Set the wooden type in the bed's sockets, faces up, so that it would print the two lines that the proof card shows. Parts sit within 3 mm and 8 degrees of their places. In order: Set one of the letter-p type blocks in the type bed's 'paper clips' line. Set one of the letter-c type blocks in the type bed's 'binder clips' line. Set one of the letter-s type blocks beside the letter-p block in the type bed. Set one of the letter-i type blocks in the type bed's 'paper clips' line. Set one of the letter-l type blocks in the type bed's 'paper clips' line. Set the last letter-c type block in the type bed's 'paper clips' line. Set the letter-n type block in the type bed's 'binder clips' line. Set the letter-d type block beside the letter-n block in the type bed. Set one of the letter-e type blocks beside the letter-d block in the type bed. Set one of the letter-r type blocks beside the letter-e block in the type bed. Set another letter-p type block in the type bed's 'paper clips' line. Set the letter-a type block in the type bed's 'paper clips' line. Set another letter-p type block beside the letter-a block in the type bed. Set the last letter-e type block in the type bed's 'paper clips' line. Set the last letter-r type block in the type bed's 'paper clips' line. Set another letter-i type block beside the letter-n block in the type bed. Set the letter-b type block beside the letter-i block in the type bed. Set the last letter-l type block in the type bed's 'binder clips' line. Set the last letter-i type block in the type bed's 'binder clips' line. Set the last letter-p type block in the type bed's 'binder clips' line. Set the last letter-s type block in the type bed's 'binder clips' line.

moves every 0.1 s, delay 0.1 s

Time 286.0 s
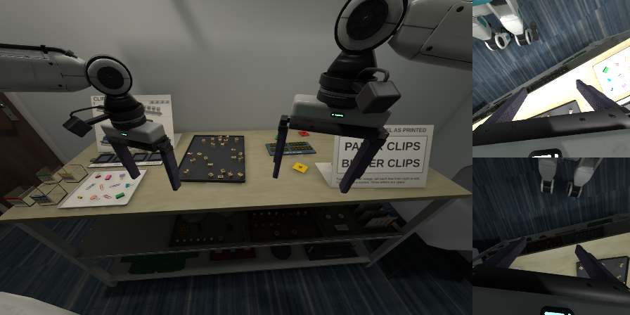C536 R540563311500600500405500532128e596508263 L444580328500600500405500531128e385504282 E518537

hold
E492501
E471502
E440504
E407507
E379509
E359510
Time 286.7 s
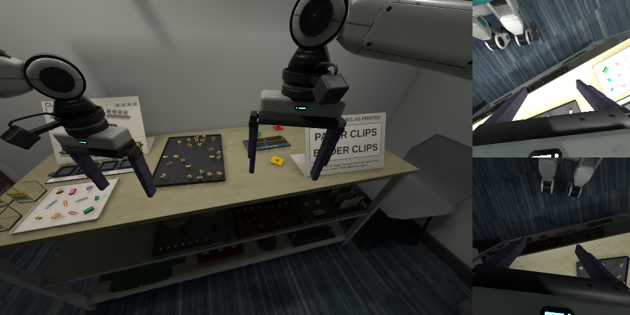C537 R522562318500600500401500511128e586508282 L424579315500600500401500511128e376503257 E506538

E350511
E352511
E365510
E389508
E420506
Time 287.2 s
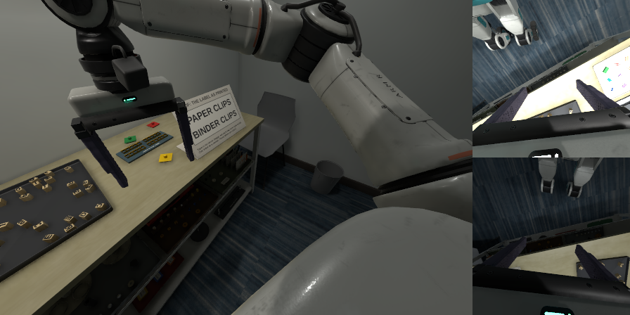C540 R453561308500600500421500439128e524507327 L385578238500600500421500439128e391502164 E462541

hold
hold
hold
hold
hold
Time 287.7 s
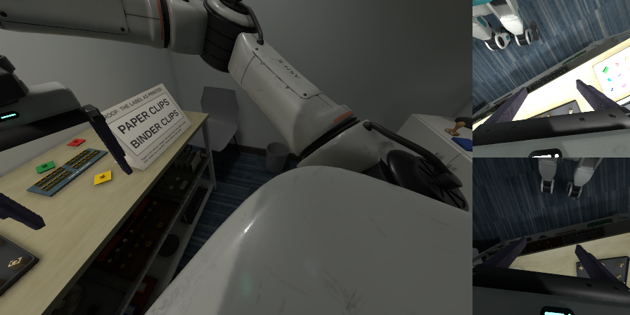C542 R433561293500600500441500420128e496506330 L387578207500600500441500419128e413502136 E446542

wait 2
B501500501
B504500507
B508500517
B514500529
B520501539
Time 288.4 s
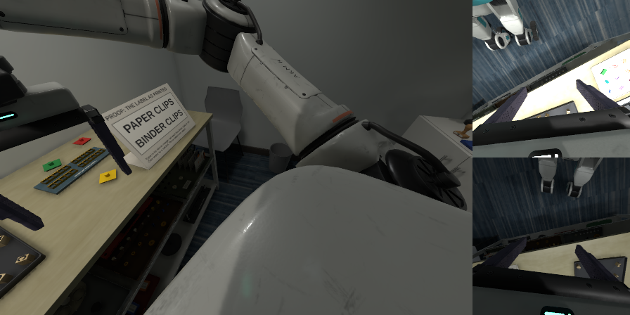C542 R433561292500600500441500419128e498506330 L387577206500600500441500419128e412502137 E446542

L499501499 B525501549
R498500499 B529502557
R499500499 L500500499 B532502564
B535502570
B537502575
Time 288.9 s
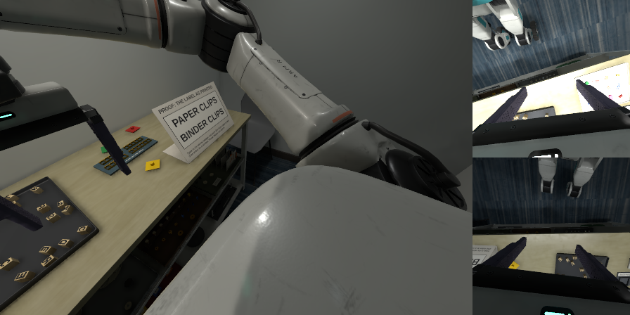C542 R432560292500600500441500419128e500506329 L387578206500600500441500419128e412502137 E446542

B539503578
R499500499 B540503579
B539503578
L500500499 B538503577
B537503573
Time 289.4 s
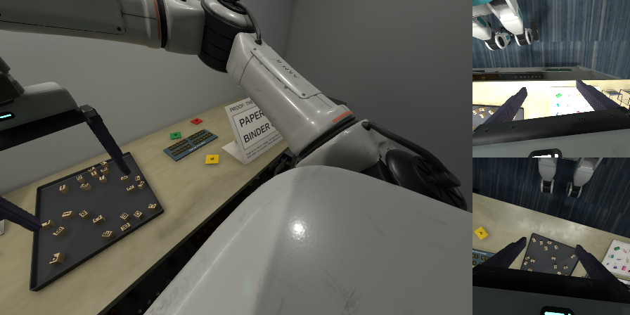C542 R432561292500600500441500419128e501506329 L387578206500600500441500419128e412502137 E446542

B534502568
B531502562
B527501555
R501500500 B523501546
L500500501 B518501536
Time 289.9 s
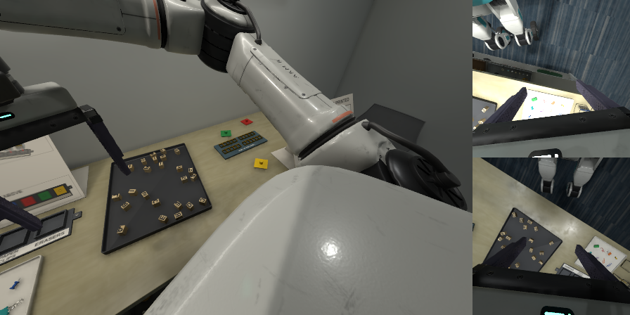C542 R432561292500600500441500419128e499506330 L387578206500600500441500419128e413502137 E446542

B513500525
B507500514
R502499501 L501499501 B502500508
B500500514
B499500530
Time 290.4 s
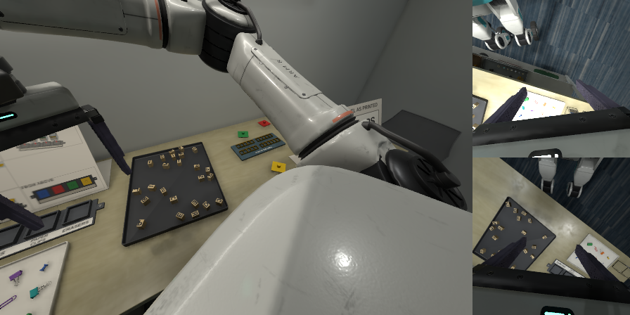C542 R433561292500600500441500419128e496506330 L387578206500600500441500419128e413502136 E446542

R499500499 B500500547
R498500498 L500501498 B500500558
B500500563
L500500499 B500500561
B501500553
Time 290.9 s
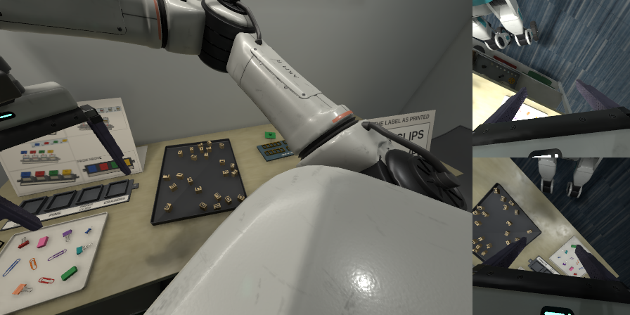C542 R432560292500600500441500419128e499506331 L387578206500600500441500419128e411502138 E446542

B500500539
L500500501 B500500521
R501500501 L501499502
hold
hold
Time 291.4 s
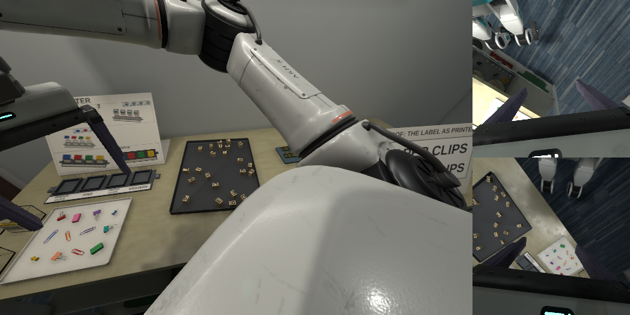C542 R432561292500600500441500419128e496506330 L387577206500600500441500419128e413502136 E446542

R501500500
hold
R500500500
hold
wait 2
R505504506500498500460
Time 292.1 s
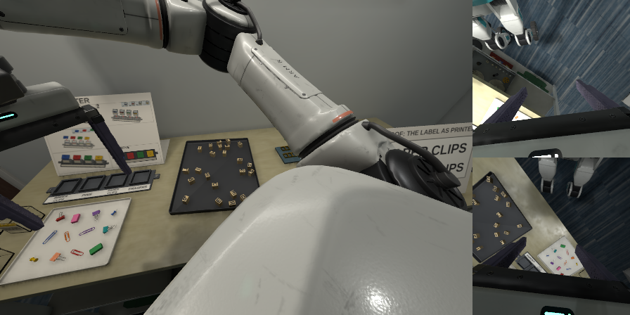C542 R433561292500600500441500419128e496506330 L387577206500600500441500419128e413501136 E446542

R510508513500495500460
R516512521500493500460
R520516526500492500500
R524518530500491500460
R525519532500491500460
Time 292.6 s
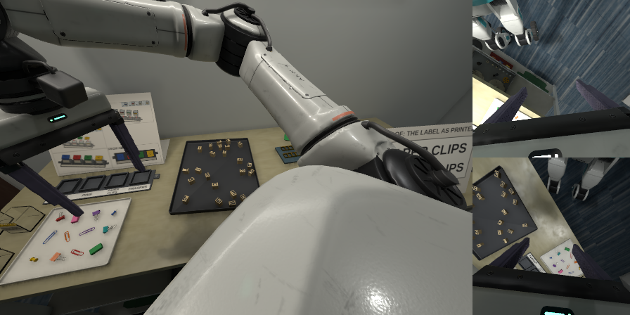C542 R439566300500600500449500414101e504510337 L387577206500600500441500419128e413502136 E446542

R526520533500492499460e534513519
R527521534500492499460
R528521535500492499462
R529522536501492500500
R530523537501493500500
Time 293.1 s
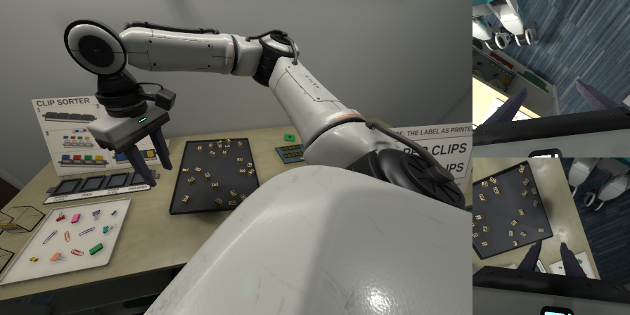C542 R452575317500600499462499408048e522519348 L387577206500600500441500419128e413502136 E446542

R531523538500493499500
R531523540500493499500e540512504
R531524540500493500500
R532524541501494500500
R533525542501494499500
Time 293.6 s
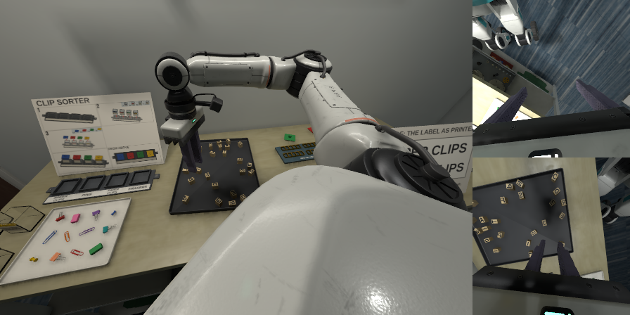C542 R469588337500600499475499403032e545528351 L387577206500600500441500419128e413502136 E446542

R534525542500494499500
R533524541500494500500
R526520534501495500500
R518514523501496500500
R509507511
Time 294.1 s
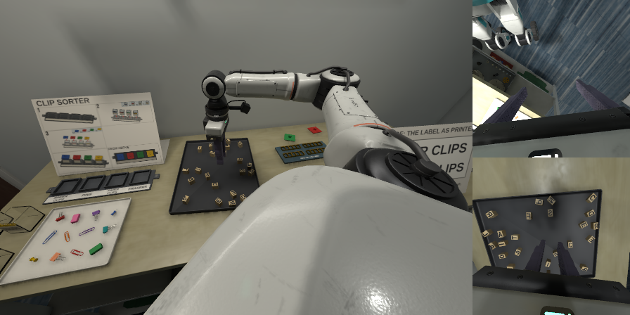C542 R487602361500600499487499401032e561535349 L387577206500600500441500419128e413502136 E446542

hold
hold
R499499500
R499499502500501500500
R497496513500507500500
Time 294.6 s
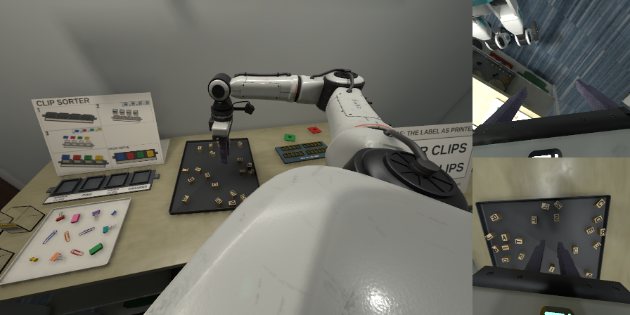C542 R490604364500600500489500401032e563535348 L387577206500600500441500419128e413501136 E446542

R494494526500514500500
R490496541500522500500e479493505
R488500551501528500500
R487505556501530500500
R487510555501529500500
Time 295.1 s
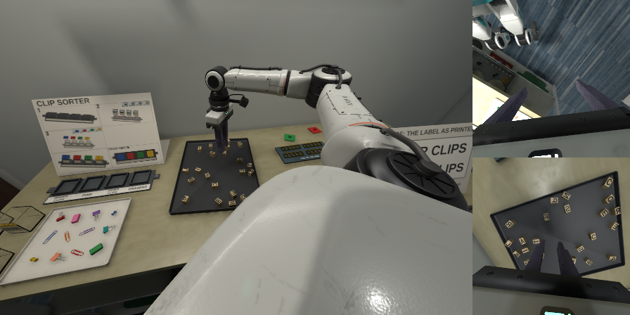C542 R486603380500600500459500409032e555533350 L387578206500600500441500419128e413502136 E446542

R489513550501527500500
R490515545501524500500
R491516538501520500500e456507497
R493516530502516500500e459508496
R496512519502510500500e473507496
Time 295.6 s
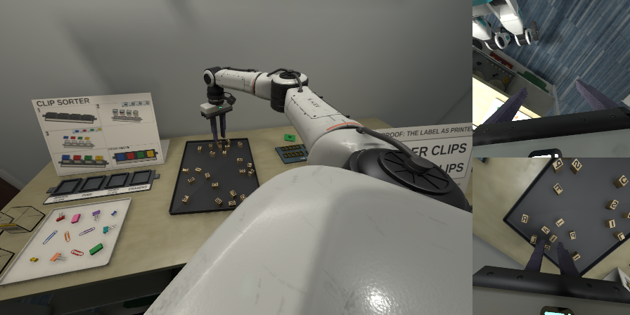C542 R480609406500600498422499438032e531537351 L387578206500600500441500419128e413502136 E446542

R498506508
hold
hold
R500502500
R501508500
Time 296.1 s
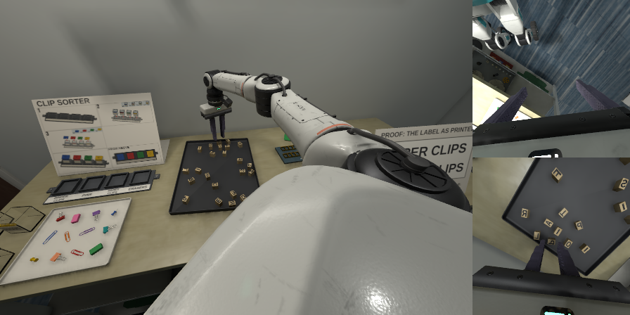C542 R479612411500600500416500445032e524538350 L387578206500600500441500419128e413502136 E446542

R501514499
R500514499
R500511499
R500506500
hold
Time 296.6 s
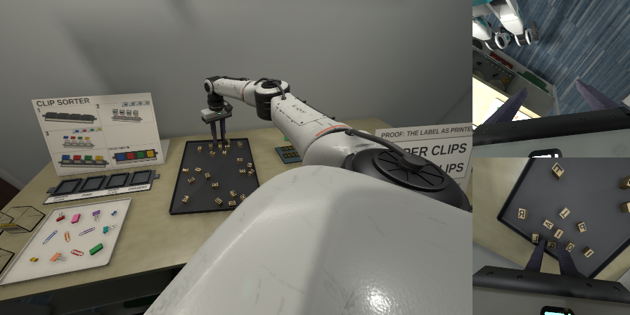C542 R480618410500600500416500445032e524541350 L387578206500600500441500419128e413502136 E446542

hold
R500500500500500500468
hold
hold
hold
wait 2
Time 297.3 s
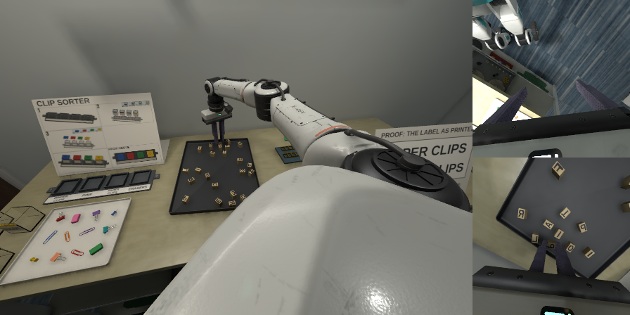C542 R480619410500600500416500445022e524541350 L387578206500600500441500419128e413502136 E446542

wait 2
R500483500
R502467499500501500500
R513470498500509500500
R527484496500518500500
R542492496499527500500
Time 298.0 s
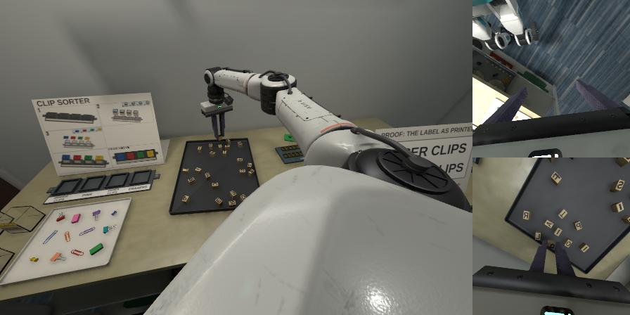C541 R482609410500600501414500450021e529537351 L387578206500600500441500419128e413502136 E446542

R552493494499534500500e556492498
R555493493499538500500
R556495492499538500500
R556497493499538500500
R556499494500538500500
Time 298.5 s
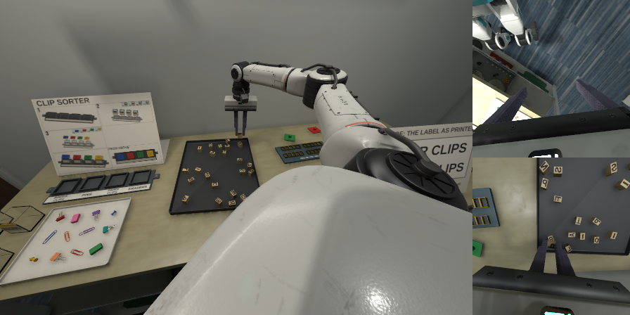C542 R509605407500600500400500509021e558534350 L387577206500600500441500419128e413501136 E446542

R556501493500538500500
R555501493500538500500
R555503494499538500500
R556505494499538500500
R554506494500536500500
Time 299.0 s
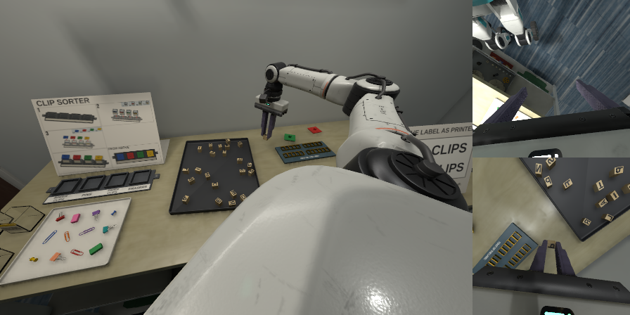C542 R539605403500600500431500573021e581537340 L387577206500600500441500419128e413502136 E446542

R549507494500533499500
R538508495500526499500
R526508497500518499500e510506489
R513505499500509500500
R504502500
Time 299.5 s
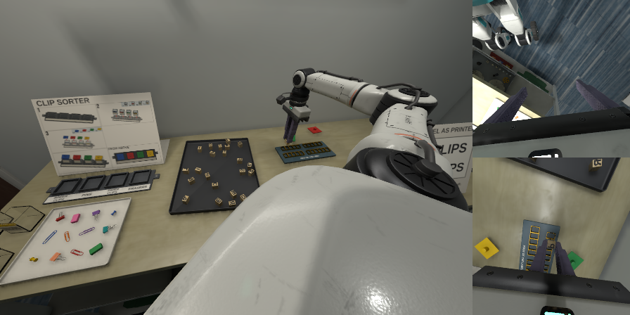C542 R562609400500600500479500598021e592540331 L387577206500600500441500419128e413501136 E446542

hold
hold
R499503499
R499506497500499500500
R499508498500498500500
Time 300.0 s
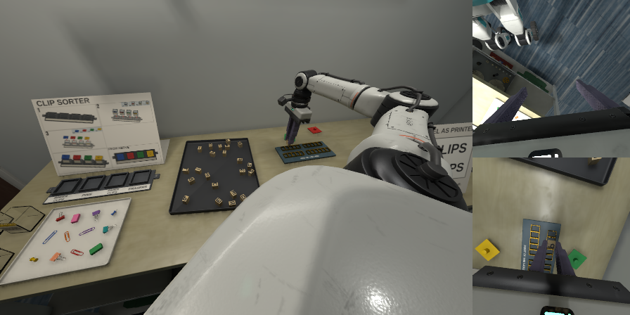C542 R563610400500600500481500598021e593541331 L387577206500600500441500419128e413502136 E446542

R499509500500497500500
R500509500
R500509500
R500508500500501500500
R500507500500503500500
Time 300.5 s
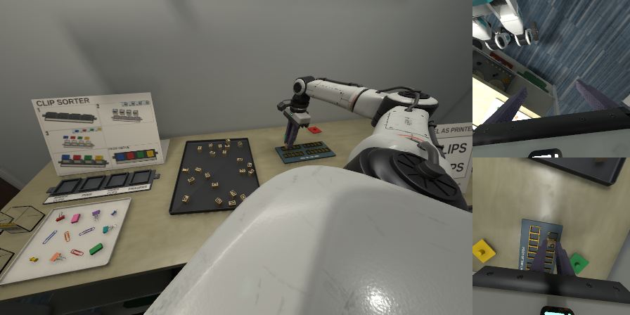C542 R563615400500600500478500598021e593541331 L387577206500600500441500419128e413502136 E446542

hold
hold
hold
R500501499500500500511
hold
hold
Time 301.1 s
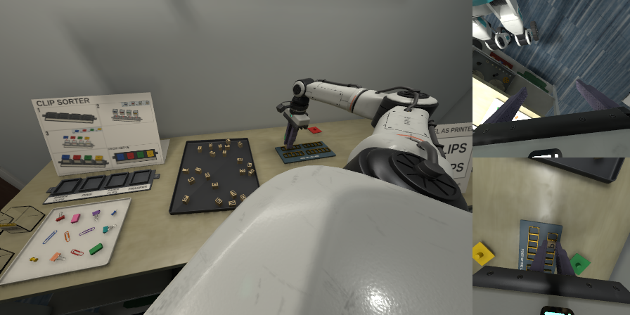C542 R563616400500600501481499598021e593541331 L387577206500600500441500419128e413501136 E446542

hold
hold
hold
hold
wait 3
R500489501
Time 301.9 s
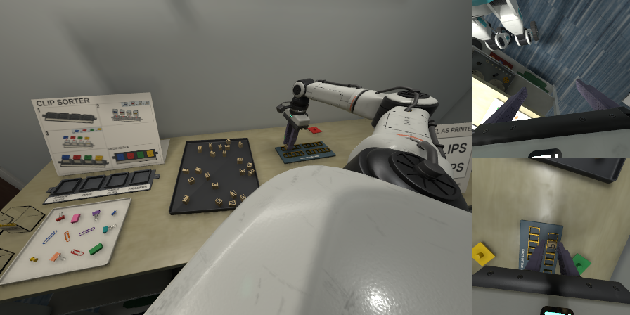C542 R563617399500600500481500598032e593541331 L387577206500600500441500419128e413501136 E446542

R499479498
R492480487500497500500
R484487474500493500500
R475491460499489500500
R468493449499486500500e513506485
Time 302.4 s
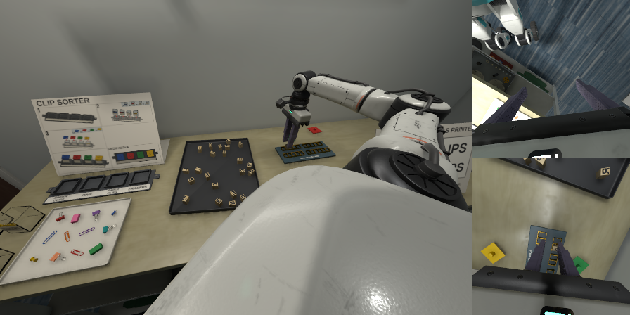C542 R558609392500600501474499596032e596541328 L387577206500600500441500419128e413501136 E446542

R465495445499484500500e512508485
R465498444499484500500
R465500444499484500500
R465502443499484500500
R465504443499484501500e498500502
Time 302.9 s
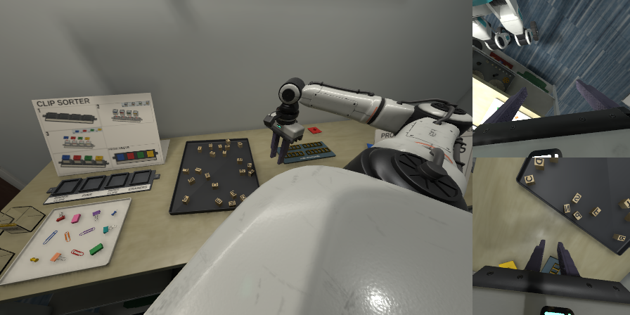C542 R539607362501600501447499585032e601543321 L387578206500600500441500419128e413502136 E446542

R465506444498484501500e494500508
R466508447498485501500e488499514
R468509450499486500500
R475509461499489500500
R483509472498493501500
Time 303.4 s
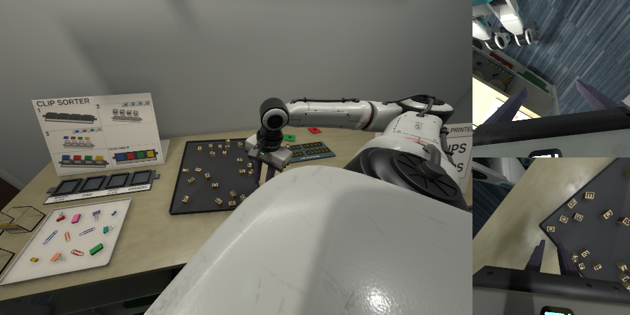C542 R522611334501600501426500567032e597542327 L387578206500600500441500419128e413502136 E446542

R492506486499496501500
hold
hold
hold
hold
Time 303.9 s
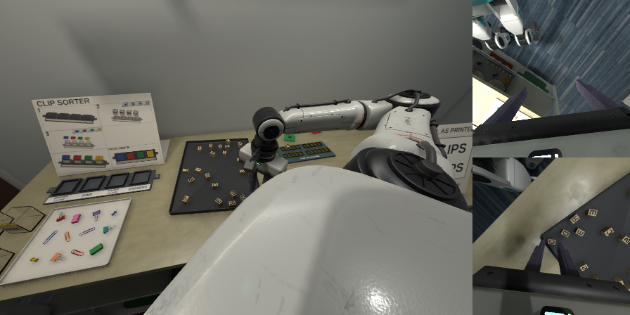C542 R519613329500600501422500563032e593541330 L387578206500600500441500419128e413502136 E446542

R498507499499501500500
R497514499
R498514500500501500500
R500510500
R501506500
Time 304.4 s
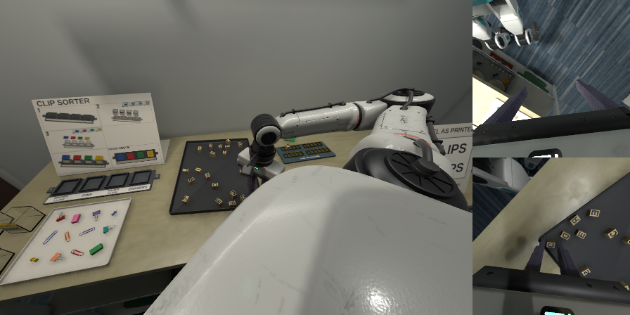C542 R518617329500600500423500564032e592540332 L387578206500600500441500419128e413502136 E446542

hold
R500500500
R500500500500500500468
hold
hold
hold
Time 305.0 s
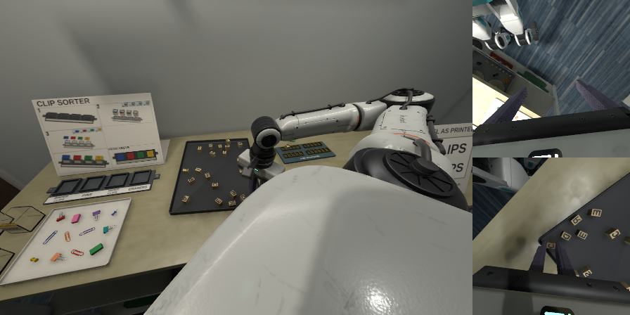C542 R518619329500600500423500564022e592540332 L387578206500600500441500419128e413502136 E446542

hold
hold
R500483500
R501468501
R509471509500503500500
R519483519500507500500e516507482
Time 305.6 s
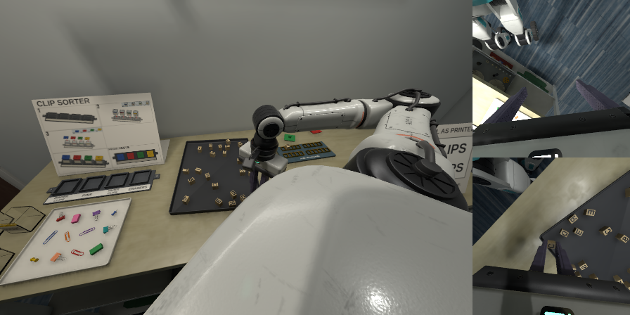C542 R518610330500600500423500564021e593540331 L387578206500600500441500419128e413502136 E446542

R529491531500510500500e521511475
R536493538500512500500e522510472
R539494541500513499500e518507476
R540495541501513499500e512505481
R540497541501513499500e508503486
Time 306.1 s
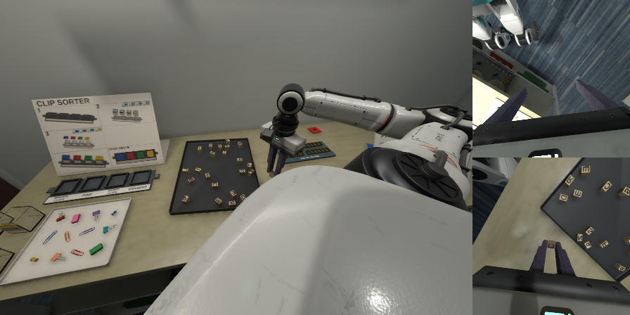C542 R536605348500600499438500579021e604544318 L387578206500600500441500419128e413501136 E446542

R540499542501513499500e506502490
R540501542501513499500
R540502542501513499500
R540503541501513499500
R539504541501512499500e496499507
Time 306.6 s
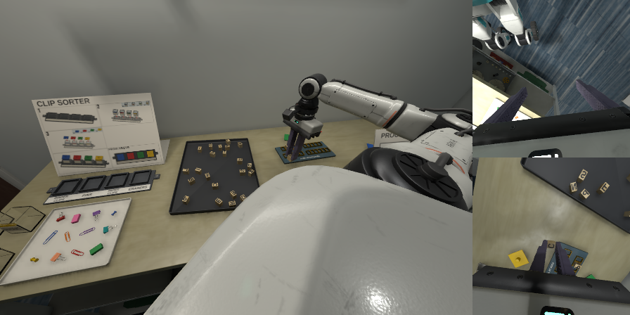C542 R558605370500600499460501591021e607545313 L387578206500600500441500419128e413502136 E446542

R538506540501512499500e494500510
R535508538501512499500e493499511
R527508530501509499500e493497511
R518508521501506499500e495498507
R509505511e497500504
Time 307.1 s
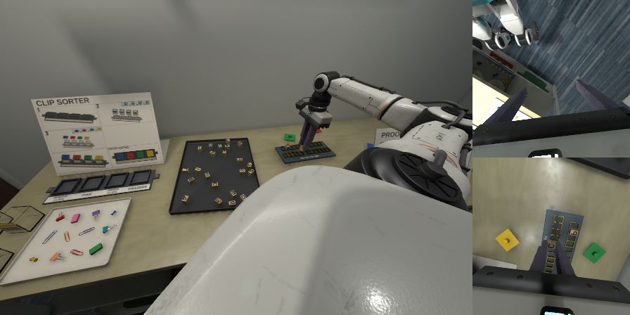C542 R575608387499600499478501597021e603544318 L387577206500600500441500419128e413501136 E446542

hold
hold
hold
R500508500500499500500
R500514501500498500500
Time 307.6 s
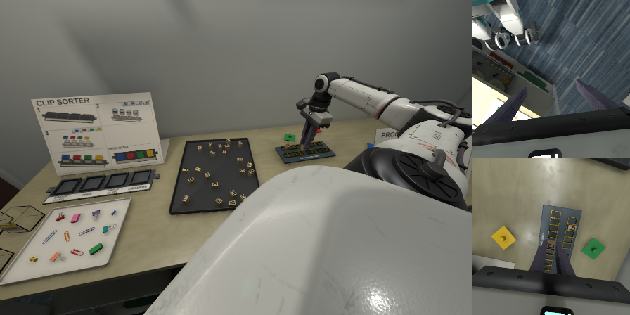C542 R577609390500600500480500598021e603544319 L387577206500600500441500419128e413501136 E446542

R500514501
R499511500
R499508500501501500500
R500507500500503500500
hold
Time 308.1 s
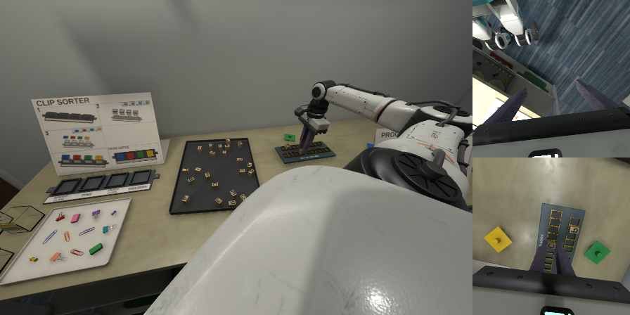C542 R577616390501600500479500598021e603544319 L387577206500600500441500419128e413501136 E446542

hold
R500501500500500500511
hold
hold
hold
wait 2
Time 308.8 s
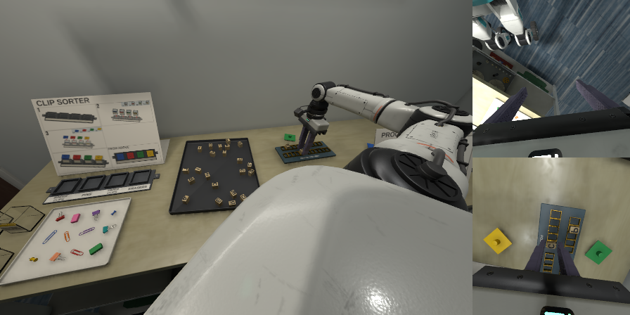C542 R577616390500600500481500598032e602544319 L387577206500600500441500419128e413501136 E446542

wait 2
R500489500500500500496
R498480499500499500500
R487481495500493500500
R474487490500484500500
R459491484500475500500
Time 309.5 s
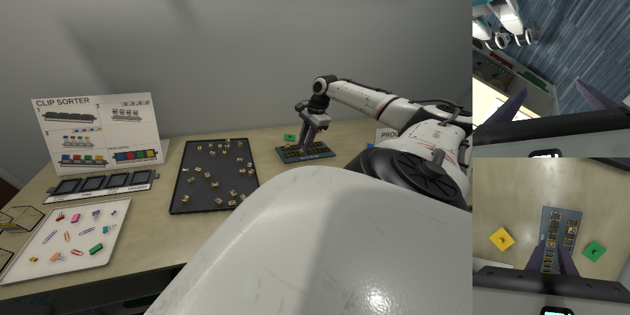C542 R575610389500600500477500597029e603543319 L387577206500600500441500419128e413501136 E446542

R449493479500470500500e494501508
R445494478500467500500
R445496478499466500500
R445500478499467500500
R444502478499467501500
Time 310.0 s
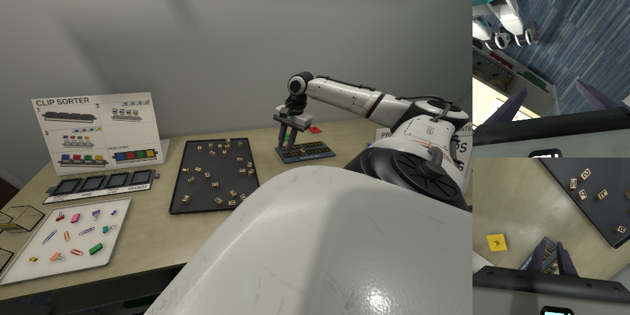C542 R549606379501600501429500570028e599542324 L387577206500600500441500419128e413501136 E446542

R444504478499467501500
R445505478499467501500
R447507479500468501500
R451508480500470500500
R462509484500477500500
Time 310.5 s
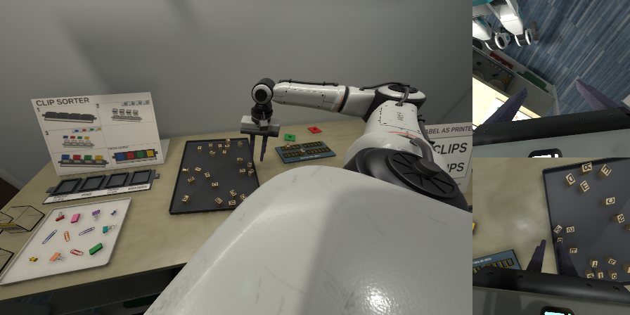C542 R519609367500600500401500515028e587539336 L387577206500600500441500419128e413501136 E446542

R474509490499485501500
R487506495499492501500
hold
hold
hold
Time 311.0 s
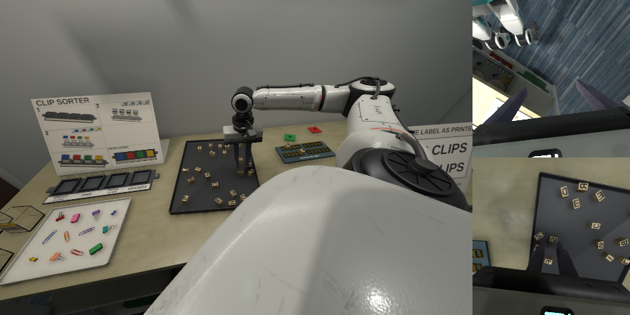C542 R506612362501600500401501489028e578538342 L387577206500600500441500419128e413501136 E446542

hold
R489497492500500500504
R480496484e486495507
R481499484e486495507
R488503490e491498503
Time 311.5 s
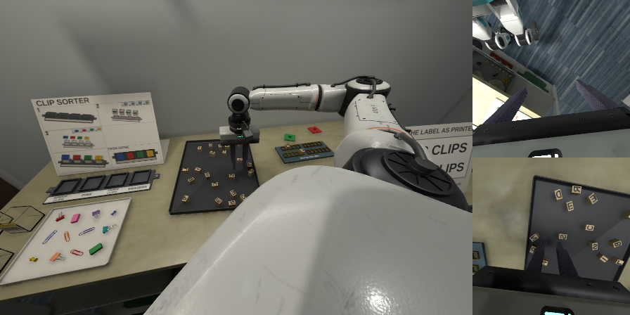C542 R502612359500600500401500489028e575537343 L387577206500600500441500419128e413501136 E446542

R494503495e496500501
Re499500499
hold
hold
hold
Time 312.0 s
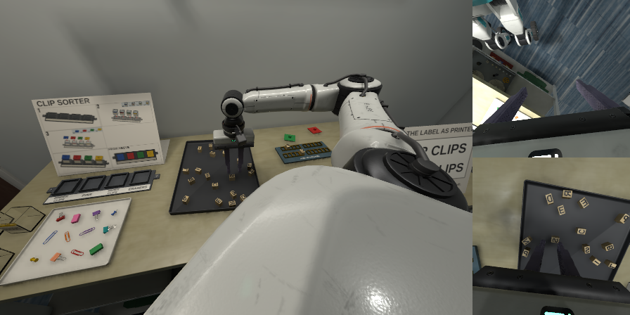C542 R499613356500600500401500489032e572537345 L387578206500600500441500419128e413502136 E446542

hold
R496503497500499500500
R492506495
R494510496500499500500
R498513498
R500513500
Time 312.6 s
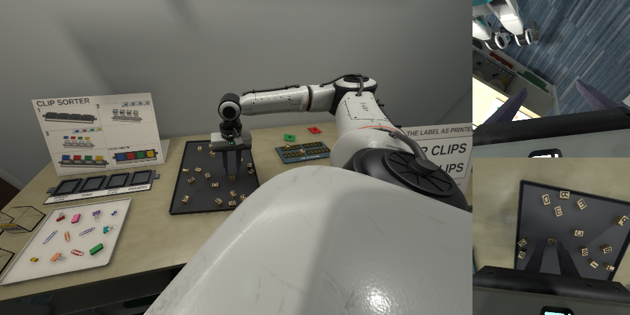C542 R497615354500600500401500488032e570537346 L387578206500600500441500419128e413502136 E446542

R499510500
R500506500
hold
hold
R500499500500500500468
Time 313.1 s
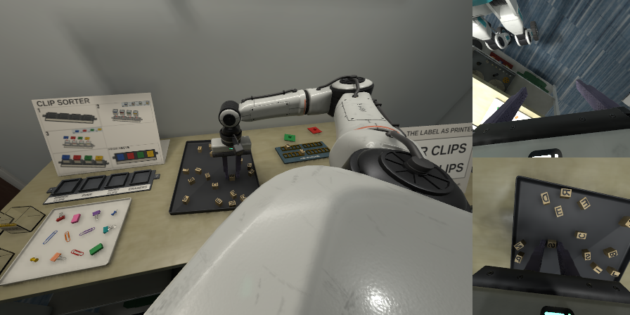C542 R497620354500600500401500488032e570538346 L387578206500600500441500419128e413502136 E446542

hold
hold
hold
hold
hold
hold
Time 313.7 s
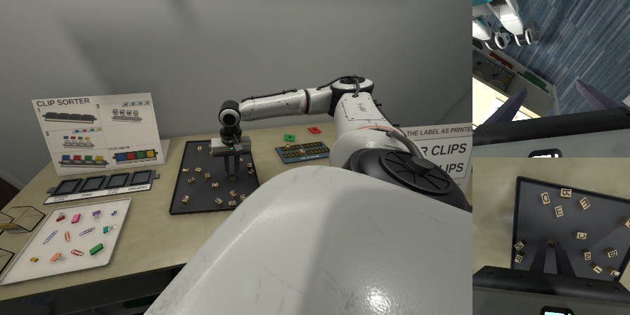C542 R497619354500600500401500488021e570538346 L387578206500600500441500419128e413502136 E446542

hold
R500483500
R502467501500499500500
R511470508500491500500
R522483516500482500500
R535491526500473500500
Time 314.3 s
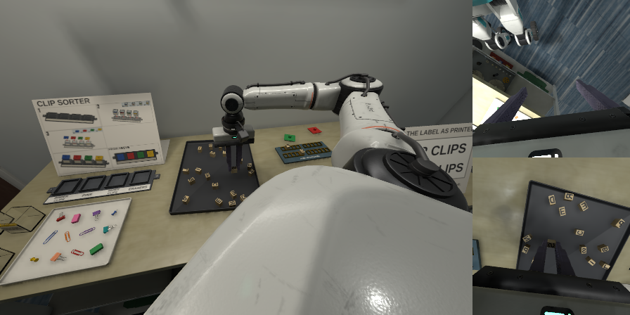C541 R500609357500600500402500479021e573537345 L387578206500600500441500419128e413502136 E446542

R543492533500466500500
R548494535500463499500
R548496535501463499500e523506483
R548498535501463499500e519508485
R547500535501462500500e514506487
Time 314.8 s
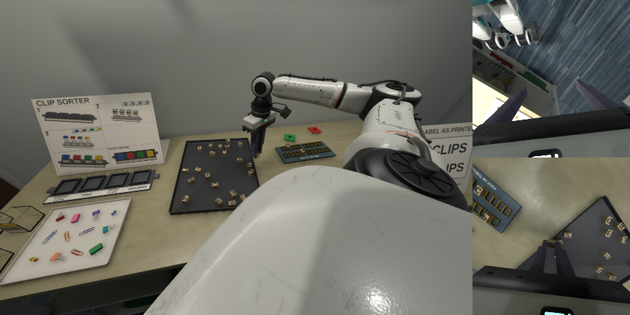C542 R524605374500600500434499425021e587538336 L387577206500600500441500419128e413501136 E446542

R547502535501462500500e510504490
R547505535501462499500e507504493
R546507534501463499500e504501497
R542508531501466499500e501500499
R533509524501474499500
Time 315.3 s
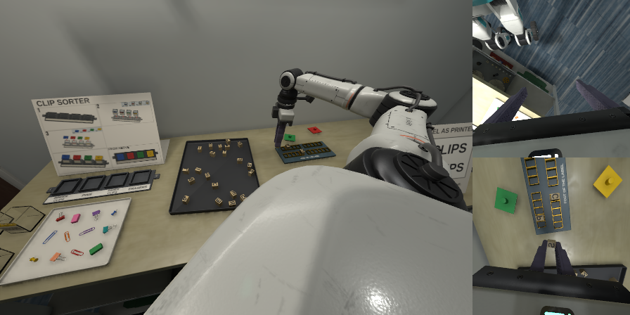C542 R549607392499600499497499400021e592541331 L387578206500600500441500419128e413501136 E446542

R522508517501482499500
R511505509501490499500
R503502503
hold
hold
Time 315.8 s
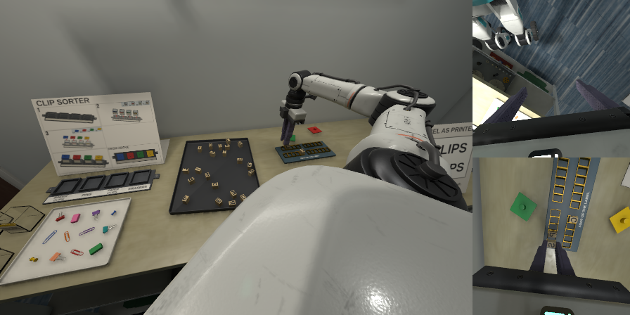C542 R557610398500600500520500402021e592540332 L387577206500600500441500419128e413501136 E446542

R500508500500498500500
R501514501500497500500
R500514501
R500511500
R500508500500502500500
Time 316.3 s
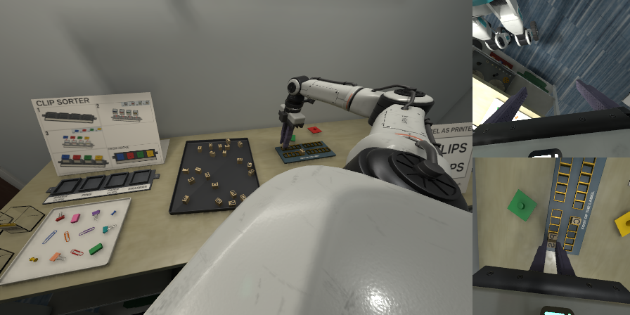C542 R557615399500600500522500402021e591540332 L387577206500600500441500419128e413501136 E446542

R500506500500503501500
R500504500
R500502500500501500500
hold
hold
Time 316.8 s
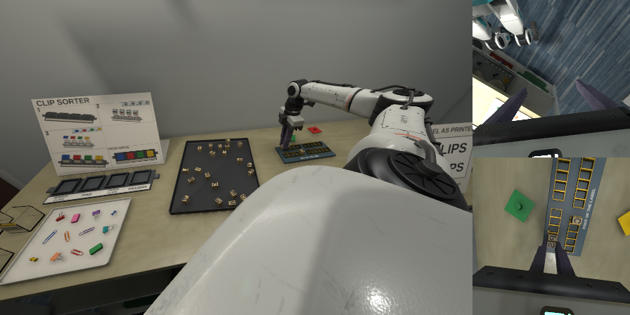C542 R557617399500600500519500402021e591540332 L387577206500600500441500419128e413501136 E446542

R500501500500500500511
hold
hold
hold
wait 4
R500487500
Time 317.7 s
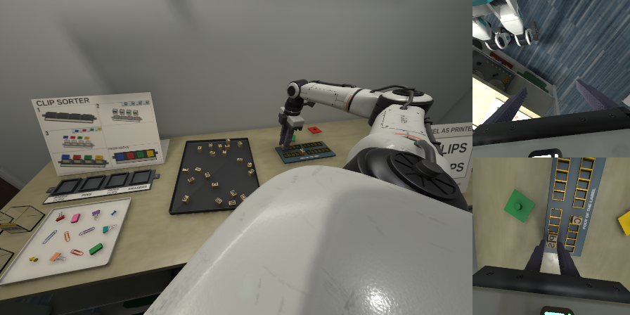C542 R557617399500600500519500402032e591540332 L387577206500600500441500419128e413501136 E446542

R498476500
R486478500
R472486501
R456491502
R446493503
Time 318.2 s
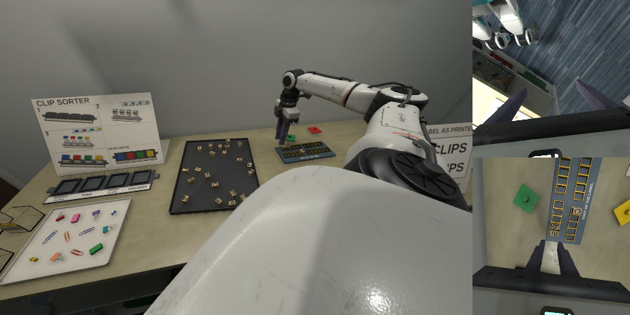C542 R549608399500600500519500402032e589539334 L387577206500600500441500419128e413501136 E446542

R441495502
R441497502500501500500
R441499502e461492519
R441501503e456490518
R441503503
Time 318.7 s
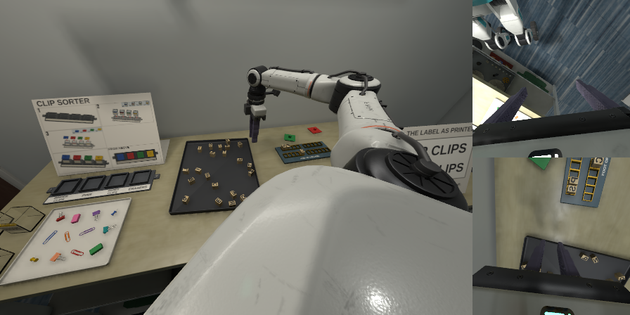C542 R520607400500600500518500402032e571536345 L387578206500600500441500419128e413501136 E446542

R441505503
R443508502500501501500
R448509502
R460510501
R472509500
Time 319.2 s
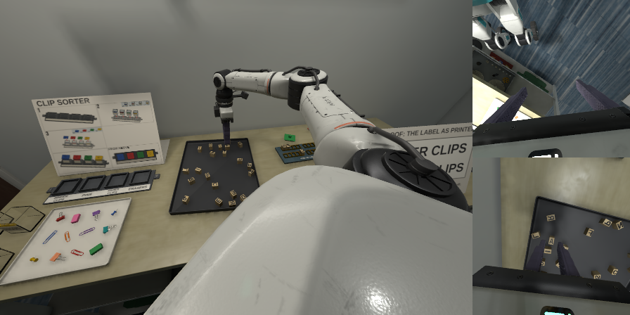C542 R487611402500600499517499402032e545535352 L387578206500600500441500419128e413501136 E446542

R486505501
hold
hold
hold
hold
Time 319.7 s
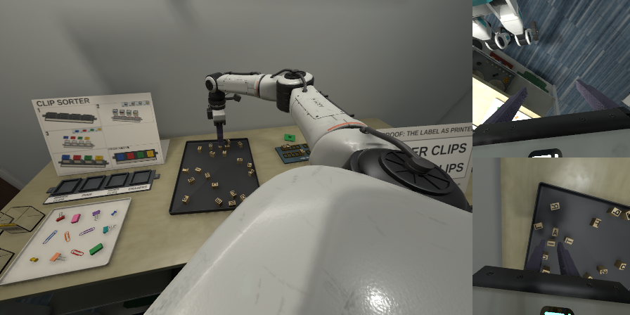C542 R482613402500600500517500402032e537536352 L387578206500600500441500419128e413502136 E446542

R500509500
R500517501
R500517501
R500512500
hold
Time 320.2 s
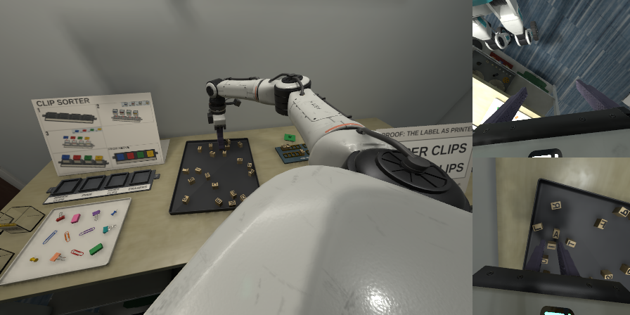C542 R482618402500600500517500402032e537538352 L387578206500600500441500419128e413502136 E446542

R500502500
R500500501
R500500500500500500468
hold
hold
hold
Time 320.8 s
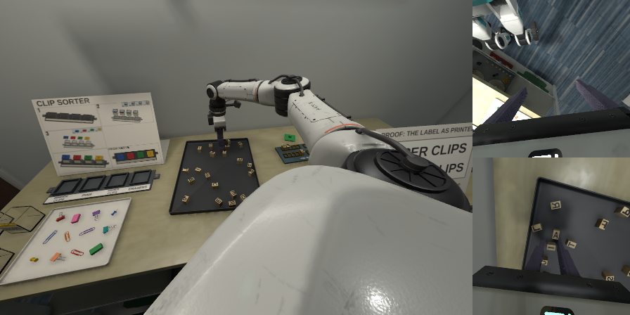C542 R482619402500600500517500402031e536539352 L387578206500600500441500419128e413502136 E446542

hold
hold
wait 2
R500483500e501489500 Le500500501
R502467500
R514470500
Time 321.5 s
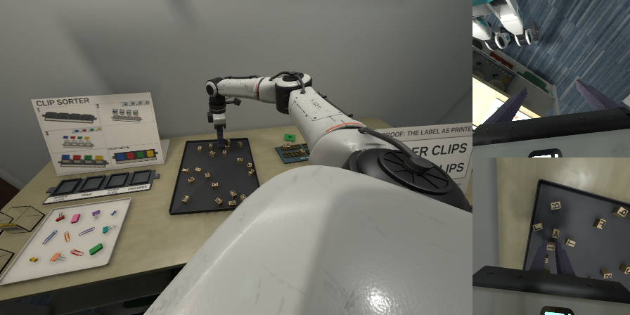C542 R482614402499600500517500402021e537537352 L387577206500600500441500419128e413501136 E446542

R528484499
R543491500
R553492500500499500500
R558494499
R558496499
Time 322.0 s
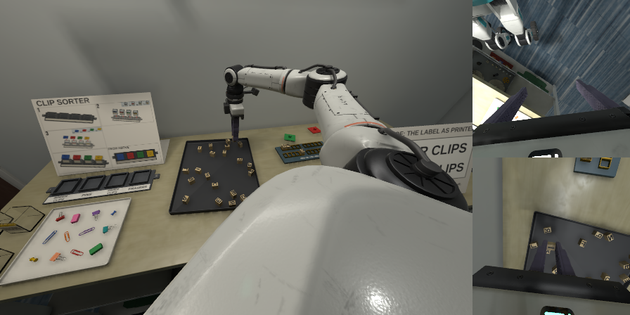C542 R503606402499600501518501402021e554534350 L387577206500600500441500419128e413501136 E446542

R558498500
R558499500499499499500
R558500499
R557501499
R558503500
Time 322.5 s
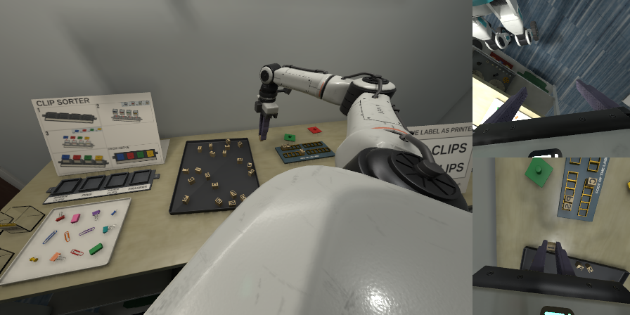C542 R534605401500600500519500402021e577537342 L387577206500600500441500419128e413501136 E446542

R558505500
R555507500500499500500
R551508500e519508484 Le500500499
R540508500e513508488
R527508500
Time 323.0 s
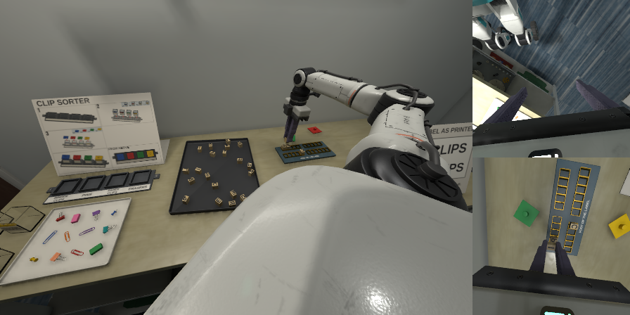C542 R564609401499600500520500402021e591540332 L387578206500600500441500419128e413502136 E446542

R514505500
hold
R500500500500500499500
hold
R500501500
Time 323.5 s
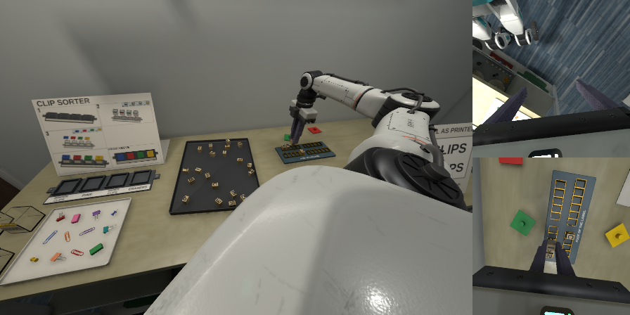C542 R569610401500600500520500402021e593541330 L387578206500600500441500419128e413502136 E446542

R500507499500499500500
R500513499500498500500
R500514499500498500500
R499511500
R499508500500502501500
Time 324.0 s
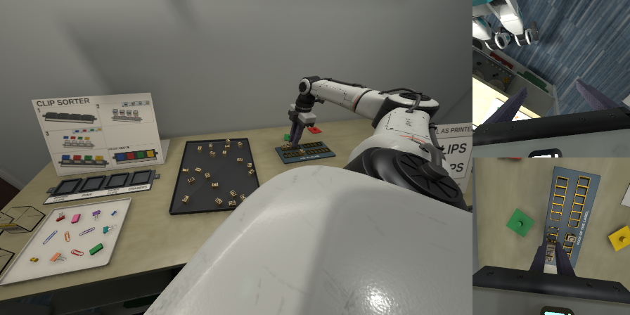C542 R569616401500600500522500403021e593541330 L387578206500600500441500419128e413502136 E446542

R500506500500504500500
R500504500
hold
R500501500
hold
R500501500500500500511
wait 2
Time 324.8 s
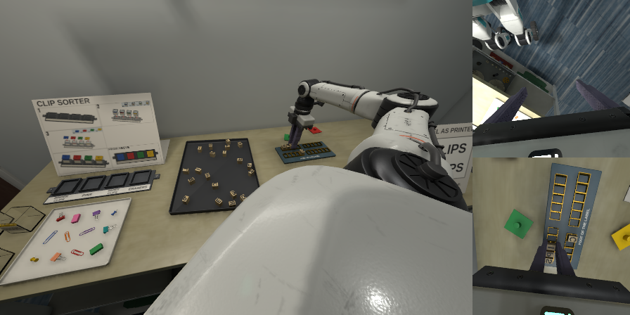C542 R569617401500600500519500402021e593541331 L387578206500600500441500419128e413502136 E446542

hold
hold
hold
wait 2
R500487500
R498476500500502500500
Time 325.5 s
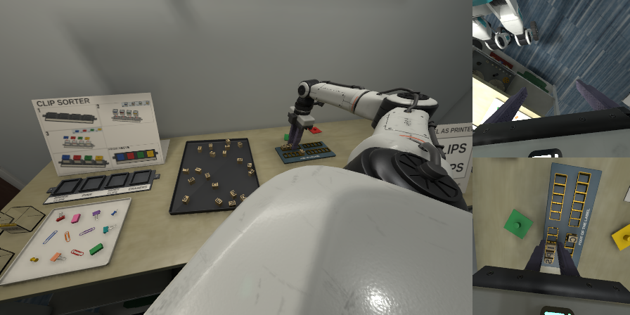C542 R569618401500600500519500402032e593541331 L387578206500600500441500419128e413502136 E446542

R488478502500512500500
R475487504500525500500
R461492507500538500500
R452493508500548500500
R447495508500552500500
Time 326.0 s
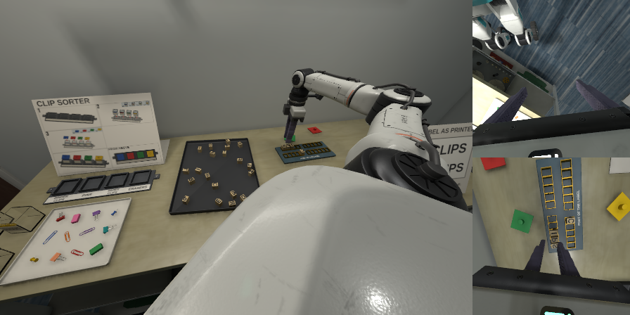C542 R561609402500600500493500400032e589540334 L387578206500600500441500419128e413502136 E446542

R447497508500553500500
R447498508500554501500
R447499509501554501500
R447501508500554500500e460493516
R447503508500553500500e456492515
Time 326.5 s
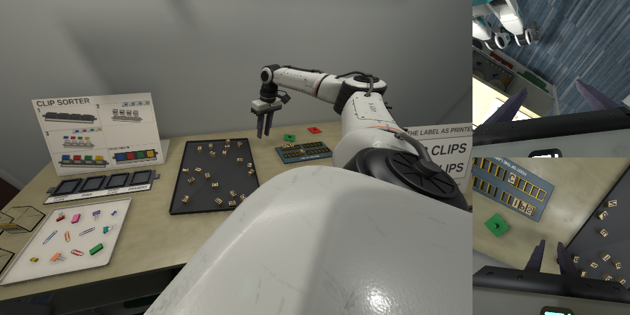C542 R530607407500600500409500459032e572536345 L387578206500600500441500419128e413502136 E446542

R447504509501553500500e454495513
R448505508501553500500e452499510
R449507508501551501500e450500507
R453508508501547501500
R464508506500537501500
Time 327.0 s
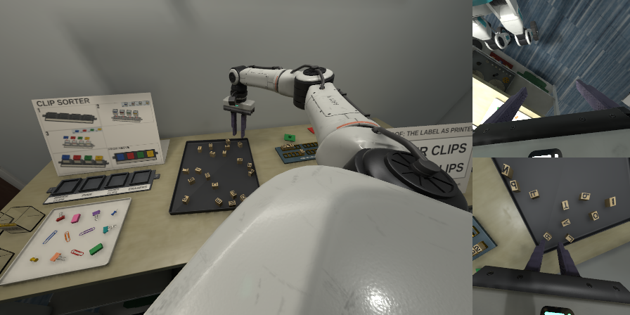C542 R501609412500600500415501553032e545534352 L387578206500600500441500419128e413502136 E446542

R476508504500526500500
R488505502501513500500
R496502501501504500500
R500500501
hold
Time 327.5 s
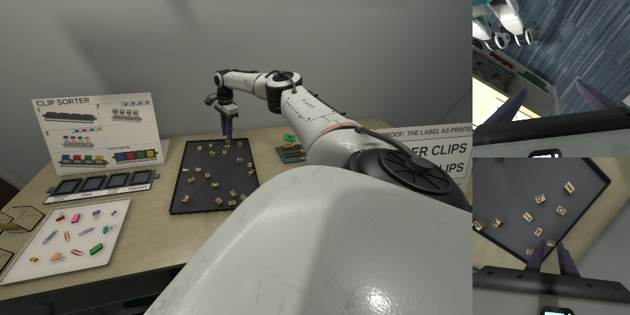C542 R490613413501600500444500583032e531537351 L387577206500600500441500419128e413501136 E446542

R500501500
R501506500
R501512500
R500514500
R500511500
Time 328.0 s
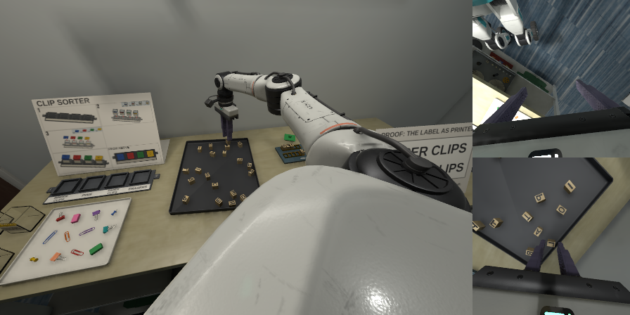C542 R490615414500600500444500583032e531538351 L387577206500600500441500419128e413502136 E446542

R500506500
hold
hold
R500500500500500500468
hold
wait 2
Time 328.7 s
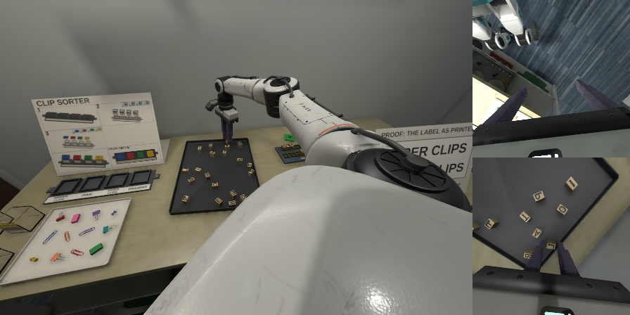C542 R490618414500600500444500583032e530539351 L387577206500600500441500419128e413502136 E446542

hold
hold
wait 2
R500482500
R502467499500498500500
R513471498500488501500
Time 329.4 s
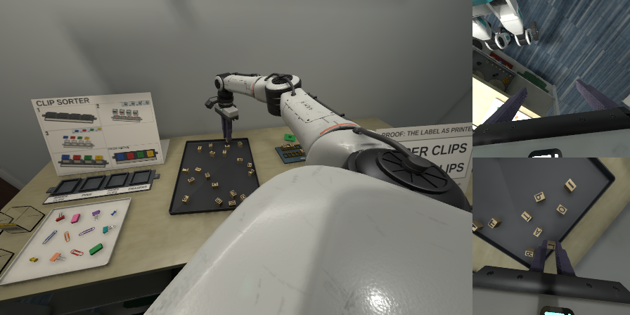C542 R490613413500600500444500583021e531538351 L387577206500600500441500419128e413502136 E446542

R527484497500475500500
R542491495499461500500e545491499
R551492493499452500500
R555494491499448500500
R556496492499447499500
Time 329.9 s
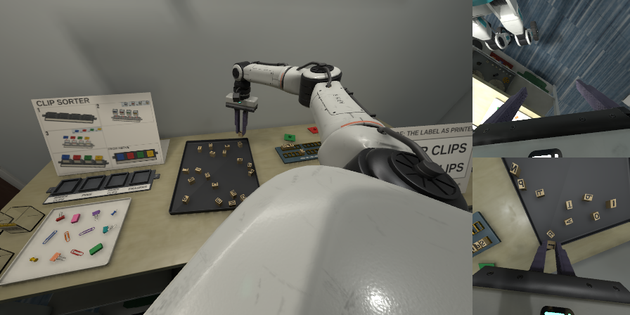C542 R509605411499600500405499532021e551533351 L387577206500600500441500419128e413502136 E446542

R556498492499447499500
R556499492500447500500
R556500492500446500500
R556501493500446499500
R555503493500447499500
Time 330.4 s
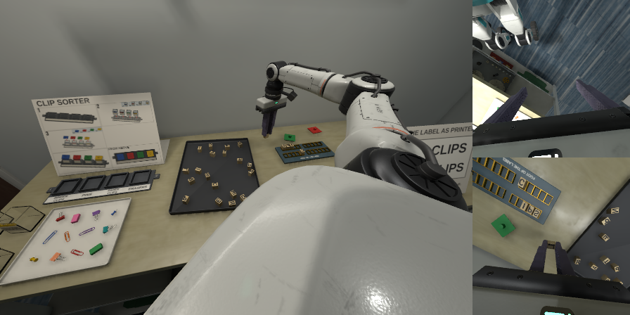C542 R540604406499600500422500438021e577536343 L387577206500600500441500419128e413502136 E446542

R555505492500447499500
R554506493500448499500e524510480
R550507494500452500500e520510483
R538509495500463500500e514508488
R526508496500475499500
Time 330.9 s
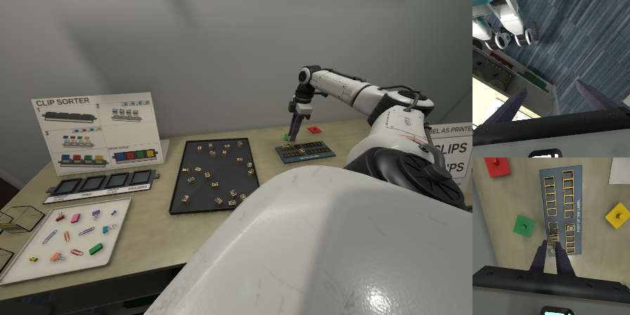C542 R568607403499600500503500400021e592541332 L387577206500600500441500419128e413502136 E446542

R513505498500486499500
hold
hold
hold
R500507500500499500500
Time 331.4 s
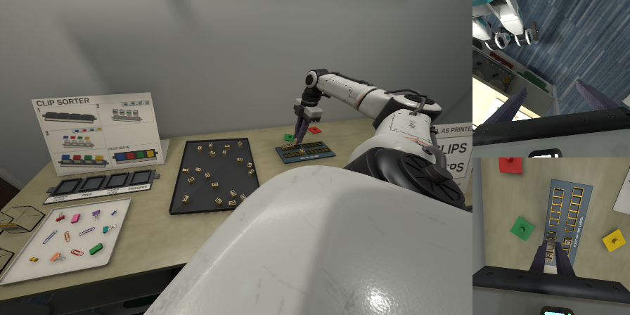C542 R573609402500600500520500402021e594542329 L387577206500600500441500419128e413502136 E446542

R500514500500497500500
R500514500
R500511500
R500508500500502500500
R500507500500503500500
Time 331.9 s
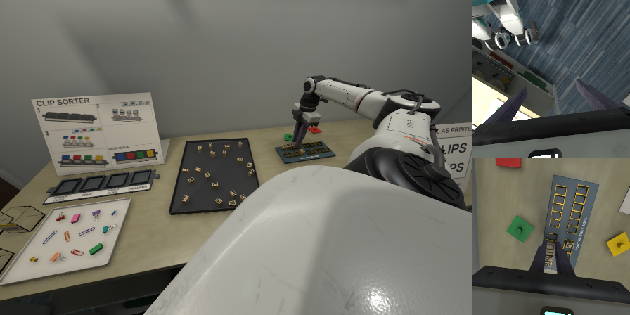C542 R573615402500600500522500403021e594542330 L387577206500600500441500419128e413502136 E446542

R501506500500503500500
hold
hold
R500501500500500500511
hold
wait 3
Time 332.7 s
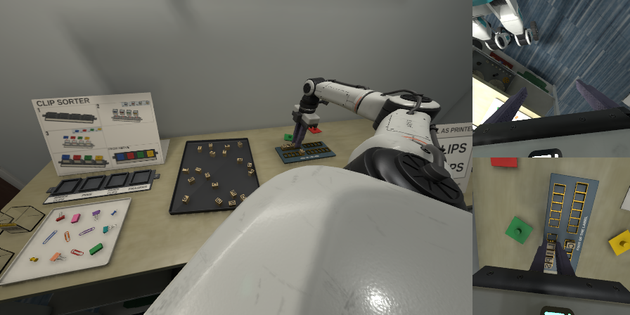C542 R573616402500600500519500402021e594542330 L387577206500600500441500419128e413502136 E446542

R500500501
hold
hold
hold
R500489500
R498479498500499500500
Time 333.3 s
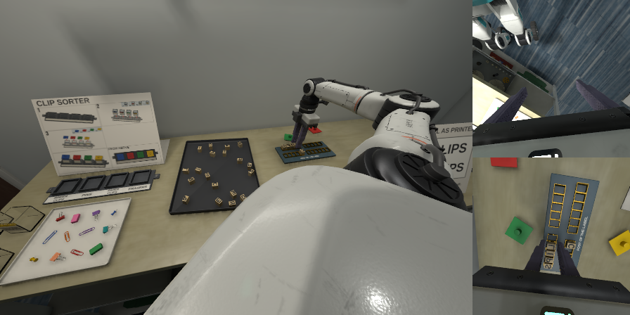C542 R573616402500600500519500402032e594542330 L387577206500600500441500419128e413502136 E446542

R487481491500494500500
R474488484500488499500
R461493475500482499500
R451494469499477500500
R446495466499475501500e498502502
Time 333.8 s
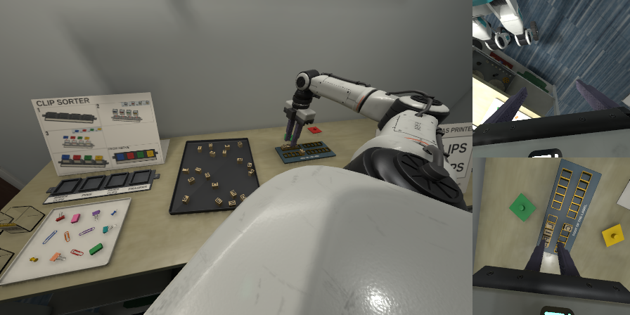C542 R560608394501600501539500408032e596542328 L387577206500600500441500419128e413501136 E446542

R445496465499474501500e495501505
R445497465499474500500e492499508
R445499465499474500500
R445500466499475501500
R445501466499475501500
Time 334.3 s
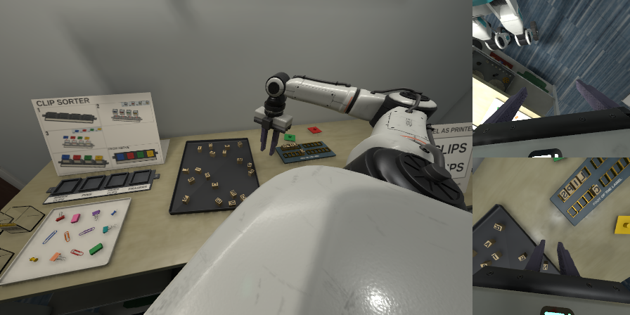C542 R531607375501600501578500437032e593541331 L387577206500600500441500419128e413501136 E446542

R446502466499474501500
R446504465499474501500
R445505465500475501500
R446505466500475501500
R448506467499476500500e453489520
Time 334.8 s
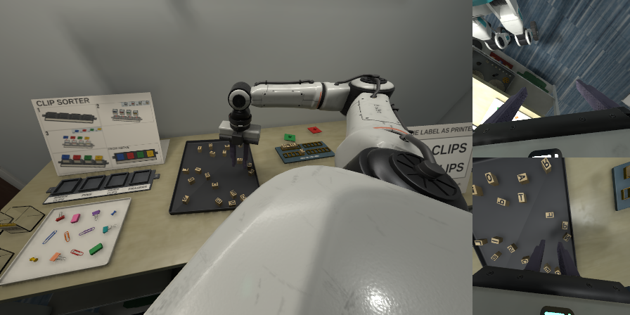C542 R501608356500600501598500480032e577537342 L387577206500600500441500419128e413501136 E446542

R452508470499478500500e452490517
R463508477500483501500e463492510
R475508484500488501500e476498506
R487503492e489501503
Re498500501
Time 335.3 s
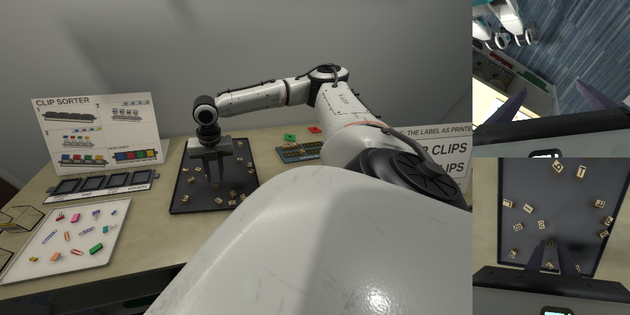C542 R481612344501600500599499513032e555533350 L387578206500600500441500419128e413502136 E446542

hold
hold
hold
R500500500500499500500
R500505500500501500500
R500513501500503500500
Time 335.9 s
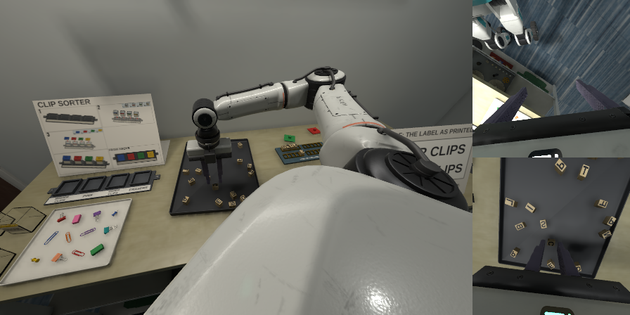C542 R480614344500600500599500513032e554534350 L387579206500600500441500419128e413502136 E446542

R500517501500504500500
R500515500
R500509500
hold
R500500500
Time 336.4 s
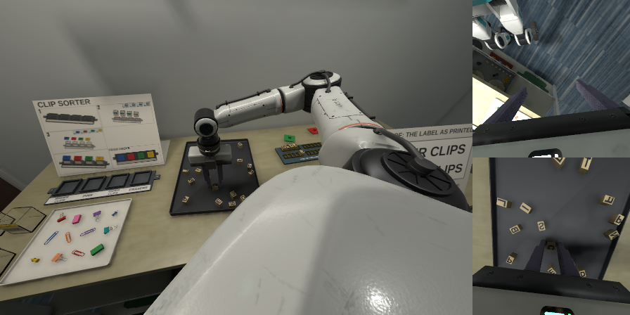C542 R480620344500600500600500509032e553536351 L387579206500600500441500419128e413502136 E446542

R500500500500500500468
hold
hold
hold
hold
hold
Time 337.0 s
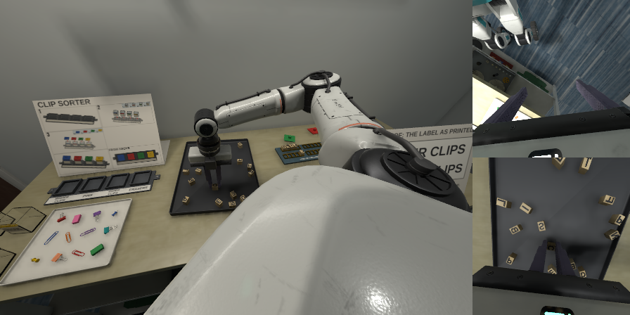C542 R480621344500600500600500509022e553536351 L387579206500600500441500419128e413502136 E446542

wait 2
R500483500
R502467501
R512471507500505500500
R524485514499510500500
R538492523499516500500
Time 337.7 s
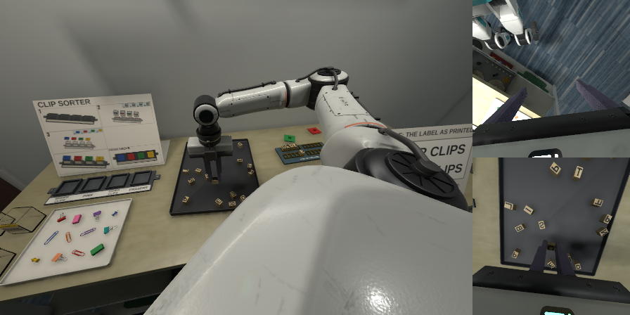C541 R482611345500600501600500506021e557534350 L387579206500600500441500419128e413502136 E446542

R547493529500520499500
R550495531500522499500
R551496531500522499500
R551497531501521499500
R551498531501521499500
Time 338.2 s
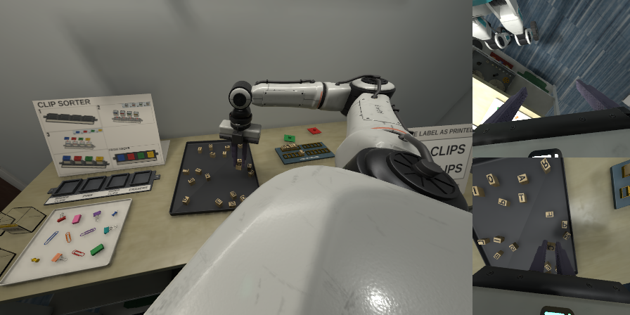C542 R507607360499600499595500470021e579537341 L387579206500600500441500419128e413502136 E446542

R550498531500522500500e527507479
R550499531500522500500e522509480
R550500531501522499500
R550501531501521499500
R551503531500521499500
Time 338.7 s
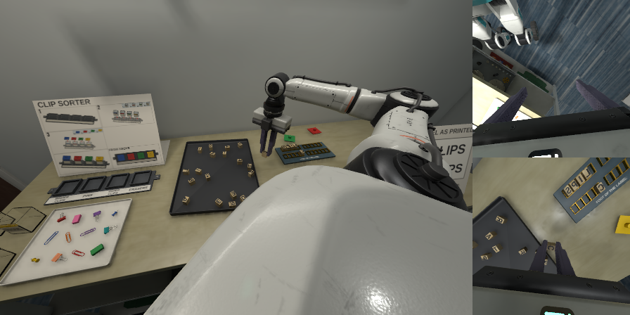C542 R534606376499600500576501434021e593541330 L387579206500600500441500419128e413502136 E446542

R551503531500522499500
R551504531501522499500e503503497
R550504531501521499500e500503500
R548505530501520499500e498500502
R544506528501519499500e495498505
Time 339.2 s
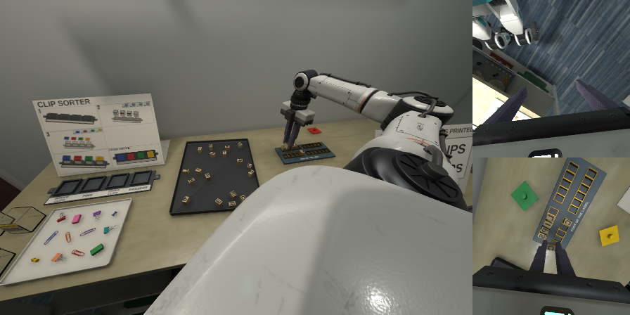C542 R562608393500600499543499410021e597542327 L387579206500600500441500419128e413502136 E446542

R534507522501515499500
R523507516501510499500
R511504508501505499500
R503501503
hold
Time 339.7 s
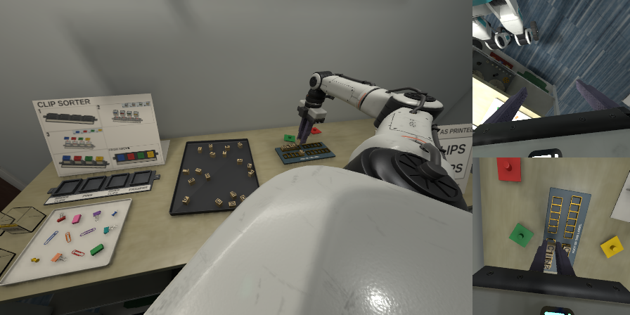C542 R578611403500600500520500402021e594541329 L387579206500600500441500419128e413502136 E446542

hold
R499507500500499500500
R499514500500497500500
R499515500
R500511500
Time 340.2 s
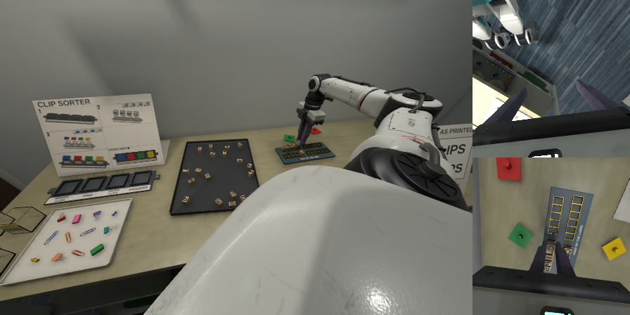C542 R578613403501600500521500402021e594541330 L387579206500600500441500419128e413502136 E446542

R500508500500502501500
R500506500500504501500
R500504500500503500500
hold
R500501500
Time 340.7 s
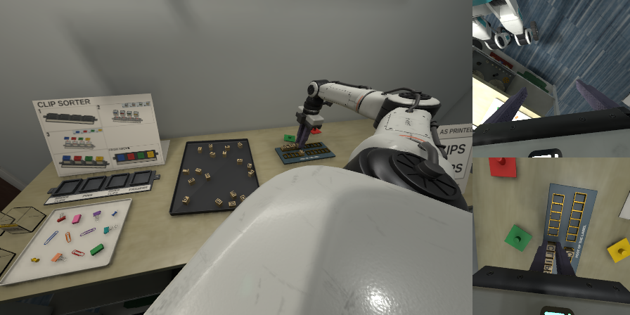C542 R578618403500600500519500402021e594541330 L387579206500600500441500419128e413502136 E446542

hold
R500501500500500500511
hold
hold
hold
hold
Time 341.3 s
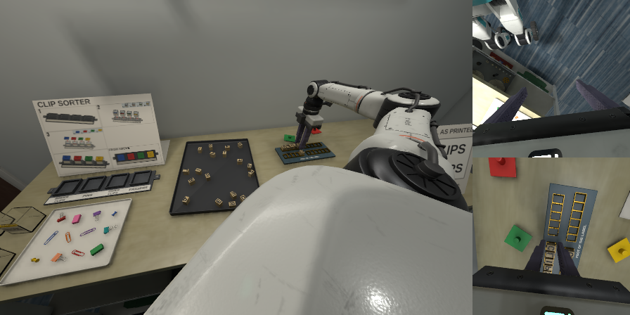C542 R578619403500600500519500402032e594541330 L387579206500600500441500419128e413502136 E446542

hold
R500487500
R498476499500501500500
R489478492500505500500
R477486484500510500500
R464491475500515500500e508506491
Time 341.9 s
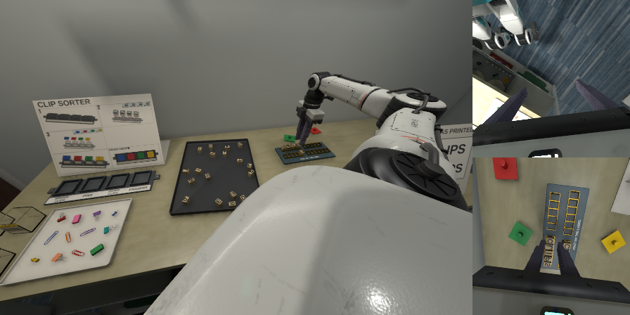C542 R575611401500600500514500401032e595541329 L387579206500600500441500419128e413502136 E446542

R456493469500519500500
R451495466499521501500
R451498465499521501500
R451500465499521500500
R451501465499521500500
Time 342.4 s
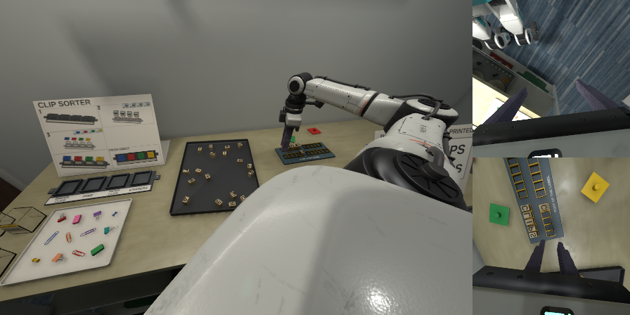C542 R551608384500600501478501402032e598543325 L387579206500600500441500419128e413502136 E446542

R450503465499521501500e491499510
R450506465499521501500e487500513
R452507467499521501500
R456509470499519501500
R466510476499515501500
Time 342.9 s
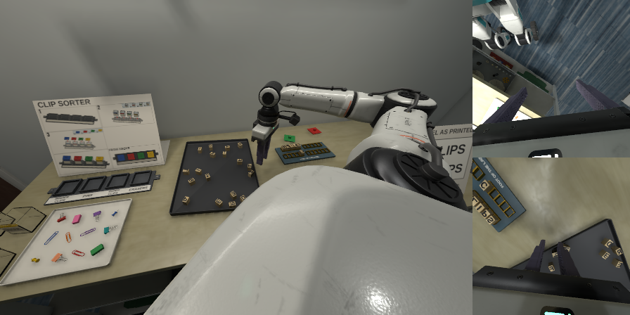C542 R525611366501600501443501418032e592541331 L387579206500600500441500419128e413502136 E446542

R477509483499510501500
R488506491499505501500
hold
hold
hold
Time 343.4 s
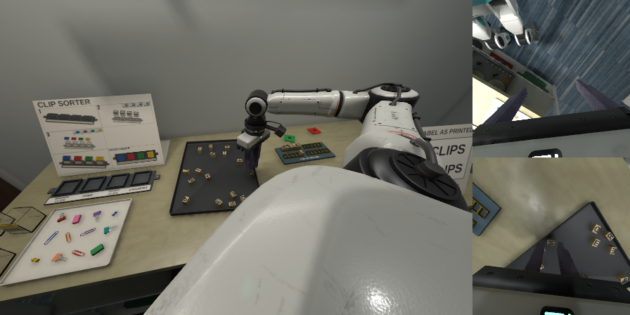C542 R516614359500600500433500426032e587539336 L387579206500600500441500419128e413502136 E446542

hold
R500507501500499500500
R500513501500498500500
R501514500
R501511500
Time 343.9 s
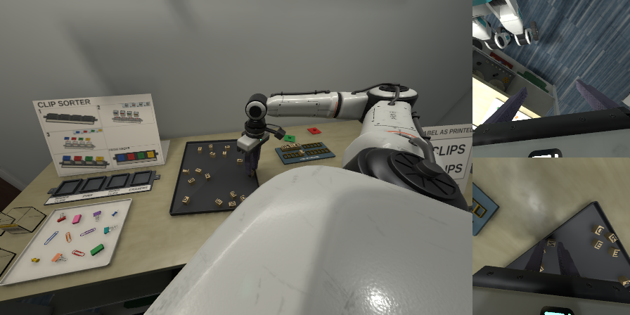C542 R516617360500600500434500425032e586539336 L387579206500600500441500419128e413502136 E446542

R500506500
hold
R500500500
R500500500500500500468
hold
hold
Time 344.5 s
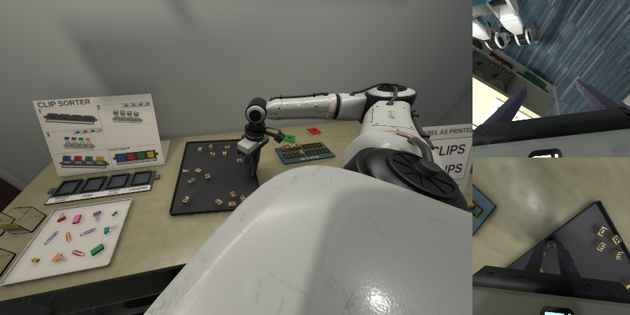C542 R516620360500600500434500425032e586539336 L387579206500600500441500419128e413502136 E446542

hold
hold
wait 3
R500482500
R502467501
R514471505500496500500
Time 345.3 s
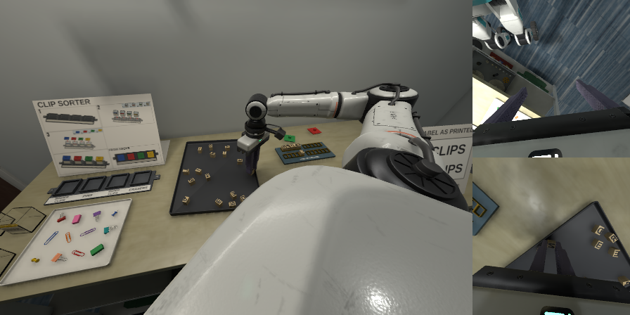C542 R516614360500600500434500425021e587539336 L387579206500600500441500419128e413502136 E446542

R527484511500491500500
R542491518500487500500e523511478
R552493522500484499500
R557494524500483499500
R558496524501482499500
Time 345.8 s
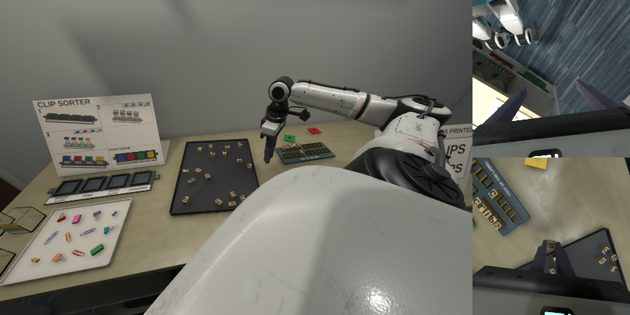C542 R536606368499600500452499412021e597543327 L387579206500600500441500419128e413502136 E446542

R557498524501482499500
R557499524500482499500e511505484
R557500524500482499500e507505489
R557502525501482499500e505503492
R557503525501482499500
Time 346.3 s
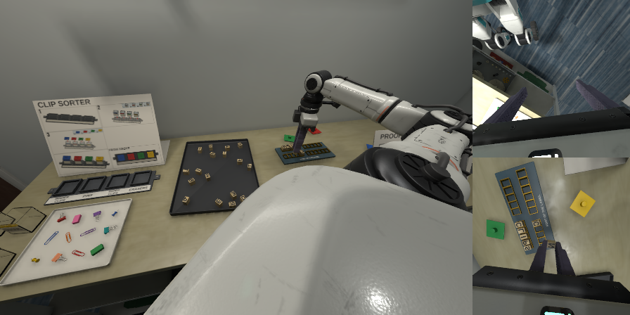C542 R567606381499600499483499401021e604545317 L387579206500600500441500419128e413502136 E446542

R556504525501482499500
R554506524501482499500
R550507522501483499500
R539508518501487499500
R527508513501492499500
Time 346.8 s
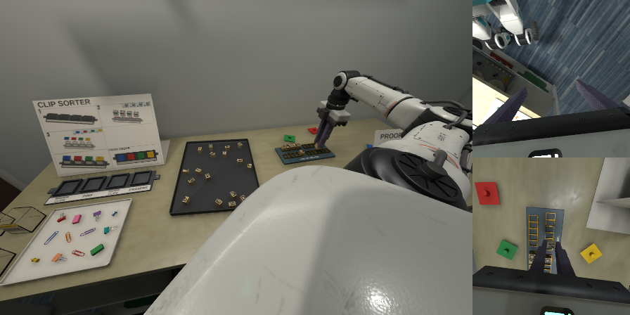C542 R596609392499600499514499401021e604544318 L387579206500600500441500419128e413502136 E446542

R513505507501495499500
R504501502501498499500
hold
hold
hold
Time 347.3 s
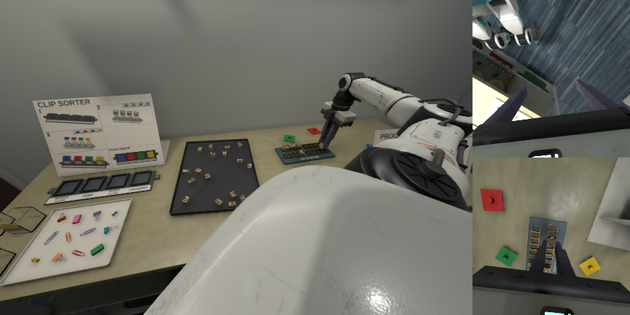C542 R601610395500600500520500402021e602543320 L387579206500600500441500419128e413502136 E446542

hold
R499508501500499500500
R499515501500498500500
R499515500500498500500e499506502
R500511500
R500508500500502500500
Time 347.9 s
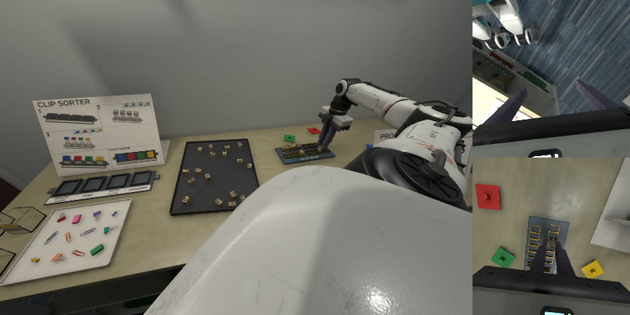C542 R601615395500600500522500403021e602544320 L387579206500600500441500419128e413502136 E446542

R501507500500504500500
hold
R500506501
hold
hold
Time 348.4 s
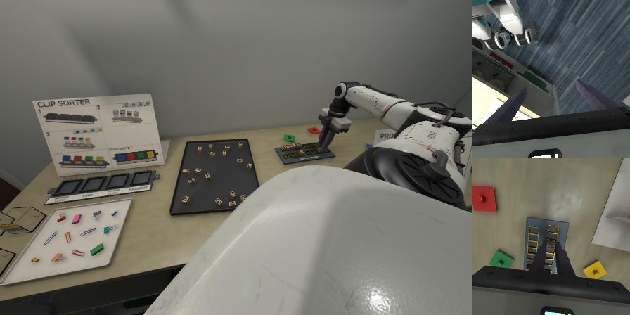C542 R601618395500600500519500402021e602545320 L387579206500600500441500419128e413502136 E446542

R500501501500500500511
hold
hold
hold
R500500500
hold
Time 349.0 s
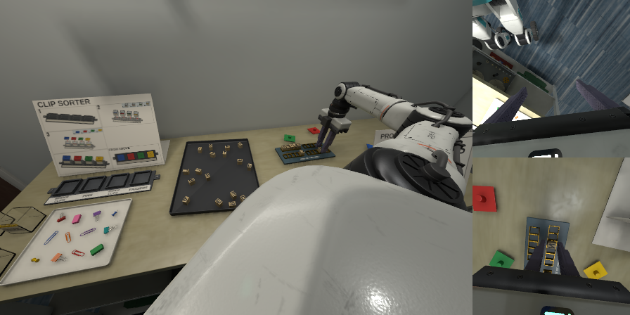C542 R601618395500600500519500402032e602545320 L387579206500600500441500419128e413502136 E446542

hold
R500500500
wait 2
R500489500
R498480499500502500500
R489482492500510500500
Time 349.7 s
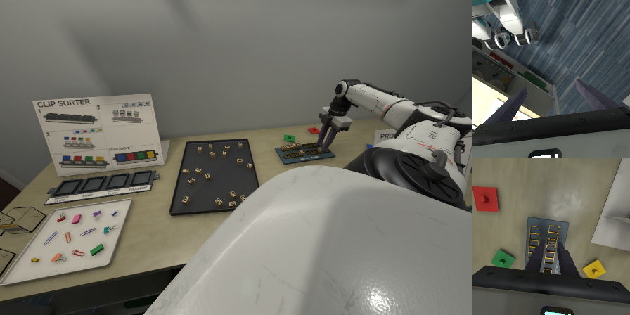C542 R601615395500600500519500402032e602545320 L387579206500600500441500419128e413502136 E446542

R477489483500519500500
R465492474500530500500
R456494468500538501500e511506481
R452495466500541501500e508509484
R451497465499542501500e505507489
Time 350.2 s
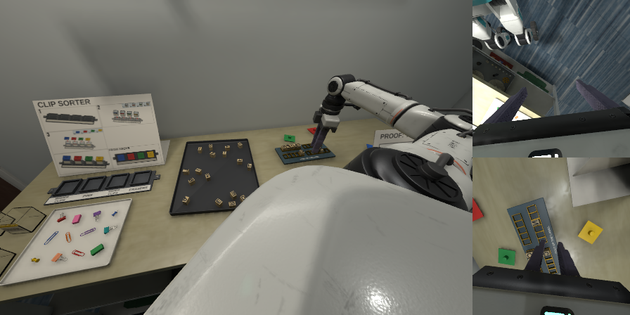C542 R584609383501600501469501405032e607546312 L387579206500600500441500419128e413502136 E446542

R450498465499542501500e502504495
R450498465499542501500e500503499
R451499465499542501500e499505501
R451501465499542502500e496504506
R450502465499542502500e494500511
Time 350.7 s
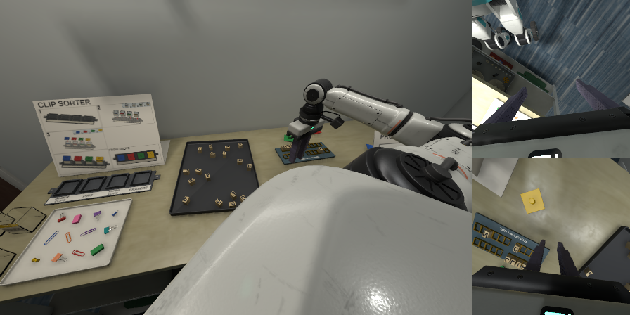C542 R558608365501600501411502454032e608548309 L387579206500600500441500419128e413502136 E446542

R450502464499542501500e492498516
R450502465499542501500e487497522
R451504465499542501500e484495526
R451505466499541501500e479492531
R452506466499540501500
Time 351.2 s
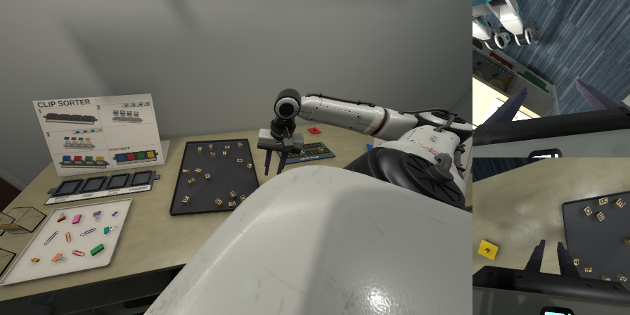C542 R532609346501600501405501530032e603547319 L387579206500600500441500419128e413502136 E446542

R453506468499539502500
R456507469499538501500
R465508475499530501500
R475508482499521501500
R486505490499511501500
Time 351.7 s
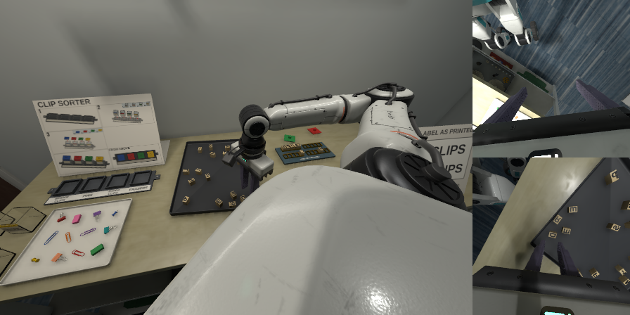C542 R510613330501600500442500581032e585539337 L387579206500600500441500419128e413502136 E446542

R495502497500504501500
hold
R500500500
hold
R500506500
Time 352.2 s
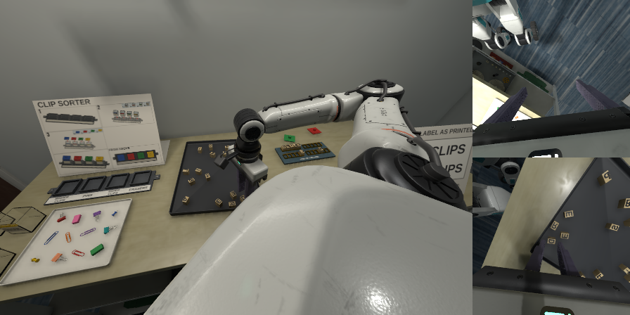C542 R508614329500600500448500585032e581538340 L387579206500600500441500419128e413502136 E446542

R500512500
R500514500500501500500
R499511501
R500506500
hold
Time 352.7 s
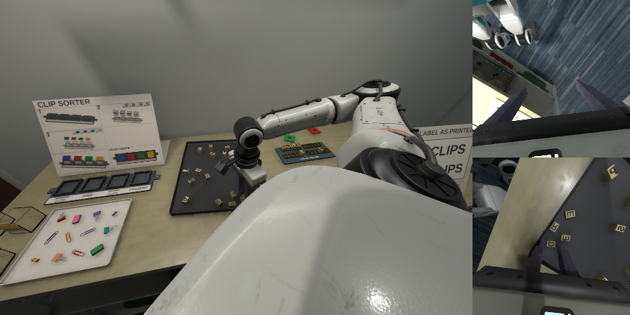C542 R507619329500600500448500586032e581538340 L387579206500600500441500419128e413502136 E446542

hold
R500500500500500500468
hold
hold
hold
hold
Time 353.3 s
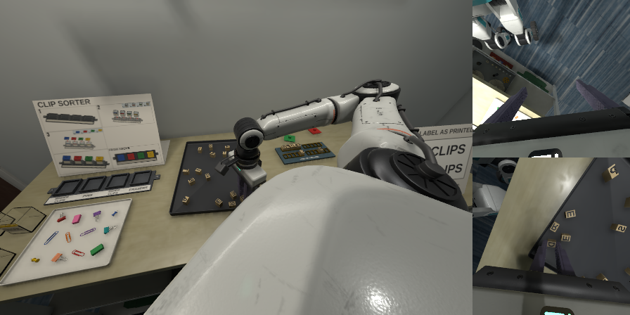C542 R507619329500600500448500586021e581538340 L387579206500600500441500419128e413502136 E446542

hold
R500482500
R502467501500498500500
R512472509500489500500
R524485518500478499500
R535491526500468499500e535516471
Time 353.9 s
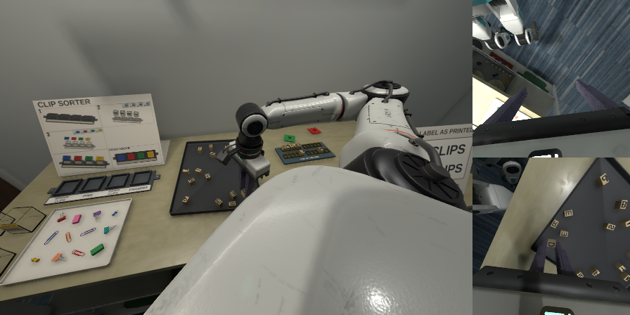C542 R508611330499600501445499584021e585539338 L387579206500600500441500419128e413502136 E446542

R541493531500462500500e534521466
R544495533500459500500
R545496534500459499500
R546497534501458499500
R547498535501457499500
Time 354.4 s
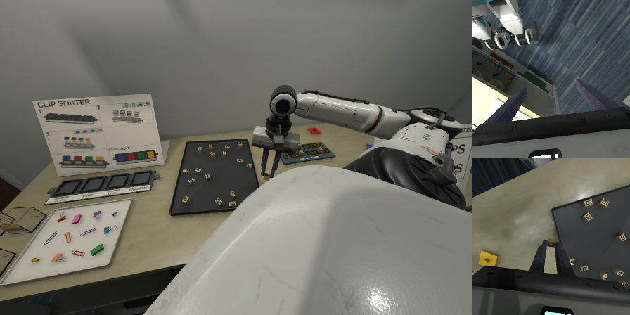C542 R529606345499600499406499534021e601547320 L387579206500600500441500419128e413502136 E446542

R547499535501457499500
R547500536501457499500e510489486
R548500536501457499500e507485491
R548501537502456499500e504489495
R549502538502455499500e501496499
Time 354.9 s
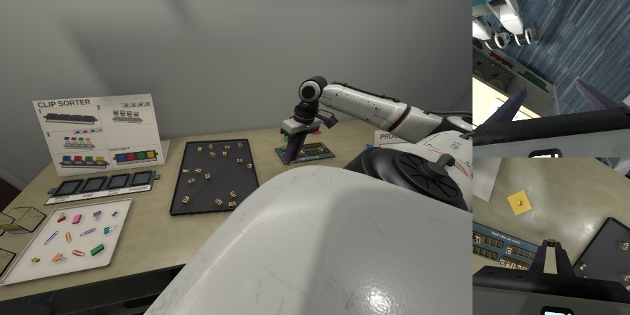C542 R554606363499600499410499457021e608545311 L387579206500600500441500419128e413502136 E446542

R550503538501454499500e498497504
R549504538501454499500e495496510
R548506537502455499500e494496511
R546507536502457499500e491496516
R538508530501465499500e490497515
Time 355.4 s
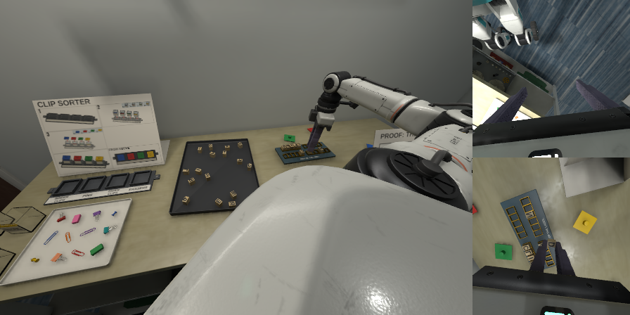C542 R583607384499600499480499402021e607543313 L387579206500600500441500419128e413502136 E446542

R527508522501475499500
R515505513501486499500
R505502505501494499500
hold
hold
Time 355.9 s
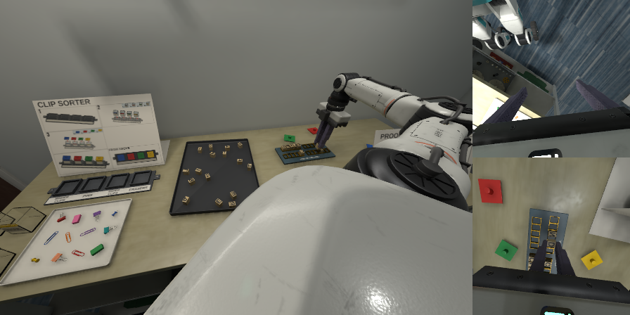C542 R596610394499600499520500402021e603542319 L387579206500600500441500419128e413502136 E446542

R500507501500499500500
R500514501500498500500
R500514500500498500500
R500510500
R499508500500502500500
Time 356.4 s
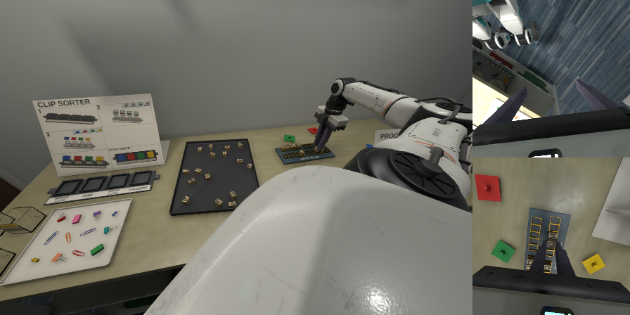C542 R596614394500600500522500402021e603542319 L387579206500600500441500419128e413502136 E446542

R499506500500503500500
R500506501500502500500
hold
hold
R500501501500500500511
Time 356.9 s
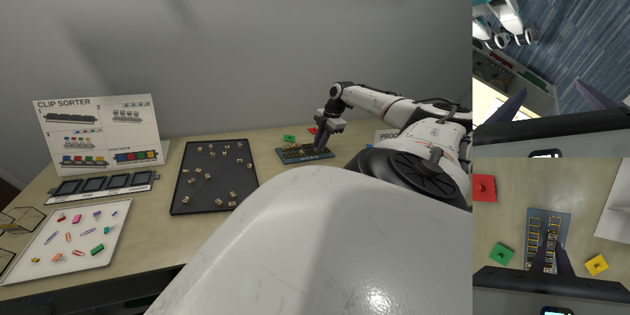C542 R596617394500600499520500402021e603543320 L387579206500600500441500419128e413502136 E446542

hold
hold
hold
R500500500
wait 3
R500489500500500500496
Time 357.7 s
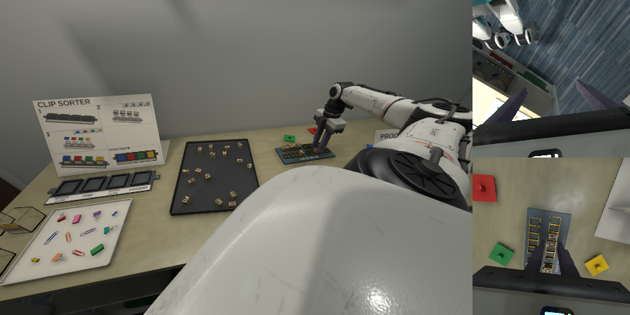C542 R596618394500600500520500402032e602543320 L387579206500600500441500419128e413502136 E446542

R498480498
R488482492500499500500
R476489485500498500500
R463492477500496500500e508503488
R453494471500495500500e508503487
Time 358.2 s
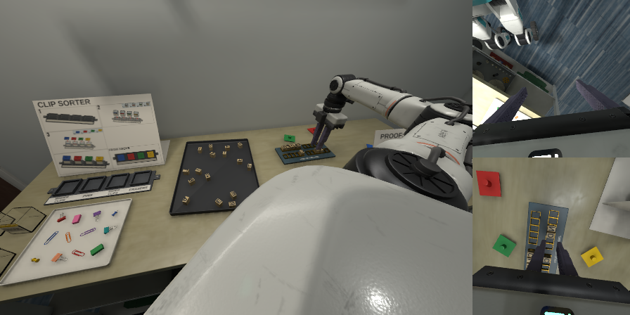C542 R592611392500600500521500402028e604542317 L387579206500600500441500419128e413502136 E446542

R449495468500494500500e505501492
R449496467499494500500e502502496
R449497468499494501500
R448499468499495501500
R448500468499495501500
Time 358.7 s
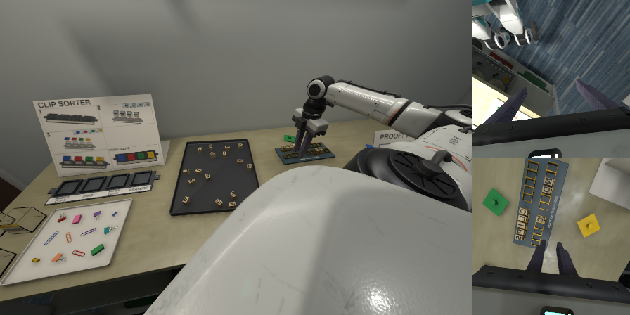C542 R567608376501600501530500405028e607543313 L387579206500600500441500419128e413502136 E446542

R448500468499494501500e491501514
R448501468499494501500e487501519
R448502468499494501500e485497522
R449503468499494501500e480494526
R449504468499494501500e475494529
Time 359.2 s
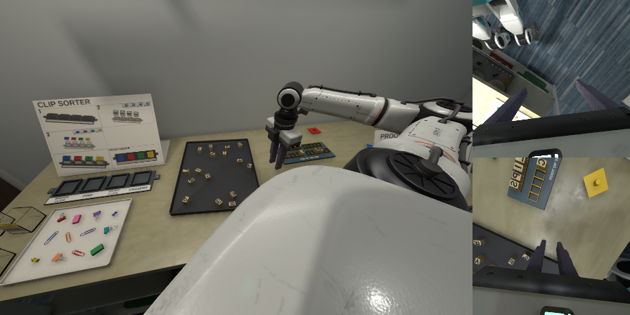C542 R536608357501600501541500409028e601542321 L387579206500600500441500419128e413502136 E446542

R449505468499495501500e468495532
R449505468500495500500
R451506469500494500500
R455507472499495501500
R465508478499496501500
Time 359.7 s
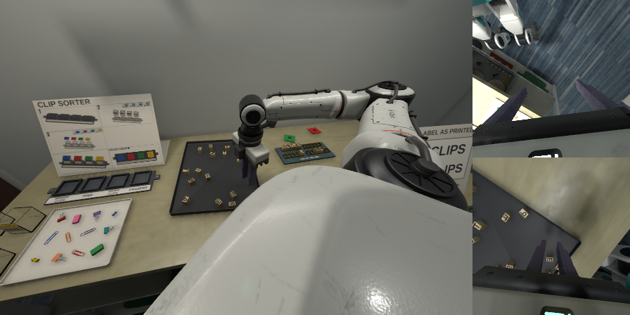C542 R508611340501600501551500414028e582538339 L387579206500600500441500419128e413502136 E446542

R476507485
R488504493500499501500
hold
R500500500
hold
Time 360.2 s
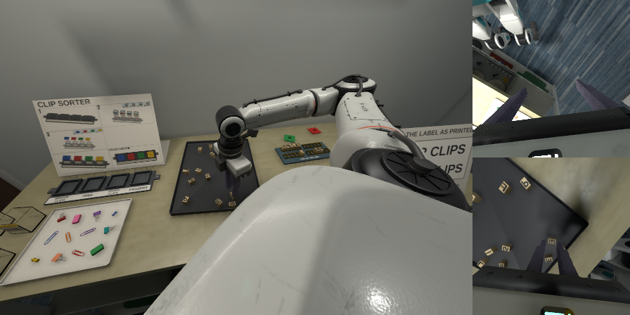C542 R497614333500600500554500416028e570537346 L387579206500600500441500419128e413502136 E446542

R500502500
R500509501
R500516501
R500516500
R500512500
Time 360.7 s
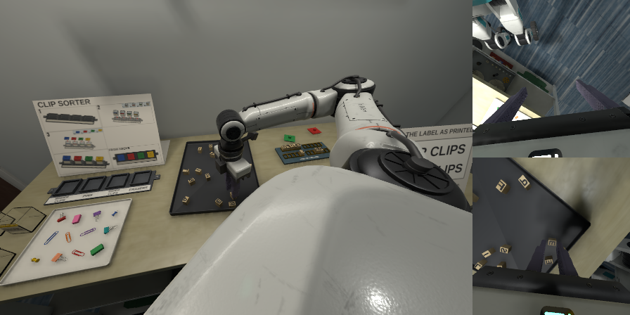C542 R497617333500600500554500416028e570538346 L387579206500600500441500419128e413502136 E446542

R500506500
hold
hold
R500499500500500500472
hold
R500500500
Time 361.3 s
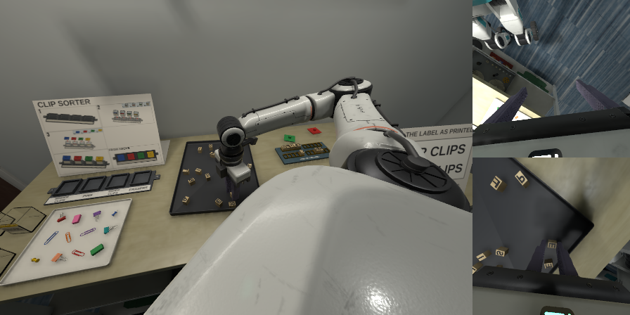C542 R497620333500600500554500416028e569539346 L387579206500600500441500419128e413502136 E446542

hold
hold
hold
R500483500
R502467501
R513471508500502500500
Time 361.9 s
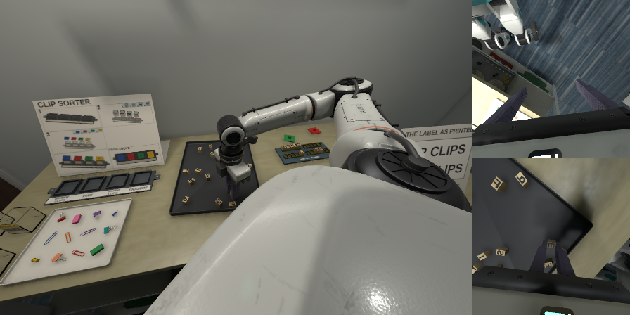C542 R497618333500600500554500416021e570538346 L387579206500600500441500419128e413502136 E446542

R526484517499503500500
R540492526499504500500
R550493533500506500500
R555494535501506499500e544509464
R555496535501506499500e536510465
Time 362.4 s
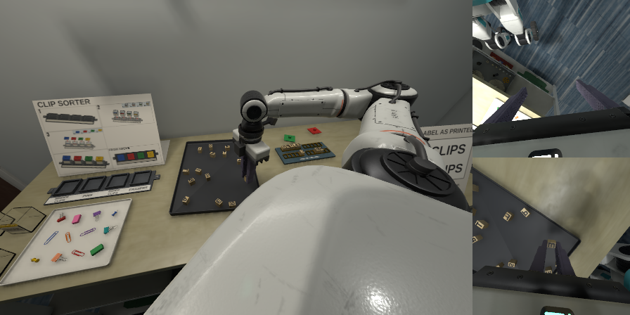C542 R510608342499600499550500413021e588538335 L387579206500600500441500419128e413502136 E446542

R554497535500506499500e528510469
R554498536500506499500e522506473
R555500536501506499500e518504476
R555500536501506499500e512503482
R555501535501506499500e508503487
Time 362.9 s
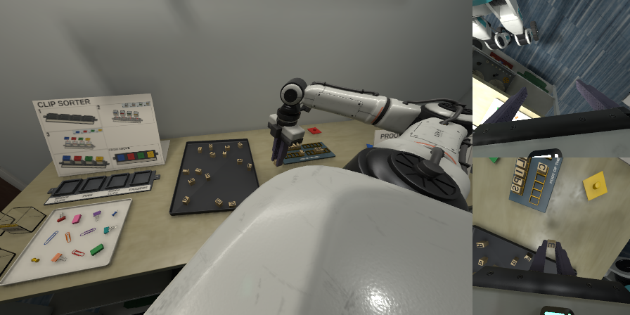C542 R543606363499600499538500408021e604542318 L387579206500600500441500419128e413502136 E446542

R555503536501506499500e504501493
R555504536501507499500e502499497
R554504536501506499500e499498502
R552506535501506499500e496498507
R547507533501505499500e493499511
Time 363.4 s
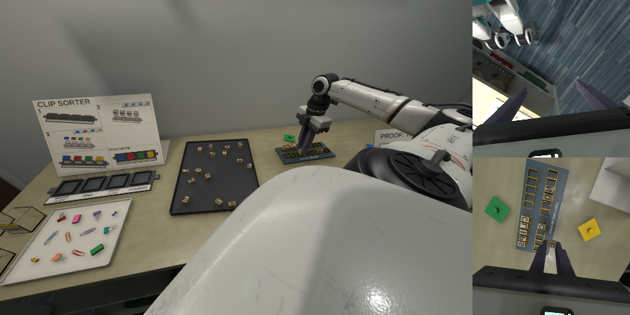C542 R573608381499600499527499404021e606543314 L387579206500600500441500419128e413502136 E446542

R537508526501504499500
R525507519501503499500
R512504510
hold
R500500501
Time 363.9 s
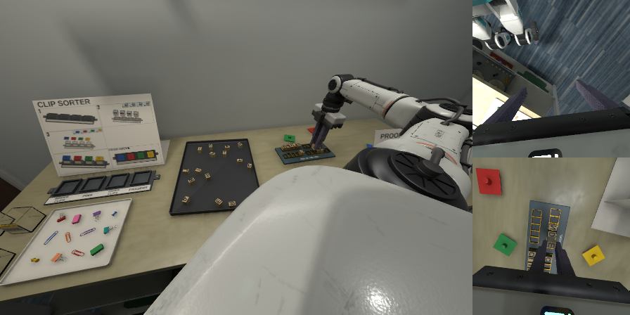C542 R591611393499600499520499402021e603543319 L387578206500600500441500419128e413502136 E446542

hold
R500501500
R499507500500499500500
R499513500500498500500
R500514501
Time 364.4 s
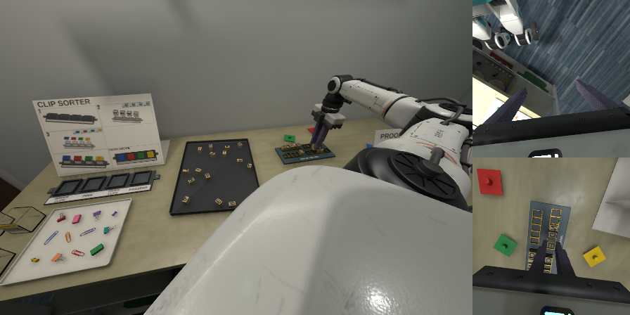C542 R591612393500600500521500402021e603543319 L387579206500600500441500419128e413502136 E446542

R500511501
R500508500501501500500
R500507500500503500500
R500507501
hold
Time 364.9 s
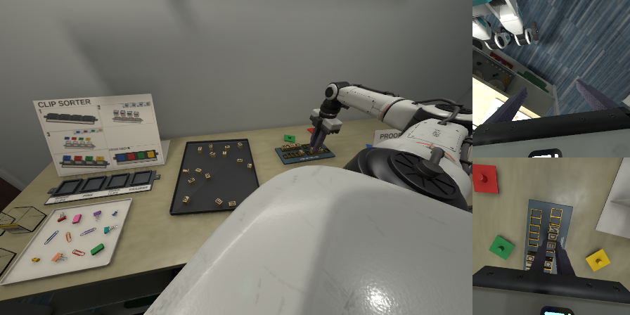C541 R591617393500600500520500402021e603543320 L387579206500600500441500419128e413502137 E446542

hold
hold
R499501501501500500511
hold
hold
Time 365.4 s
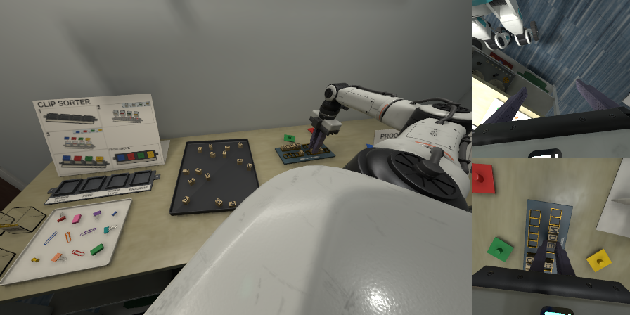C542 R591618393500600500519500402021e603543319 L387579206500600500441500419128e413502136 E446542

hold
hold
hold
hold
hold
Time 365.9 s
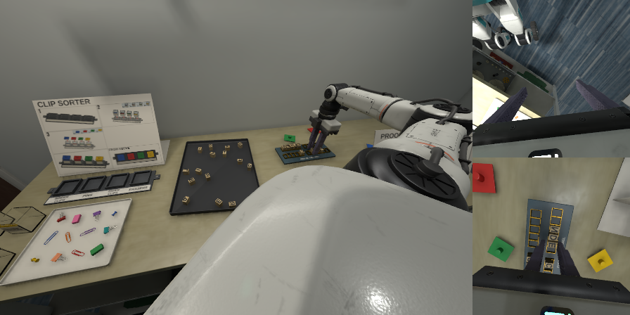C542 R591619393500600500519500402032e603543319 L387578206500600500441500419128e413502136 E446542

hold
R500487500
R499476500500502500500
R489479501500511500500
R477488504500523500500
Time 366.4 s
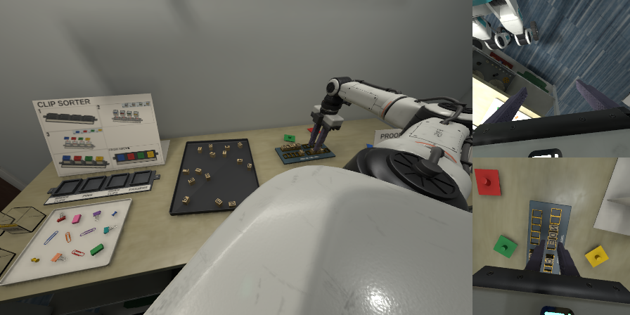C542 R590612393500600501516501401032e603542319 L387578206500600500441500419128e413502136 E446542

R463492507499535500500e489499514
R454493508499543500500e485501518
R451495508500547500500
R451496509500549500500
R450498509500549500500
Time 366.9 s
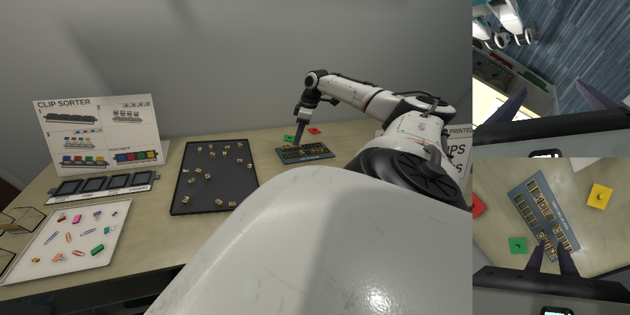C542 R568609397500600500447500416032e597542326 L387579206500600500441500419128e413502136 E446542

R450499509500548500500
R451500508500548501500
R451501508500549501500
R451502508500549500500
R450503509500548500500
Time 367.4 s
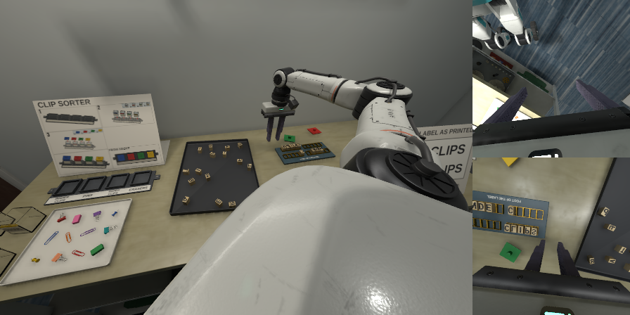C542 R541608402500600500400500490032e584538338 L387579206500600500441500419128e413502136 E446542

R451504509501548500500
R451505509501548501500e464495516 Le500500501
R453507508501547501500
R457507508501543500500
R467509505500534500500
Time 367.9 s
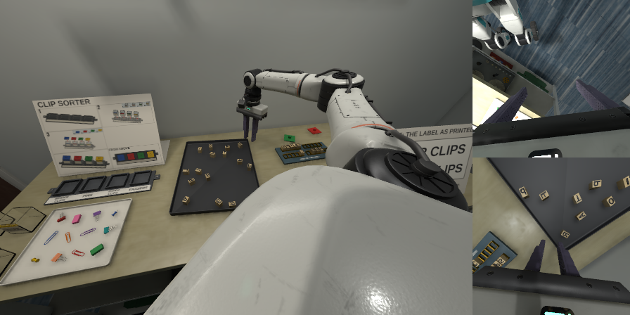C542 R515611406500600500429500571032e564536348 L387579206500600500441500419128e413502136 E446542

R477507504500523501500
R488504503501512501500
R496501501
R500500500500500500500
R501500500
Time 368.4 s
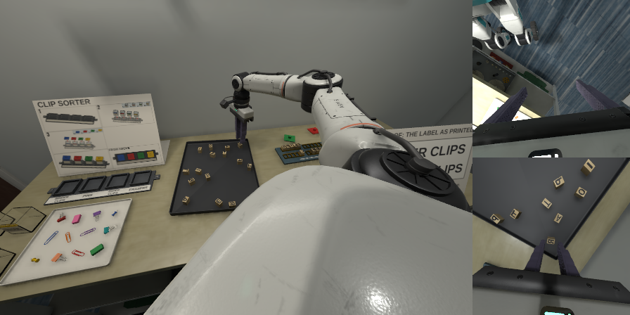C542 R506614408500600500453500588032e554536351 L387579206500600500441500419128e413502136 E446542

hold
R501502500
R501509499
R500516499
R500516500
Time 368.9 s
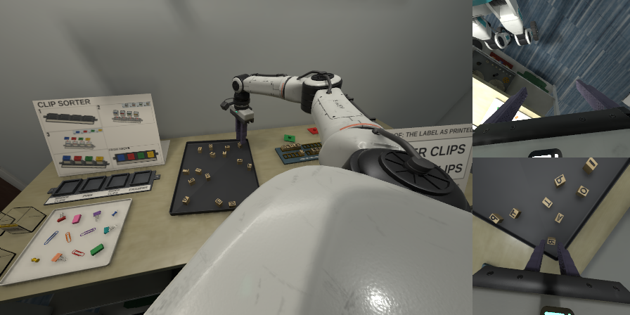C542 R507616408500600500453500588032e554537351 L387579206500600500441500419128e413502136 E446542

R500511500
R500506500
hold
hold
R500499500500500500468
hold
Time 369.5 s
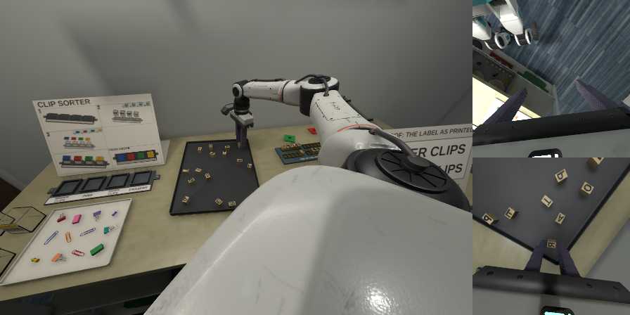C542 R507621408500600500453500588032e553539351 L387579206500600500441500419128e413502136 E446542

hold
hold
hold
hold
hold
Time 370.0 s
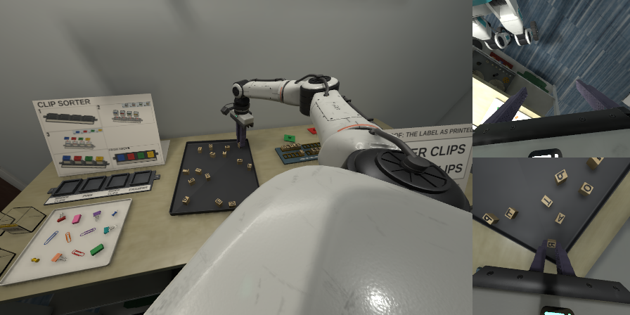C542 R507620408500600500453500588021e553539351 L387579206500600500441500419128e413502136 E446542

hold
R500483500
R501467499500498500500
R510471497500489500500e513489497
R522484496500477500500
R535492494500465500500
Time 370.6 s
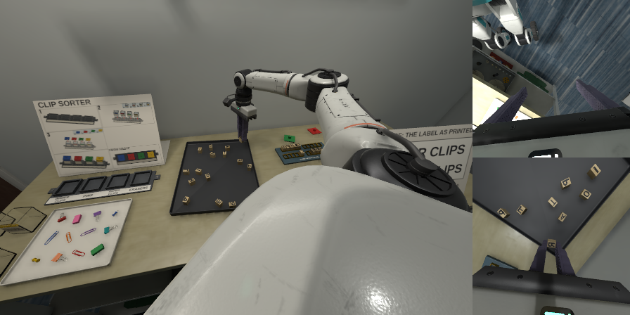C541 R510610407500600500443500582021e557536350 L387579206500600500441500419128e413502136 E446542

R543494492499457500500
R546494491499453500500
R546495491500452500500
R547497491500451499500
R547498491500451499500
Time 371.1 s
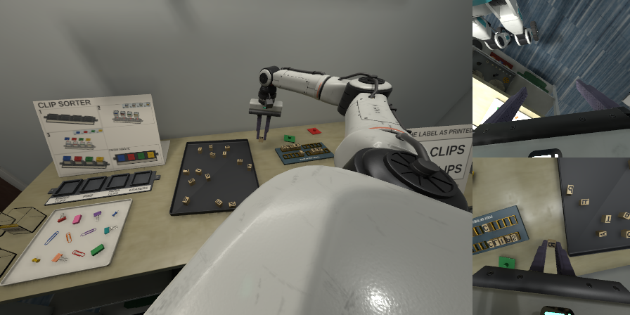C542 R533607402499600501401499513021e576537343 L387579206500600500441500419128e413502136 E446542

R546499491499452499500e529507481
R546500490499452500500e526510480 Le500503500
R546501491500451500500
R546502491500451500500
R547504491500452499500
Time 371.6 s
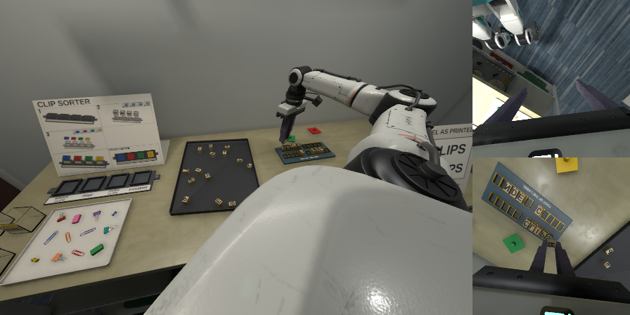C542 R558606397499600500429499430021e592540332 L387578206500600500441500419128e413502136 E446542

R546505491500452499500e518506480
R545506491500453499500e516506481
R541507492500457500500e514503482
R532508494500466500500e510503486
R522507496500477499500
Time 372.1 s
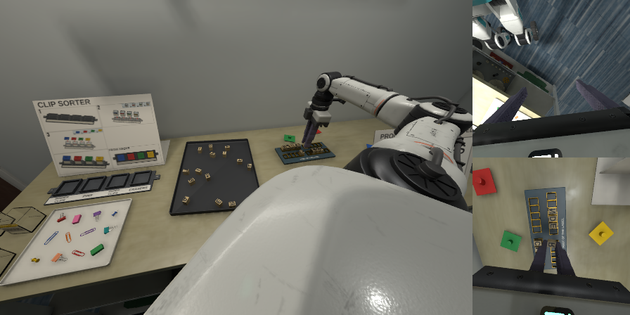C542 R582610392499600500504500400021e601543321 L387579206500600500441500419128e413502136 E446542

R511504499500488499500
hold
hold
hold
R500508500500498500500
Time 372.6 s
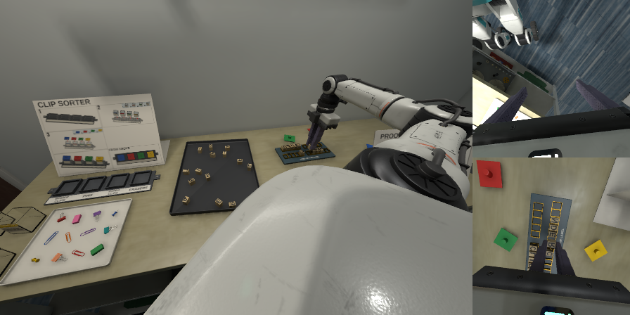C542 R586611392500600500520500402021e603543319 L387579206500600500441500419128e413502136 E446542

R500514499500497500500
R500514499
R500511500
R500509500501502500500
R500507500501503500500
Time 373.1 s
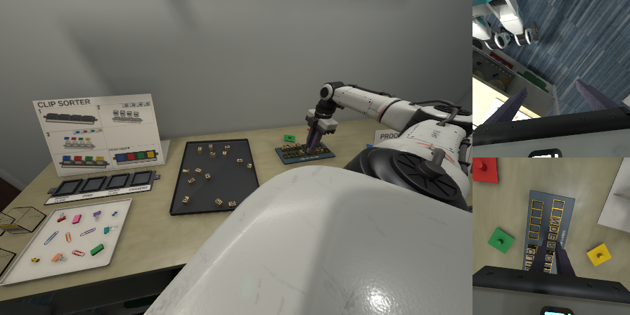C542 R586617392500600500522500402021e603544319 L387579206500600500441500419128e413502136 E446542

R500504500500503500500
hold
hold
R500501500500500500511
hold
hold
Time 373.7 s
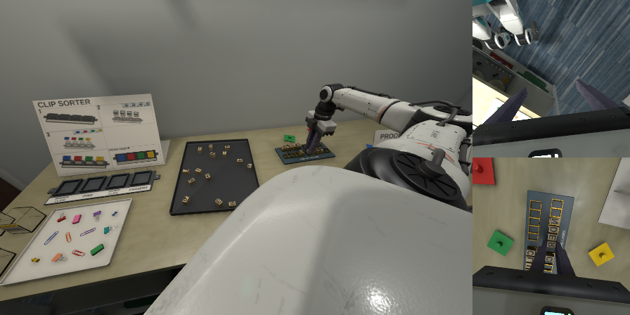C542 R586618392500600500519500402021e603544319 L387579206500600500441500419128e413502136 E446542

hold
hold
hold
R500487500
R498476499
R487478495500501500500
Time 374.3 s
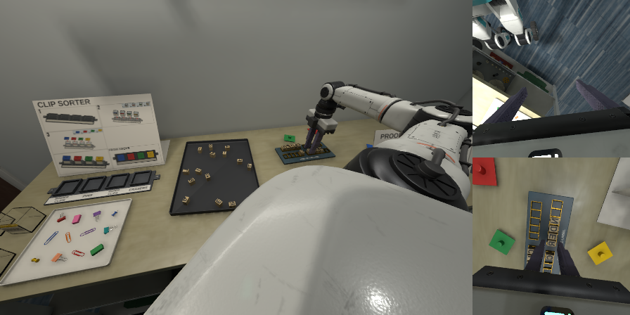C542 R586615392500600500519500402032e603543319 L387579206500600500441500419128e413502136 E446542

R473486492500503500500
R459491487500506500500e498502503
R449493484499507500500e496503505
R445495482499508501500
R444498481500508501500
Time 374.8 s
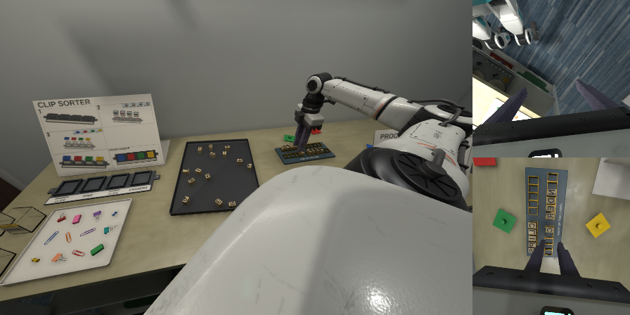C542 R569609386501600500511500401032e603543319 L387579206500600500441500419128e413502136 E446542

R444500481500508500500
R444501482499508500500
R444503482499508501500
R445506482500508501500
R447508482500507501500
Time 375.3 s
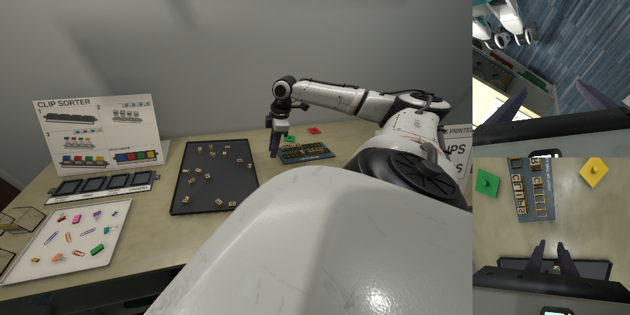C542 R536609376501600500495500400032e596541328 L387579206500600500441500419128e413502136 E446542

R451509484499507501500
R462509487499505501500
R474509491500504501500
R487505496
hold
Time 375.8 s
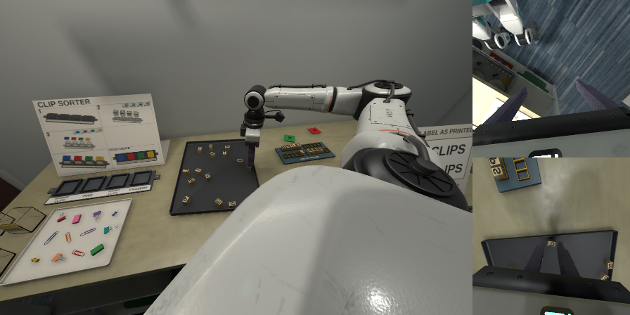C542 R515614369500600500485500401032e584538338 L387579206500600500441500419128e413502136 E446542

R500500500
hold
R500501500
R500507501
R500513501500501500500
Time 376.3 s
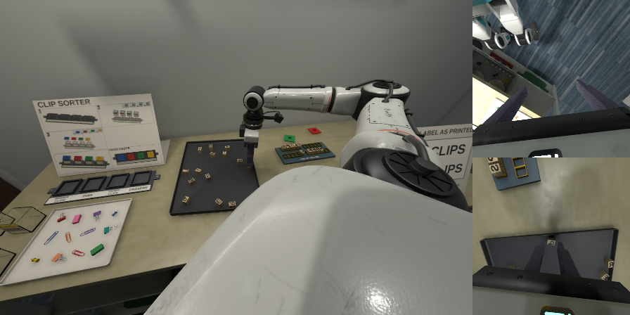C542 R515614369500600500485500401032e583538338 L387579206500600500441500419128e413502136 E446542

R500513500
R501510500
R501506500
hold
hold
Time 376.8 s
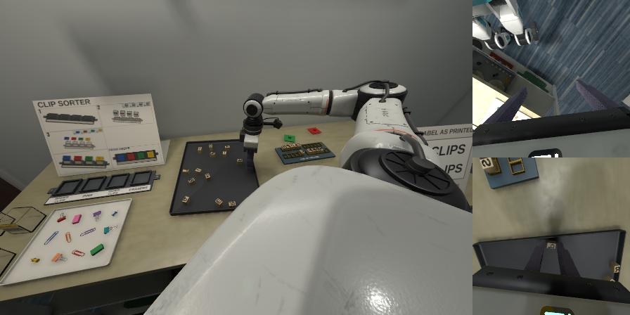C542 R515619369500600500484500401032e583538339 L387579206500600500441500419128e413502136 E446542

R500500500500500500468
hold
hold
hold
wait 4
R499482500
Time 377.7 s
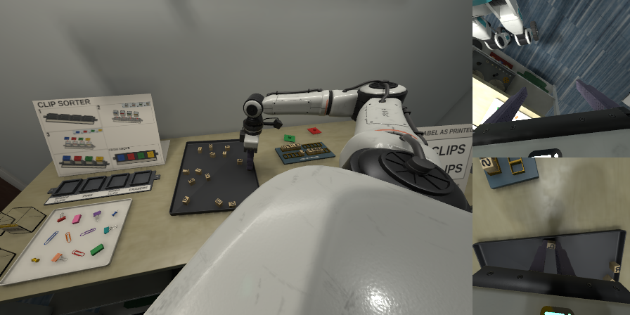C542 R515620369500600500484500401021e583538339 L387579206500600500441500419128e413502136 E446542

R501467501500502500500
R511472505500511500500
R523485510499522499500
R536492517499534499500e517506487 Le500500500
R544493521500543500500
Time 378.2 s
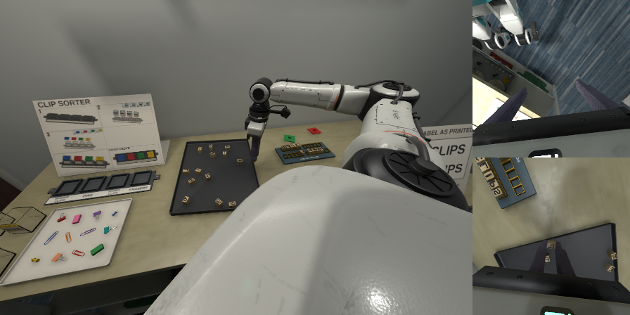C542 R522608372500600500462500408021e586538336 L387579206500600500441500419128e413502136 E446542

R546494522501546500500
R548496522500546499500
R547497522500547499500
R547498522500547500500e510505489
R548499523500546500500e508506491
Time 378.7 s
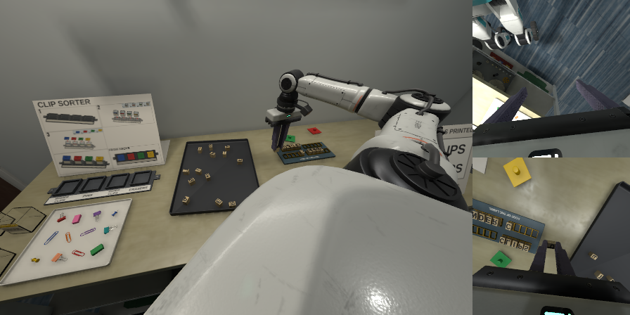C542 R547606384500600500405500470021e596541328 L387579206500600500441500419128e413502136 E446542

R548501523500546499500e505503494
R547501522501547499500e503501497
R546502523501547499500e501501498
R547504523501546499500
R547505523500546499500
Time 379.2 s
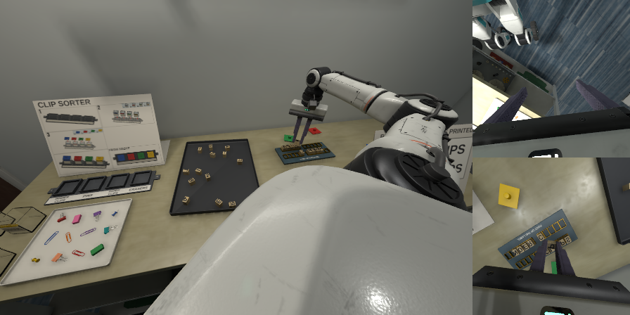C542 R573607396499600500416500555021e598543325 L387579206500600500441500419128e413502136 E446542

R545506522500545499500
R542507520501541499500
R533507516501532499500
R522507511501522499500
R510504506501511499500
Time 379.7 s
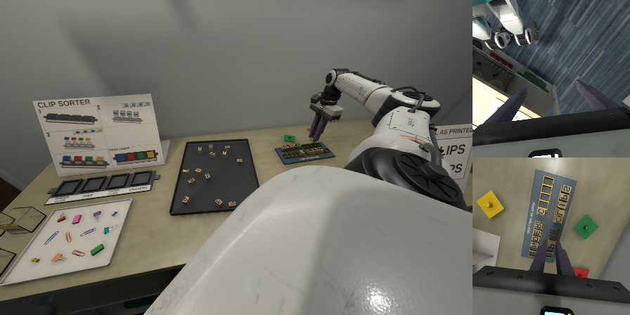C542 R595610406499600499474500597021e593541330 L387579206500600500441500419128e413502136 E446542

R503501502
hold
R500500500
R500501500
R499508500500498500500
R499514500500497500500
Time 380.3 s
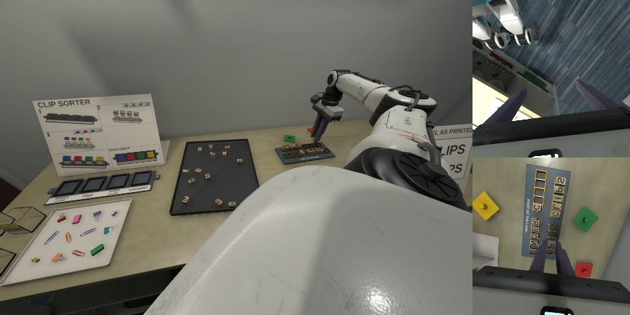C542 R596611407500600500480500598021e592541331 L387579206500600500441500419128e413502136 E446542

R500514500
R500510500
R500508500500502500500
R500507500500503500500
R500505500500503500500
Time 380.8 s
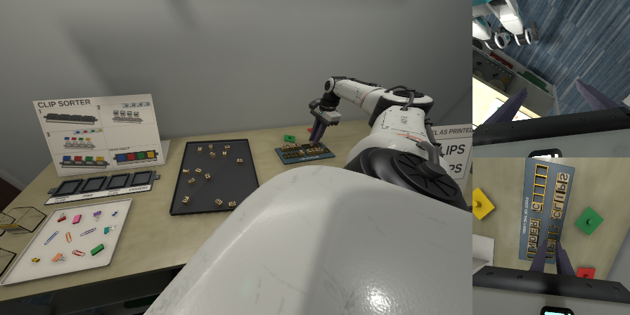C541 R596617407500600500479500598021e592541332 L387579206500600500441500419128e413502136 E446542

R500501500
hold
hold
R500501500500499500511
hold
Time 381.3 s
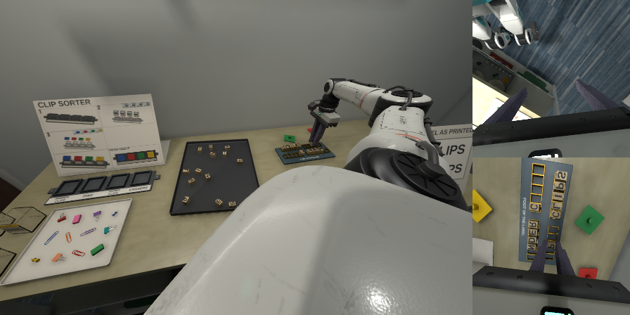C542 R596618407500600500481500598021e591541332 L387579206500600500441500419128e413502136 E446542

hold
hold
hold
hold
R500489500
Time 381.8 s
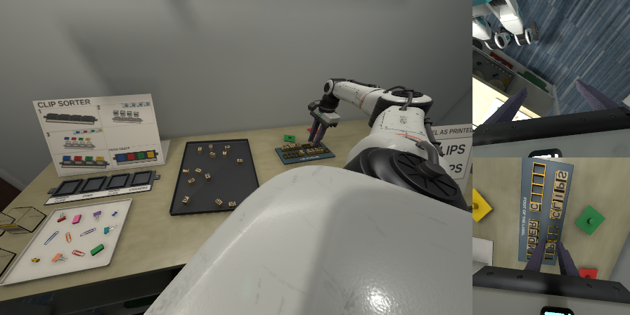C542 R596618406500600500480500598032e592541332 L387579206500600500441500419128e413502136 E446542

R498480500
R486481499500495500500
R471488498500488500500
R454492498500481500500e499503500
R443494497499477500500
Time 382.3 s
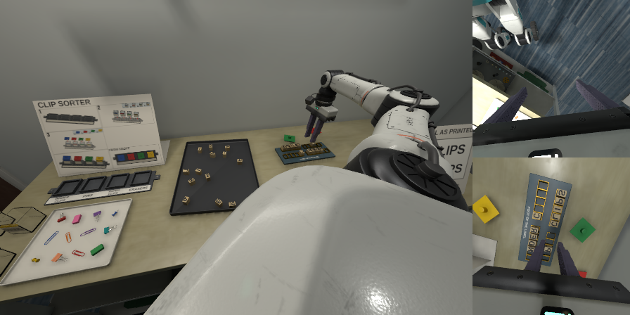C542 R588611406500600501469500595032e593540331 L387579206500600500441500419128e413502136 E446542

R437495497499475500500
R438496496499474500500
R438497496500474501500
R438499496500475501500
R438500496500475501500
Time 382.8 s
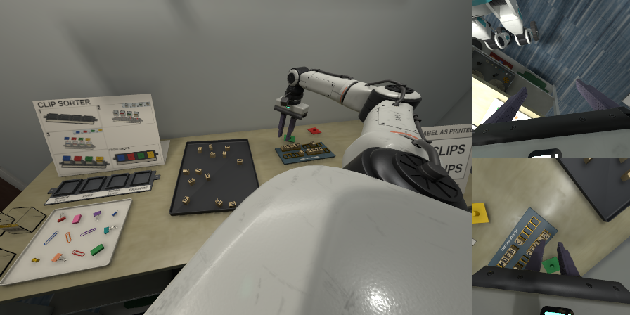C542 R554608404500600500429500570032e587539336 L387579206500600500441500419128e413502136 E446542

R437501496500475500500
R437502496500475500500
R438503497500475501500
R438504497499475501500
R439505497499475500500e457493515 Le500500501
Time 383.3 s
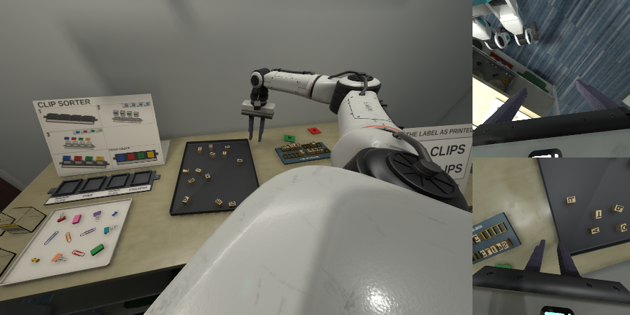C542 R523609403500600500406500534032e571536345 L387579206500600500441500419128e413502136 E446542

R441507497500476500500e456494512
R445507497501478501500e459498509
R458508497500483501500
R471507498500488501500
R485504500
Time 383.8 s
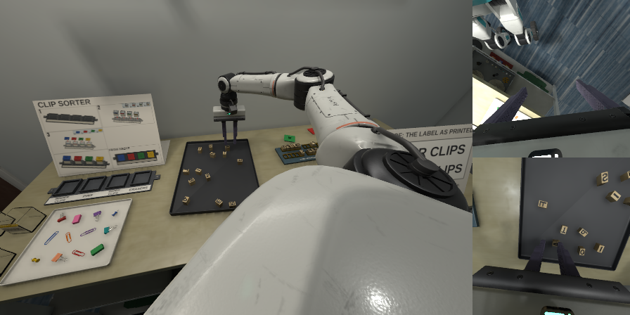C542 R492613401500600499400500490032e549535351 L387579206500600500441500419128e413502136 E446542

R496502500501498500500
hold
hold
hold
hold
R500508500
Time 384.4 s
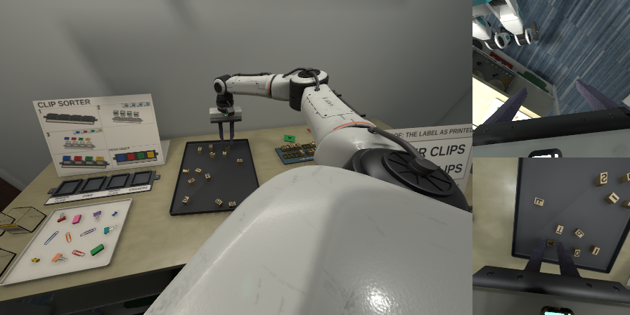C542 R490614401500600500401500487032e546535352 L387579206500600500441500419128e413502136 E446542

R500516500500499500500
R500516500
R500512500
R500506500
hold
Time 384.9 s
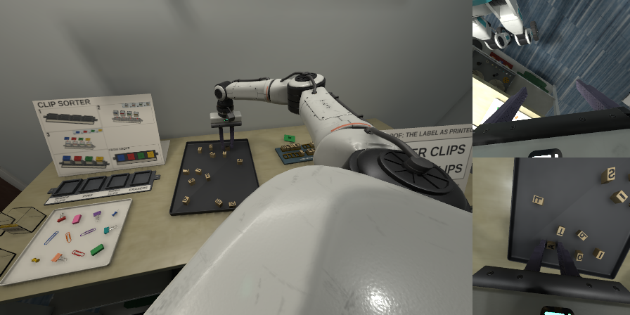C542 R490620401500600500401500486032e545537352 L387579206500600500441500419128e413502136 E446542

hold
R500500500500500500468
hold
hold
hold
hold
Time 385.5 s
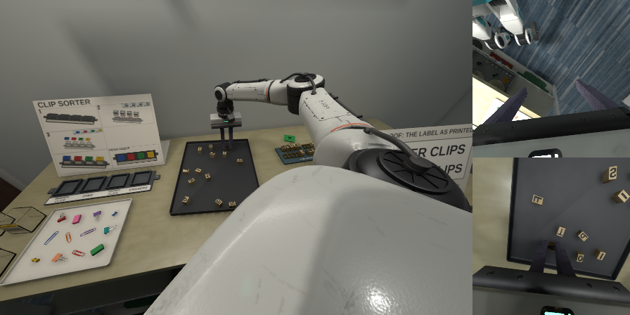C542 R490621401500600500401500486021e545538352 L387579206500600500441500419128e413502136 E446542

hold
R500482500
R502467501500499500500
R514471501499495500500
R528485501499489500500
R543493503500482500500
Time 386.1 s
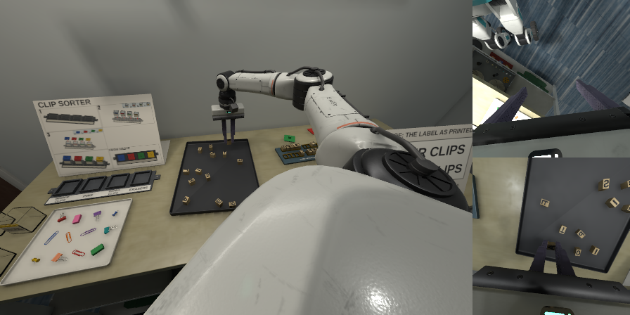C541 R494610401500600500402500480021e548535352 L387579206500600500441500419128e413502136 E446542

R553494504500478500500
R558494503500476500500
R558495503500476500500
R558497504499476499500
R558497504499475499500
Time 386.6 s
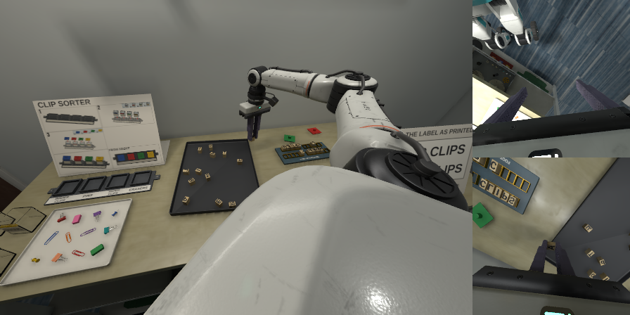C542 R523607403499600500419499442021e570536346 L387579206500600500441500419128e413502136 E446542

R558498504500475499500
R558499504500476500500
R558501504500476500500
R558502504500475499500e520506485
R558502504501475499500e517508487 Le500502500
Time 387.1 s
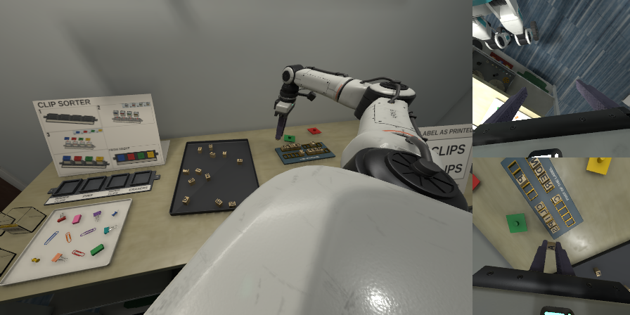C542 R552607405499600499449499414021e585538337 L387579206500600500441500419128e413502136 E446542

R558502504500475500500e513507488
R558504504500475500500
R557505503500476499500
R555506504501477499500
R551507504501478499500
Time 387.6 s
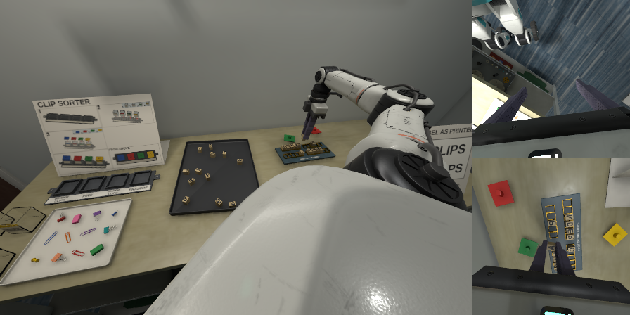C542 R586608406499600499496499400021e591540332 L387579206500600500441500419128e413502136 E446542

R541507503501482499500
R527506502501488499500
R513503502500494499500
R504501501
hold
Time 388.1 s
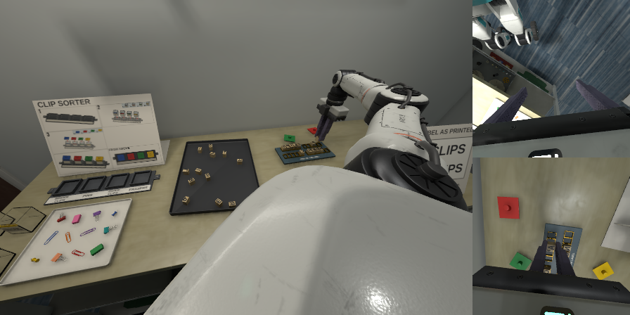C542 R602611408500600500520500402021e590540333 L387579206500600500441500419128e413502136 E446542

hold
R500507500500498500500
R500514500500497500500
R499515501
R499511501
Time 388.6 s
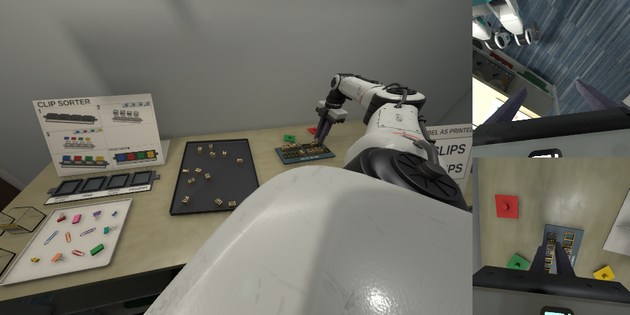C542 R602615407500600499522499402021e589540334 L387579206500600500441500419128e413502136 E446542

R500508500501502500500
R501506500500503500500
R501504500500502500500
R500501500500501500500
hold
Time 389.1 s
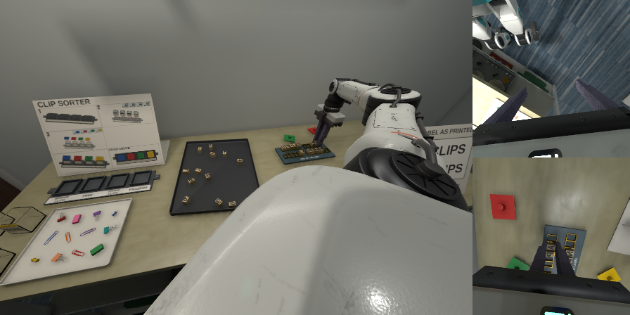C542 R602618408500600500519500402021e588540335 L387579206500600500441500419128e413502136 E446542

hold
R500501500500500500511
hold
hold
hold
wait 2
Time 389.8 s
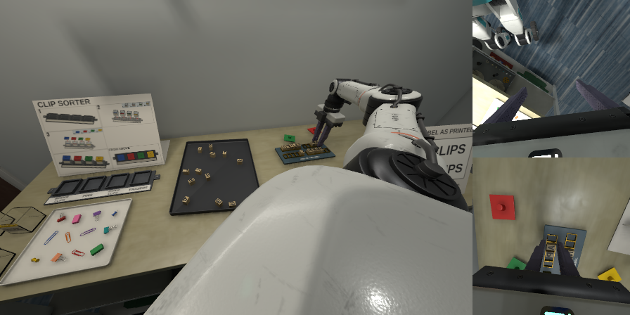C542 R602619408500600500519500402032e589540334 L387579206500600500441500419128e413502136 E446542

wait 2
R500487500
R500474500
R500467500
R500467500
R500474499
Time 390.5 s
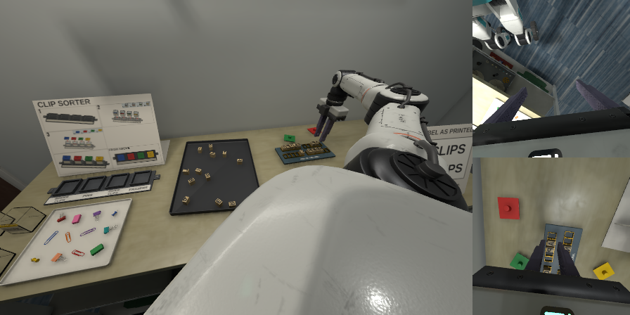C542 R602609408500600500519500402032e590540334 L387579206500600500441500419128e413502136 E446542

R500483499
R500491500
hold
hold
hold
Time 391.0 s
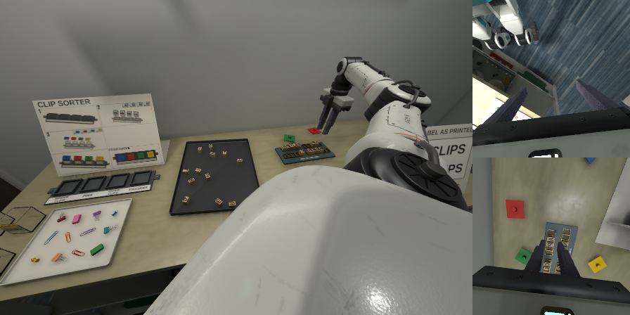C542 R602601408500600500519500402032e590539334 L387579206500600500441500419128e413502136 E446542

R500502500e499503499 L500502500
R500509500e500510500 L500508500e500507500
R500515500e500517500 L500515500e500514500
R500517500e500518500 L500517500e500517500
R500512500e500513500 L500513500e501513500
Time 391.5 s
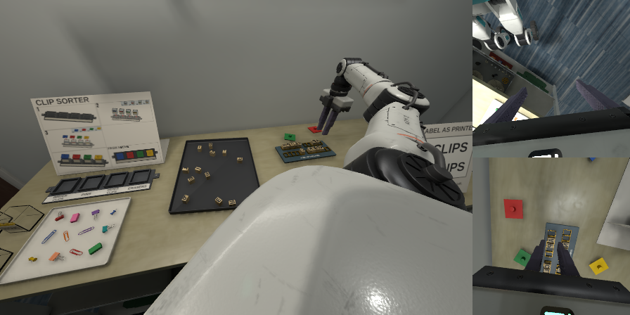C542 R602602408500600500519500402032e590540334 L387579206500600500441500419128e413502136 E446542

hold
hold
R500500500
hold
hold
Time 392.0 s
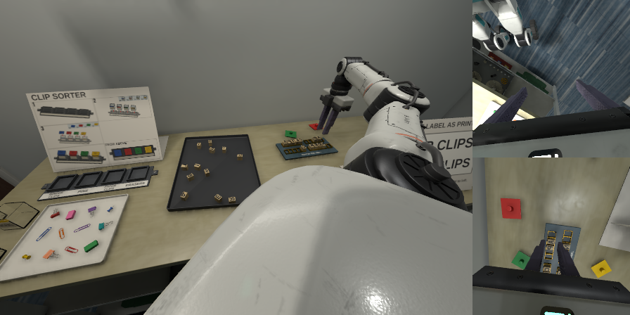C542 R602601408500600500519500402032e590539334 L387579206500600500441500419128e413502136 E446542

R488498492500507500500
R476495483500515500500
R465494475500521500500
R457496469500526500500
R452497466500529501500e516513480
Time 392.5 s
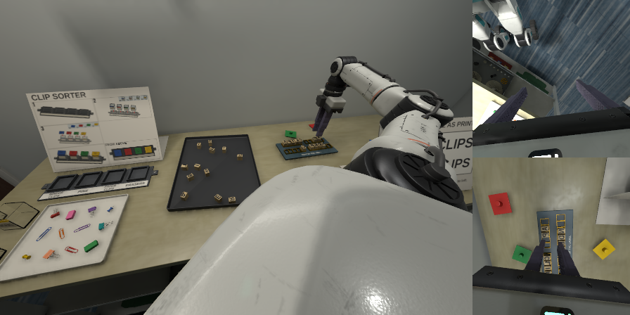C542 R590599400501600501495501400032e597542327 L387579206500600500441500419128e413502136 E446542

R450498464499530501500
R450499464499530501500
R450500464499530501500
R450500464499531501500e501504498
R450501464499531501500e498504502
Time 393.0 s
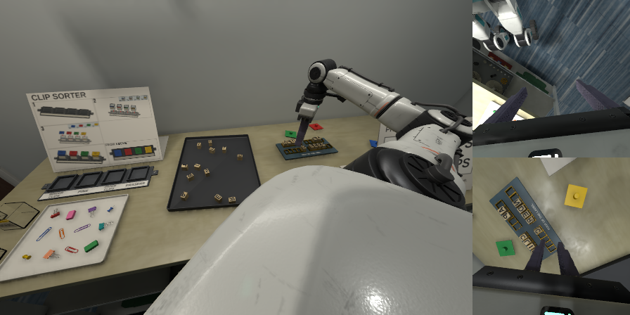C542 R564599381501600501443502418032e603546319 L387579206500600500441500419128e413502136 E446542

R450501465499530502500e496502505
R449501465499530502500e494497509
R449502464499530501500e491496513
R450503464499530501500e485495518
R450504465499530501500
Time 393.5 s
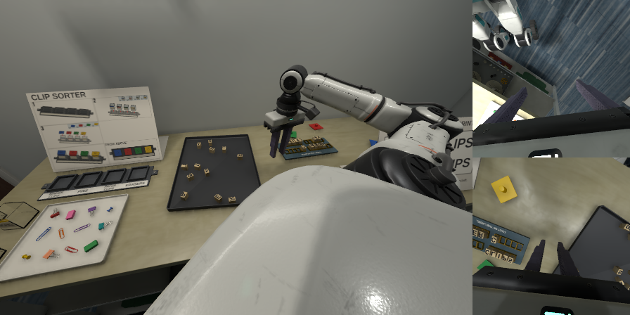C542 R537599362501600501408501461032e600546322 L387579206500600500441500419128e413502136 E446542

R450505465499530501500
R449505464499530501500
R449505464499531501500
R450506464499531501500
R450507464499530501500
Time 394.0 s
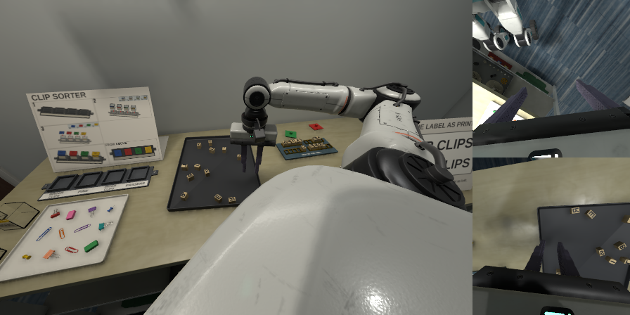C542 R511602344501600501401501517032e587539336 L387579206500600500441500419128e413502136 E446542

R451508466499529501500
R455509468500527501500e447484521
R464508474500522501500
R474506482499515501500
R486505490499508501500
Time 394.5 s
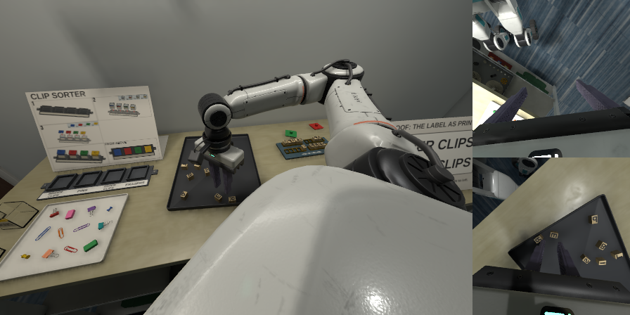C542 R488605328501600501420500560032e561530349 L387578206500600500441500419128e413502136 E446542

hold
hold
hold
hold
Re502509501
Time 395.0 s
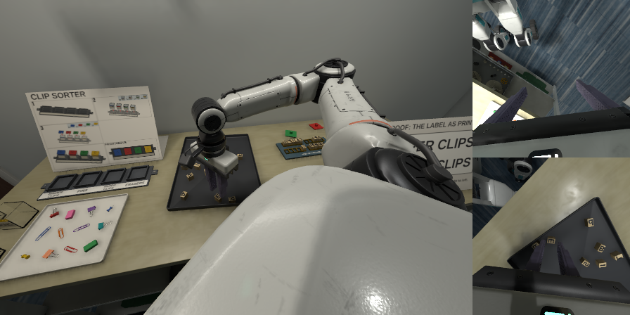C542 R486606326500600500423500563032e556530350 L387578206500600500441500419128e413501136 E446542

Re501514501
Re502514501
Re501513501
Re500511501
Re500511500 Le500502500
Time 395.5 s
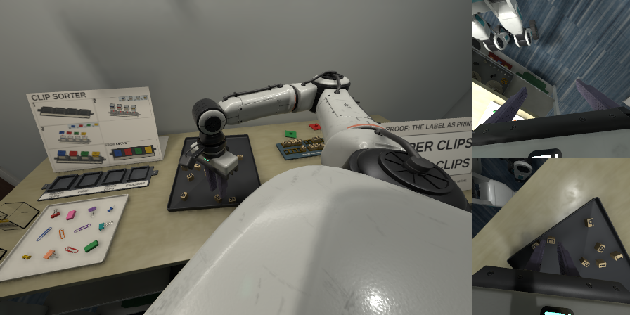C542 R486607326500600500423500563032e557536350 L387579206500600500441500419128e413502136 E446542

hold
hold
hold
R497495513500499500500
R493490529500497500500
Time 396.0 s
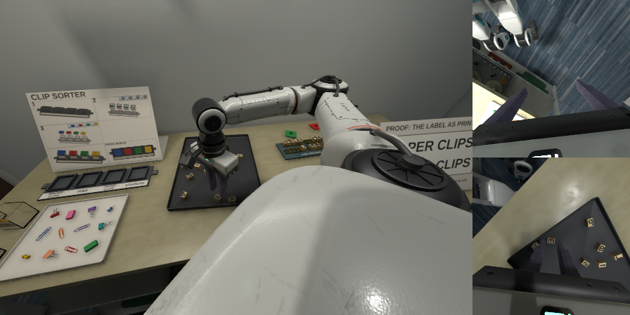C542 R486606327500600500422500563032e557539350 L387578206500600500441500419128e413502136 E446542

R490489544500495500500
R489491553500494500500
R488495558500494500500
R487498559500493500500
R487501559501493500500
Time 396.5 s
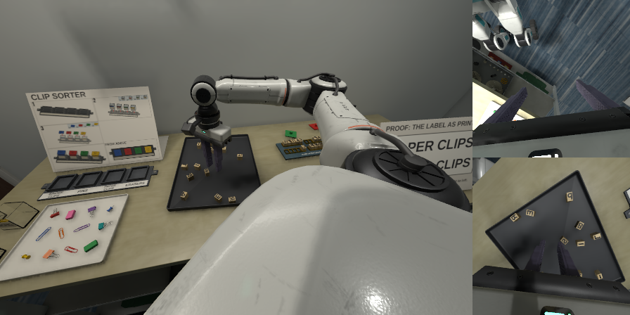C542 R480602353500600499417501555032e556538350 L387578206500600500441500419128e413502136 E446542

R488503559501493500500
R488506557501494500500
R489509553502494501500
R491510542502495501500
R494510528
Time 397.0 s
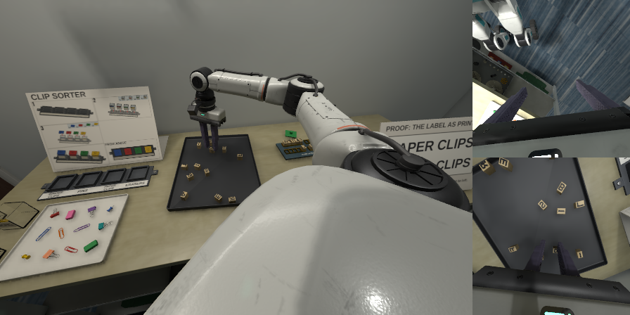C542 R475604381500600498411501546032e544539352 L387578206500600500441500419128e413502136 E446542

R496507514501499500500
hold
R500500501
R500500500501500500500
R500501500
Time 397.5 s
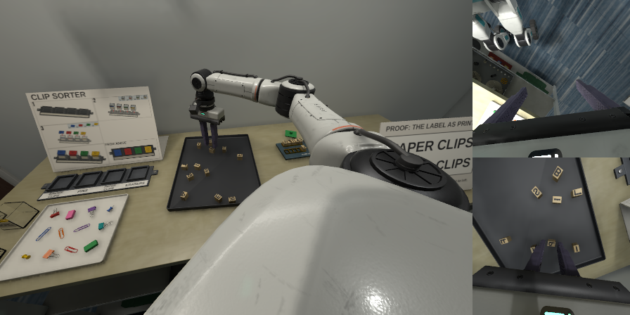C542 R473607388500600499410500543032e538540352 L387578206500600500441500419128e413502136 E446542

R500508501501499500500
R500515501
R500516500501499500500
R500512500e500501500
R500506500500500500500e500497500
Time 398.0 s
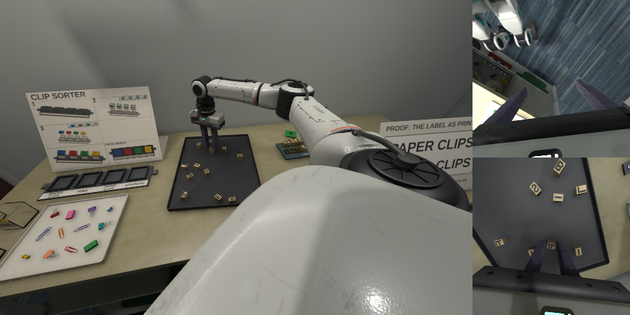C542 R473612388500600501409500542032e539542352 L387578206500600500441500419128e413502136 E446542

Re499500500
hold
R500500500500500500468
hold
hold
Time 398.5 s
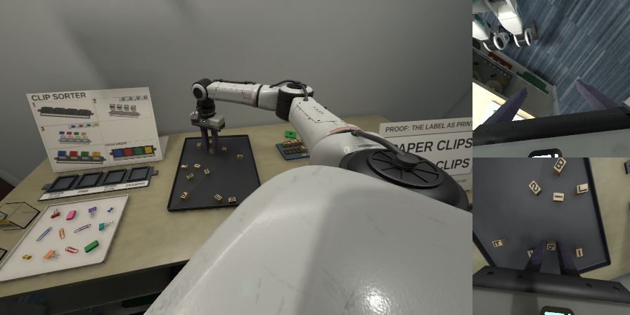C542 R473614388500600501409500542032e539543352 L387579206500600500441500419128e413502136 E446542

hold
hold
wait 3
R500482500
R502467500500499500500
R514471502500493500500
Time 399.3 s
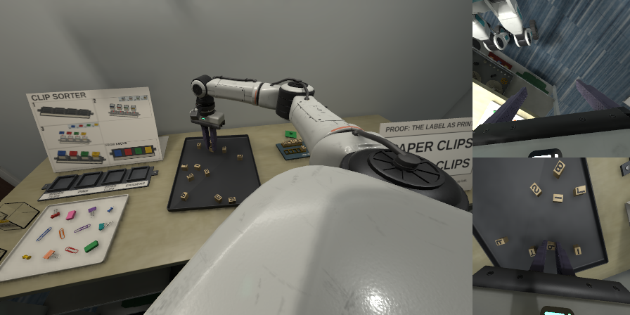C542 R473609388500600501409499542021e539542352 L387579206500600500441500419128e413502136 E446542

R529486504500486500500
R546493508500479500500
R557494509499473499500
R562494509499471499500
R563495509500470499500
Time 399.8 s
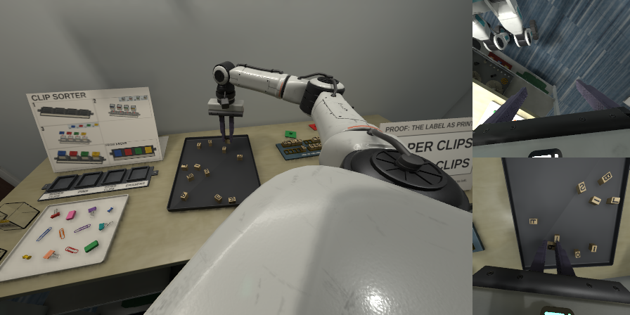C542 R495602392500600501400500507021e555539350 L387579206500600500441500419128e413502136 E446542

R562496510500470500500
R562497510499470499500
R562499510499470499500
R562499510500470499500
R562499510501470499500
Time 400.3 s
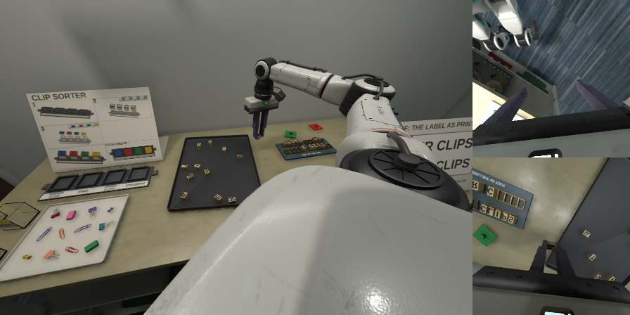C542 R529600397500600500412500453021e578538342 L387579206500600500441500419128e413502136 E446542

R562500510500470499500
R562501509500470499500e522501484
R562502509500470500500e519502486
R562502510500470500500e515501488
R562502510500470499500e510500491
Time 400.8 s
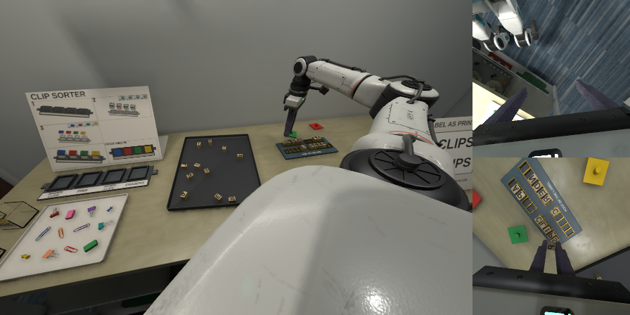C542 R563599402499600500450500414021e591536333 L387578206500600500441500419128e413502136 E446542

R562504510501470499500
R562505510501470499500
R560506510501471499500
R555506510501473499500
R542506508501479499500
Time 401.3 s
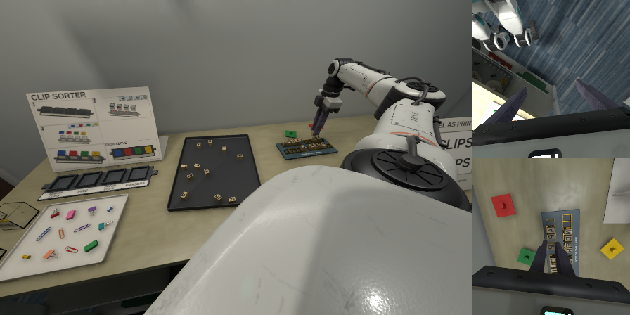C542 R596602407499600500502500400021e593537331 L387579206500600500441500419128e413502136 E446542

R529506505500486498500
R515504503500492498500
hold
hold
hold
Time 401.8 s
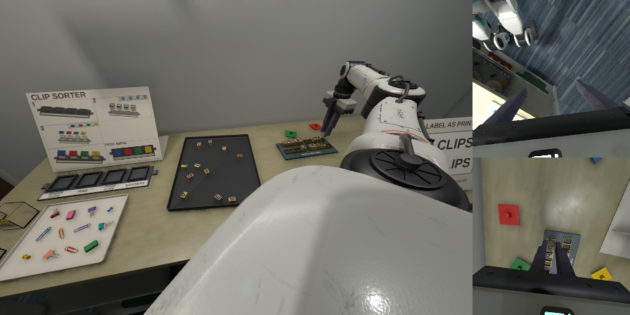C542 R607604408500600500520500402021e587537335 L387579206500600500441500419128e413502136 E446542

R499508501500499500500
R499515501500497500500
R499515501
R500511501
R500508500500502501500
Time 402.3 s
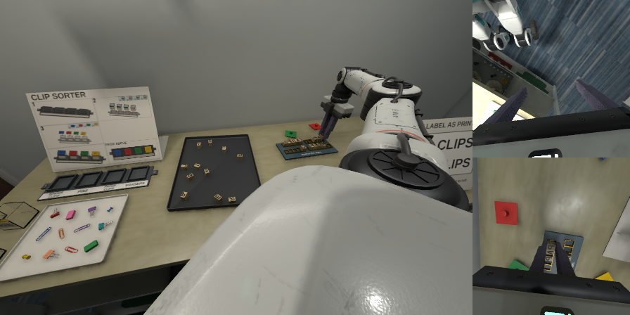C542 R606610409500600500523500403021e587537336 L387579206500600500441500419128e413502136 E446542

R500507500500504500500
hold
hold
R500501501500500500511
hold
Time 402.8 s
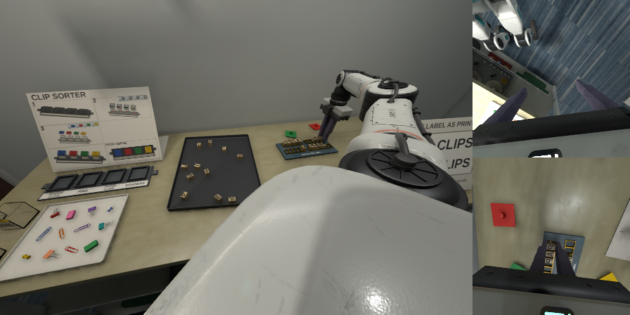C542 R607612409500600500519500402021e586538337 L387579206500600500441500419128e413502136 E446542

hold
hold
hold
hold
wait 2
R500487500
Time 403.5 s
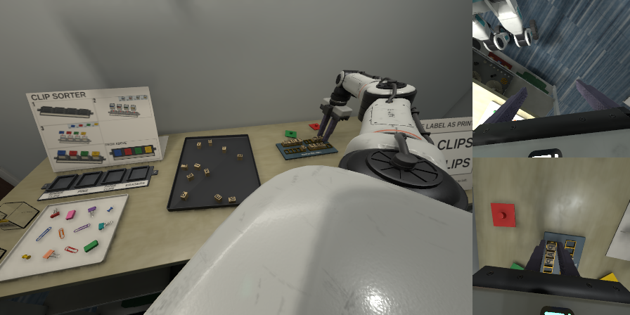C542 R607612409500600500519500402032e586538337 L387579206500600500441500419128e413502136 E446542

R498476498
R489480492500498501500
R478489485500496500500
R468494477500495500500
R461495472500494500500
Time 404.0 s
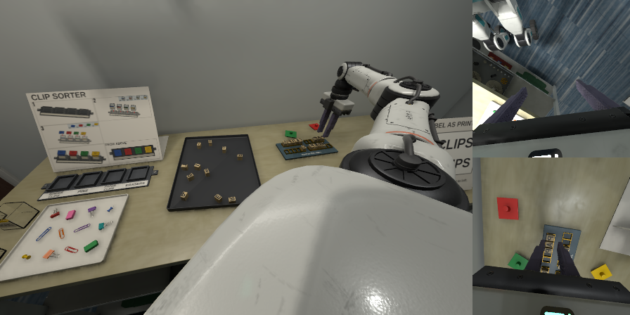C542 R602604406500600501522500402032e593536331 L387579206500600500441500419128e413502136 E446542

R456495468500492501500
R451496466499492501500
R449497465499492501500
R447498464499491501500
R448499463499491501500
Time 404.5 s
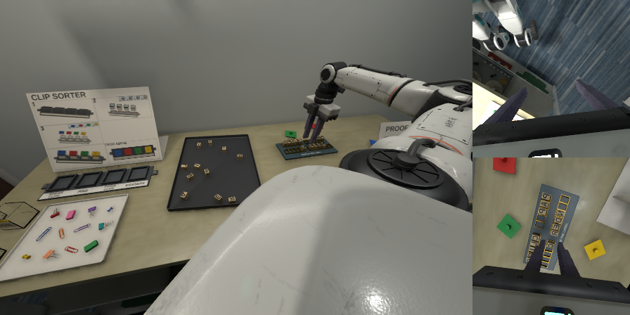C542 R580602391501600501534501406032e604534318 L387579206500600500441500419128e413502136 E446542

R448499464498491501500
R448500464498491501500e497503505
R447501464499491501500
R448501464499492501500
R448501464499492501500
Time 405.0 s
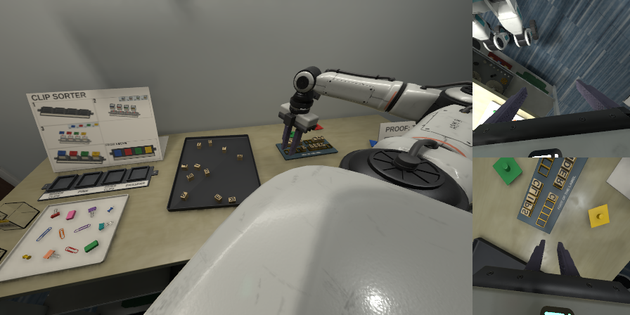C542 R550601370501600501550501414032e604534318 L387579206500600500441500419128e413502136 E446542

R448502465499491501500
R448503465499491501500
R449503464499491500500
R449503464499491500500
R449504465499492501500
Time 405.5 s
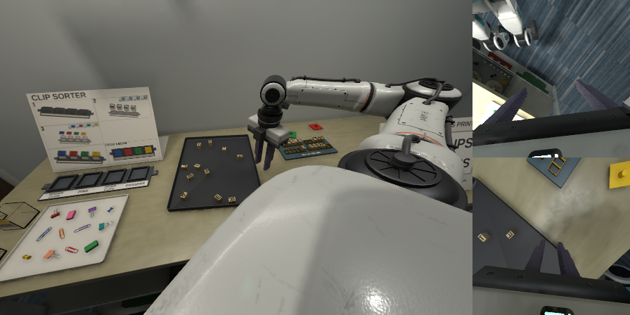C542 R522602351501600501564500423032e594535330 L387579206500600500441500419128e413502136 E446542

R449505465499492501500
R450506466500491501500
R452507467500492500500e446507525 Le500500501
R460507472499493500500
R470506480499495501500
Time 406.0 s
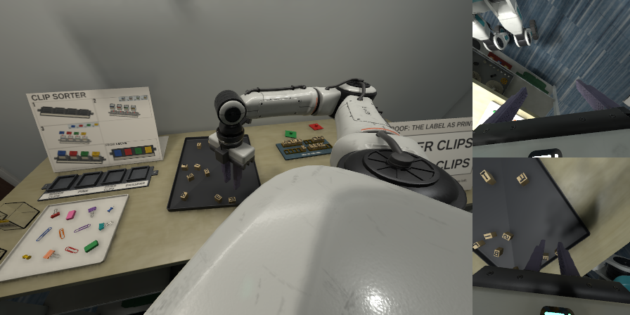C542 R497605334500600501574500433032e568540347 L387579206500600500441500419128e413502136 E446542

R483505487499497501500
R493502495
hold
hold
hold
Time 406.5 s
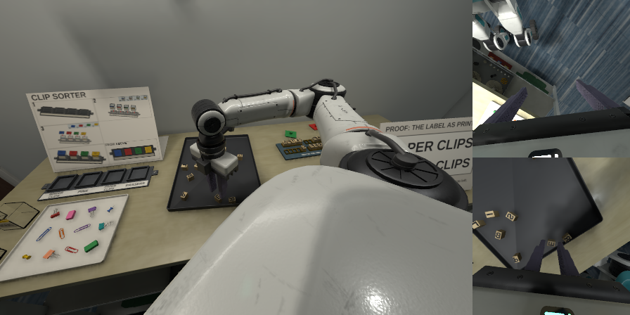C542 R486607326500600500578500438032e557541350 L387579206500600500441500419128e413502136 E446542

R500507500
R500513500
R500513501
R500510500
R500506500
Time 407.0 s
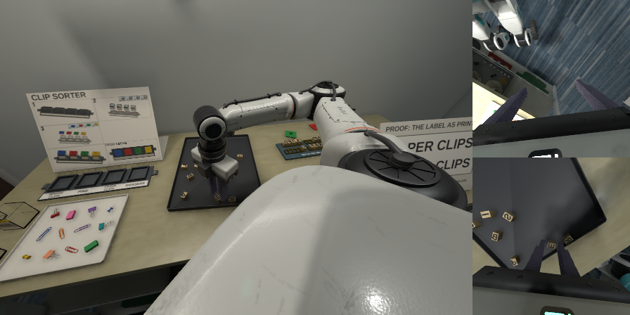C542 R486611326500600500578500438032e557542350 L387579206500600500441500419128e413502136 E446542

hold
hold
R500500500500500500468
hold
hold
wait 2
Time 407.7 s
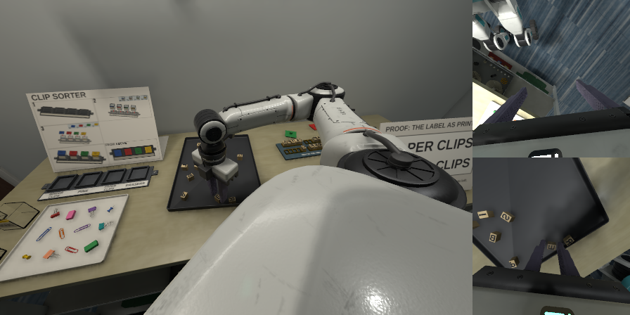C542 R486613326500600500578500438032e557543350 L387579206500600500441500419128e413502136 E446542

hold
hold
hold
R500483500
R502468501500502500500
R511472509500512500500
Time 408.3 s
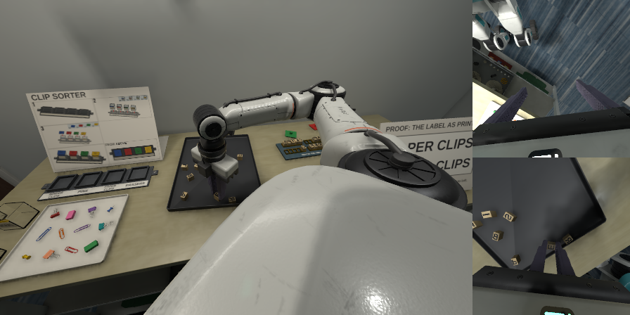C542 R486608326500600500578500438021e557542350 L387579206500600500441500419128e413502136 E446542

R523485518500524500500
R536492528500537500500
R545494534500547500500
R549495536500551499500
R549496537500551499500
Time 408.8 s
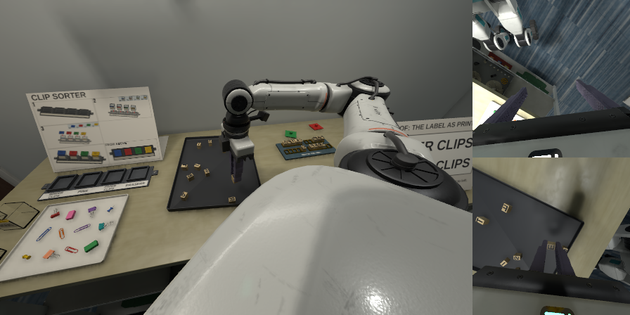C542 R503601339499600500526500404021e576538343 L387579206500600500441500419128e413502136 E446542

R548496538500551499500
R548497538500551500500e533497473
R549498537500552500500e527500474
R549499537501552499500
R549500537500551499500
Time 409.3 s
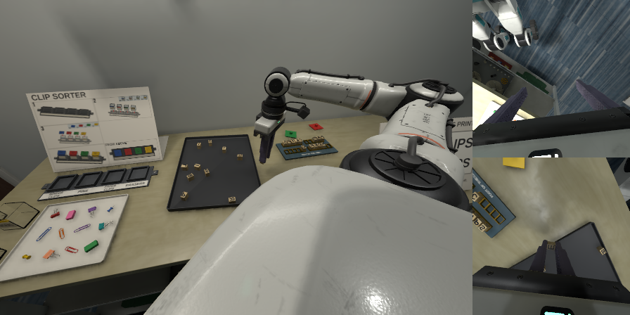C542 R530599359499600500435499424021e596535327 L387579206500600500441500419128e413502136 E446542

R548500537500551499500
R548501537501551499500e509500489
R548501538501551499500
R548502538501551500500
R548503538501551500500
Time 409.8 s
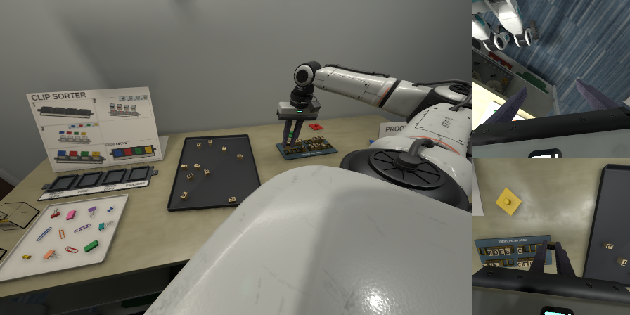C542 R556599380499600499401499511021e602535320 L387579206500600500441500419128e413502136 E446542

R549504537501551499500
R548505537500551499500e492503510
R546505537501549499500e488505515
R542506534501545499500
R532507526501535499500
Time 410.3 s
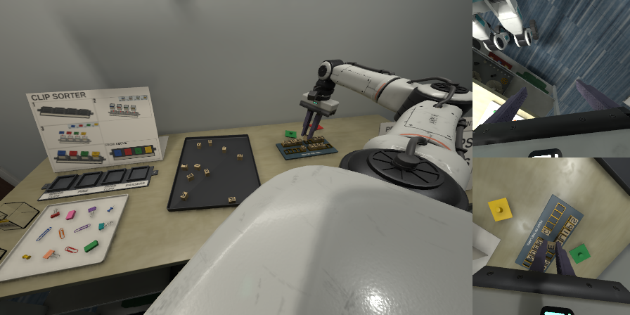C542 R580601397499600500444500583021e599535325 L387579206500600500441500419128e413502136 E446542

R522506519501524499500
R511504511501512499500
hold
hold
R499499500500500500500
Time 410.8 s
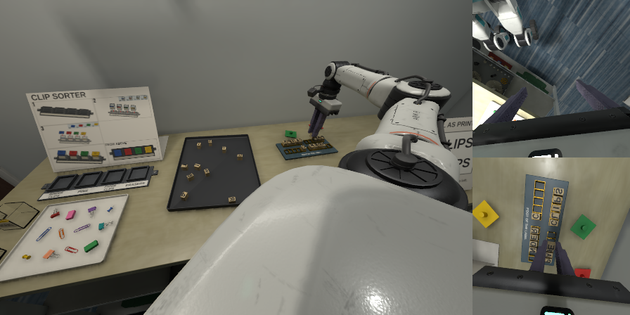C542 R591604406500600500480500598021e593536330 L387579206500600500441500419128e413502136 E446542

R499501500
R499507500500498500500
R499513499500497500500
R500514499
R500511500
R500508500500502500500
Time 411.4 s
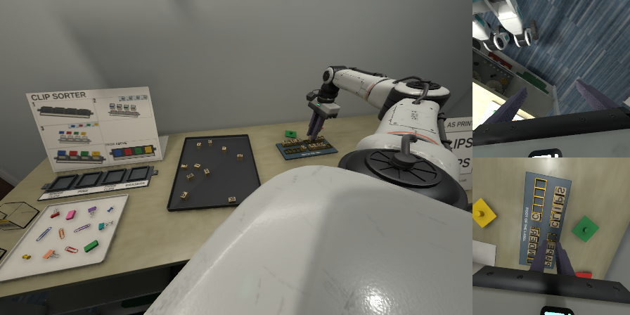C542 R590608405500600500478500597021e594536330 L387579206500600500441500419128e413502136 E446542

R500507500500503500500
hold
R500501500500501500500
hold
hold
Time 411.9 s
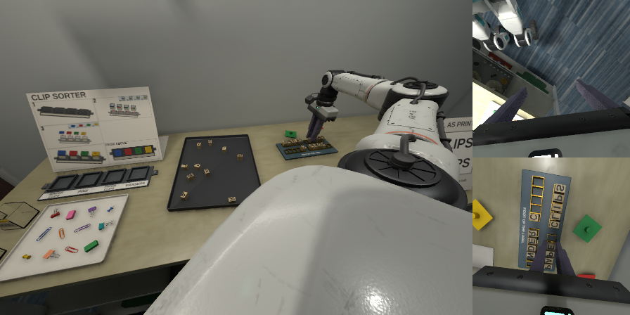C542 R590611405500600501481499598021e593536330 L387579206500600500441500419128e413502136 E446542

R500501500500500500511
hold
hold
hold
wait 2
R500489500
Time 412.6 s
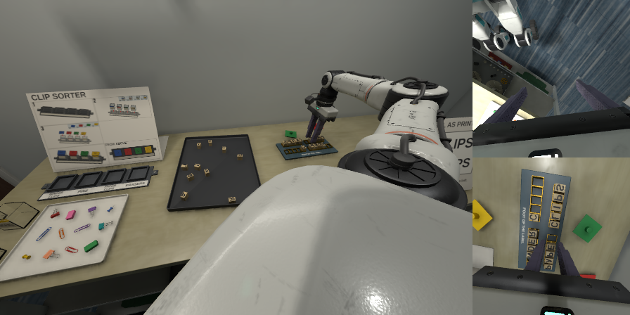C542 R590611405500600500481500598032e593536330 L387579206500600500441500419128e413502136 E446542

R498480499500499500500
R489481490500495500500
R477488480500489500500
R465493469499483500500
R456494461499479500500e517499480
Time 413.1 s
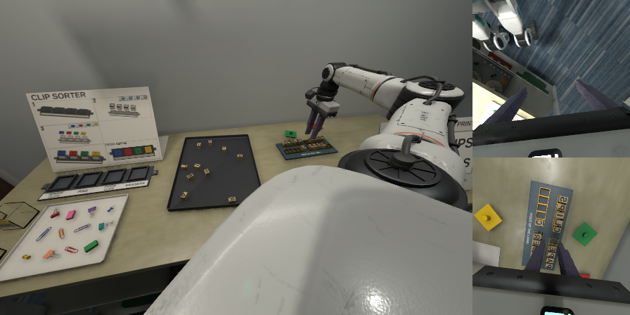C542 R585604401500600501473499596032e597534326 L387579206500600500441500419128e413502136 E446542

R451495457500477500500e515500481
R450496457499476501500e511500485
R451498457499476501500e505501493
R451499457499476501500
R450499456499477501500
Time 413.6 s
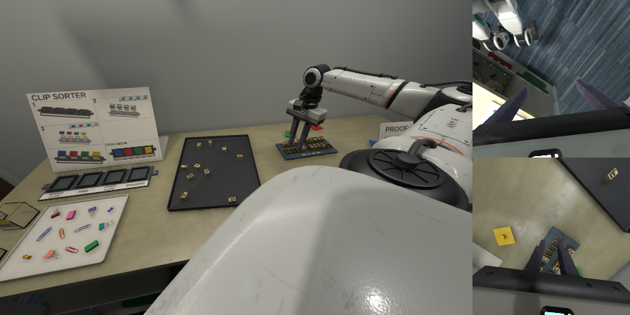C542 R560602379501600501436499577032e604534318 L387579206500600500441500419128e413502136 E446542

R450500457498477500500
R450501457498476500500
R450502457499476501500e487504517
R450503457499477501500e483506522
R451504457499477501500e475506527
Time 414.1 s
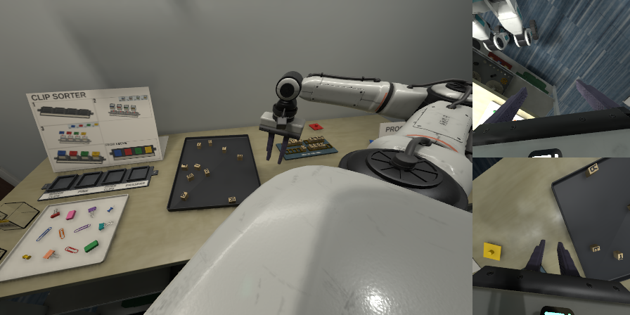C542 R534601356501600501409500542032e601534322 L387579206500600500441500419128e413502136 E446542

R450505457499476501500
R451506457499476500500
R453506459499478500500
R457507463499480501500
R466508470499484501500
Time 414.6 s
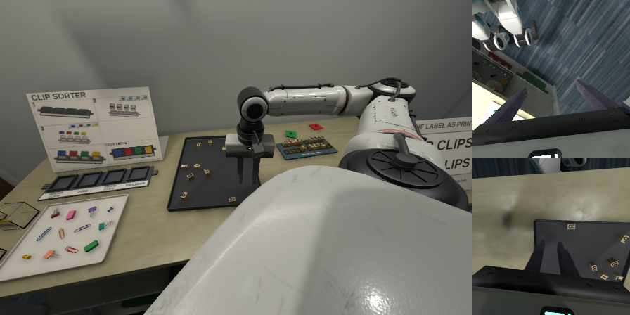C542 R507604333501600501400501499032e582537340 L387579206500600500441500419128e413502136 E446542

R477507480499489501500
R489504490500494501500
R496501497
hold
R500500500
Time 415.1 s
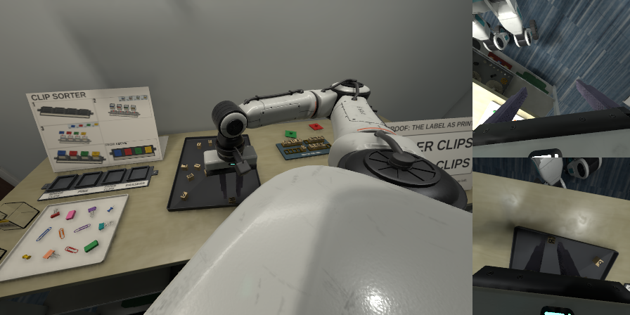C542 R497607324500600501402500481032e568540346 L387579206500600500441500419128e413502136 E446542

R500501500
R500507500499501500500
R501513500
R501513500
R500511500
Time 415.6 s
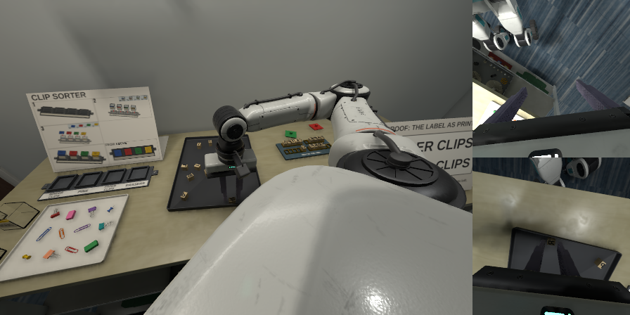C542 R497611324500600500402500482032e569541346 L387579206500600500441500419128e413502136 E446542

R500506500
hold
hold
R500500500500500500468
hold
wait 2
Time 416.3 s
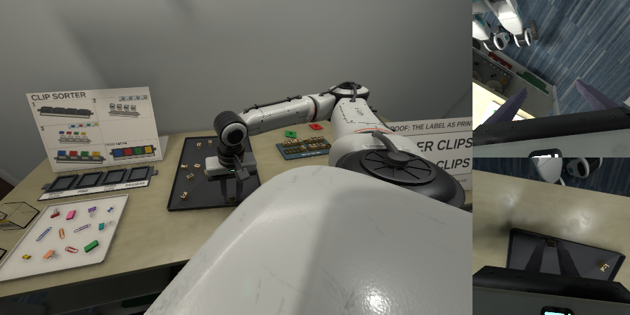C542 R497613324500600500402500482032e569541346 L387579206500600500441500419128e413502136 E446542

hold
hold
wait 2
R500483500
R501467502500499500500
R511472510500495500500
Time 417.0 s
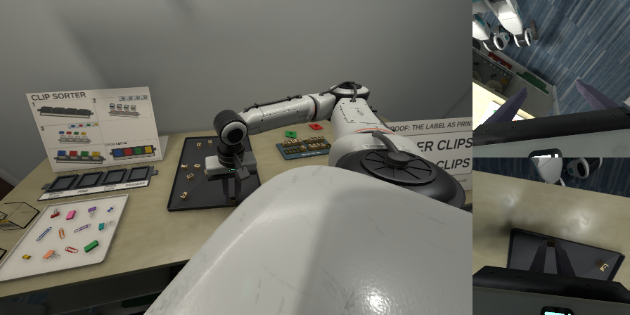C542 R497610324500600500402500482021e569541346 L387579206500600500441500419128e413502136 E446542

R522485519500489499500
R534492530500483499500
R542494539500478500500
R546495542500476500500e546494468
R546495542501476500500e535497469
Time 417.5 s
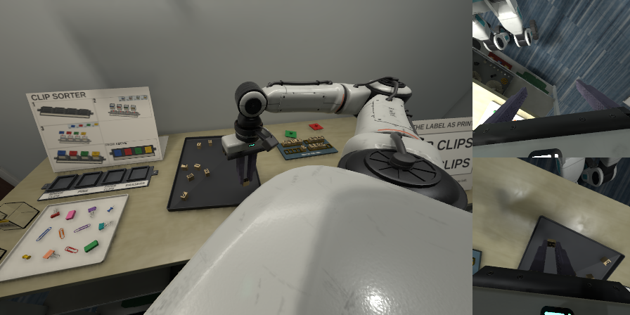C542 R510601336499600499409499459021e586536337 L387579206500600500441500419128e413502136 E446542

R546497542501476499500e529498472
R547498542501476499500e522499476
R546499543501476499500
R546499543501475499500
R546500543501475499500
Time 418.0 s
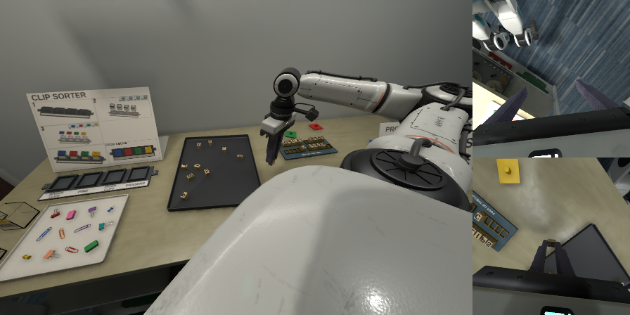C542 R536599359499600499435499424021e601535322 L387579206500600500441500419128e413502136 E446542

R546501543501476500500
R545502543501476500500e501502499
R545503542501475499500e497502504
R545505543501475499500e494501508
R545506543501476499500e490501513
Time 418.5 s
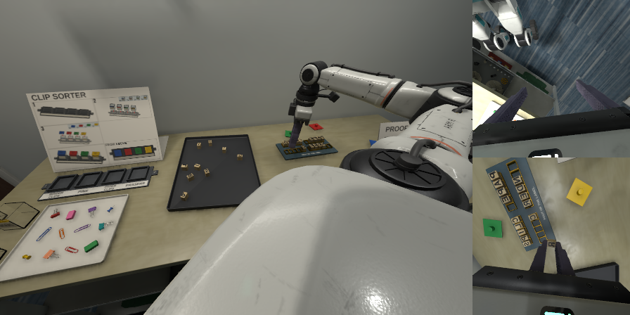C542 R561600382499600499475499403021e603535320 L387579206500600500441500419128e413502136 E446542

R544506542501477499500e487502516
R540507538501478499500e484503518
R531507530502483499500
R521507521501488498500
R509505512501493499500
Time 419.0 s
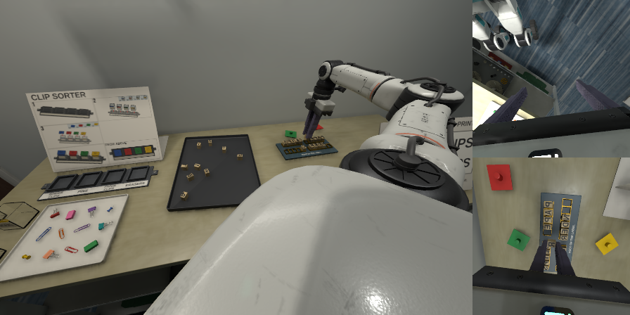C542 R583603401499600499514499401021e596536328 L387579206500600500441500419128e413502136 E446542

hold
R499500501
hold
R500500500
hold
R500504500
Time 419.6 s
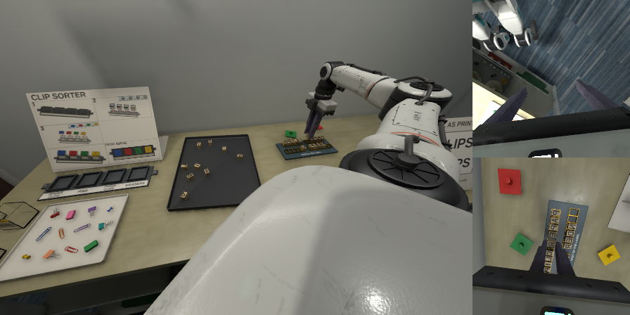C542 R586604404500600500520500402021e594536330 L387579206500600500441500419128e413502136 E446542

R500510500500498500500
R500513500
R500512500
R500510500
R500508500500502499500
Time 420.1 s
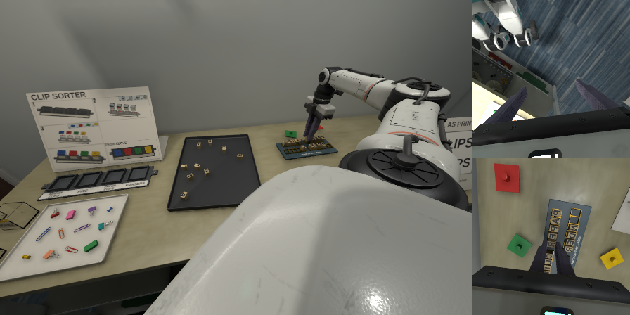C542 R586609404500600500522500402021e594536330 L387579206500600500441500419128e413502136 E446542

R500505500500503500500
R500502500500502500500
hold
hold
R500501500500500500511
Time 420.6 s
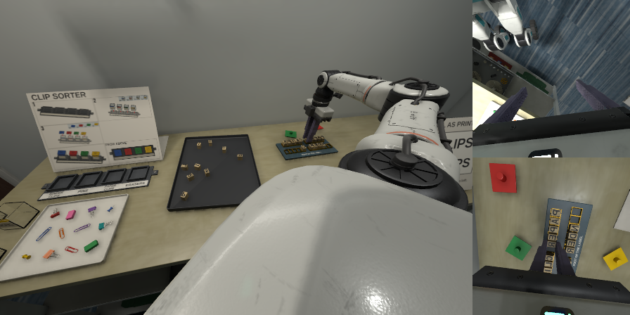C542 R586611405500600500519500402021e594536330 L387579206500600500441500419128e413502136 E446542

hold
hold
hold
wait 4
R500490500
R497480499500501500500
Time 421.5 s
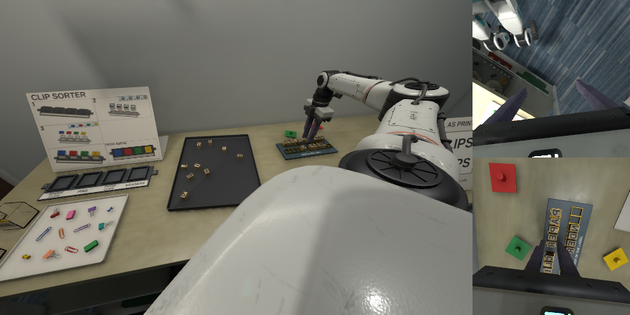C542 R586611404500600500519500402032e594536330 L387579206500600500441500419128e413502136 E446542

R486481495500507500500
R473489491500513500500
R458493487500520500500
R447494483500526500500
R442495480499529500500
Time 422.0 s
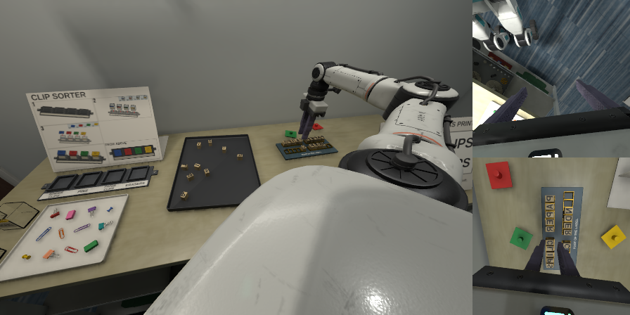C542 R575603401500600500501500400032e595535328 L387578206500600500441500419128e413502136 E446542

R442497480499529501500
R441498481500529501500
R442498480500529501500
R442498480499529501500
R442499481499529501500
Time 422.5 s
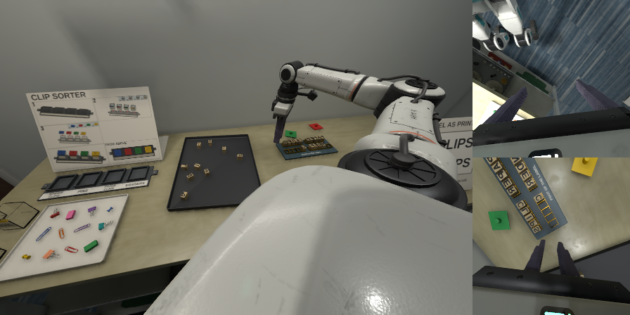C542 R543601390500600501450501414032e591535332 L387579206500600500441500419128e413502136 E446542

R442500481499529500500
R442501481500529500500
R442502480500529501500
R442502480500529501500e465502518 Le500500499
R442502481499529501500e460500518
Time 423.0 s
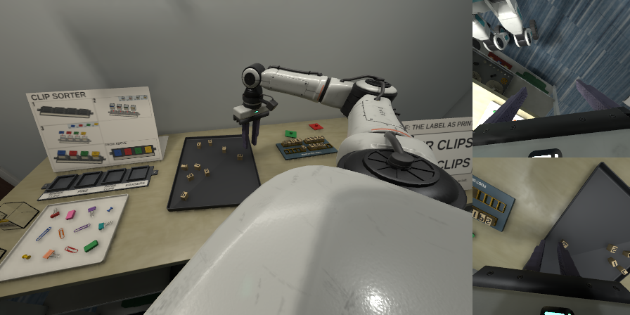C542 R515601381501600500415501447032e577538343 L387579206500600500441500419128e413502136 E446542

R442503482500529501500
R443505481500529500500
R443505481500529500500
R444506481500528501500
R449507482500526501500
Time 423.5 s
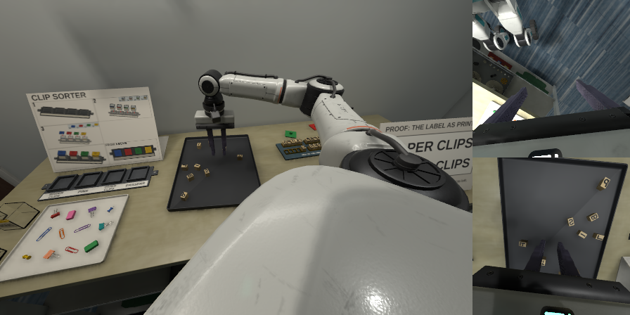C542 R480604370501600500400501504032e552540351 L387579206500600500441500419128e413502136 E446542

R460507487500520501500e466502501
R473506491500514501500e476499500
R487503496
R496501499500502501500
hold
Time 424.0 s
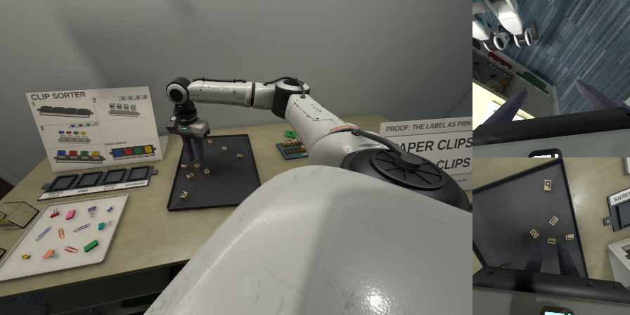C542 R462606363501600499406501535032e535541352 L387578206500600500441500419128e413502136 E446542

hold
R500509500
R501517499
R501517499
R500512500
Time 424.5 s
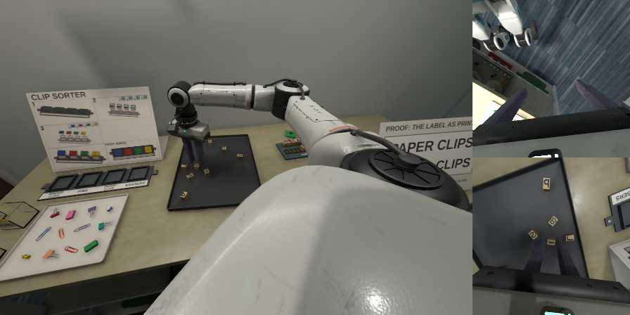C542 R461610363500600499407500536032e536542352 L387578206500600500441500419128e413502136 E446542

R500506500
hold
R500500500
R500500500501500500468
hold
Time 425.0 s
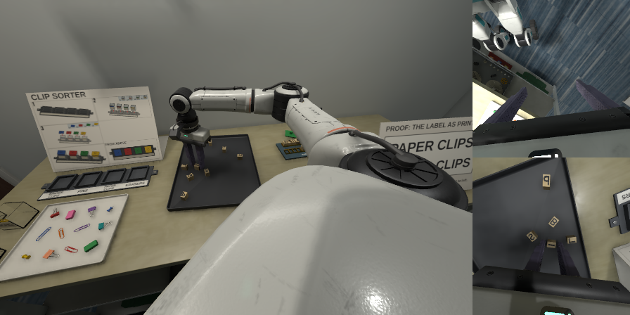C542 R462613363500600500407500536032e536543352 L387578206500600500441500419128e413502136 E446542

hold
hold
hold
hold
R500483500
R502468501500501500500
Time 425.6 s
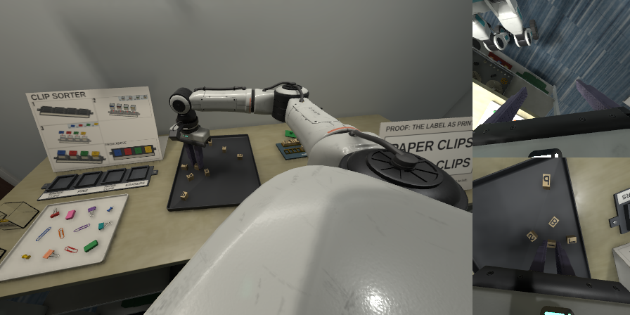C542 R462613363500600500407500536021e536543352 L387578206500600500441500419128e413502136 E446542

R514472503499503500500
R530485506499506499500
R546492511500509500500
R556494513500511500500
R561495513499512500500
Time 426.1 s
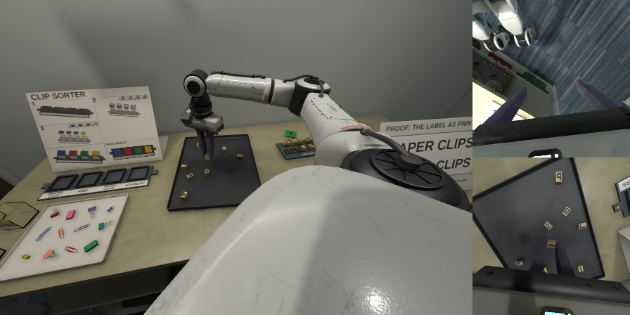C542 R477602367499600501411499545021e547540351 L387578206500600500441500419128e413502136 E446542

R561496514499512499500
R561497514500512499500
R562497514500512499500
R562498514500512499500
R561499514499512499500
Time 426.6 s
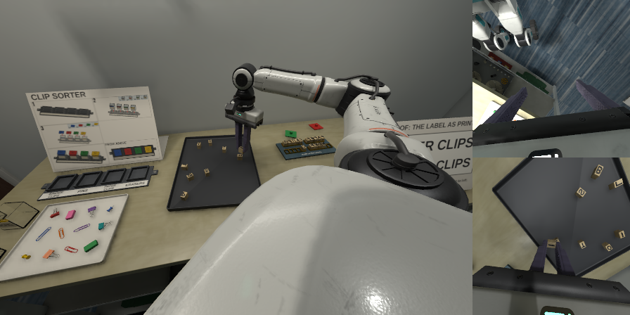C542 R510600374500600500424499564021e576538343 L387578206500600500441500419128e413502136 E446542

R561499514500512500500
R561499515500512500500
R561500514500512499500e528498476
R561501514500513499500e523500477
R561501514500513500500e521499477
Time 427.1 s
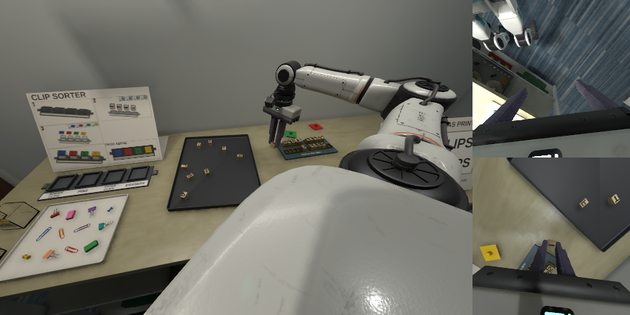C542 R543600382500600500440500580021e595535329 L387579206500600500441500419128e413502136 E446542

R562502514500512499500e516498481
R561503515500512499500e512499485
R561503515500512499500
R561503514501512499500
R561505514501512499500
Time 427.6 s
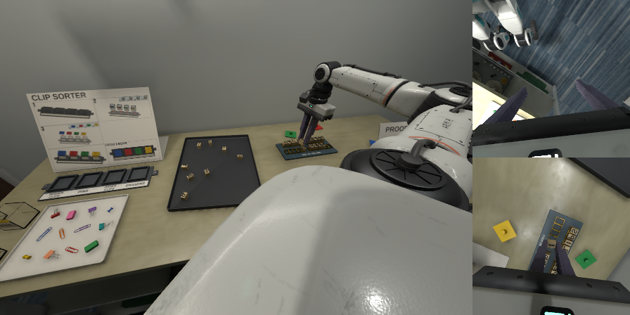C542 R577601389499600499460500592021e603535320 L387579206500600500441500419128e413502136 E446542

R559505514500512499500
R554506513500511499500
R542506510501508499500
R529506507501505499500
R514503504
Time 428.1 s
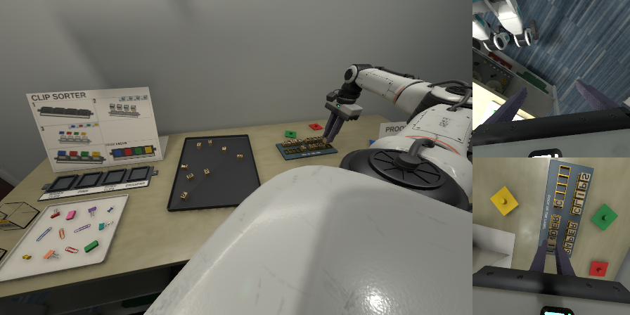C542 R605604395499600500479500598021e602535320 L387579206500600500441500419128e413502136 E446542

R504501502500501499500
hold
hold
R499508500500499500500
R498514500500498500500
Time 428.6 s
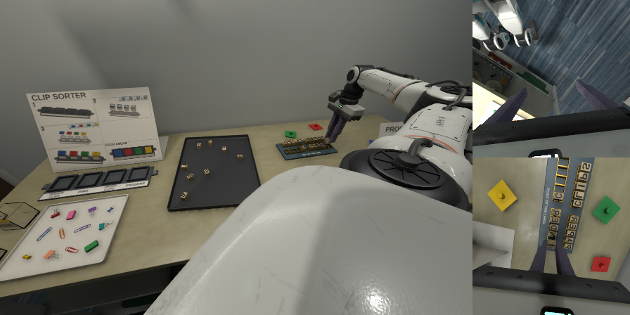C542 R607605396500600500480500598021e602535321 L387579206500600500441500419128e413502136 E446542

R498514501
R500511500
R500508500500501500500
R500506500500503500500
R500504500
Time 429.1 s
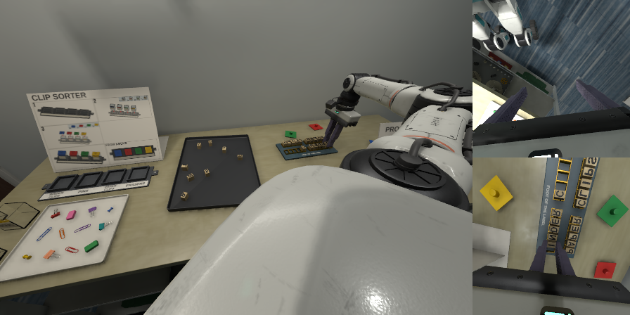C542 R607612396500600500479500598021e601536322 L387579206500600500441500419128e413502136 E446542

hold
hold
R500501500500500500511
hold
hold
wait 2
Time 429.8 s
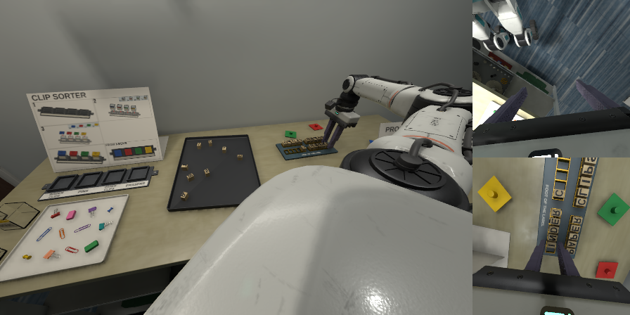C542 R607612396500600500481500598032e601536322 L387579206500600500441500419128e413502136 E446542

hold
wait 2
R500487500
R498476500
R487480495500495500500e505499493
R473489491500489500500e507502491
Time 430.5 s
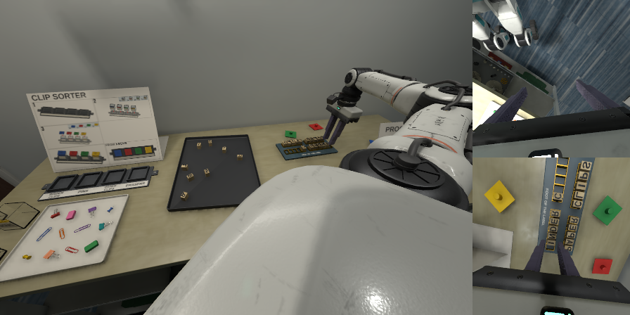C542 R606607396500600500481500598032e601535321 L387579206500600500441500419128e413502136 E446542

R458494486500483501500
R447495483500479501500
R442495481500478500500
R441496481499477500500
R442498481499477501500
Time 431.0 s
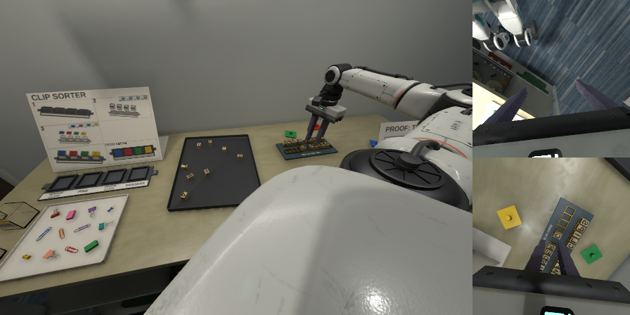C542 R580602388501600501447500585032e605535316 L387579206500600500441500419128e413502136 E446542

R442498481499477501500
R442498480499477501500
R441499481499477501500e488505517
R441500481499477501500
R442500481500477500500
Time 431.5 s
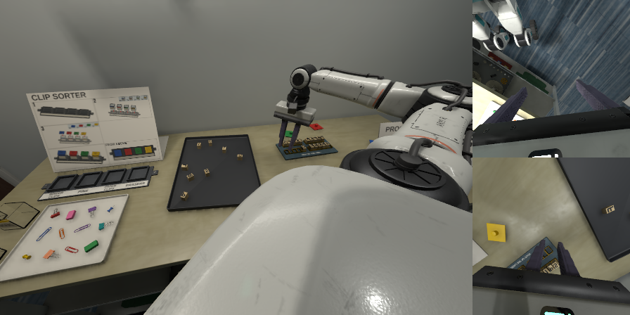C542 R548601378500600500416500555032e601535322 L387579206500600500441500419128e413502136 E446542

R443500481500477500500
R442500481499477501500
R442501481499478501500
R442502481500478500500
R443502482500477500500
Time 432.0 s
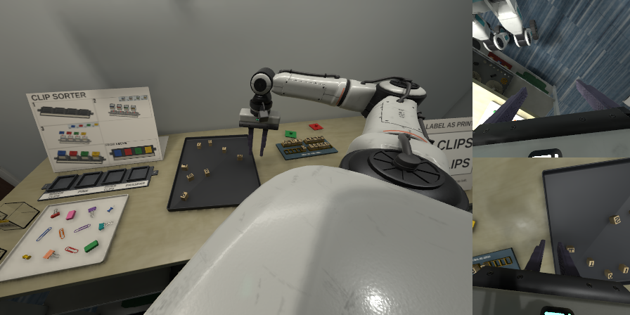C542 R517602367500600500401500515032e587537336 L387579206500600500441500419128e413502136 E446542

R443502482500477501500
R442503481500477501500
R442504481500477501500e451503519
R442505482500478501500e449502515
R443504482500478501500e448503511
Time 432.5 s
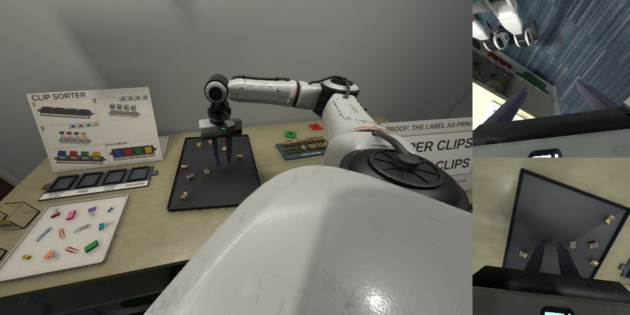C542 R485604357500600500404500471032e563540348 L387579206500600500441500419128e413502136 E446542

R445506482500478500500e447504507
R449506483500480500500e451502503
R460506487500484501500
R473505491500489501500
R487504496
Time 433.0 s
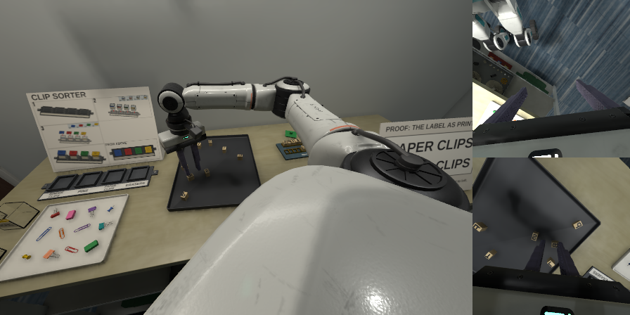C542 R460606349501600500420500440032e536540352 L387579206500600500441500419128e413502136 E446542

hold
R500500500500500501500
hold
R500501500
R500508501
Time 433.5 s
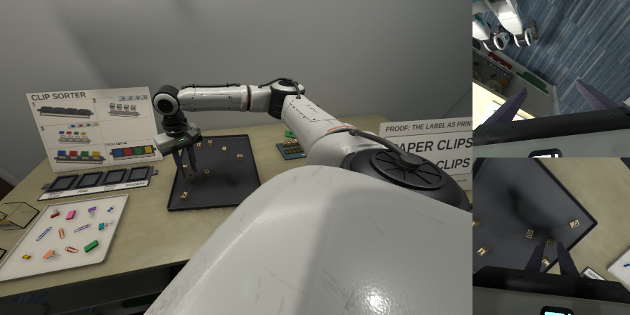C542 R457607348500600500422500438032e532541351 L387579206500600500441500419128e413502136 E446542

R501516501
R501517501
R500512500
hold
R500502500
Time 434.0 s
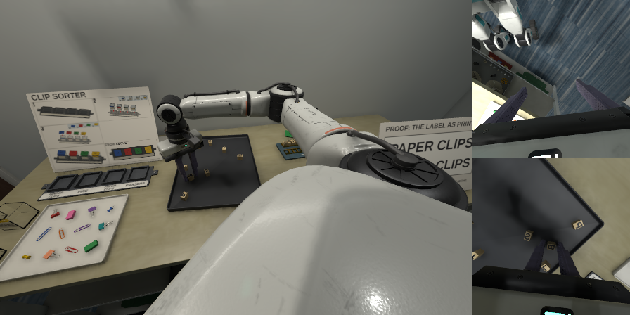C542 R457614348500600500422500438032e533544351 L387579206500600500441500419128e413502136 E446542

hold
R500500500500499500468
hold
hold
hold
hold
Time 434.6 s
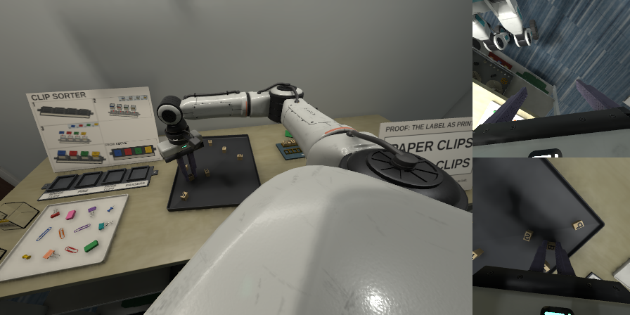C542 R457614348500600500422500437022e533544351 L387579206500600500441500419128e413502136 E446542

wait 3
R500483500
R503467501
R514472504500498500500
R528486509500494499500
R544493515500491499500
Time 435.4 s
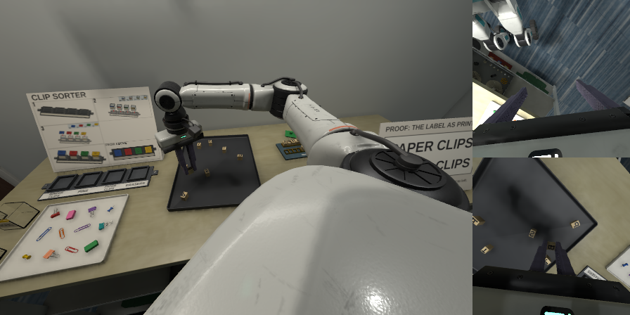C541 R460604349499600500423500436021e535541352 L387579206500600500441500419128e413502136 E446542

R555494518500489500500
R560495518500488500500
R560496519499488499500
R559497519499488499500
R559498519500488499500
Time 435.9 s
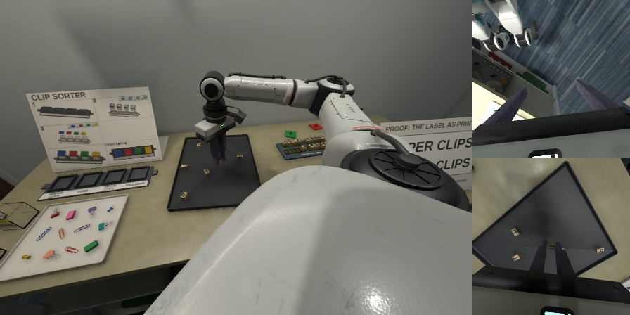C542 R485601357499600500436500423021e563539348 L387579206500600500441500419128e413502136 E446542

R560498519501488499500
R560498519500488499500
R559499519500488499500
R559499519500487499500e535498473
R559499519500487500500e531500473
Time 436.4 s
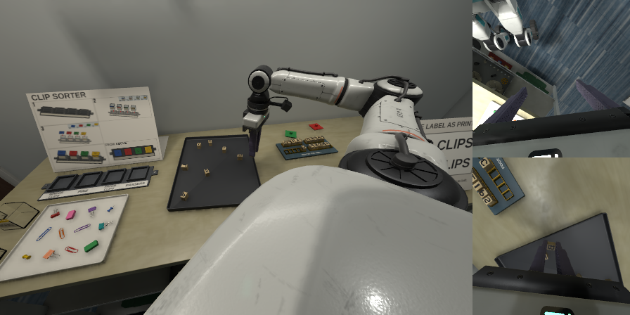C542 R521600368500600500457500410021e588536335 L387579206500600500441500419128e413502136 E446542

R560500520500488500500e526500474
R560501520500488499500
R559502519500488499500
R559502519501487499500
R559502520501487499500
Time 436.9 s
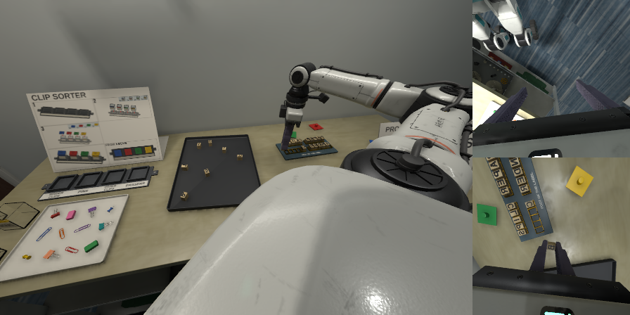C542 R550600378499600499476499403021e601536321 L387579206500600500441500419128e413502136 E446542

R559502520501488499500e507500490
R560503519501488499500e505503493
R560504519501487500500
R559504519500487500500
R557505519500488499500
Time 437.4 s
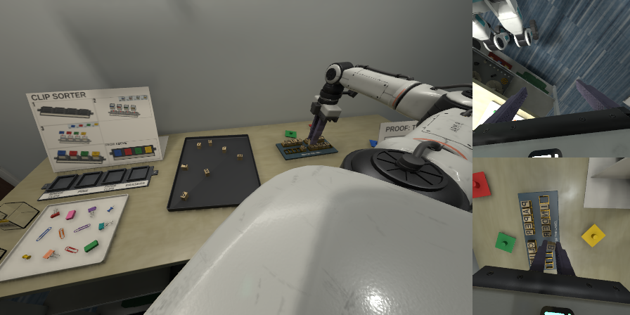C542 R586602389499600500501500400021e605536316 L387579206500600500441500419128e413502136 E446542

R552506518501489498500
R540506514501491498500
R527505510501494499500
R514503506
hold
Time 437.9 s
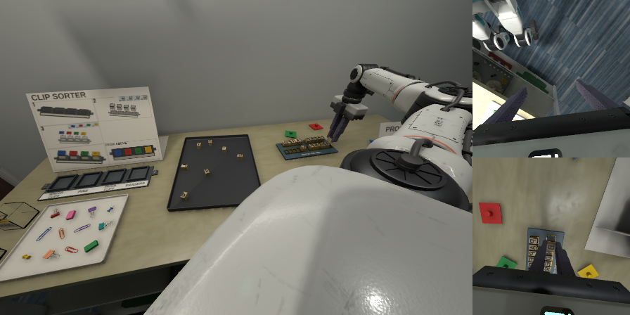C542 R611604396499600500519500402021e601536322 L387579206500600500441500419128e413502136 E446542

hold
hold
R499508500500497500500
R499514500500496500500
R499514501500497500500
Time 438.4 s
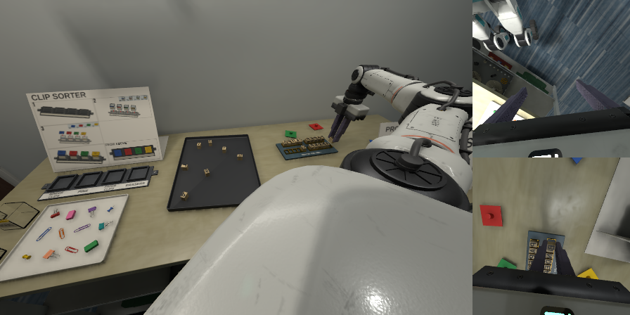C542 R612606397500600500521500402021e600536323 L387579206500600500441500419128e413502136 E446542

R499511501500499500500
R500508500500502500500
R500507500500504500500
hold
R499503501
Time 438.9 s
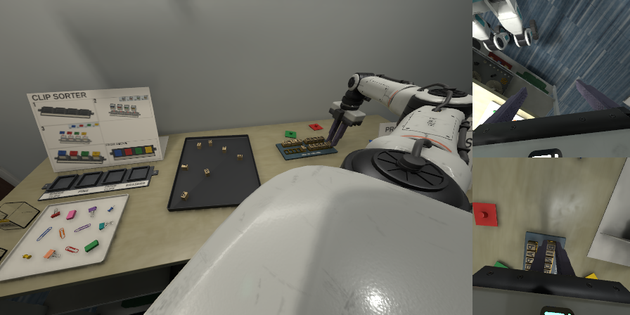C541 R612611397500600500521500402021e600537323 L387579206500600500441500419128e413502136 E446542

hold
hold
R500501501500500500511
hold
hold
hold
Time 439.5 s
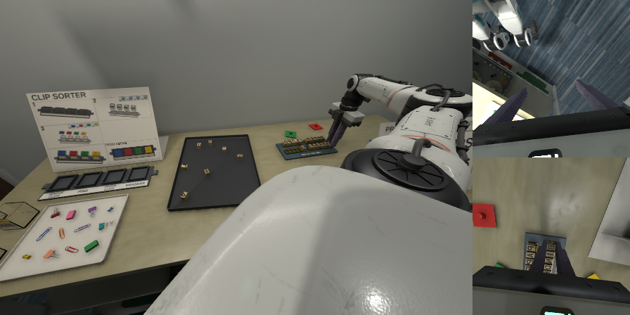C542 R611612397500600500520499402021e600537324 L387579206500600500441500419128e413502136 E446542

hold
hold
R500487500
R497476499
R485479496500497500500
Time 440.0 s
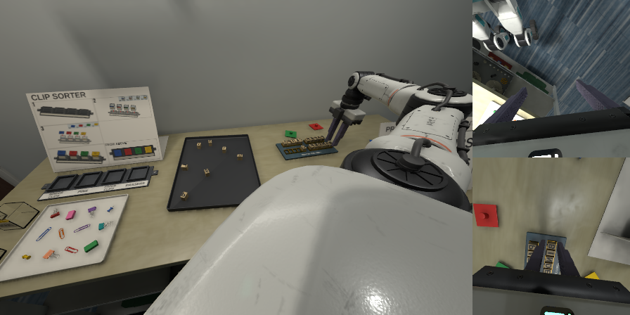C542 R611608397500600500520500402032e600537323 L387579206500600500441500419128e413502136 E446542

R470489493500493500500 L500500500
R454494490500489500500
R443495487500487501500e506501493
R437495485500486501500e503503496
R436496485499486501500
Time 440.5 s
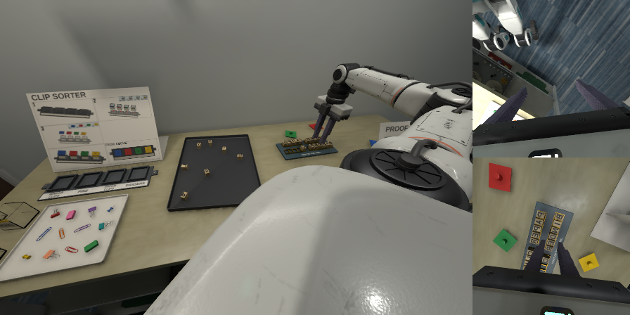C542 R589603392500600500537500407032e603535319 L387579206500600500441500419128e413502136 E446542

R436497486499485501500
R436498486499485501500
R436499486500486500500
R437499485500486500500
R437499485499485501500
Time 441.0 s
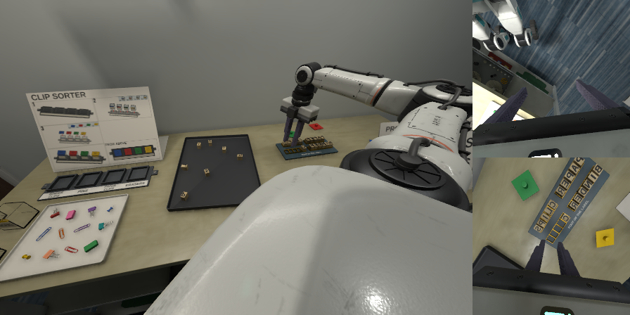C542 R555601385501600501560500420032e600535323 L387578206500600500441500419128e413502136 E446542

R437500486499485501500
R437501486500486501500
R437500486500486501500
R437500486500486501500
R437502486500486500500
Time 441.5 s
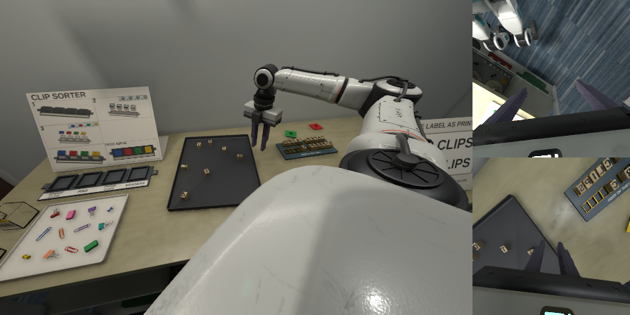C542 R520601377500600500580500440032e586537336 L387578206500600500441500419128e413502136 E446542

R437503486500486500500e455503525
R437503486499485501500e453501522
R437502486500485501500e450501518
R437503486500486501500e447502514
R437504486500486501500
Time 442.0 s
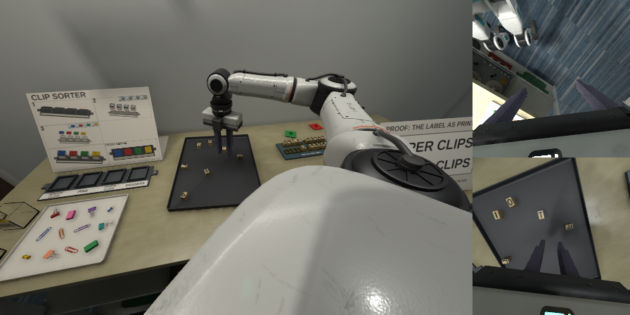C542 R489603370500600500592500461032e561538349 L387579206500600500441500419128e413502136 E446542

R438505486500486501500
R440506486501486500500
R444506487501487500500
R456506490500490501500
R470506494500494501500
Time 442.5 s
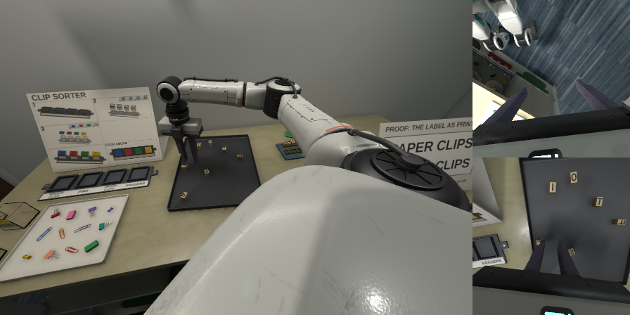C542 R454606362501600500599499488032e530541351 L387579206500600500441500419128e413502136 E446542

R485504498500497501500
hold
hold
hold
hold
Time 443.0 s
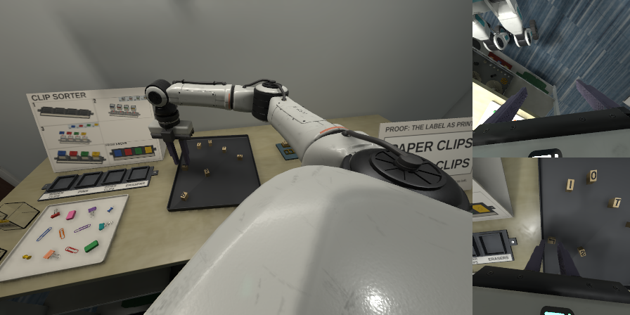C542 R448607361500600500600500492032e522542350 L387579206500600500441500419128e413502136 E446542

R500506500501499500500
R501513500501498500500e502502500
R501514500500498500500e502503500
R500511501e500503500
R500506500
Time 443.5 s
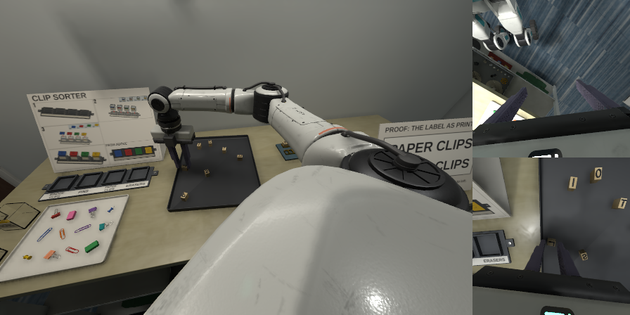C542 R448612361500600500600500494032e522543350 L387579206500600500441500419128e413502136 E446542

hold
R500500500500500500468
hold
hold
hold
hold
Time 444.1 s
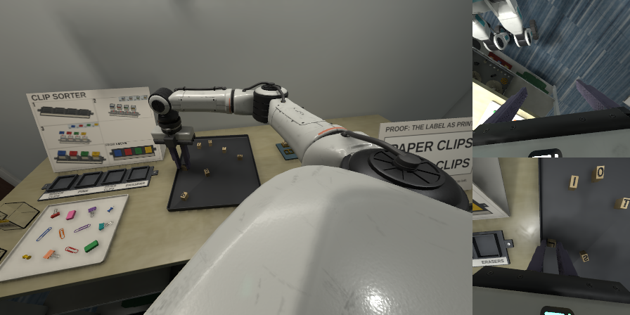C542 R448613361500600500600500495022e522543350 L387579206500600500441500419128e413502136 E446542

hold
hold
hold
R500483500
R502467501500501500500
R514471503500504500500
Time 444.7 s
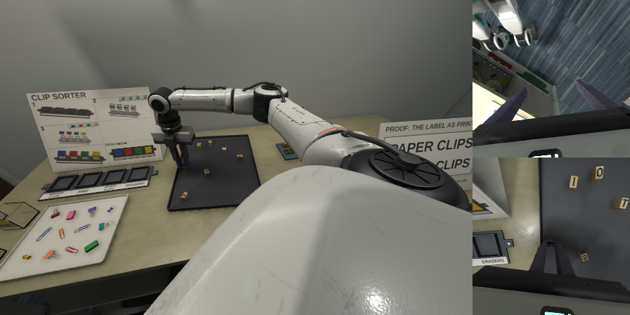C542 R448610361500600500600500495021e522542350 L387579206500600500441500419128e413502136 E446542

R528485506500508500500
R543493510500513500500
R552494512499516500500
R557495513499517500500
R558496513499518499500
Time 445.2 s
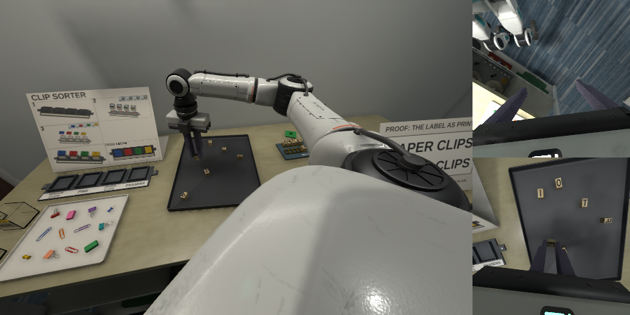C542 R465601365499600501597501477021e540539352 L387579206500600500441500419128e413502136 E446542

R557496513499518499500
R557497513500517499500
R558498513500517499500
R558499513500517499500
R557500513499517500500
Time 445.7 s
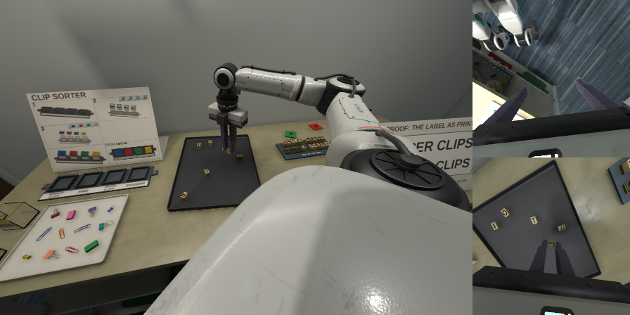C542 R497599372500600500584501446021e567538347 L387579206500600500441500419128e413502136 E446542

R557500512499518500500
R557501513500518499500
R557502513500517499500e532498478
R557502513500517499500e529500478
R557503513500517500500e527501477
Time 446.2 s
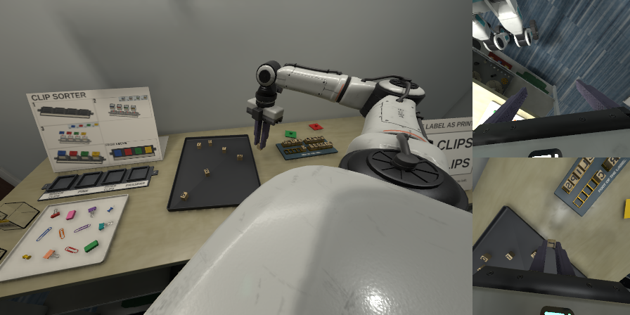C542 R528599379500600500562500422021e589536335 L387579206500600500441500419128e413502136 E446542

R557504513500517500500e522500478
R557505513500517499500e518499481
R555505513500517499500e515499483
R550506512501516499500e512499485
R539507509501512499500e508500490
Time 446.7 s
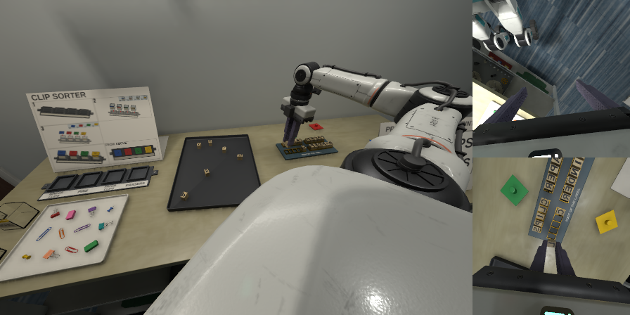C542 R559601386499600499534500406021e600536323 L387579206500600500441500419128e413502136 E446542

R527506506500508499500
R514503504
hold
hold
hold
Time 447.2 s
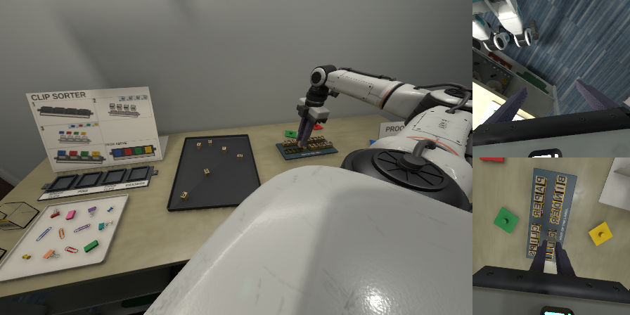C542 R572604389500600500521500402021e602536320 L387579206500600500441500419128e413502136 E446542

hold
R500508500500499500500
R500514500500498500500
R500514500
R500511500
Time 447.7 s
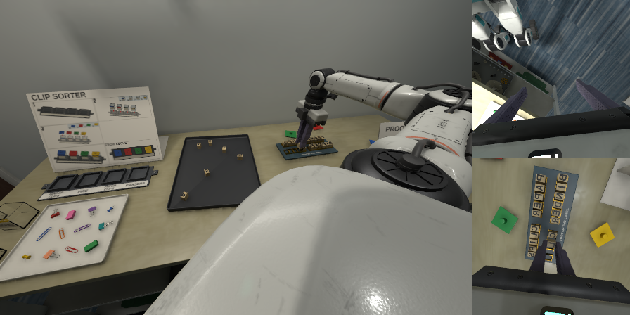C542 R572607389500600500523500403021e602536320 L387579206500600500441500419128e413502136 E446542

R500509500500502500500
R499507500500503500500
R499507500500502500500
R499503500500501501500
hold
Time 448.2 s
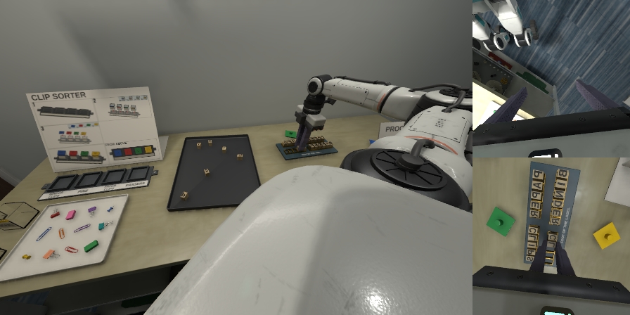C542 R572611389500600500520500402021e602536321 L387579206500600500441500419128e413502136 E446542

hold
R499501500500500500511
hold
hold
hold
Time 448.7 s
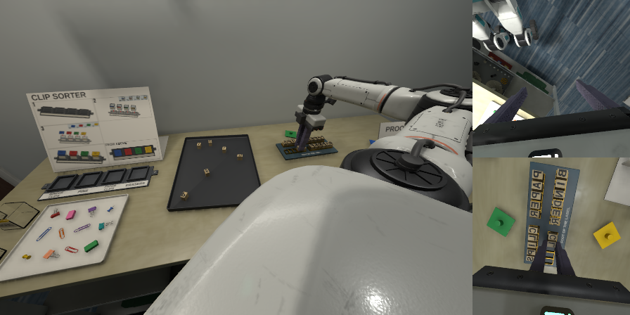C542 R572611389500600500519500402021e602536321 L387579206500600500441500419128e413502136 E446542

hold
hold
hold
hold
R501489500
R498480500
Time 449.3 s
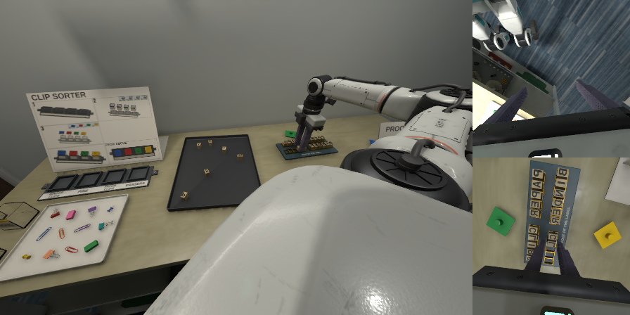C542 R571611389500600500520500402032e602536320 L387579206500600500441500419128e413502136 E446542

R486482501500501500500
R471489502
R456493504499502500500
R445494504500503500500
R440495504500504500500
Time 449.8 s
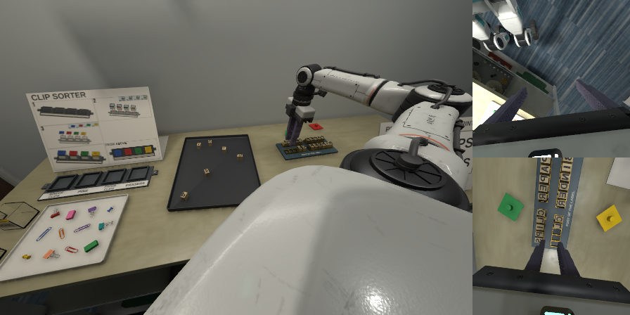C542 R557603390500600500517500401032e598536325 L387579206500600500441500419128e413502136 E446542

R440496504500504500500
R440497505500503500500
R441498505500503500500
R440499504500503501500
R440500504500503501500
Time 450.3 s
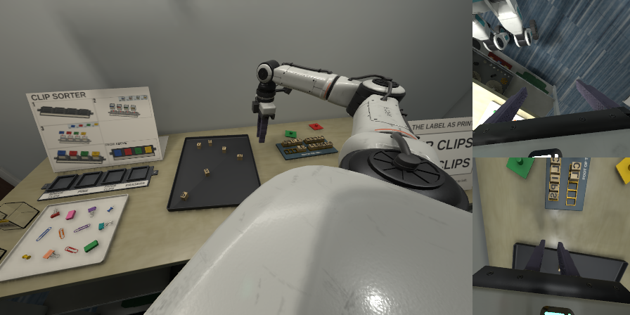C542 R524601393500600500510500401032e581537340 L387579206500600500441500419128e413502136 E446542

R440501505500503500500e455500520
R440501505501504500500e452498518
R440502505501504500500e449499514
R441504504500503500500e446501510
R440504504500503501500
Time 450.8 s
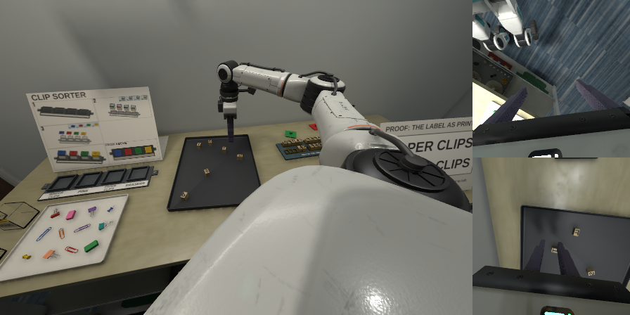C542 R492602395501600500504500400032e555538350 L387579206500600500441500419128e413502136 E446542

R441505505501503501500
R443507505501503500500
R446508504501503500500
R458508503
R472507503501501501500
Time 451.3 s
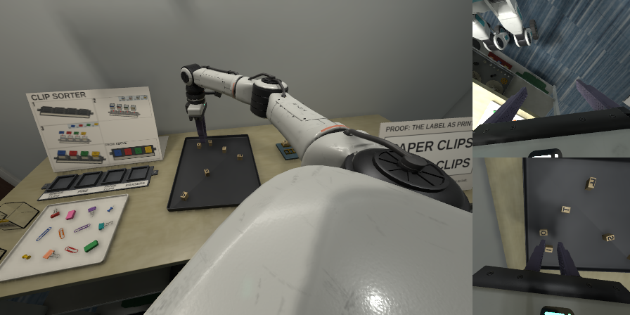C542 R461605397501600499498499400032e521539350 L387579206500600500441500419128e413502136 E446542

R487504503501501501500
R496501501
hold
R500500501
hold
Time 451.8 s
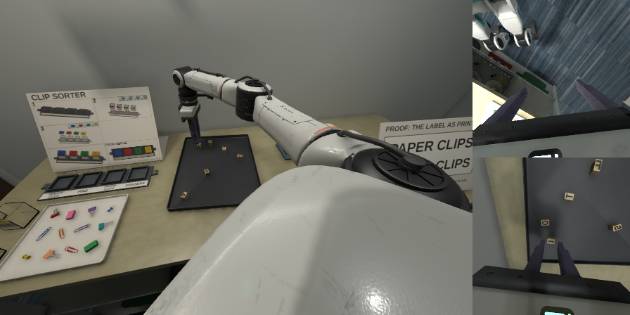C542 R456607398500600500497500400032e511540346 L387579206500600500441500419128e413502136 E446542

hold
R500509500
R501517501500501500500
R500517501
R500512501
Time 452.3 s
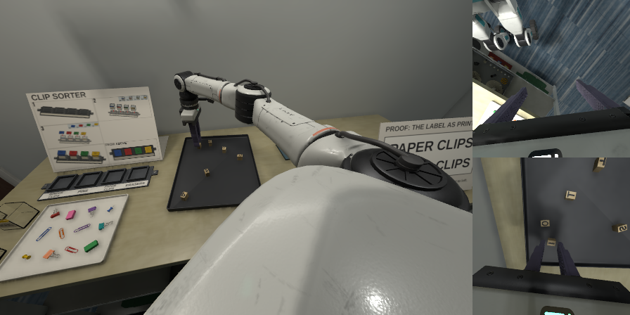C542 R456611398500600500496500400032e511541346 L387579206500600500441500419128e413502136 E446542

R500506500
hold
R500500500
R500500500500500500468
hold
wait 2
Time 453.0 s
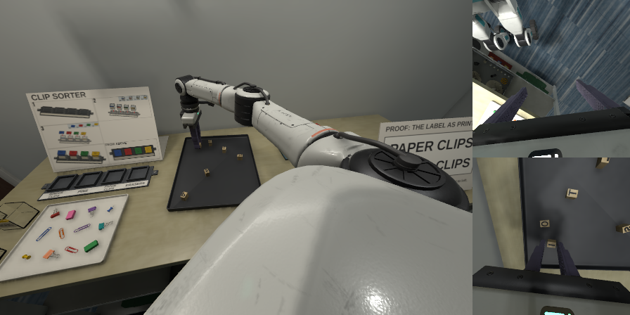C542 R456614398500600500496500400032e510543346 L387579206500600500441500419128e413502136 E446542

hold
hold
hold
hold
R500482500
R503467500
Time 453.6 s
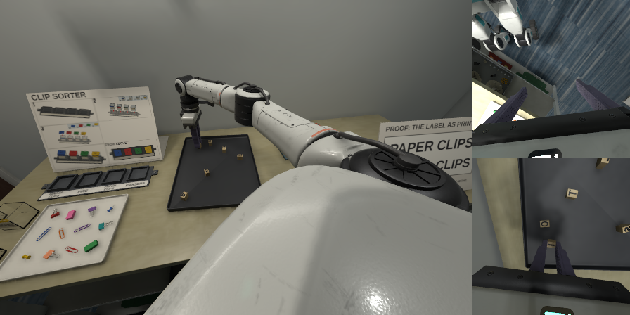C542 R456613398500600500496500400021e510543346 L387579206500600500441500419128e413502136 E446542

R515471499500499500500e522485509 Le500500499
R530485497500498500500e543491514
R548492496499497500500
R560493494499496500500
R565495494499496500500
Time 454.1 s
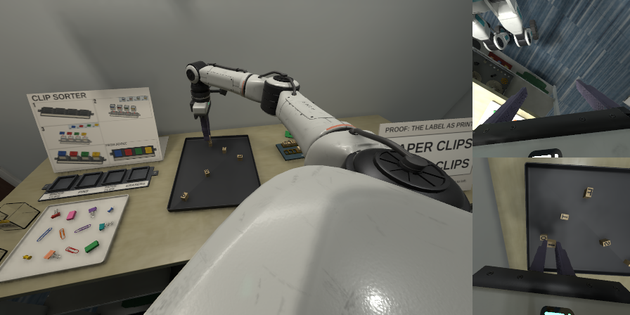C542 R472602397500600501500501400021e528538351 L387579206500600500441500419128e413502136 E446542

R565496494499496500500
R565497494498496500500
R565498494499496499500
R565499494499496499500
R565500494499496500500
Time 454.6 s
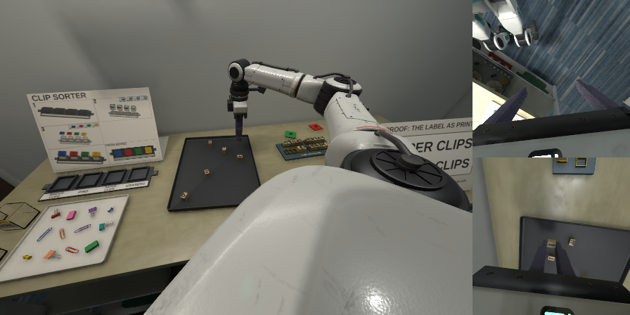C542 R507601393500600501507501400021e563538348 L387579206500600500441500419128e412502136 E446542

R565501494499496500500
R565503494500496499500e543498473
R564504494500496499500e540500472
R564504494499496500500e536500471
R562505495499496500500e531499472
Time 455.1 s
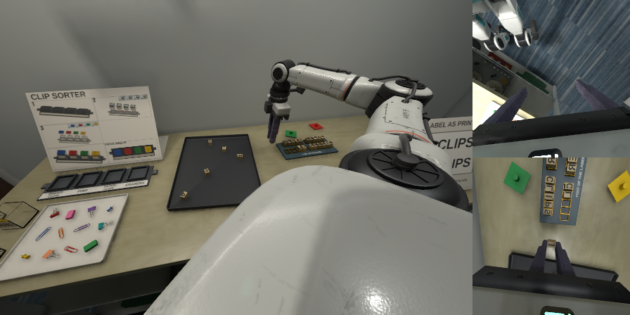C542 R542600390500600500515500401021e589536334 L387578206500600500441500419128e413502136 E446542

R557507496500496500500e526500474
R544508496500497499500
R530508497
R515505499500499499500
R505501500
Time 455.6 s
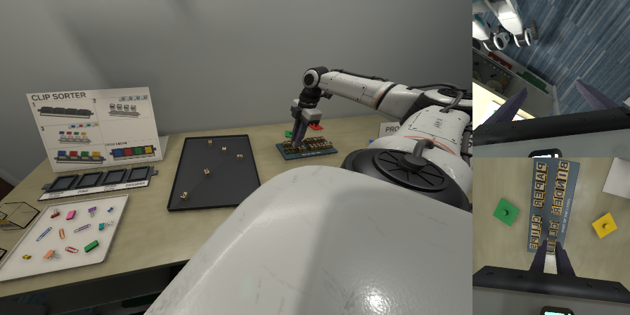C542 R566605388500600500520500402021e601537322 L387579206500600500441500419128e413502136 E446542

hold
hold
R500507500500499500500
R500514500500498500500
R500515501
R500511500
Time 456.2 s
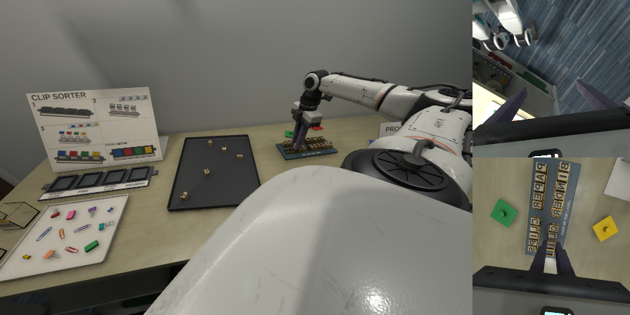C542 R567608388500600500522500402021e601536321 L387579206500600500441500419128e413502136 E446542

R500508500500502500500
R500507500500503500500
R500506500
R500502500500501500500
hold
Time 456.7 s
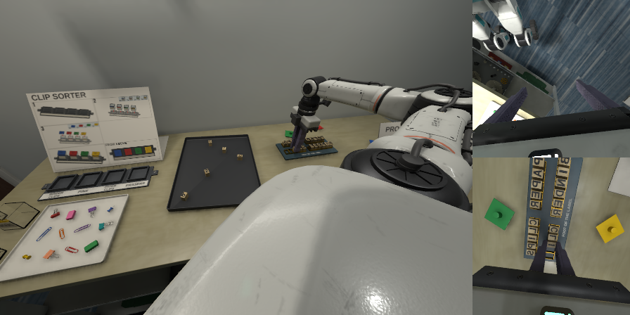C542 R567612388500600500520500402021e601536322 L387579206500600500441500419128e413502136 E446542

hold
R500501500500500500511
hold
hold
hold
R500501500
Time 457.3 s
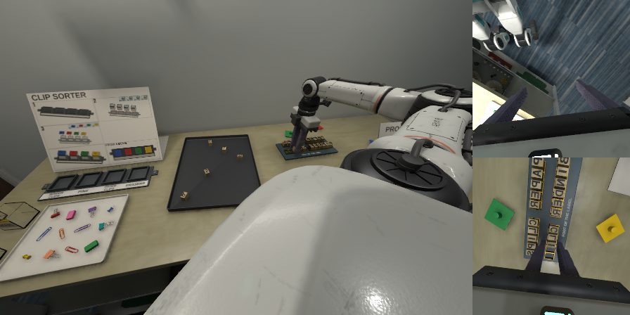C542 R567612388500600500519500402031e601536322 L387579206500600500441500419128e413502136 E446542

hold
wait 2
R500487500
R498476499500498500500
R487479493500491500500
R473488485500482500500
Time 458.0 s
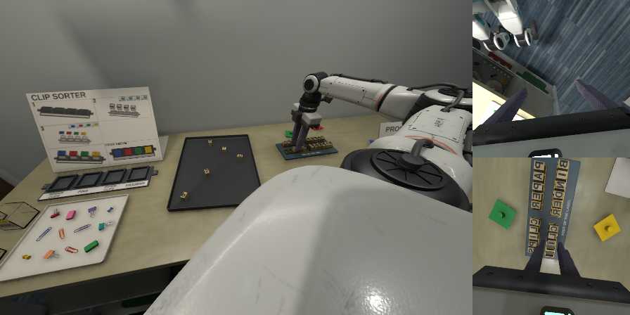C542 R566607388500600500520500402032e601536321 L387579206500600500441500419128e413502136 E446542

R458493477500471500500e497504505
R448494471500463500500
R444495469500461500500
R443496468499460500500
R443497468499460500500
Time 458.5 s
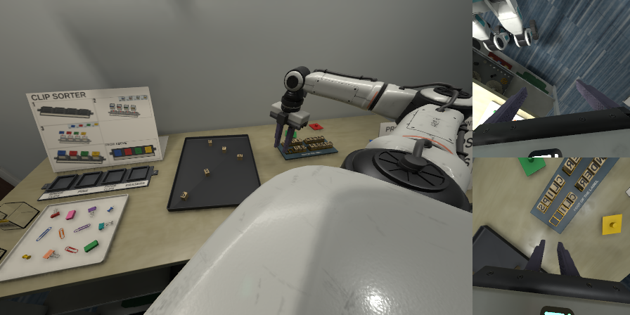C542 R544602375500600501568501427032e599536324 L387579206500600500441500419128e413502136 E446542

R443498468499460501500
R443499468499460501500
R443500468499461500500
R443501469499461500500
R444502469500461501500
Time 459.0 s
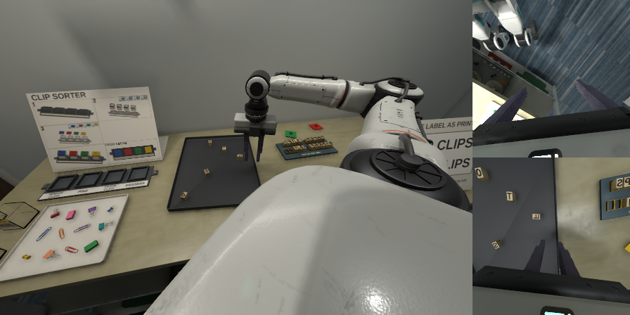C542 R513601358501600500600499494032e584537338 L387579206500600500441500419128e413502136 E446542

R444503468500460501500e452501524
R444503468499460501500e446500521
R443504469499461501500e442501517
R443506469500461501500e440502512
R445506470500462501500
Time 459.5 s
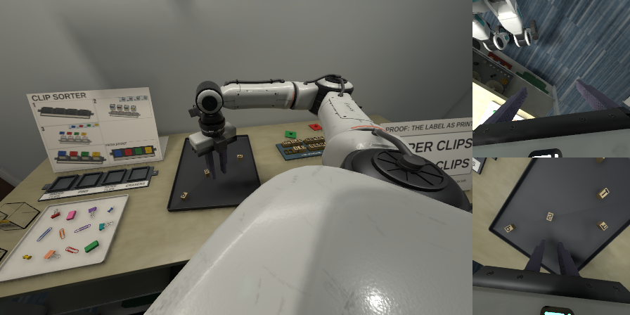C542 R482603341501600500577500564032e556538350 L387579206500600500441500419128e413502136 E446542

R450507472500465500500
R461508478500473501500
R473507485500482501500
R487504493500491501500
hold
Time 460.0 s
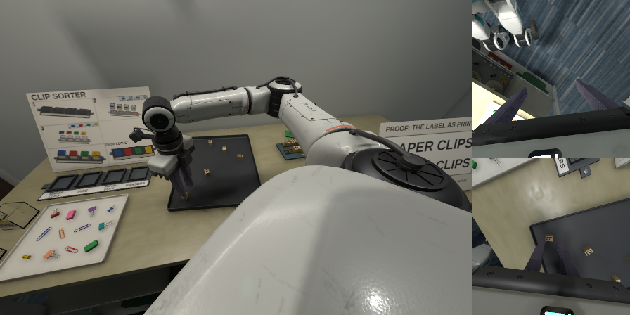C542 R459606328501600500532500595032e529540351 L387579206500600500441500419128e413502136 E446542

R500500500
hold
R500501500
R500508500
R500516500
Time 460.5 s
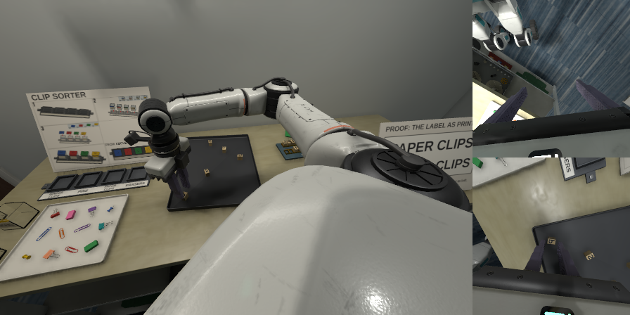C542 R457607327500600500528500596032e528540351 L387579206500600500441500419128e413502136 E446542

R500516500
R500512500
hold
hold
R500500500
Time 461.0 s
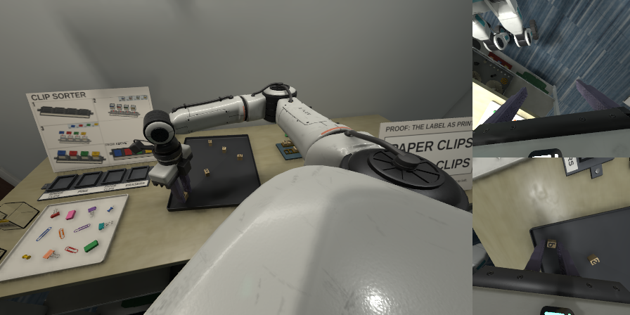C542 R457614327500600500528500596032e528543351 L387579206500600500441500419128e413502136 E446542

R500500500500500500468
hold
hold
hold
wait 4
R500483500
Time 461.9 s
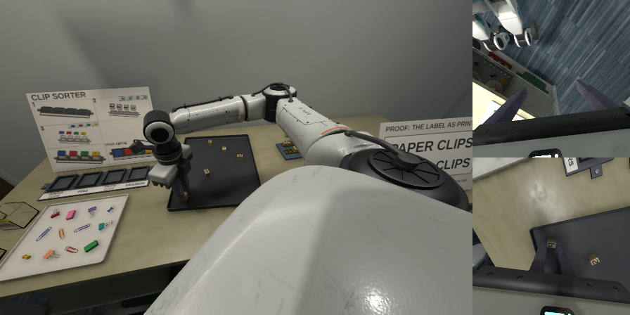C542 R457614327500600500528500596021e528543351 L387579206500600500441500419128e413502136 E446542

R502467502500501500500
R513471508500509500500
R526485515499519500500e529491503
R540492523499529500500e544494502
R550493529500536500500e556495499
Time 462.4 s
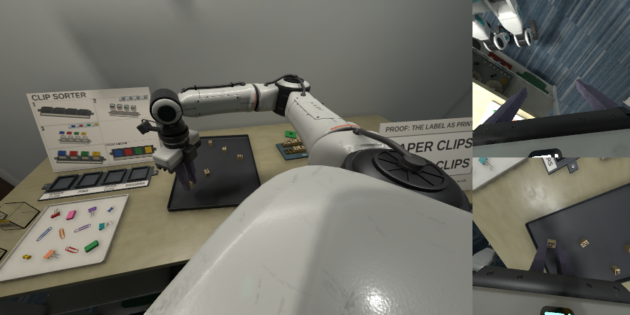C542 R463603331500600500541500591021e535539352 L387579206500600500441500419128e413502136 E446542

R554495530500539499500
R555496531500539499500
R555497531500539499500
R555497531500540499500
R554498531500540499500
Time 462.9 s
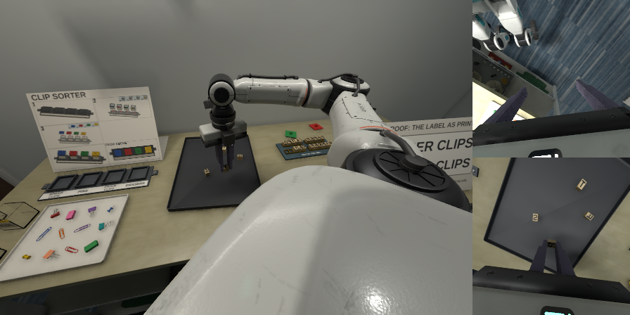C542 R491600347499600500591501542021e567538347 L387579206500600500441500419128e413502136 E446542

R554500531500540499500
R554500531500539499500
R554501531500539499500
R554502531500539499500e529500477
R554503532501539500500e524502479
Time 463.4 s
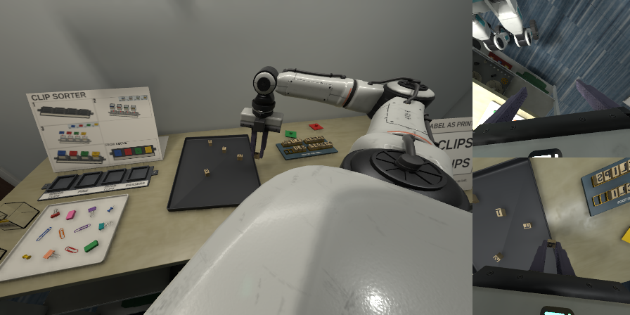C542 R524600365500600499592500461021e590536334 L387579206500600500441500419128e413502136 E446542

R554504531501539500500
R554505531500539499500
R552506530500538499500
R548506528501535499500
R538507521501527499500
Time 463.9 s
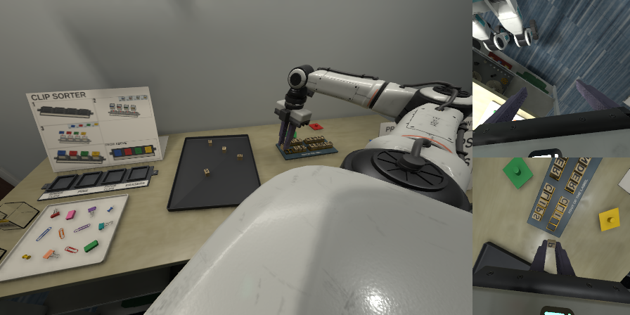C542 R553602382499600499542500409021e600536324 L387579206500600500441500419128e413502136 E446542

R525507515500518499500e502502498
R512504508500509499500e500503500
Re500502500
hold
R500500500500500500500
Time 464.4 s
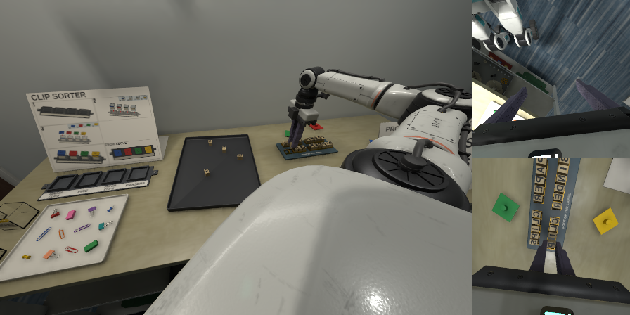C542 R562605387500600500520500402021e600537323 L387579206500600500441500419128e413502136 E446542

R500500500
R500501500
R499507499500498500500
R499514499500497500500
R500514500
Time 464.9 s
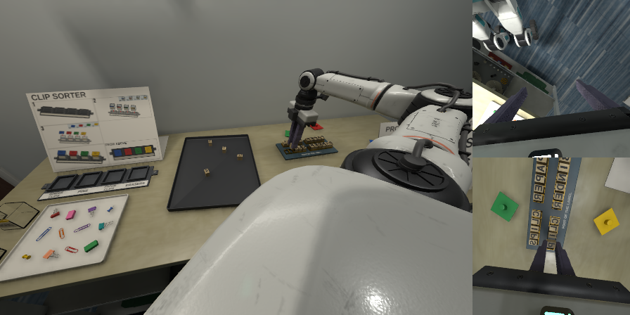C542 R562607387500600499522499402021e600537323 L387579206500600500441500419128e413502136 E446542

R500511500
R500508500501502500500
R500506500500503500500
R500503500500503500500
R500501500
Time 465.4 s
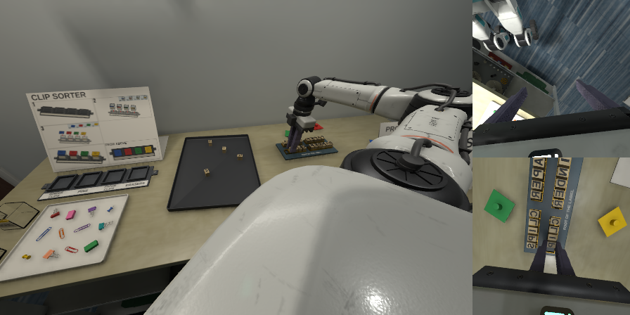C542 R562612387500600500520500402021e600536323 L387579206500600500441500419128e413502136 E446542

hold
hold
R500501500500500500511
hold
hold
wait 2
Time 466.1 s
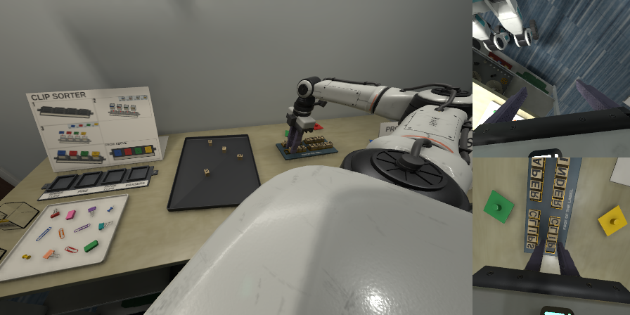C542 R562612387500600500519500402032e600536323 L387579206500600500441500419128e413502136 E446542

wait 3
R500487500
R498476499500501500500
R488479496500511500500
R475488492500523500500
R462492487500535500500
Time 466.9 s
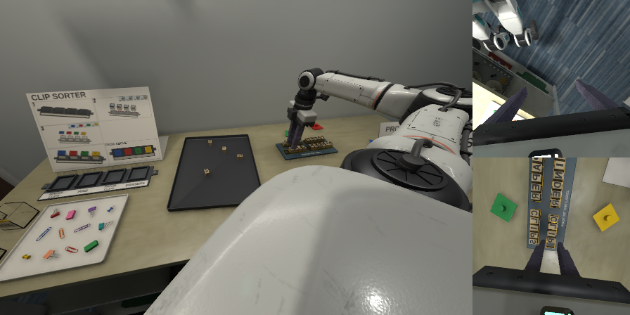C542 R560605386500600500512500401032e600536323 L387579206500600500441500419128e413502136 E446542

R452493483500544500500
R448495481499549500500
R447497481499550501500
R448498481500549501500
R448499481500549500500
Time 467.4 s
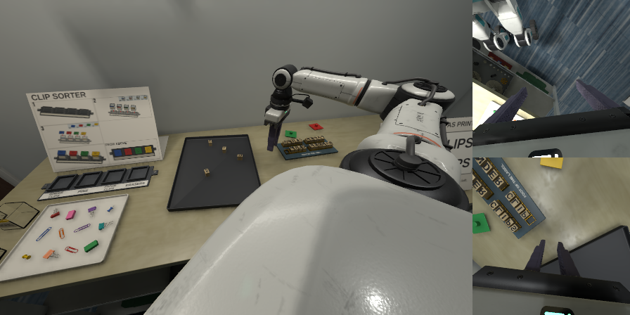C542 R535601377500600500438500422032e593536330 L387579206500600500441500419128e413502136 E446542

R448500481500550500500
R447501482500550501500
R448502482500550501500
R448503481499550501500e463500520 Le500500499
R448504481499550501500
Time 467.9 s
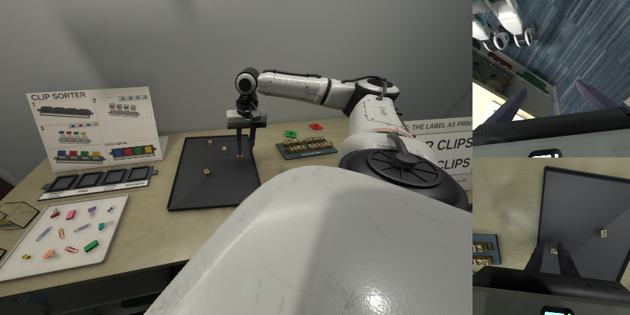C542 R509601368501600501400501493032e577538342 L387579206500600500441500419128e413502136 E446542

R448504482500549501500
R450508482500547501500
R454508484500544501500
R464508487500535501500
R476507491500524500500
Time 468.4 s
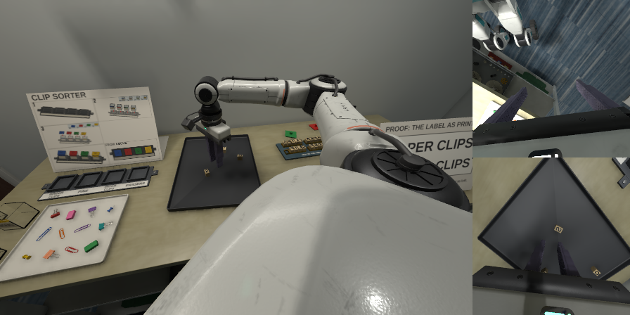C542 R479605358500600500438500579032e554539351 L387579206500600500441500419128e413502136 E446542

R488504496500512500500
R496501499
hold
R500500500500500501500
hold
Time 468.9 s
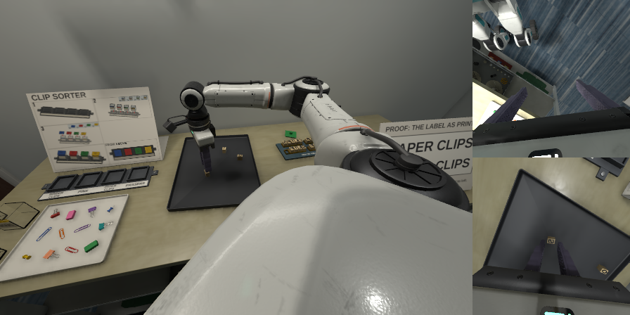C542 R473607355500600500457501590032e547540351 L387579206500600500441500419128e413502136 E446542

R500502500
R500509499
R500516499500501500500
R500516499e500502500
R500512500e500500500
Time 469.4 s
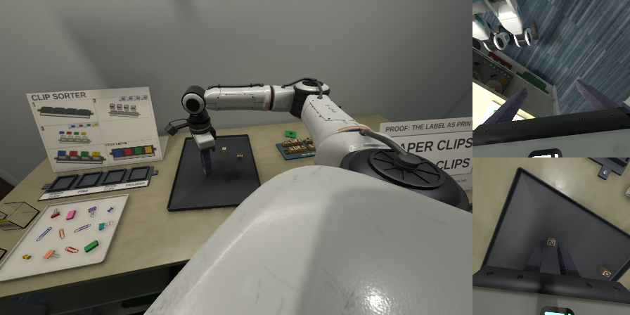C542 R473611355500600499458500591032e548541351 L387579206500600500441500419128e413502136 E446542

hold
hold
R500500500
R500500500500500500468
hold
hold
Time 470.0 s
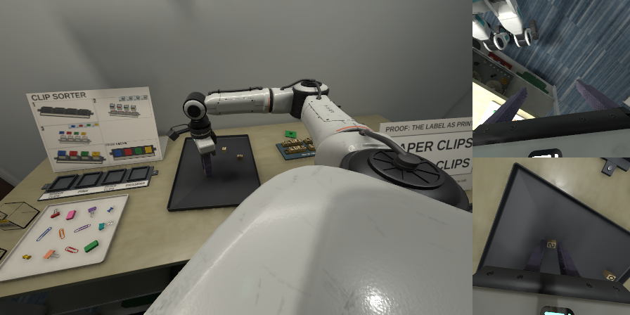C542 R473614355500600500458500591032e548541351 L387579206500600500441500419128e413502136 E446542

hold
hold
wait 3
R500483500
R502467501500498500500
R512471504500489500500
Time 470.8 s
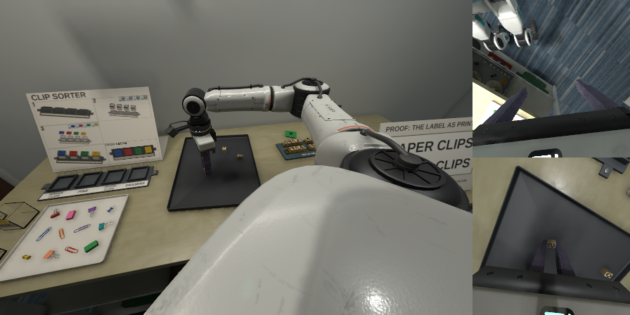C542 R473609355499600500458500591021e548541351 L387579206500600500441500419128e413502136 E446542

R524485508500477499500
R537492514500464499500
R545492517500455500500
R549494518500452500500
R550496518500451499500
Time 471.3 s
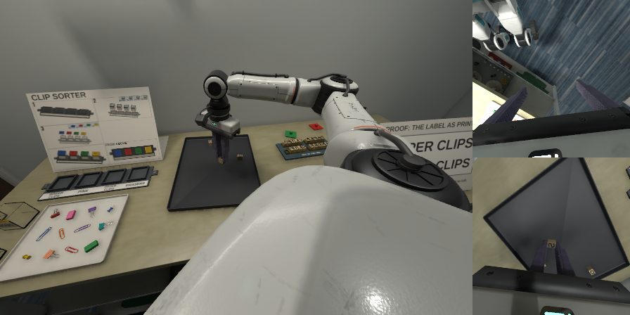C542 R490601361499600500414499552021e562538349 L387579206500600500441500419128e413502136 E446542

R550497518500450499500
R549498518500450499500
R549499518500450500500
R549500519500450499500
R550502519500450499500e527500481
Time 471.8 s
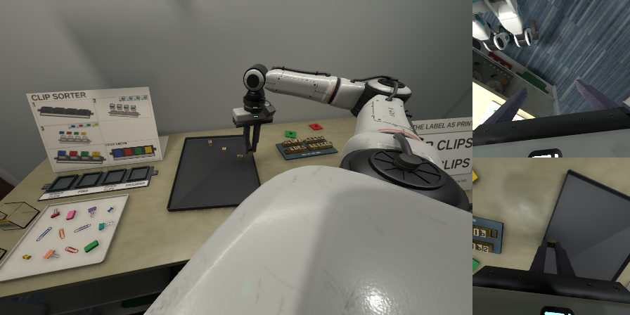C542 R514600370499600500404499472021e583537339 L387579206500600500441500419128e413502136 E446542

R550503518501450499500e525501480
R549503518501450500500e523501481
R549504518500451500500e519500483
R547507518500453499500e515500485
R543508517501456499500e512500487
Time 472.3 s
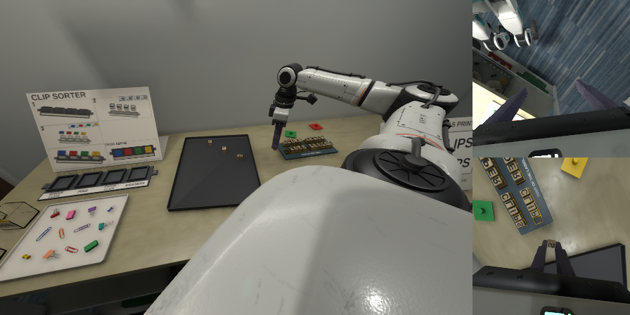C542 R541601380499600499465499406021e596537328 L387578206500600500441500419128e413502136 E446542

R534507513501465500500
R524506508501476500500
R512504504500487499500
hold
hold
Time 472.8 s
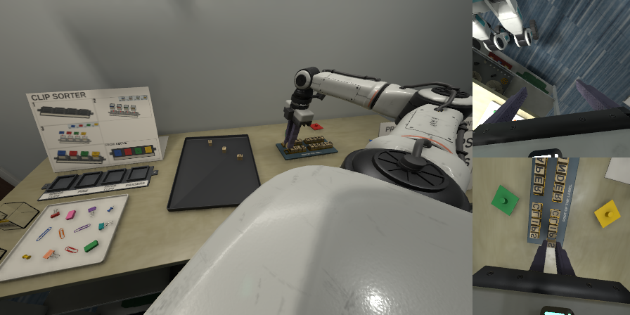C542 R557605386500600500519500402021e600537324 L387579206500600500441500419128e413502136 E446542

hold
R500507500501498500500
R500514501501497500500
R500515500
R500511500
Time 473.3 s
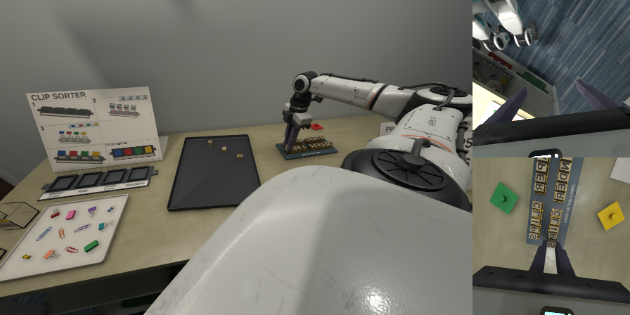C542 R558608386500600500522500403021e600536324 L387579206500600500441500419128e413502136 E446542

R500508500500502501500
R500506500500503501500
R500504500500503500500
hold
hold
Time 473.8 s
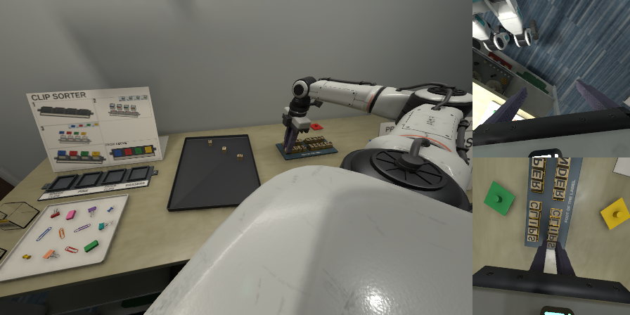C542 R557612386500600500519501402021e599536324 L387579206500600500441500419128e413502136 E446542

R500501500499499500511
hold
R500501500500500500500
hold
hold
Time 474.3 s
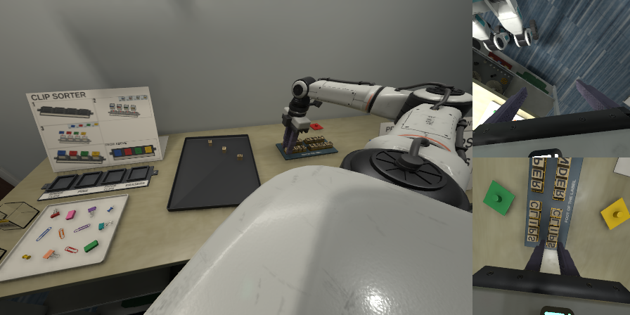C542 R557612386500600500519500402032e599536324 L387579206500600500441500419128e413502136 E446542

hold
R500488500
R500476501500502500500
R504476505500510500500
R510482511500520500500
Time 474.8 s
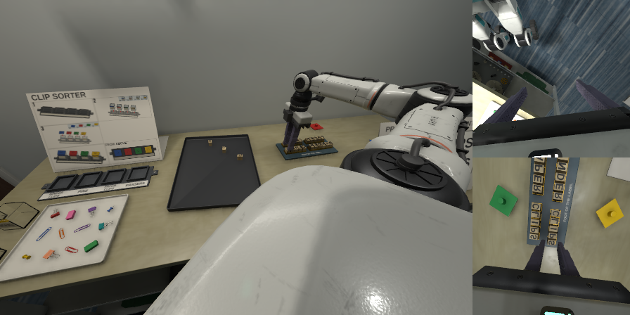C542 R558607386500600500518500402032e599536324 L387579206500600500441500419128e413502136 E446542

R516483517500531500500e497503505
R520482521500538500500
R522481523500542500500
R522482523500543500500
R522484523500543499500
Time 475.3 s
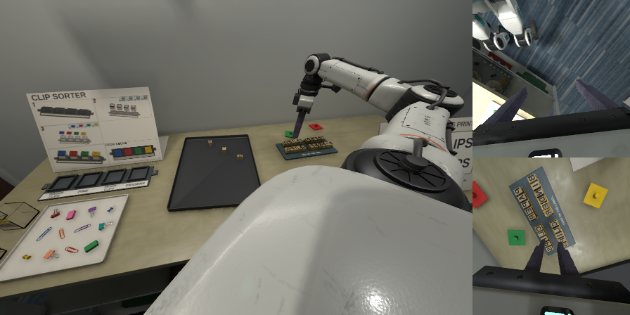C542 R568596396499600500453500412032e597537327 L387579206500600500441500419128e413502136 E446542

R522486523500542499500
R521487522500540499500
R519489520501537499500
R515493515501529499500
R510497511500520500500
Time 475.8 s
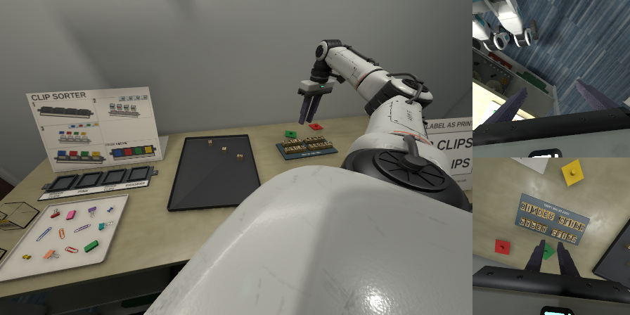C542 R579589408500600500406500467032e589536334 L387579206500600500441500419128e413502136 E446542

R505499506500510500500
hold
hold
hold
hold
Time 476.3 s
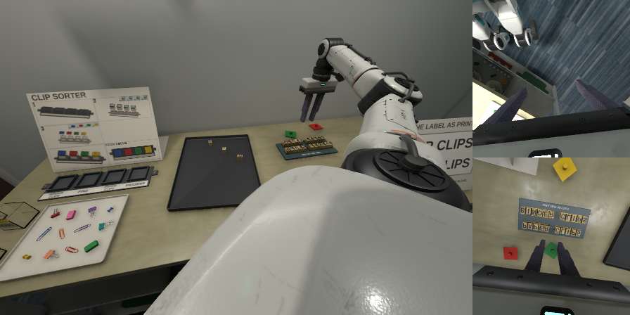C542 R581588410500600500402500480032e586536337 L387579206500600500441500419128e413502136 E446542

hold
hold
hold
hold
hold
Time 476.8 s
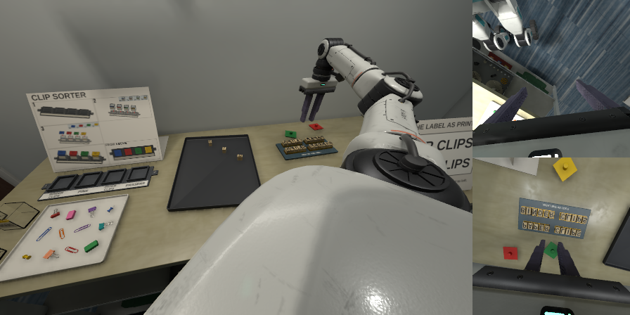C542 R581588410500600500402500479032e586536337 L387579206500600500441500419128e413502136 E446542

hold
hold
hold
hold
hold
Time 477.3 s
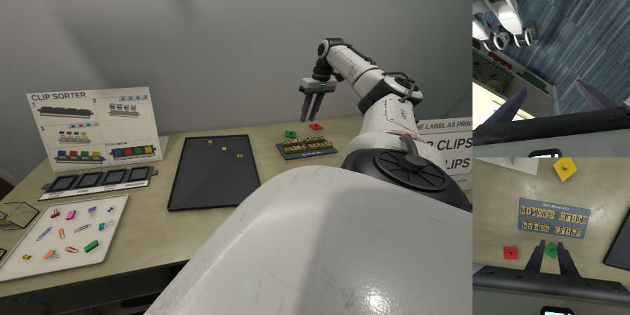C542 R581588410500600500402500479032e586536337 L387579206500600500441500419128e413502136 E446542

done
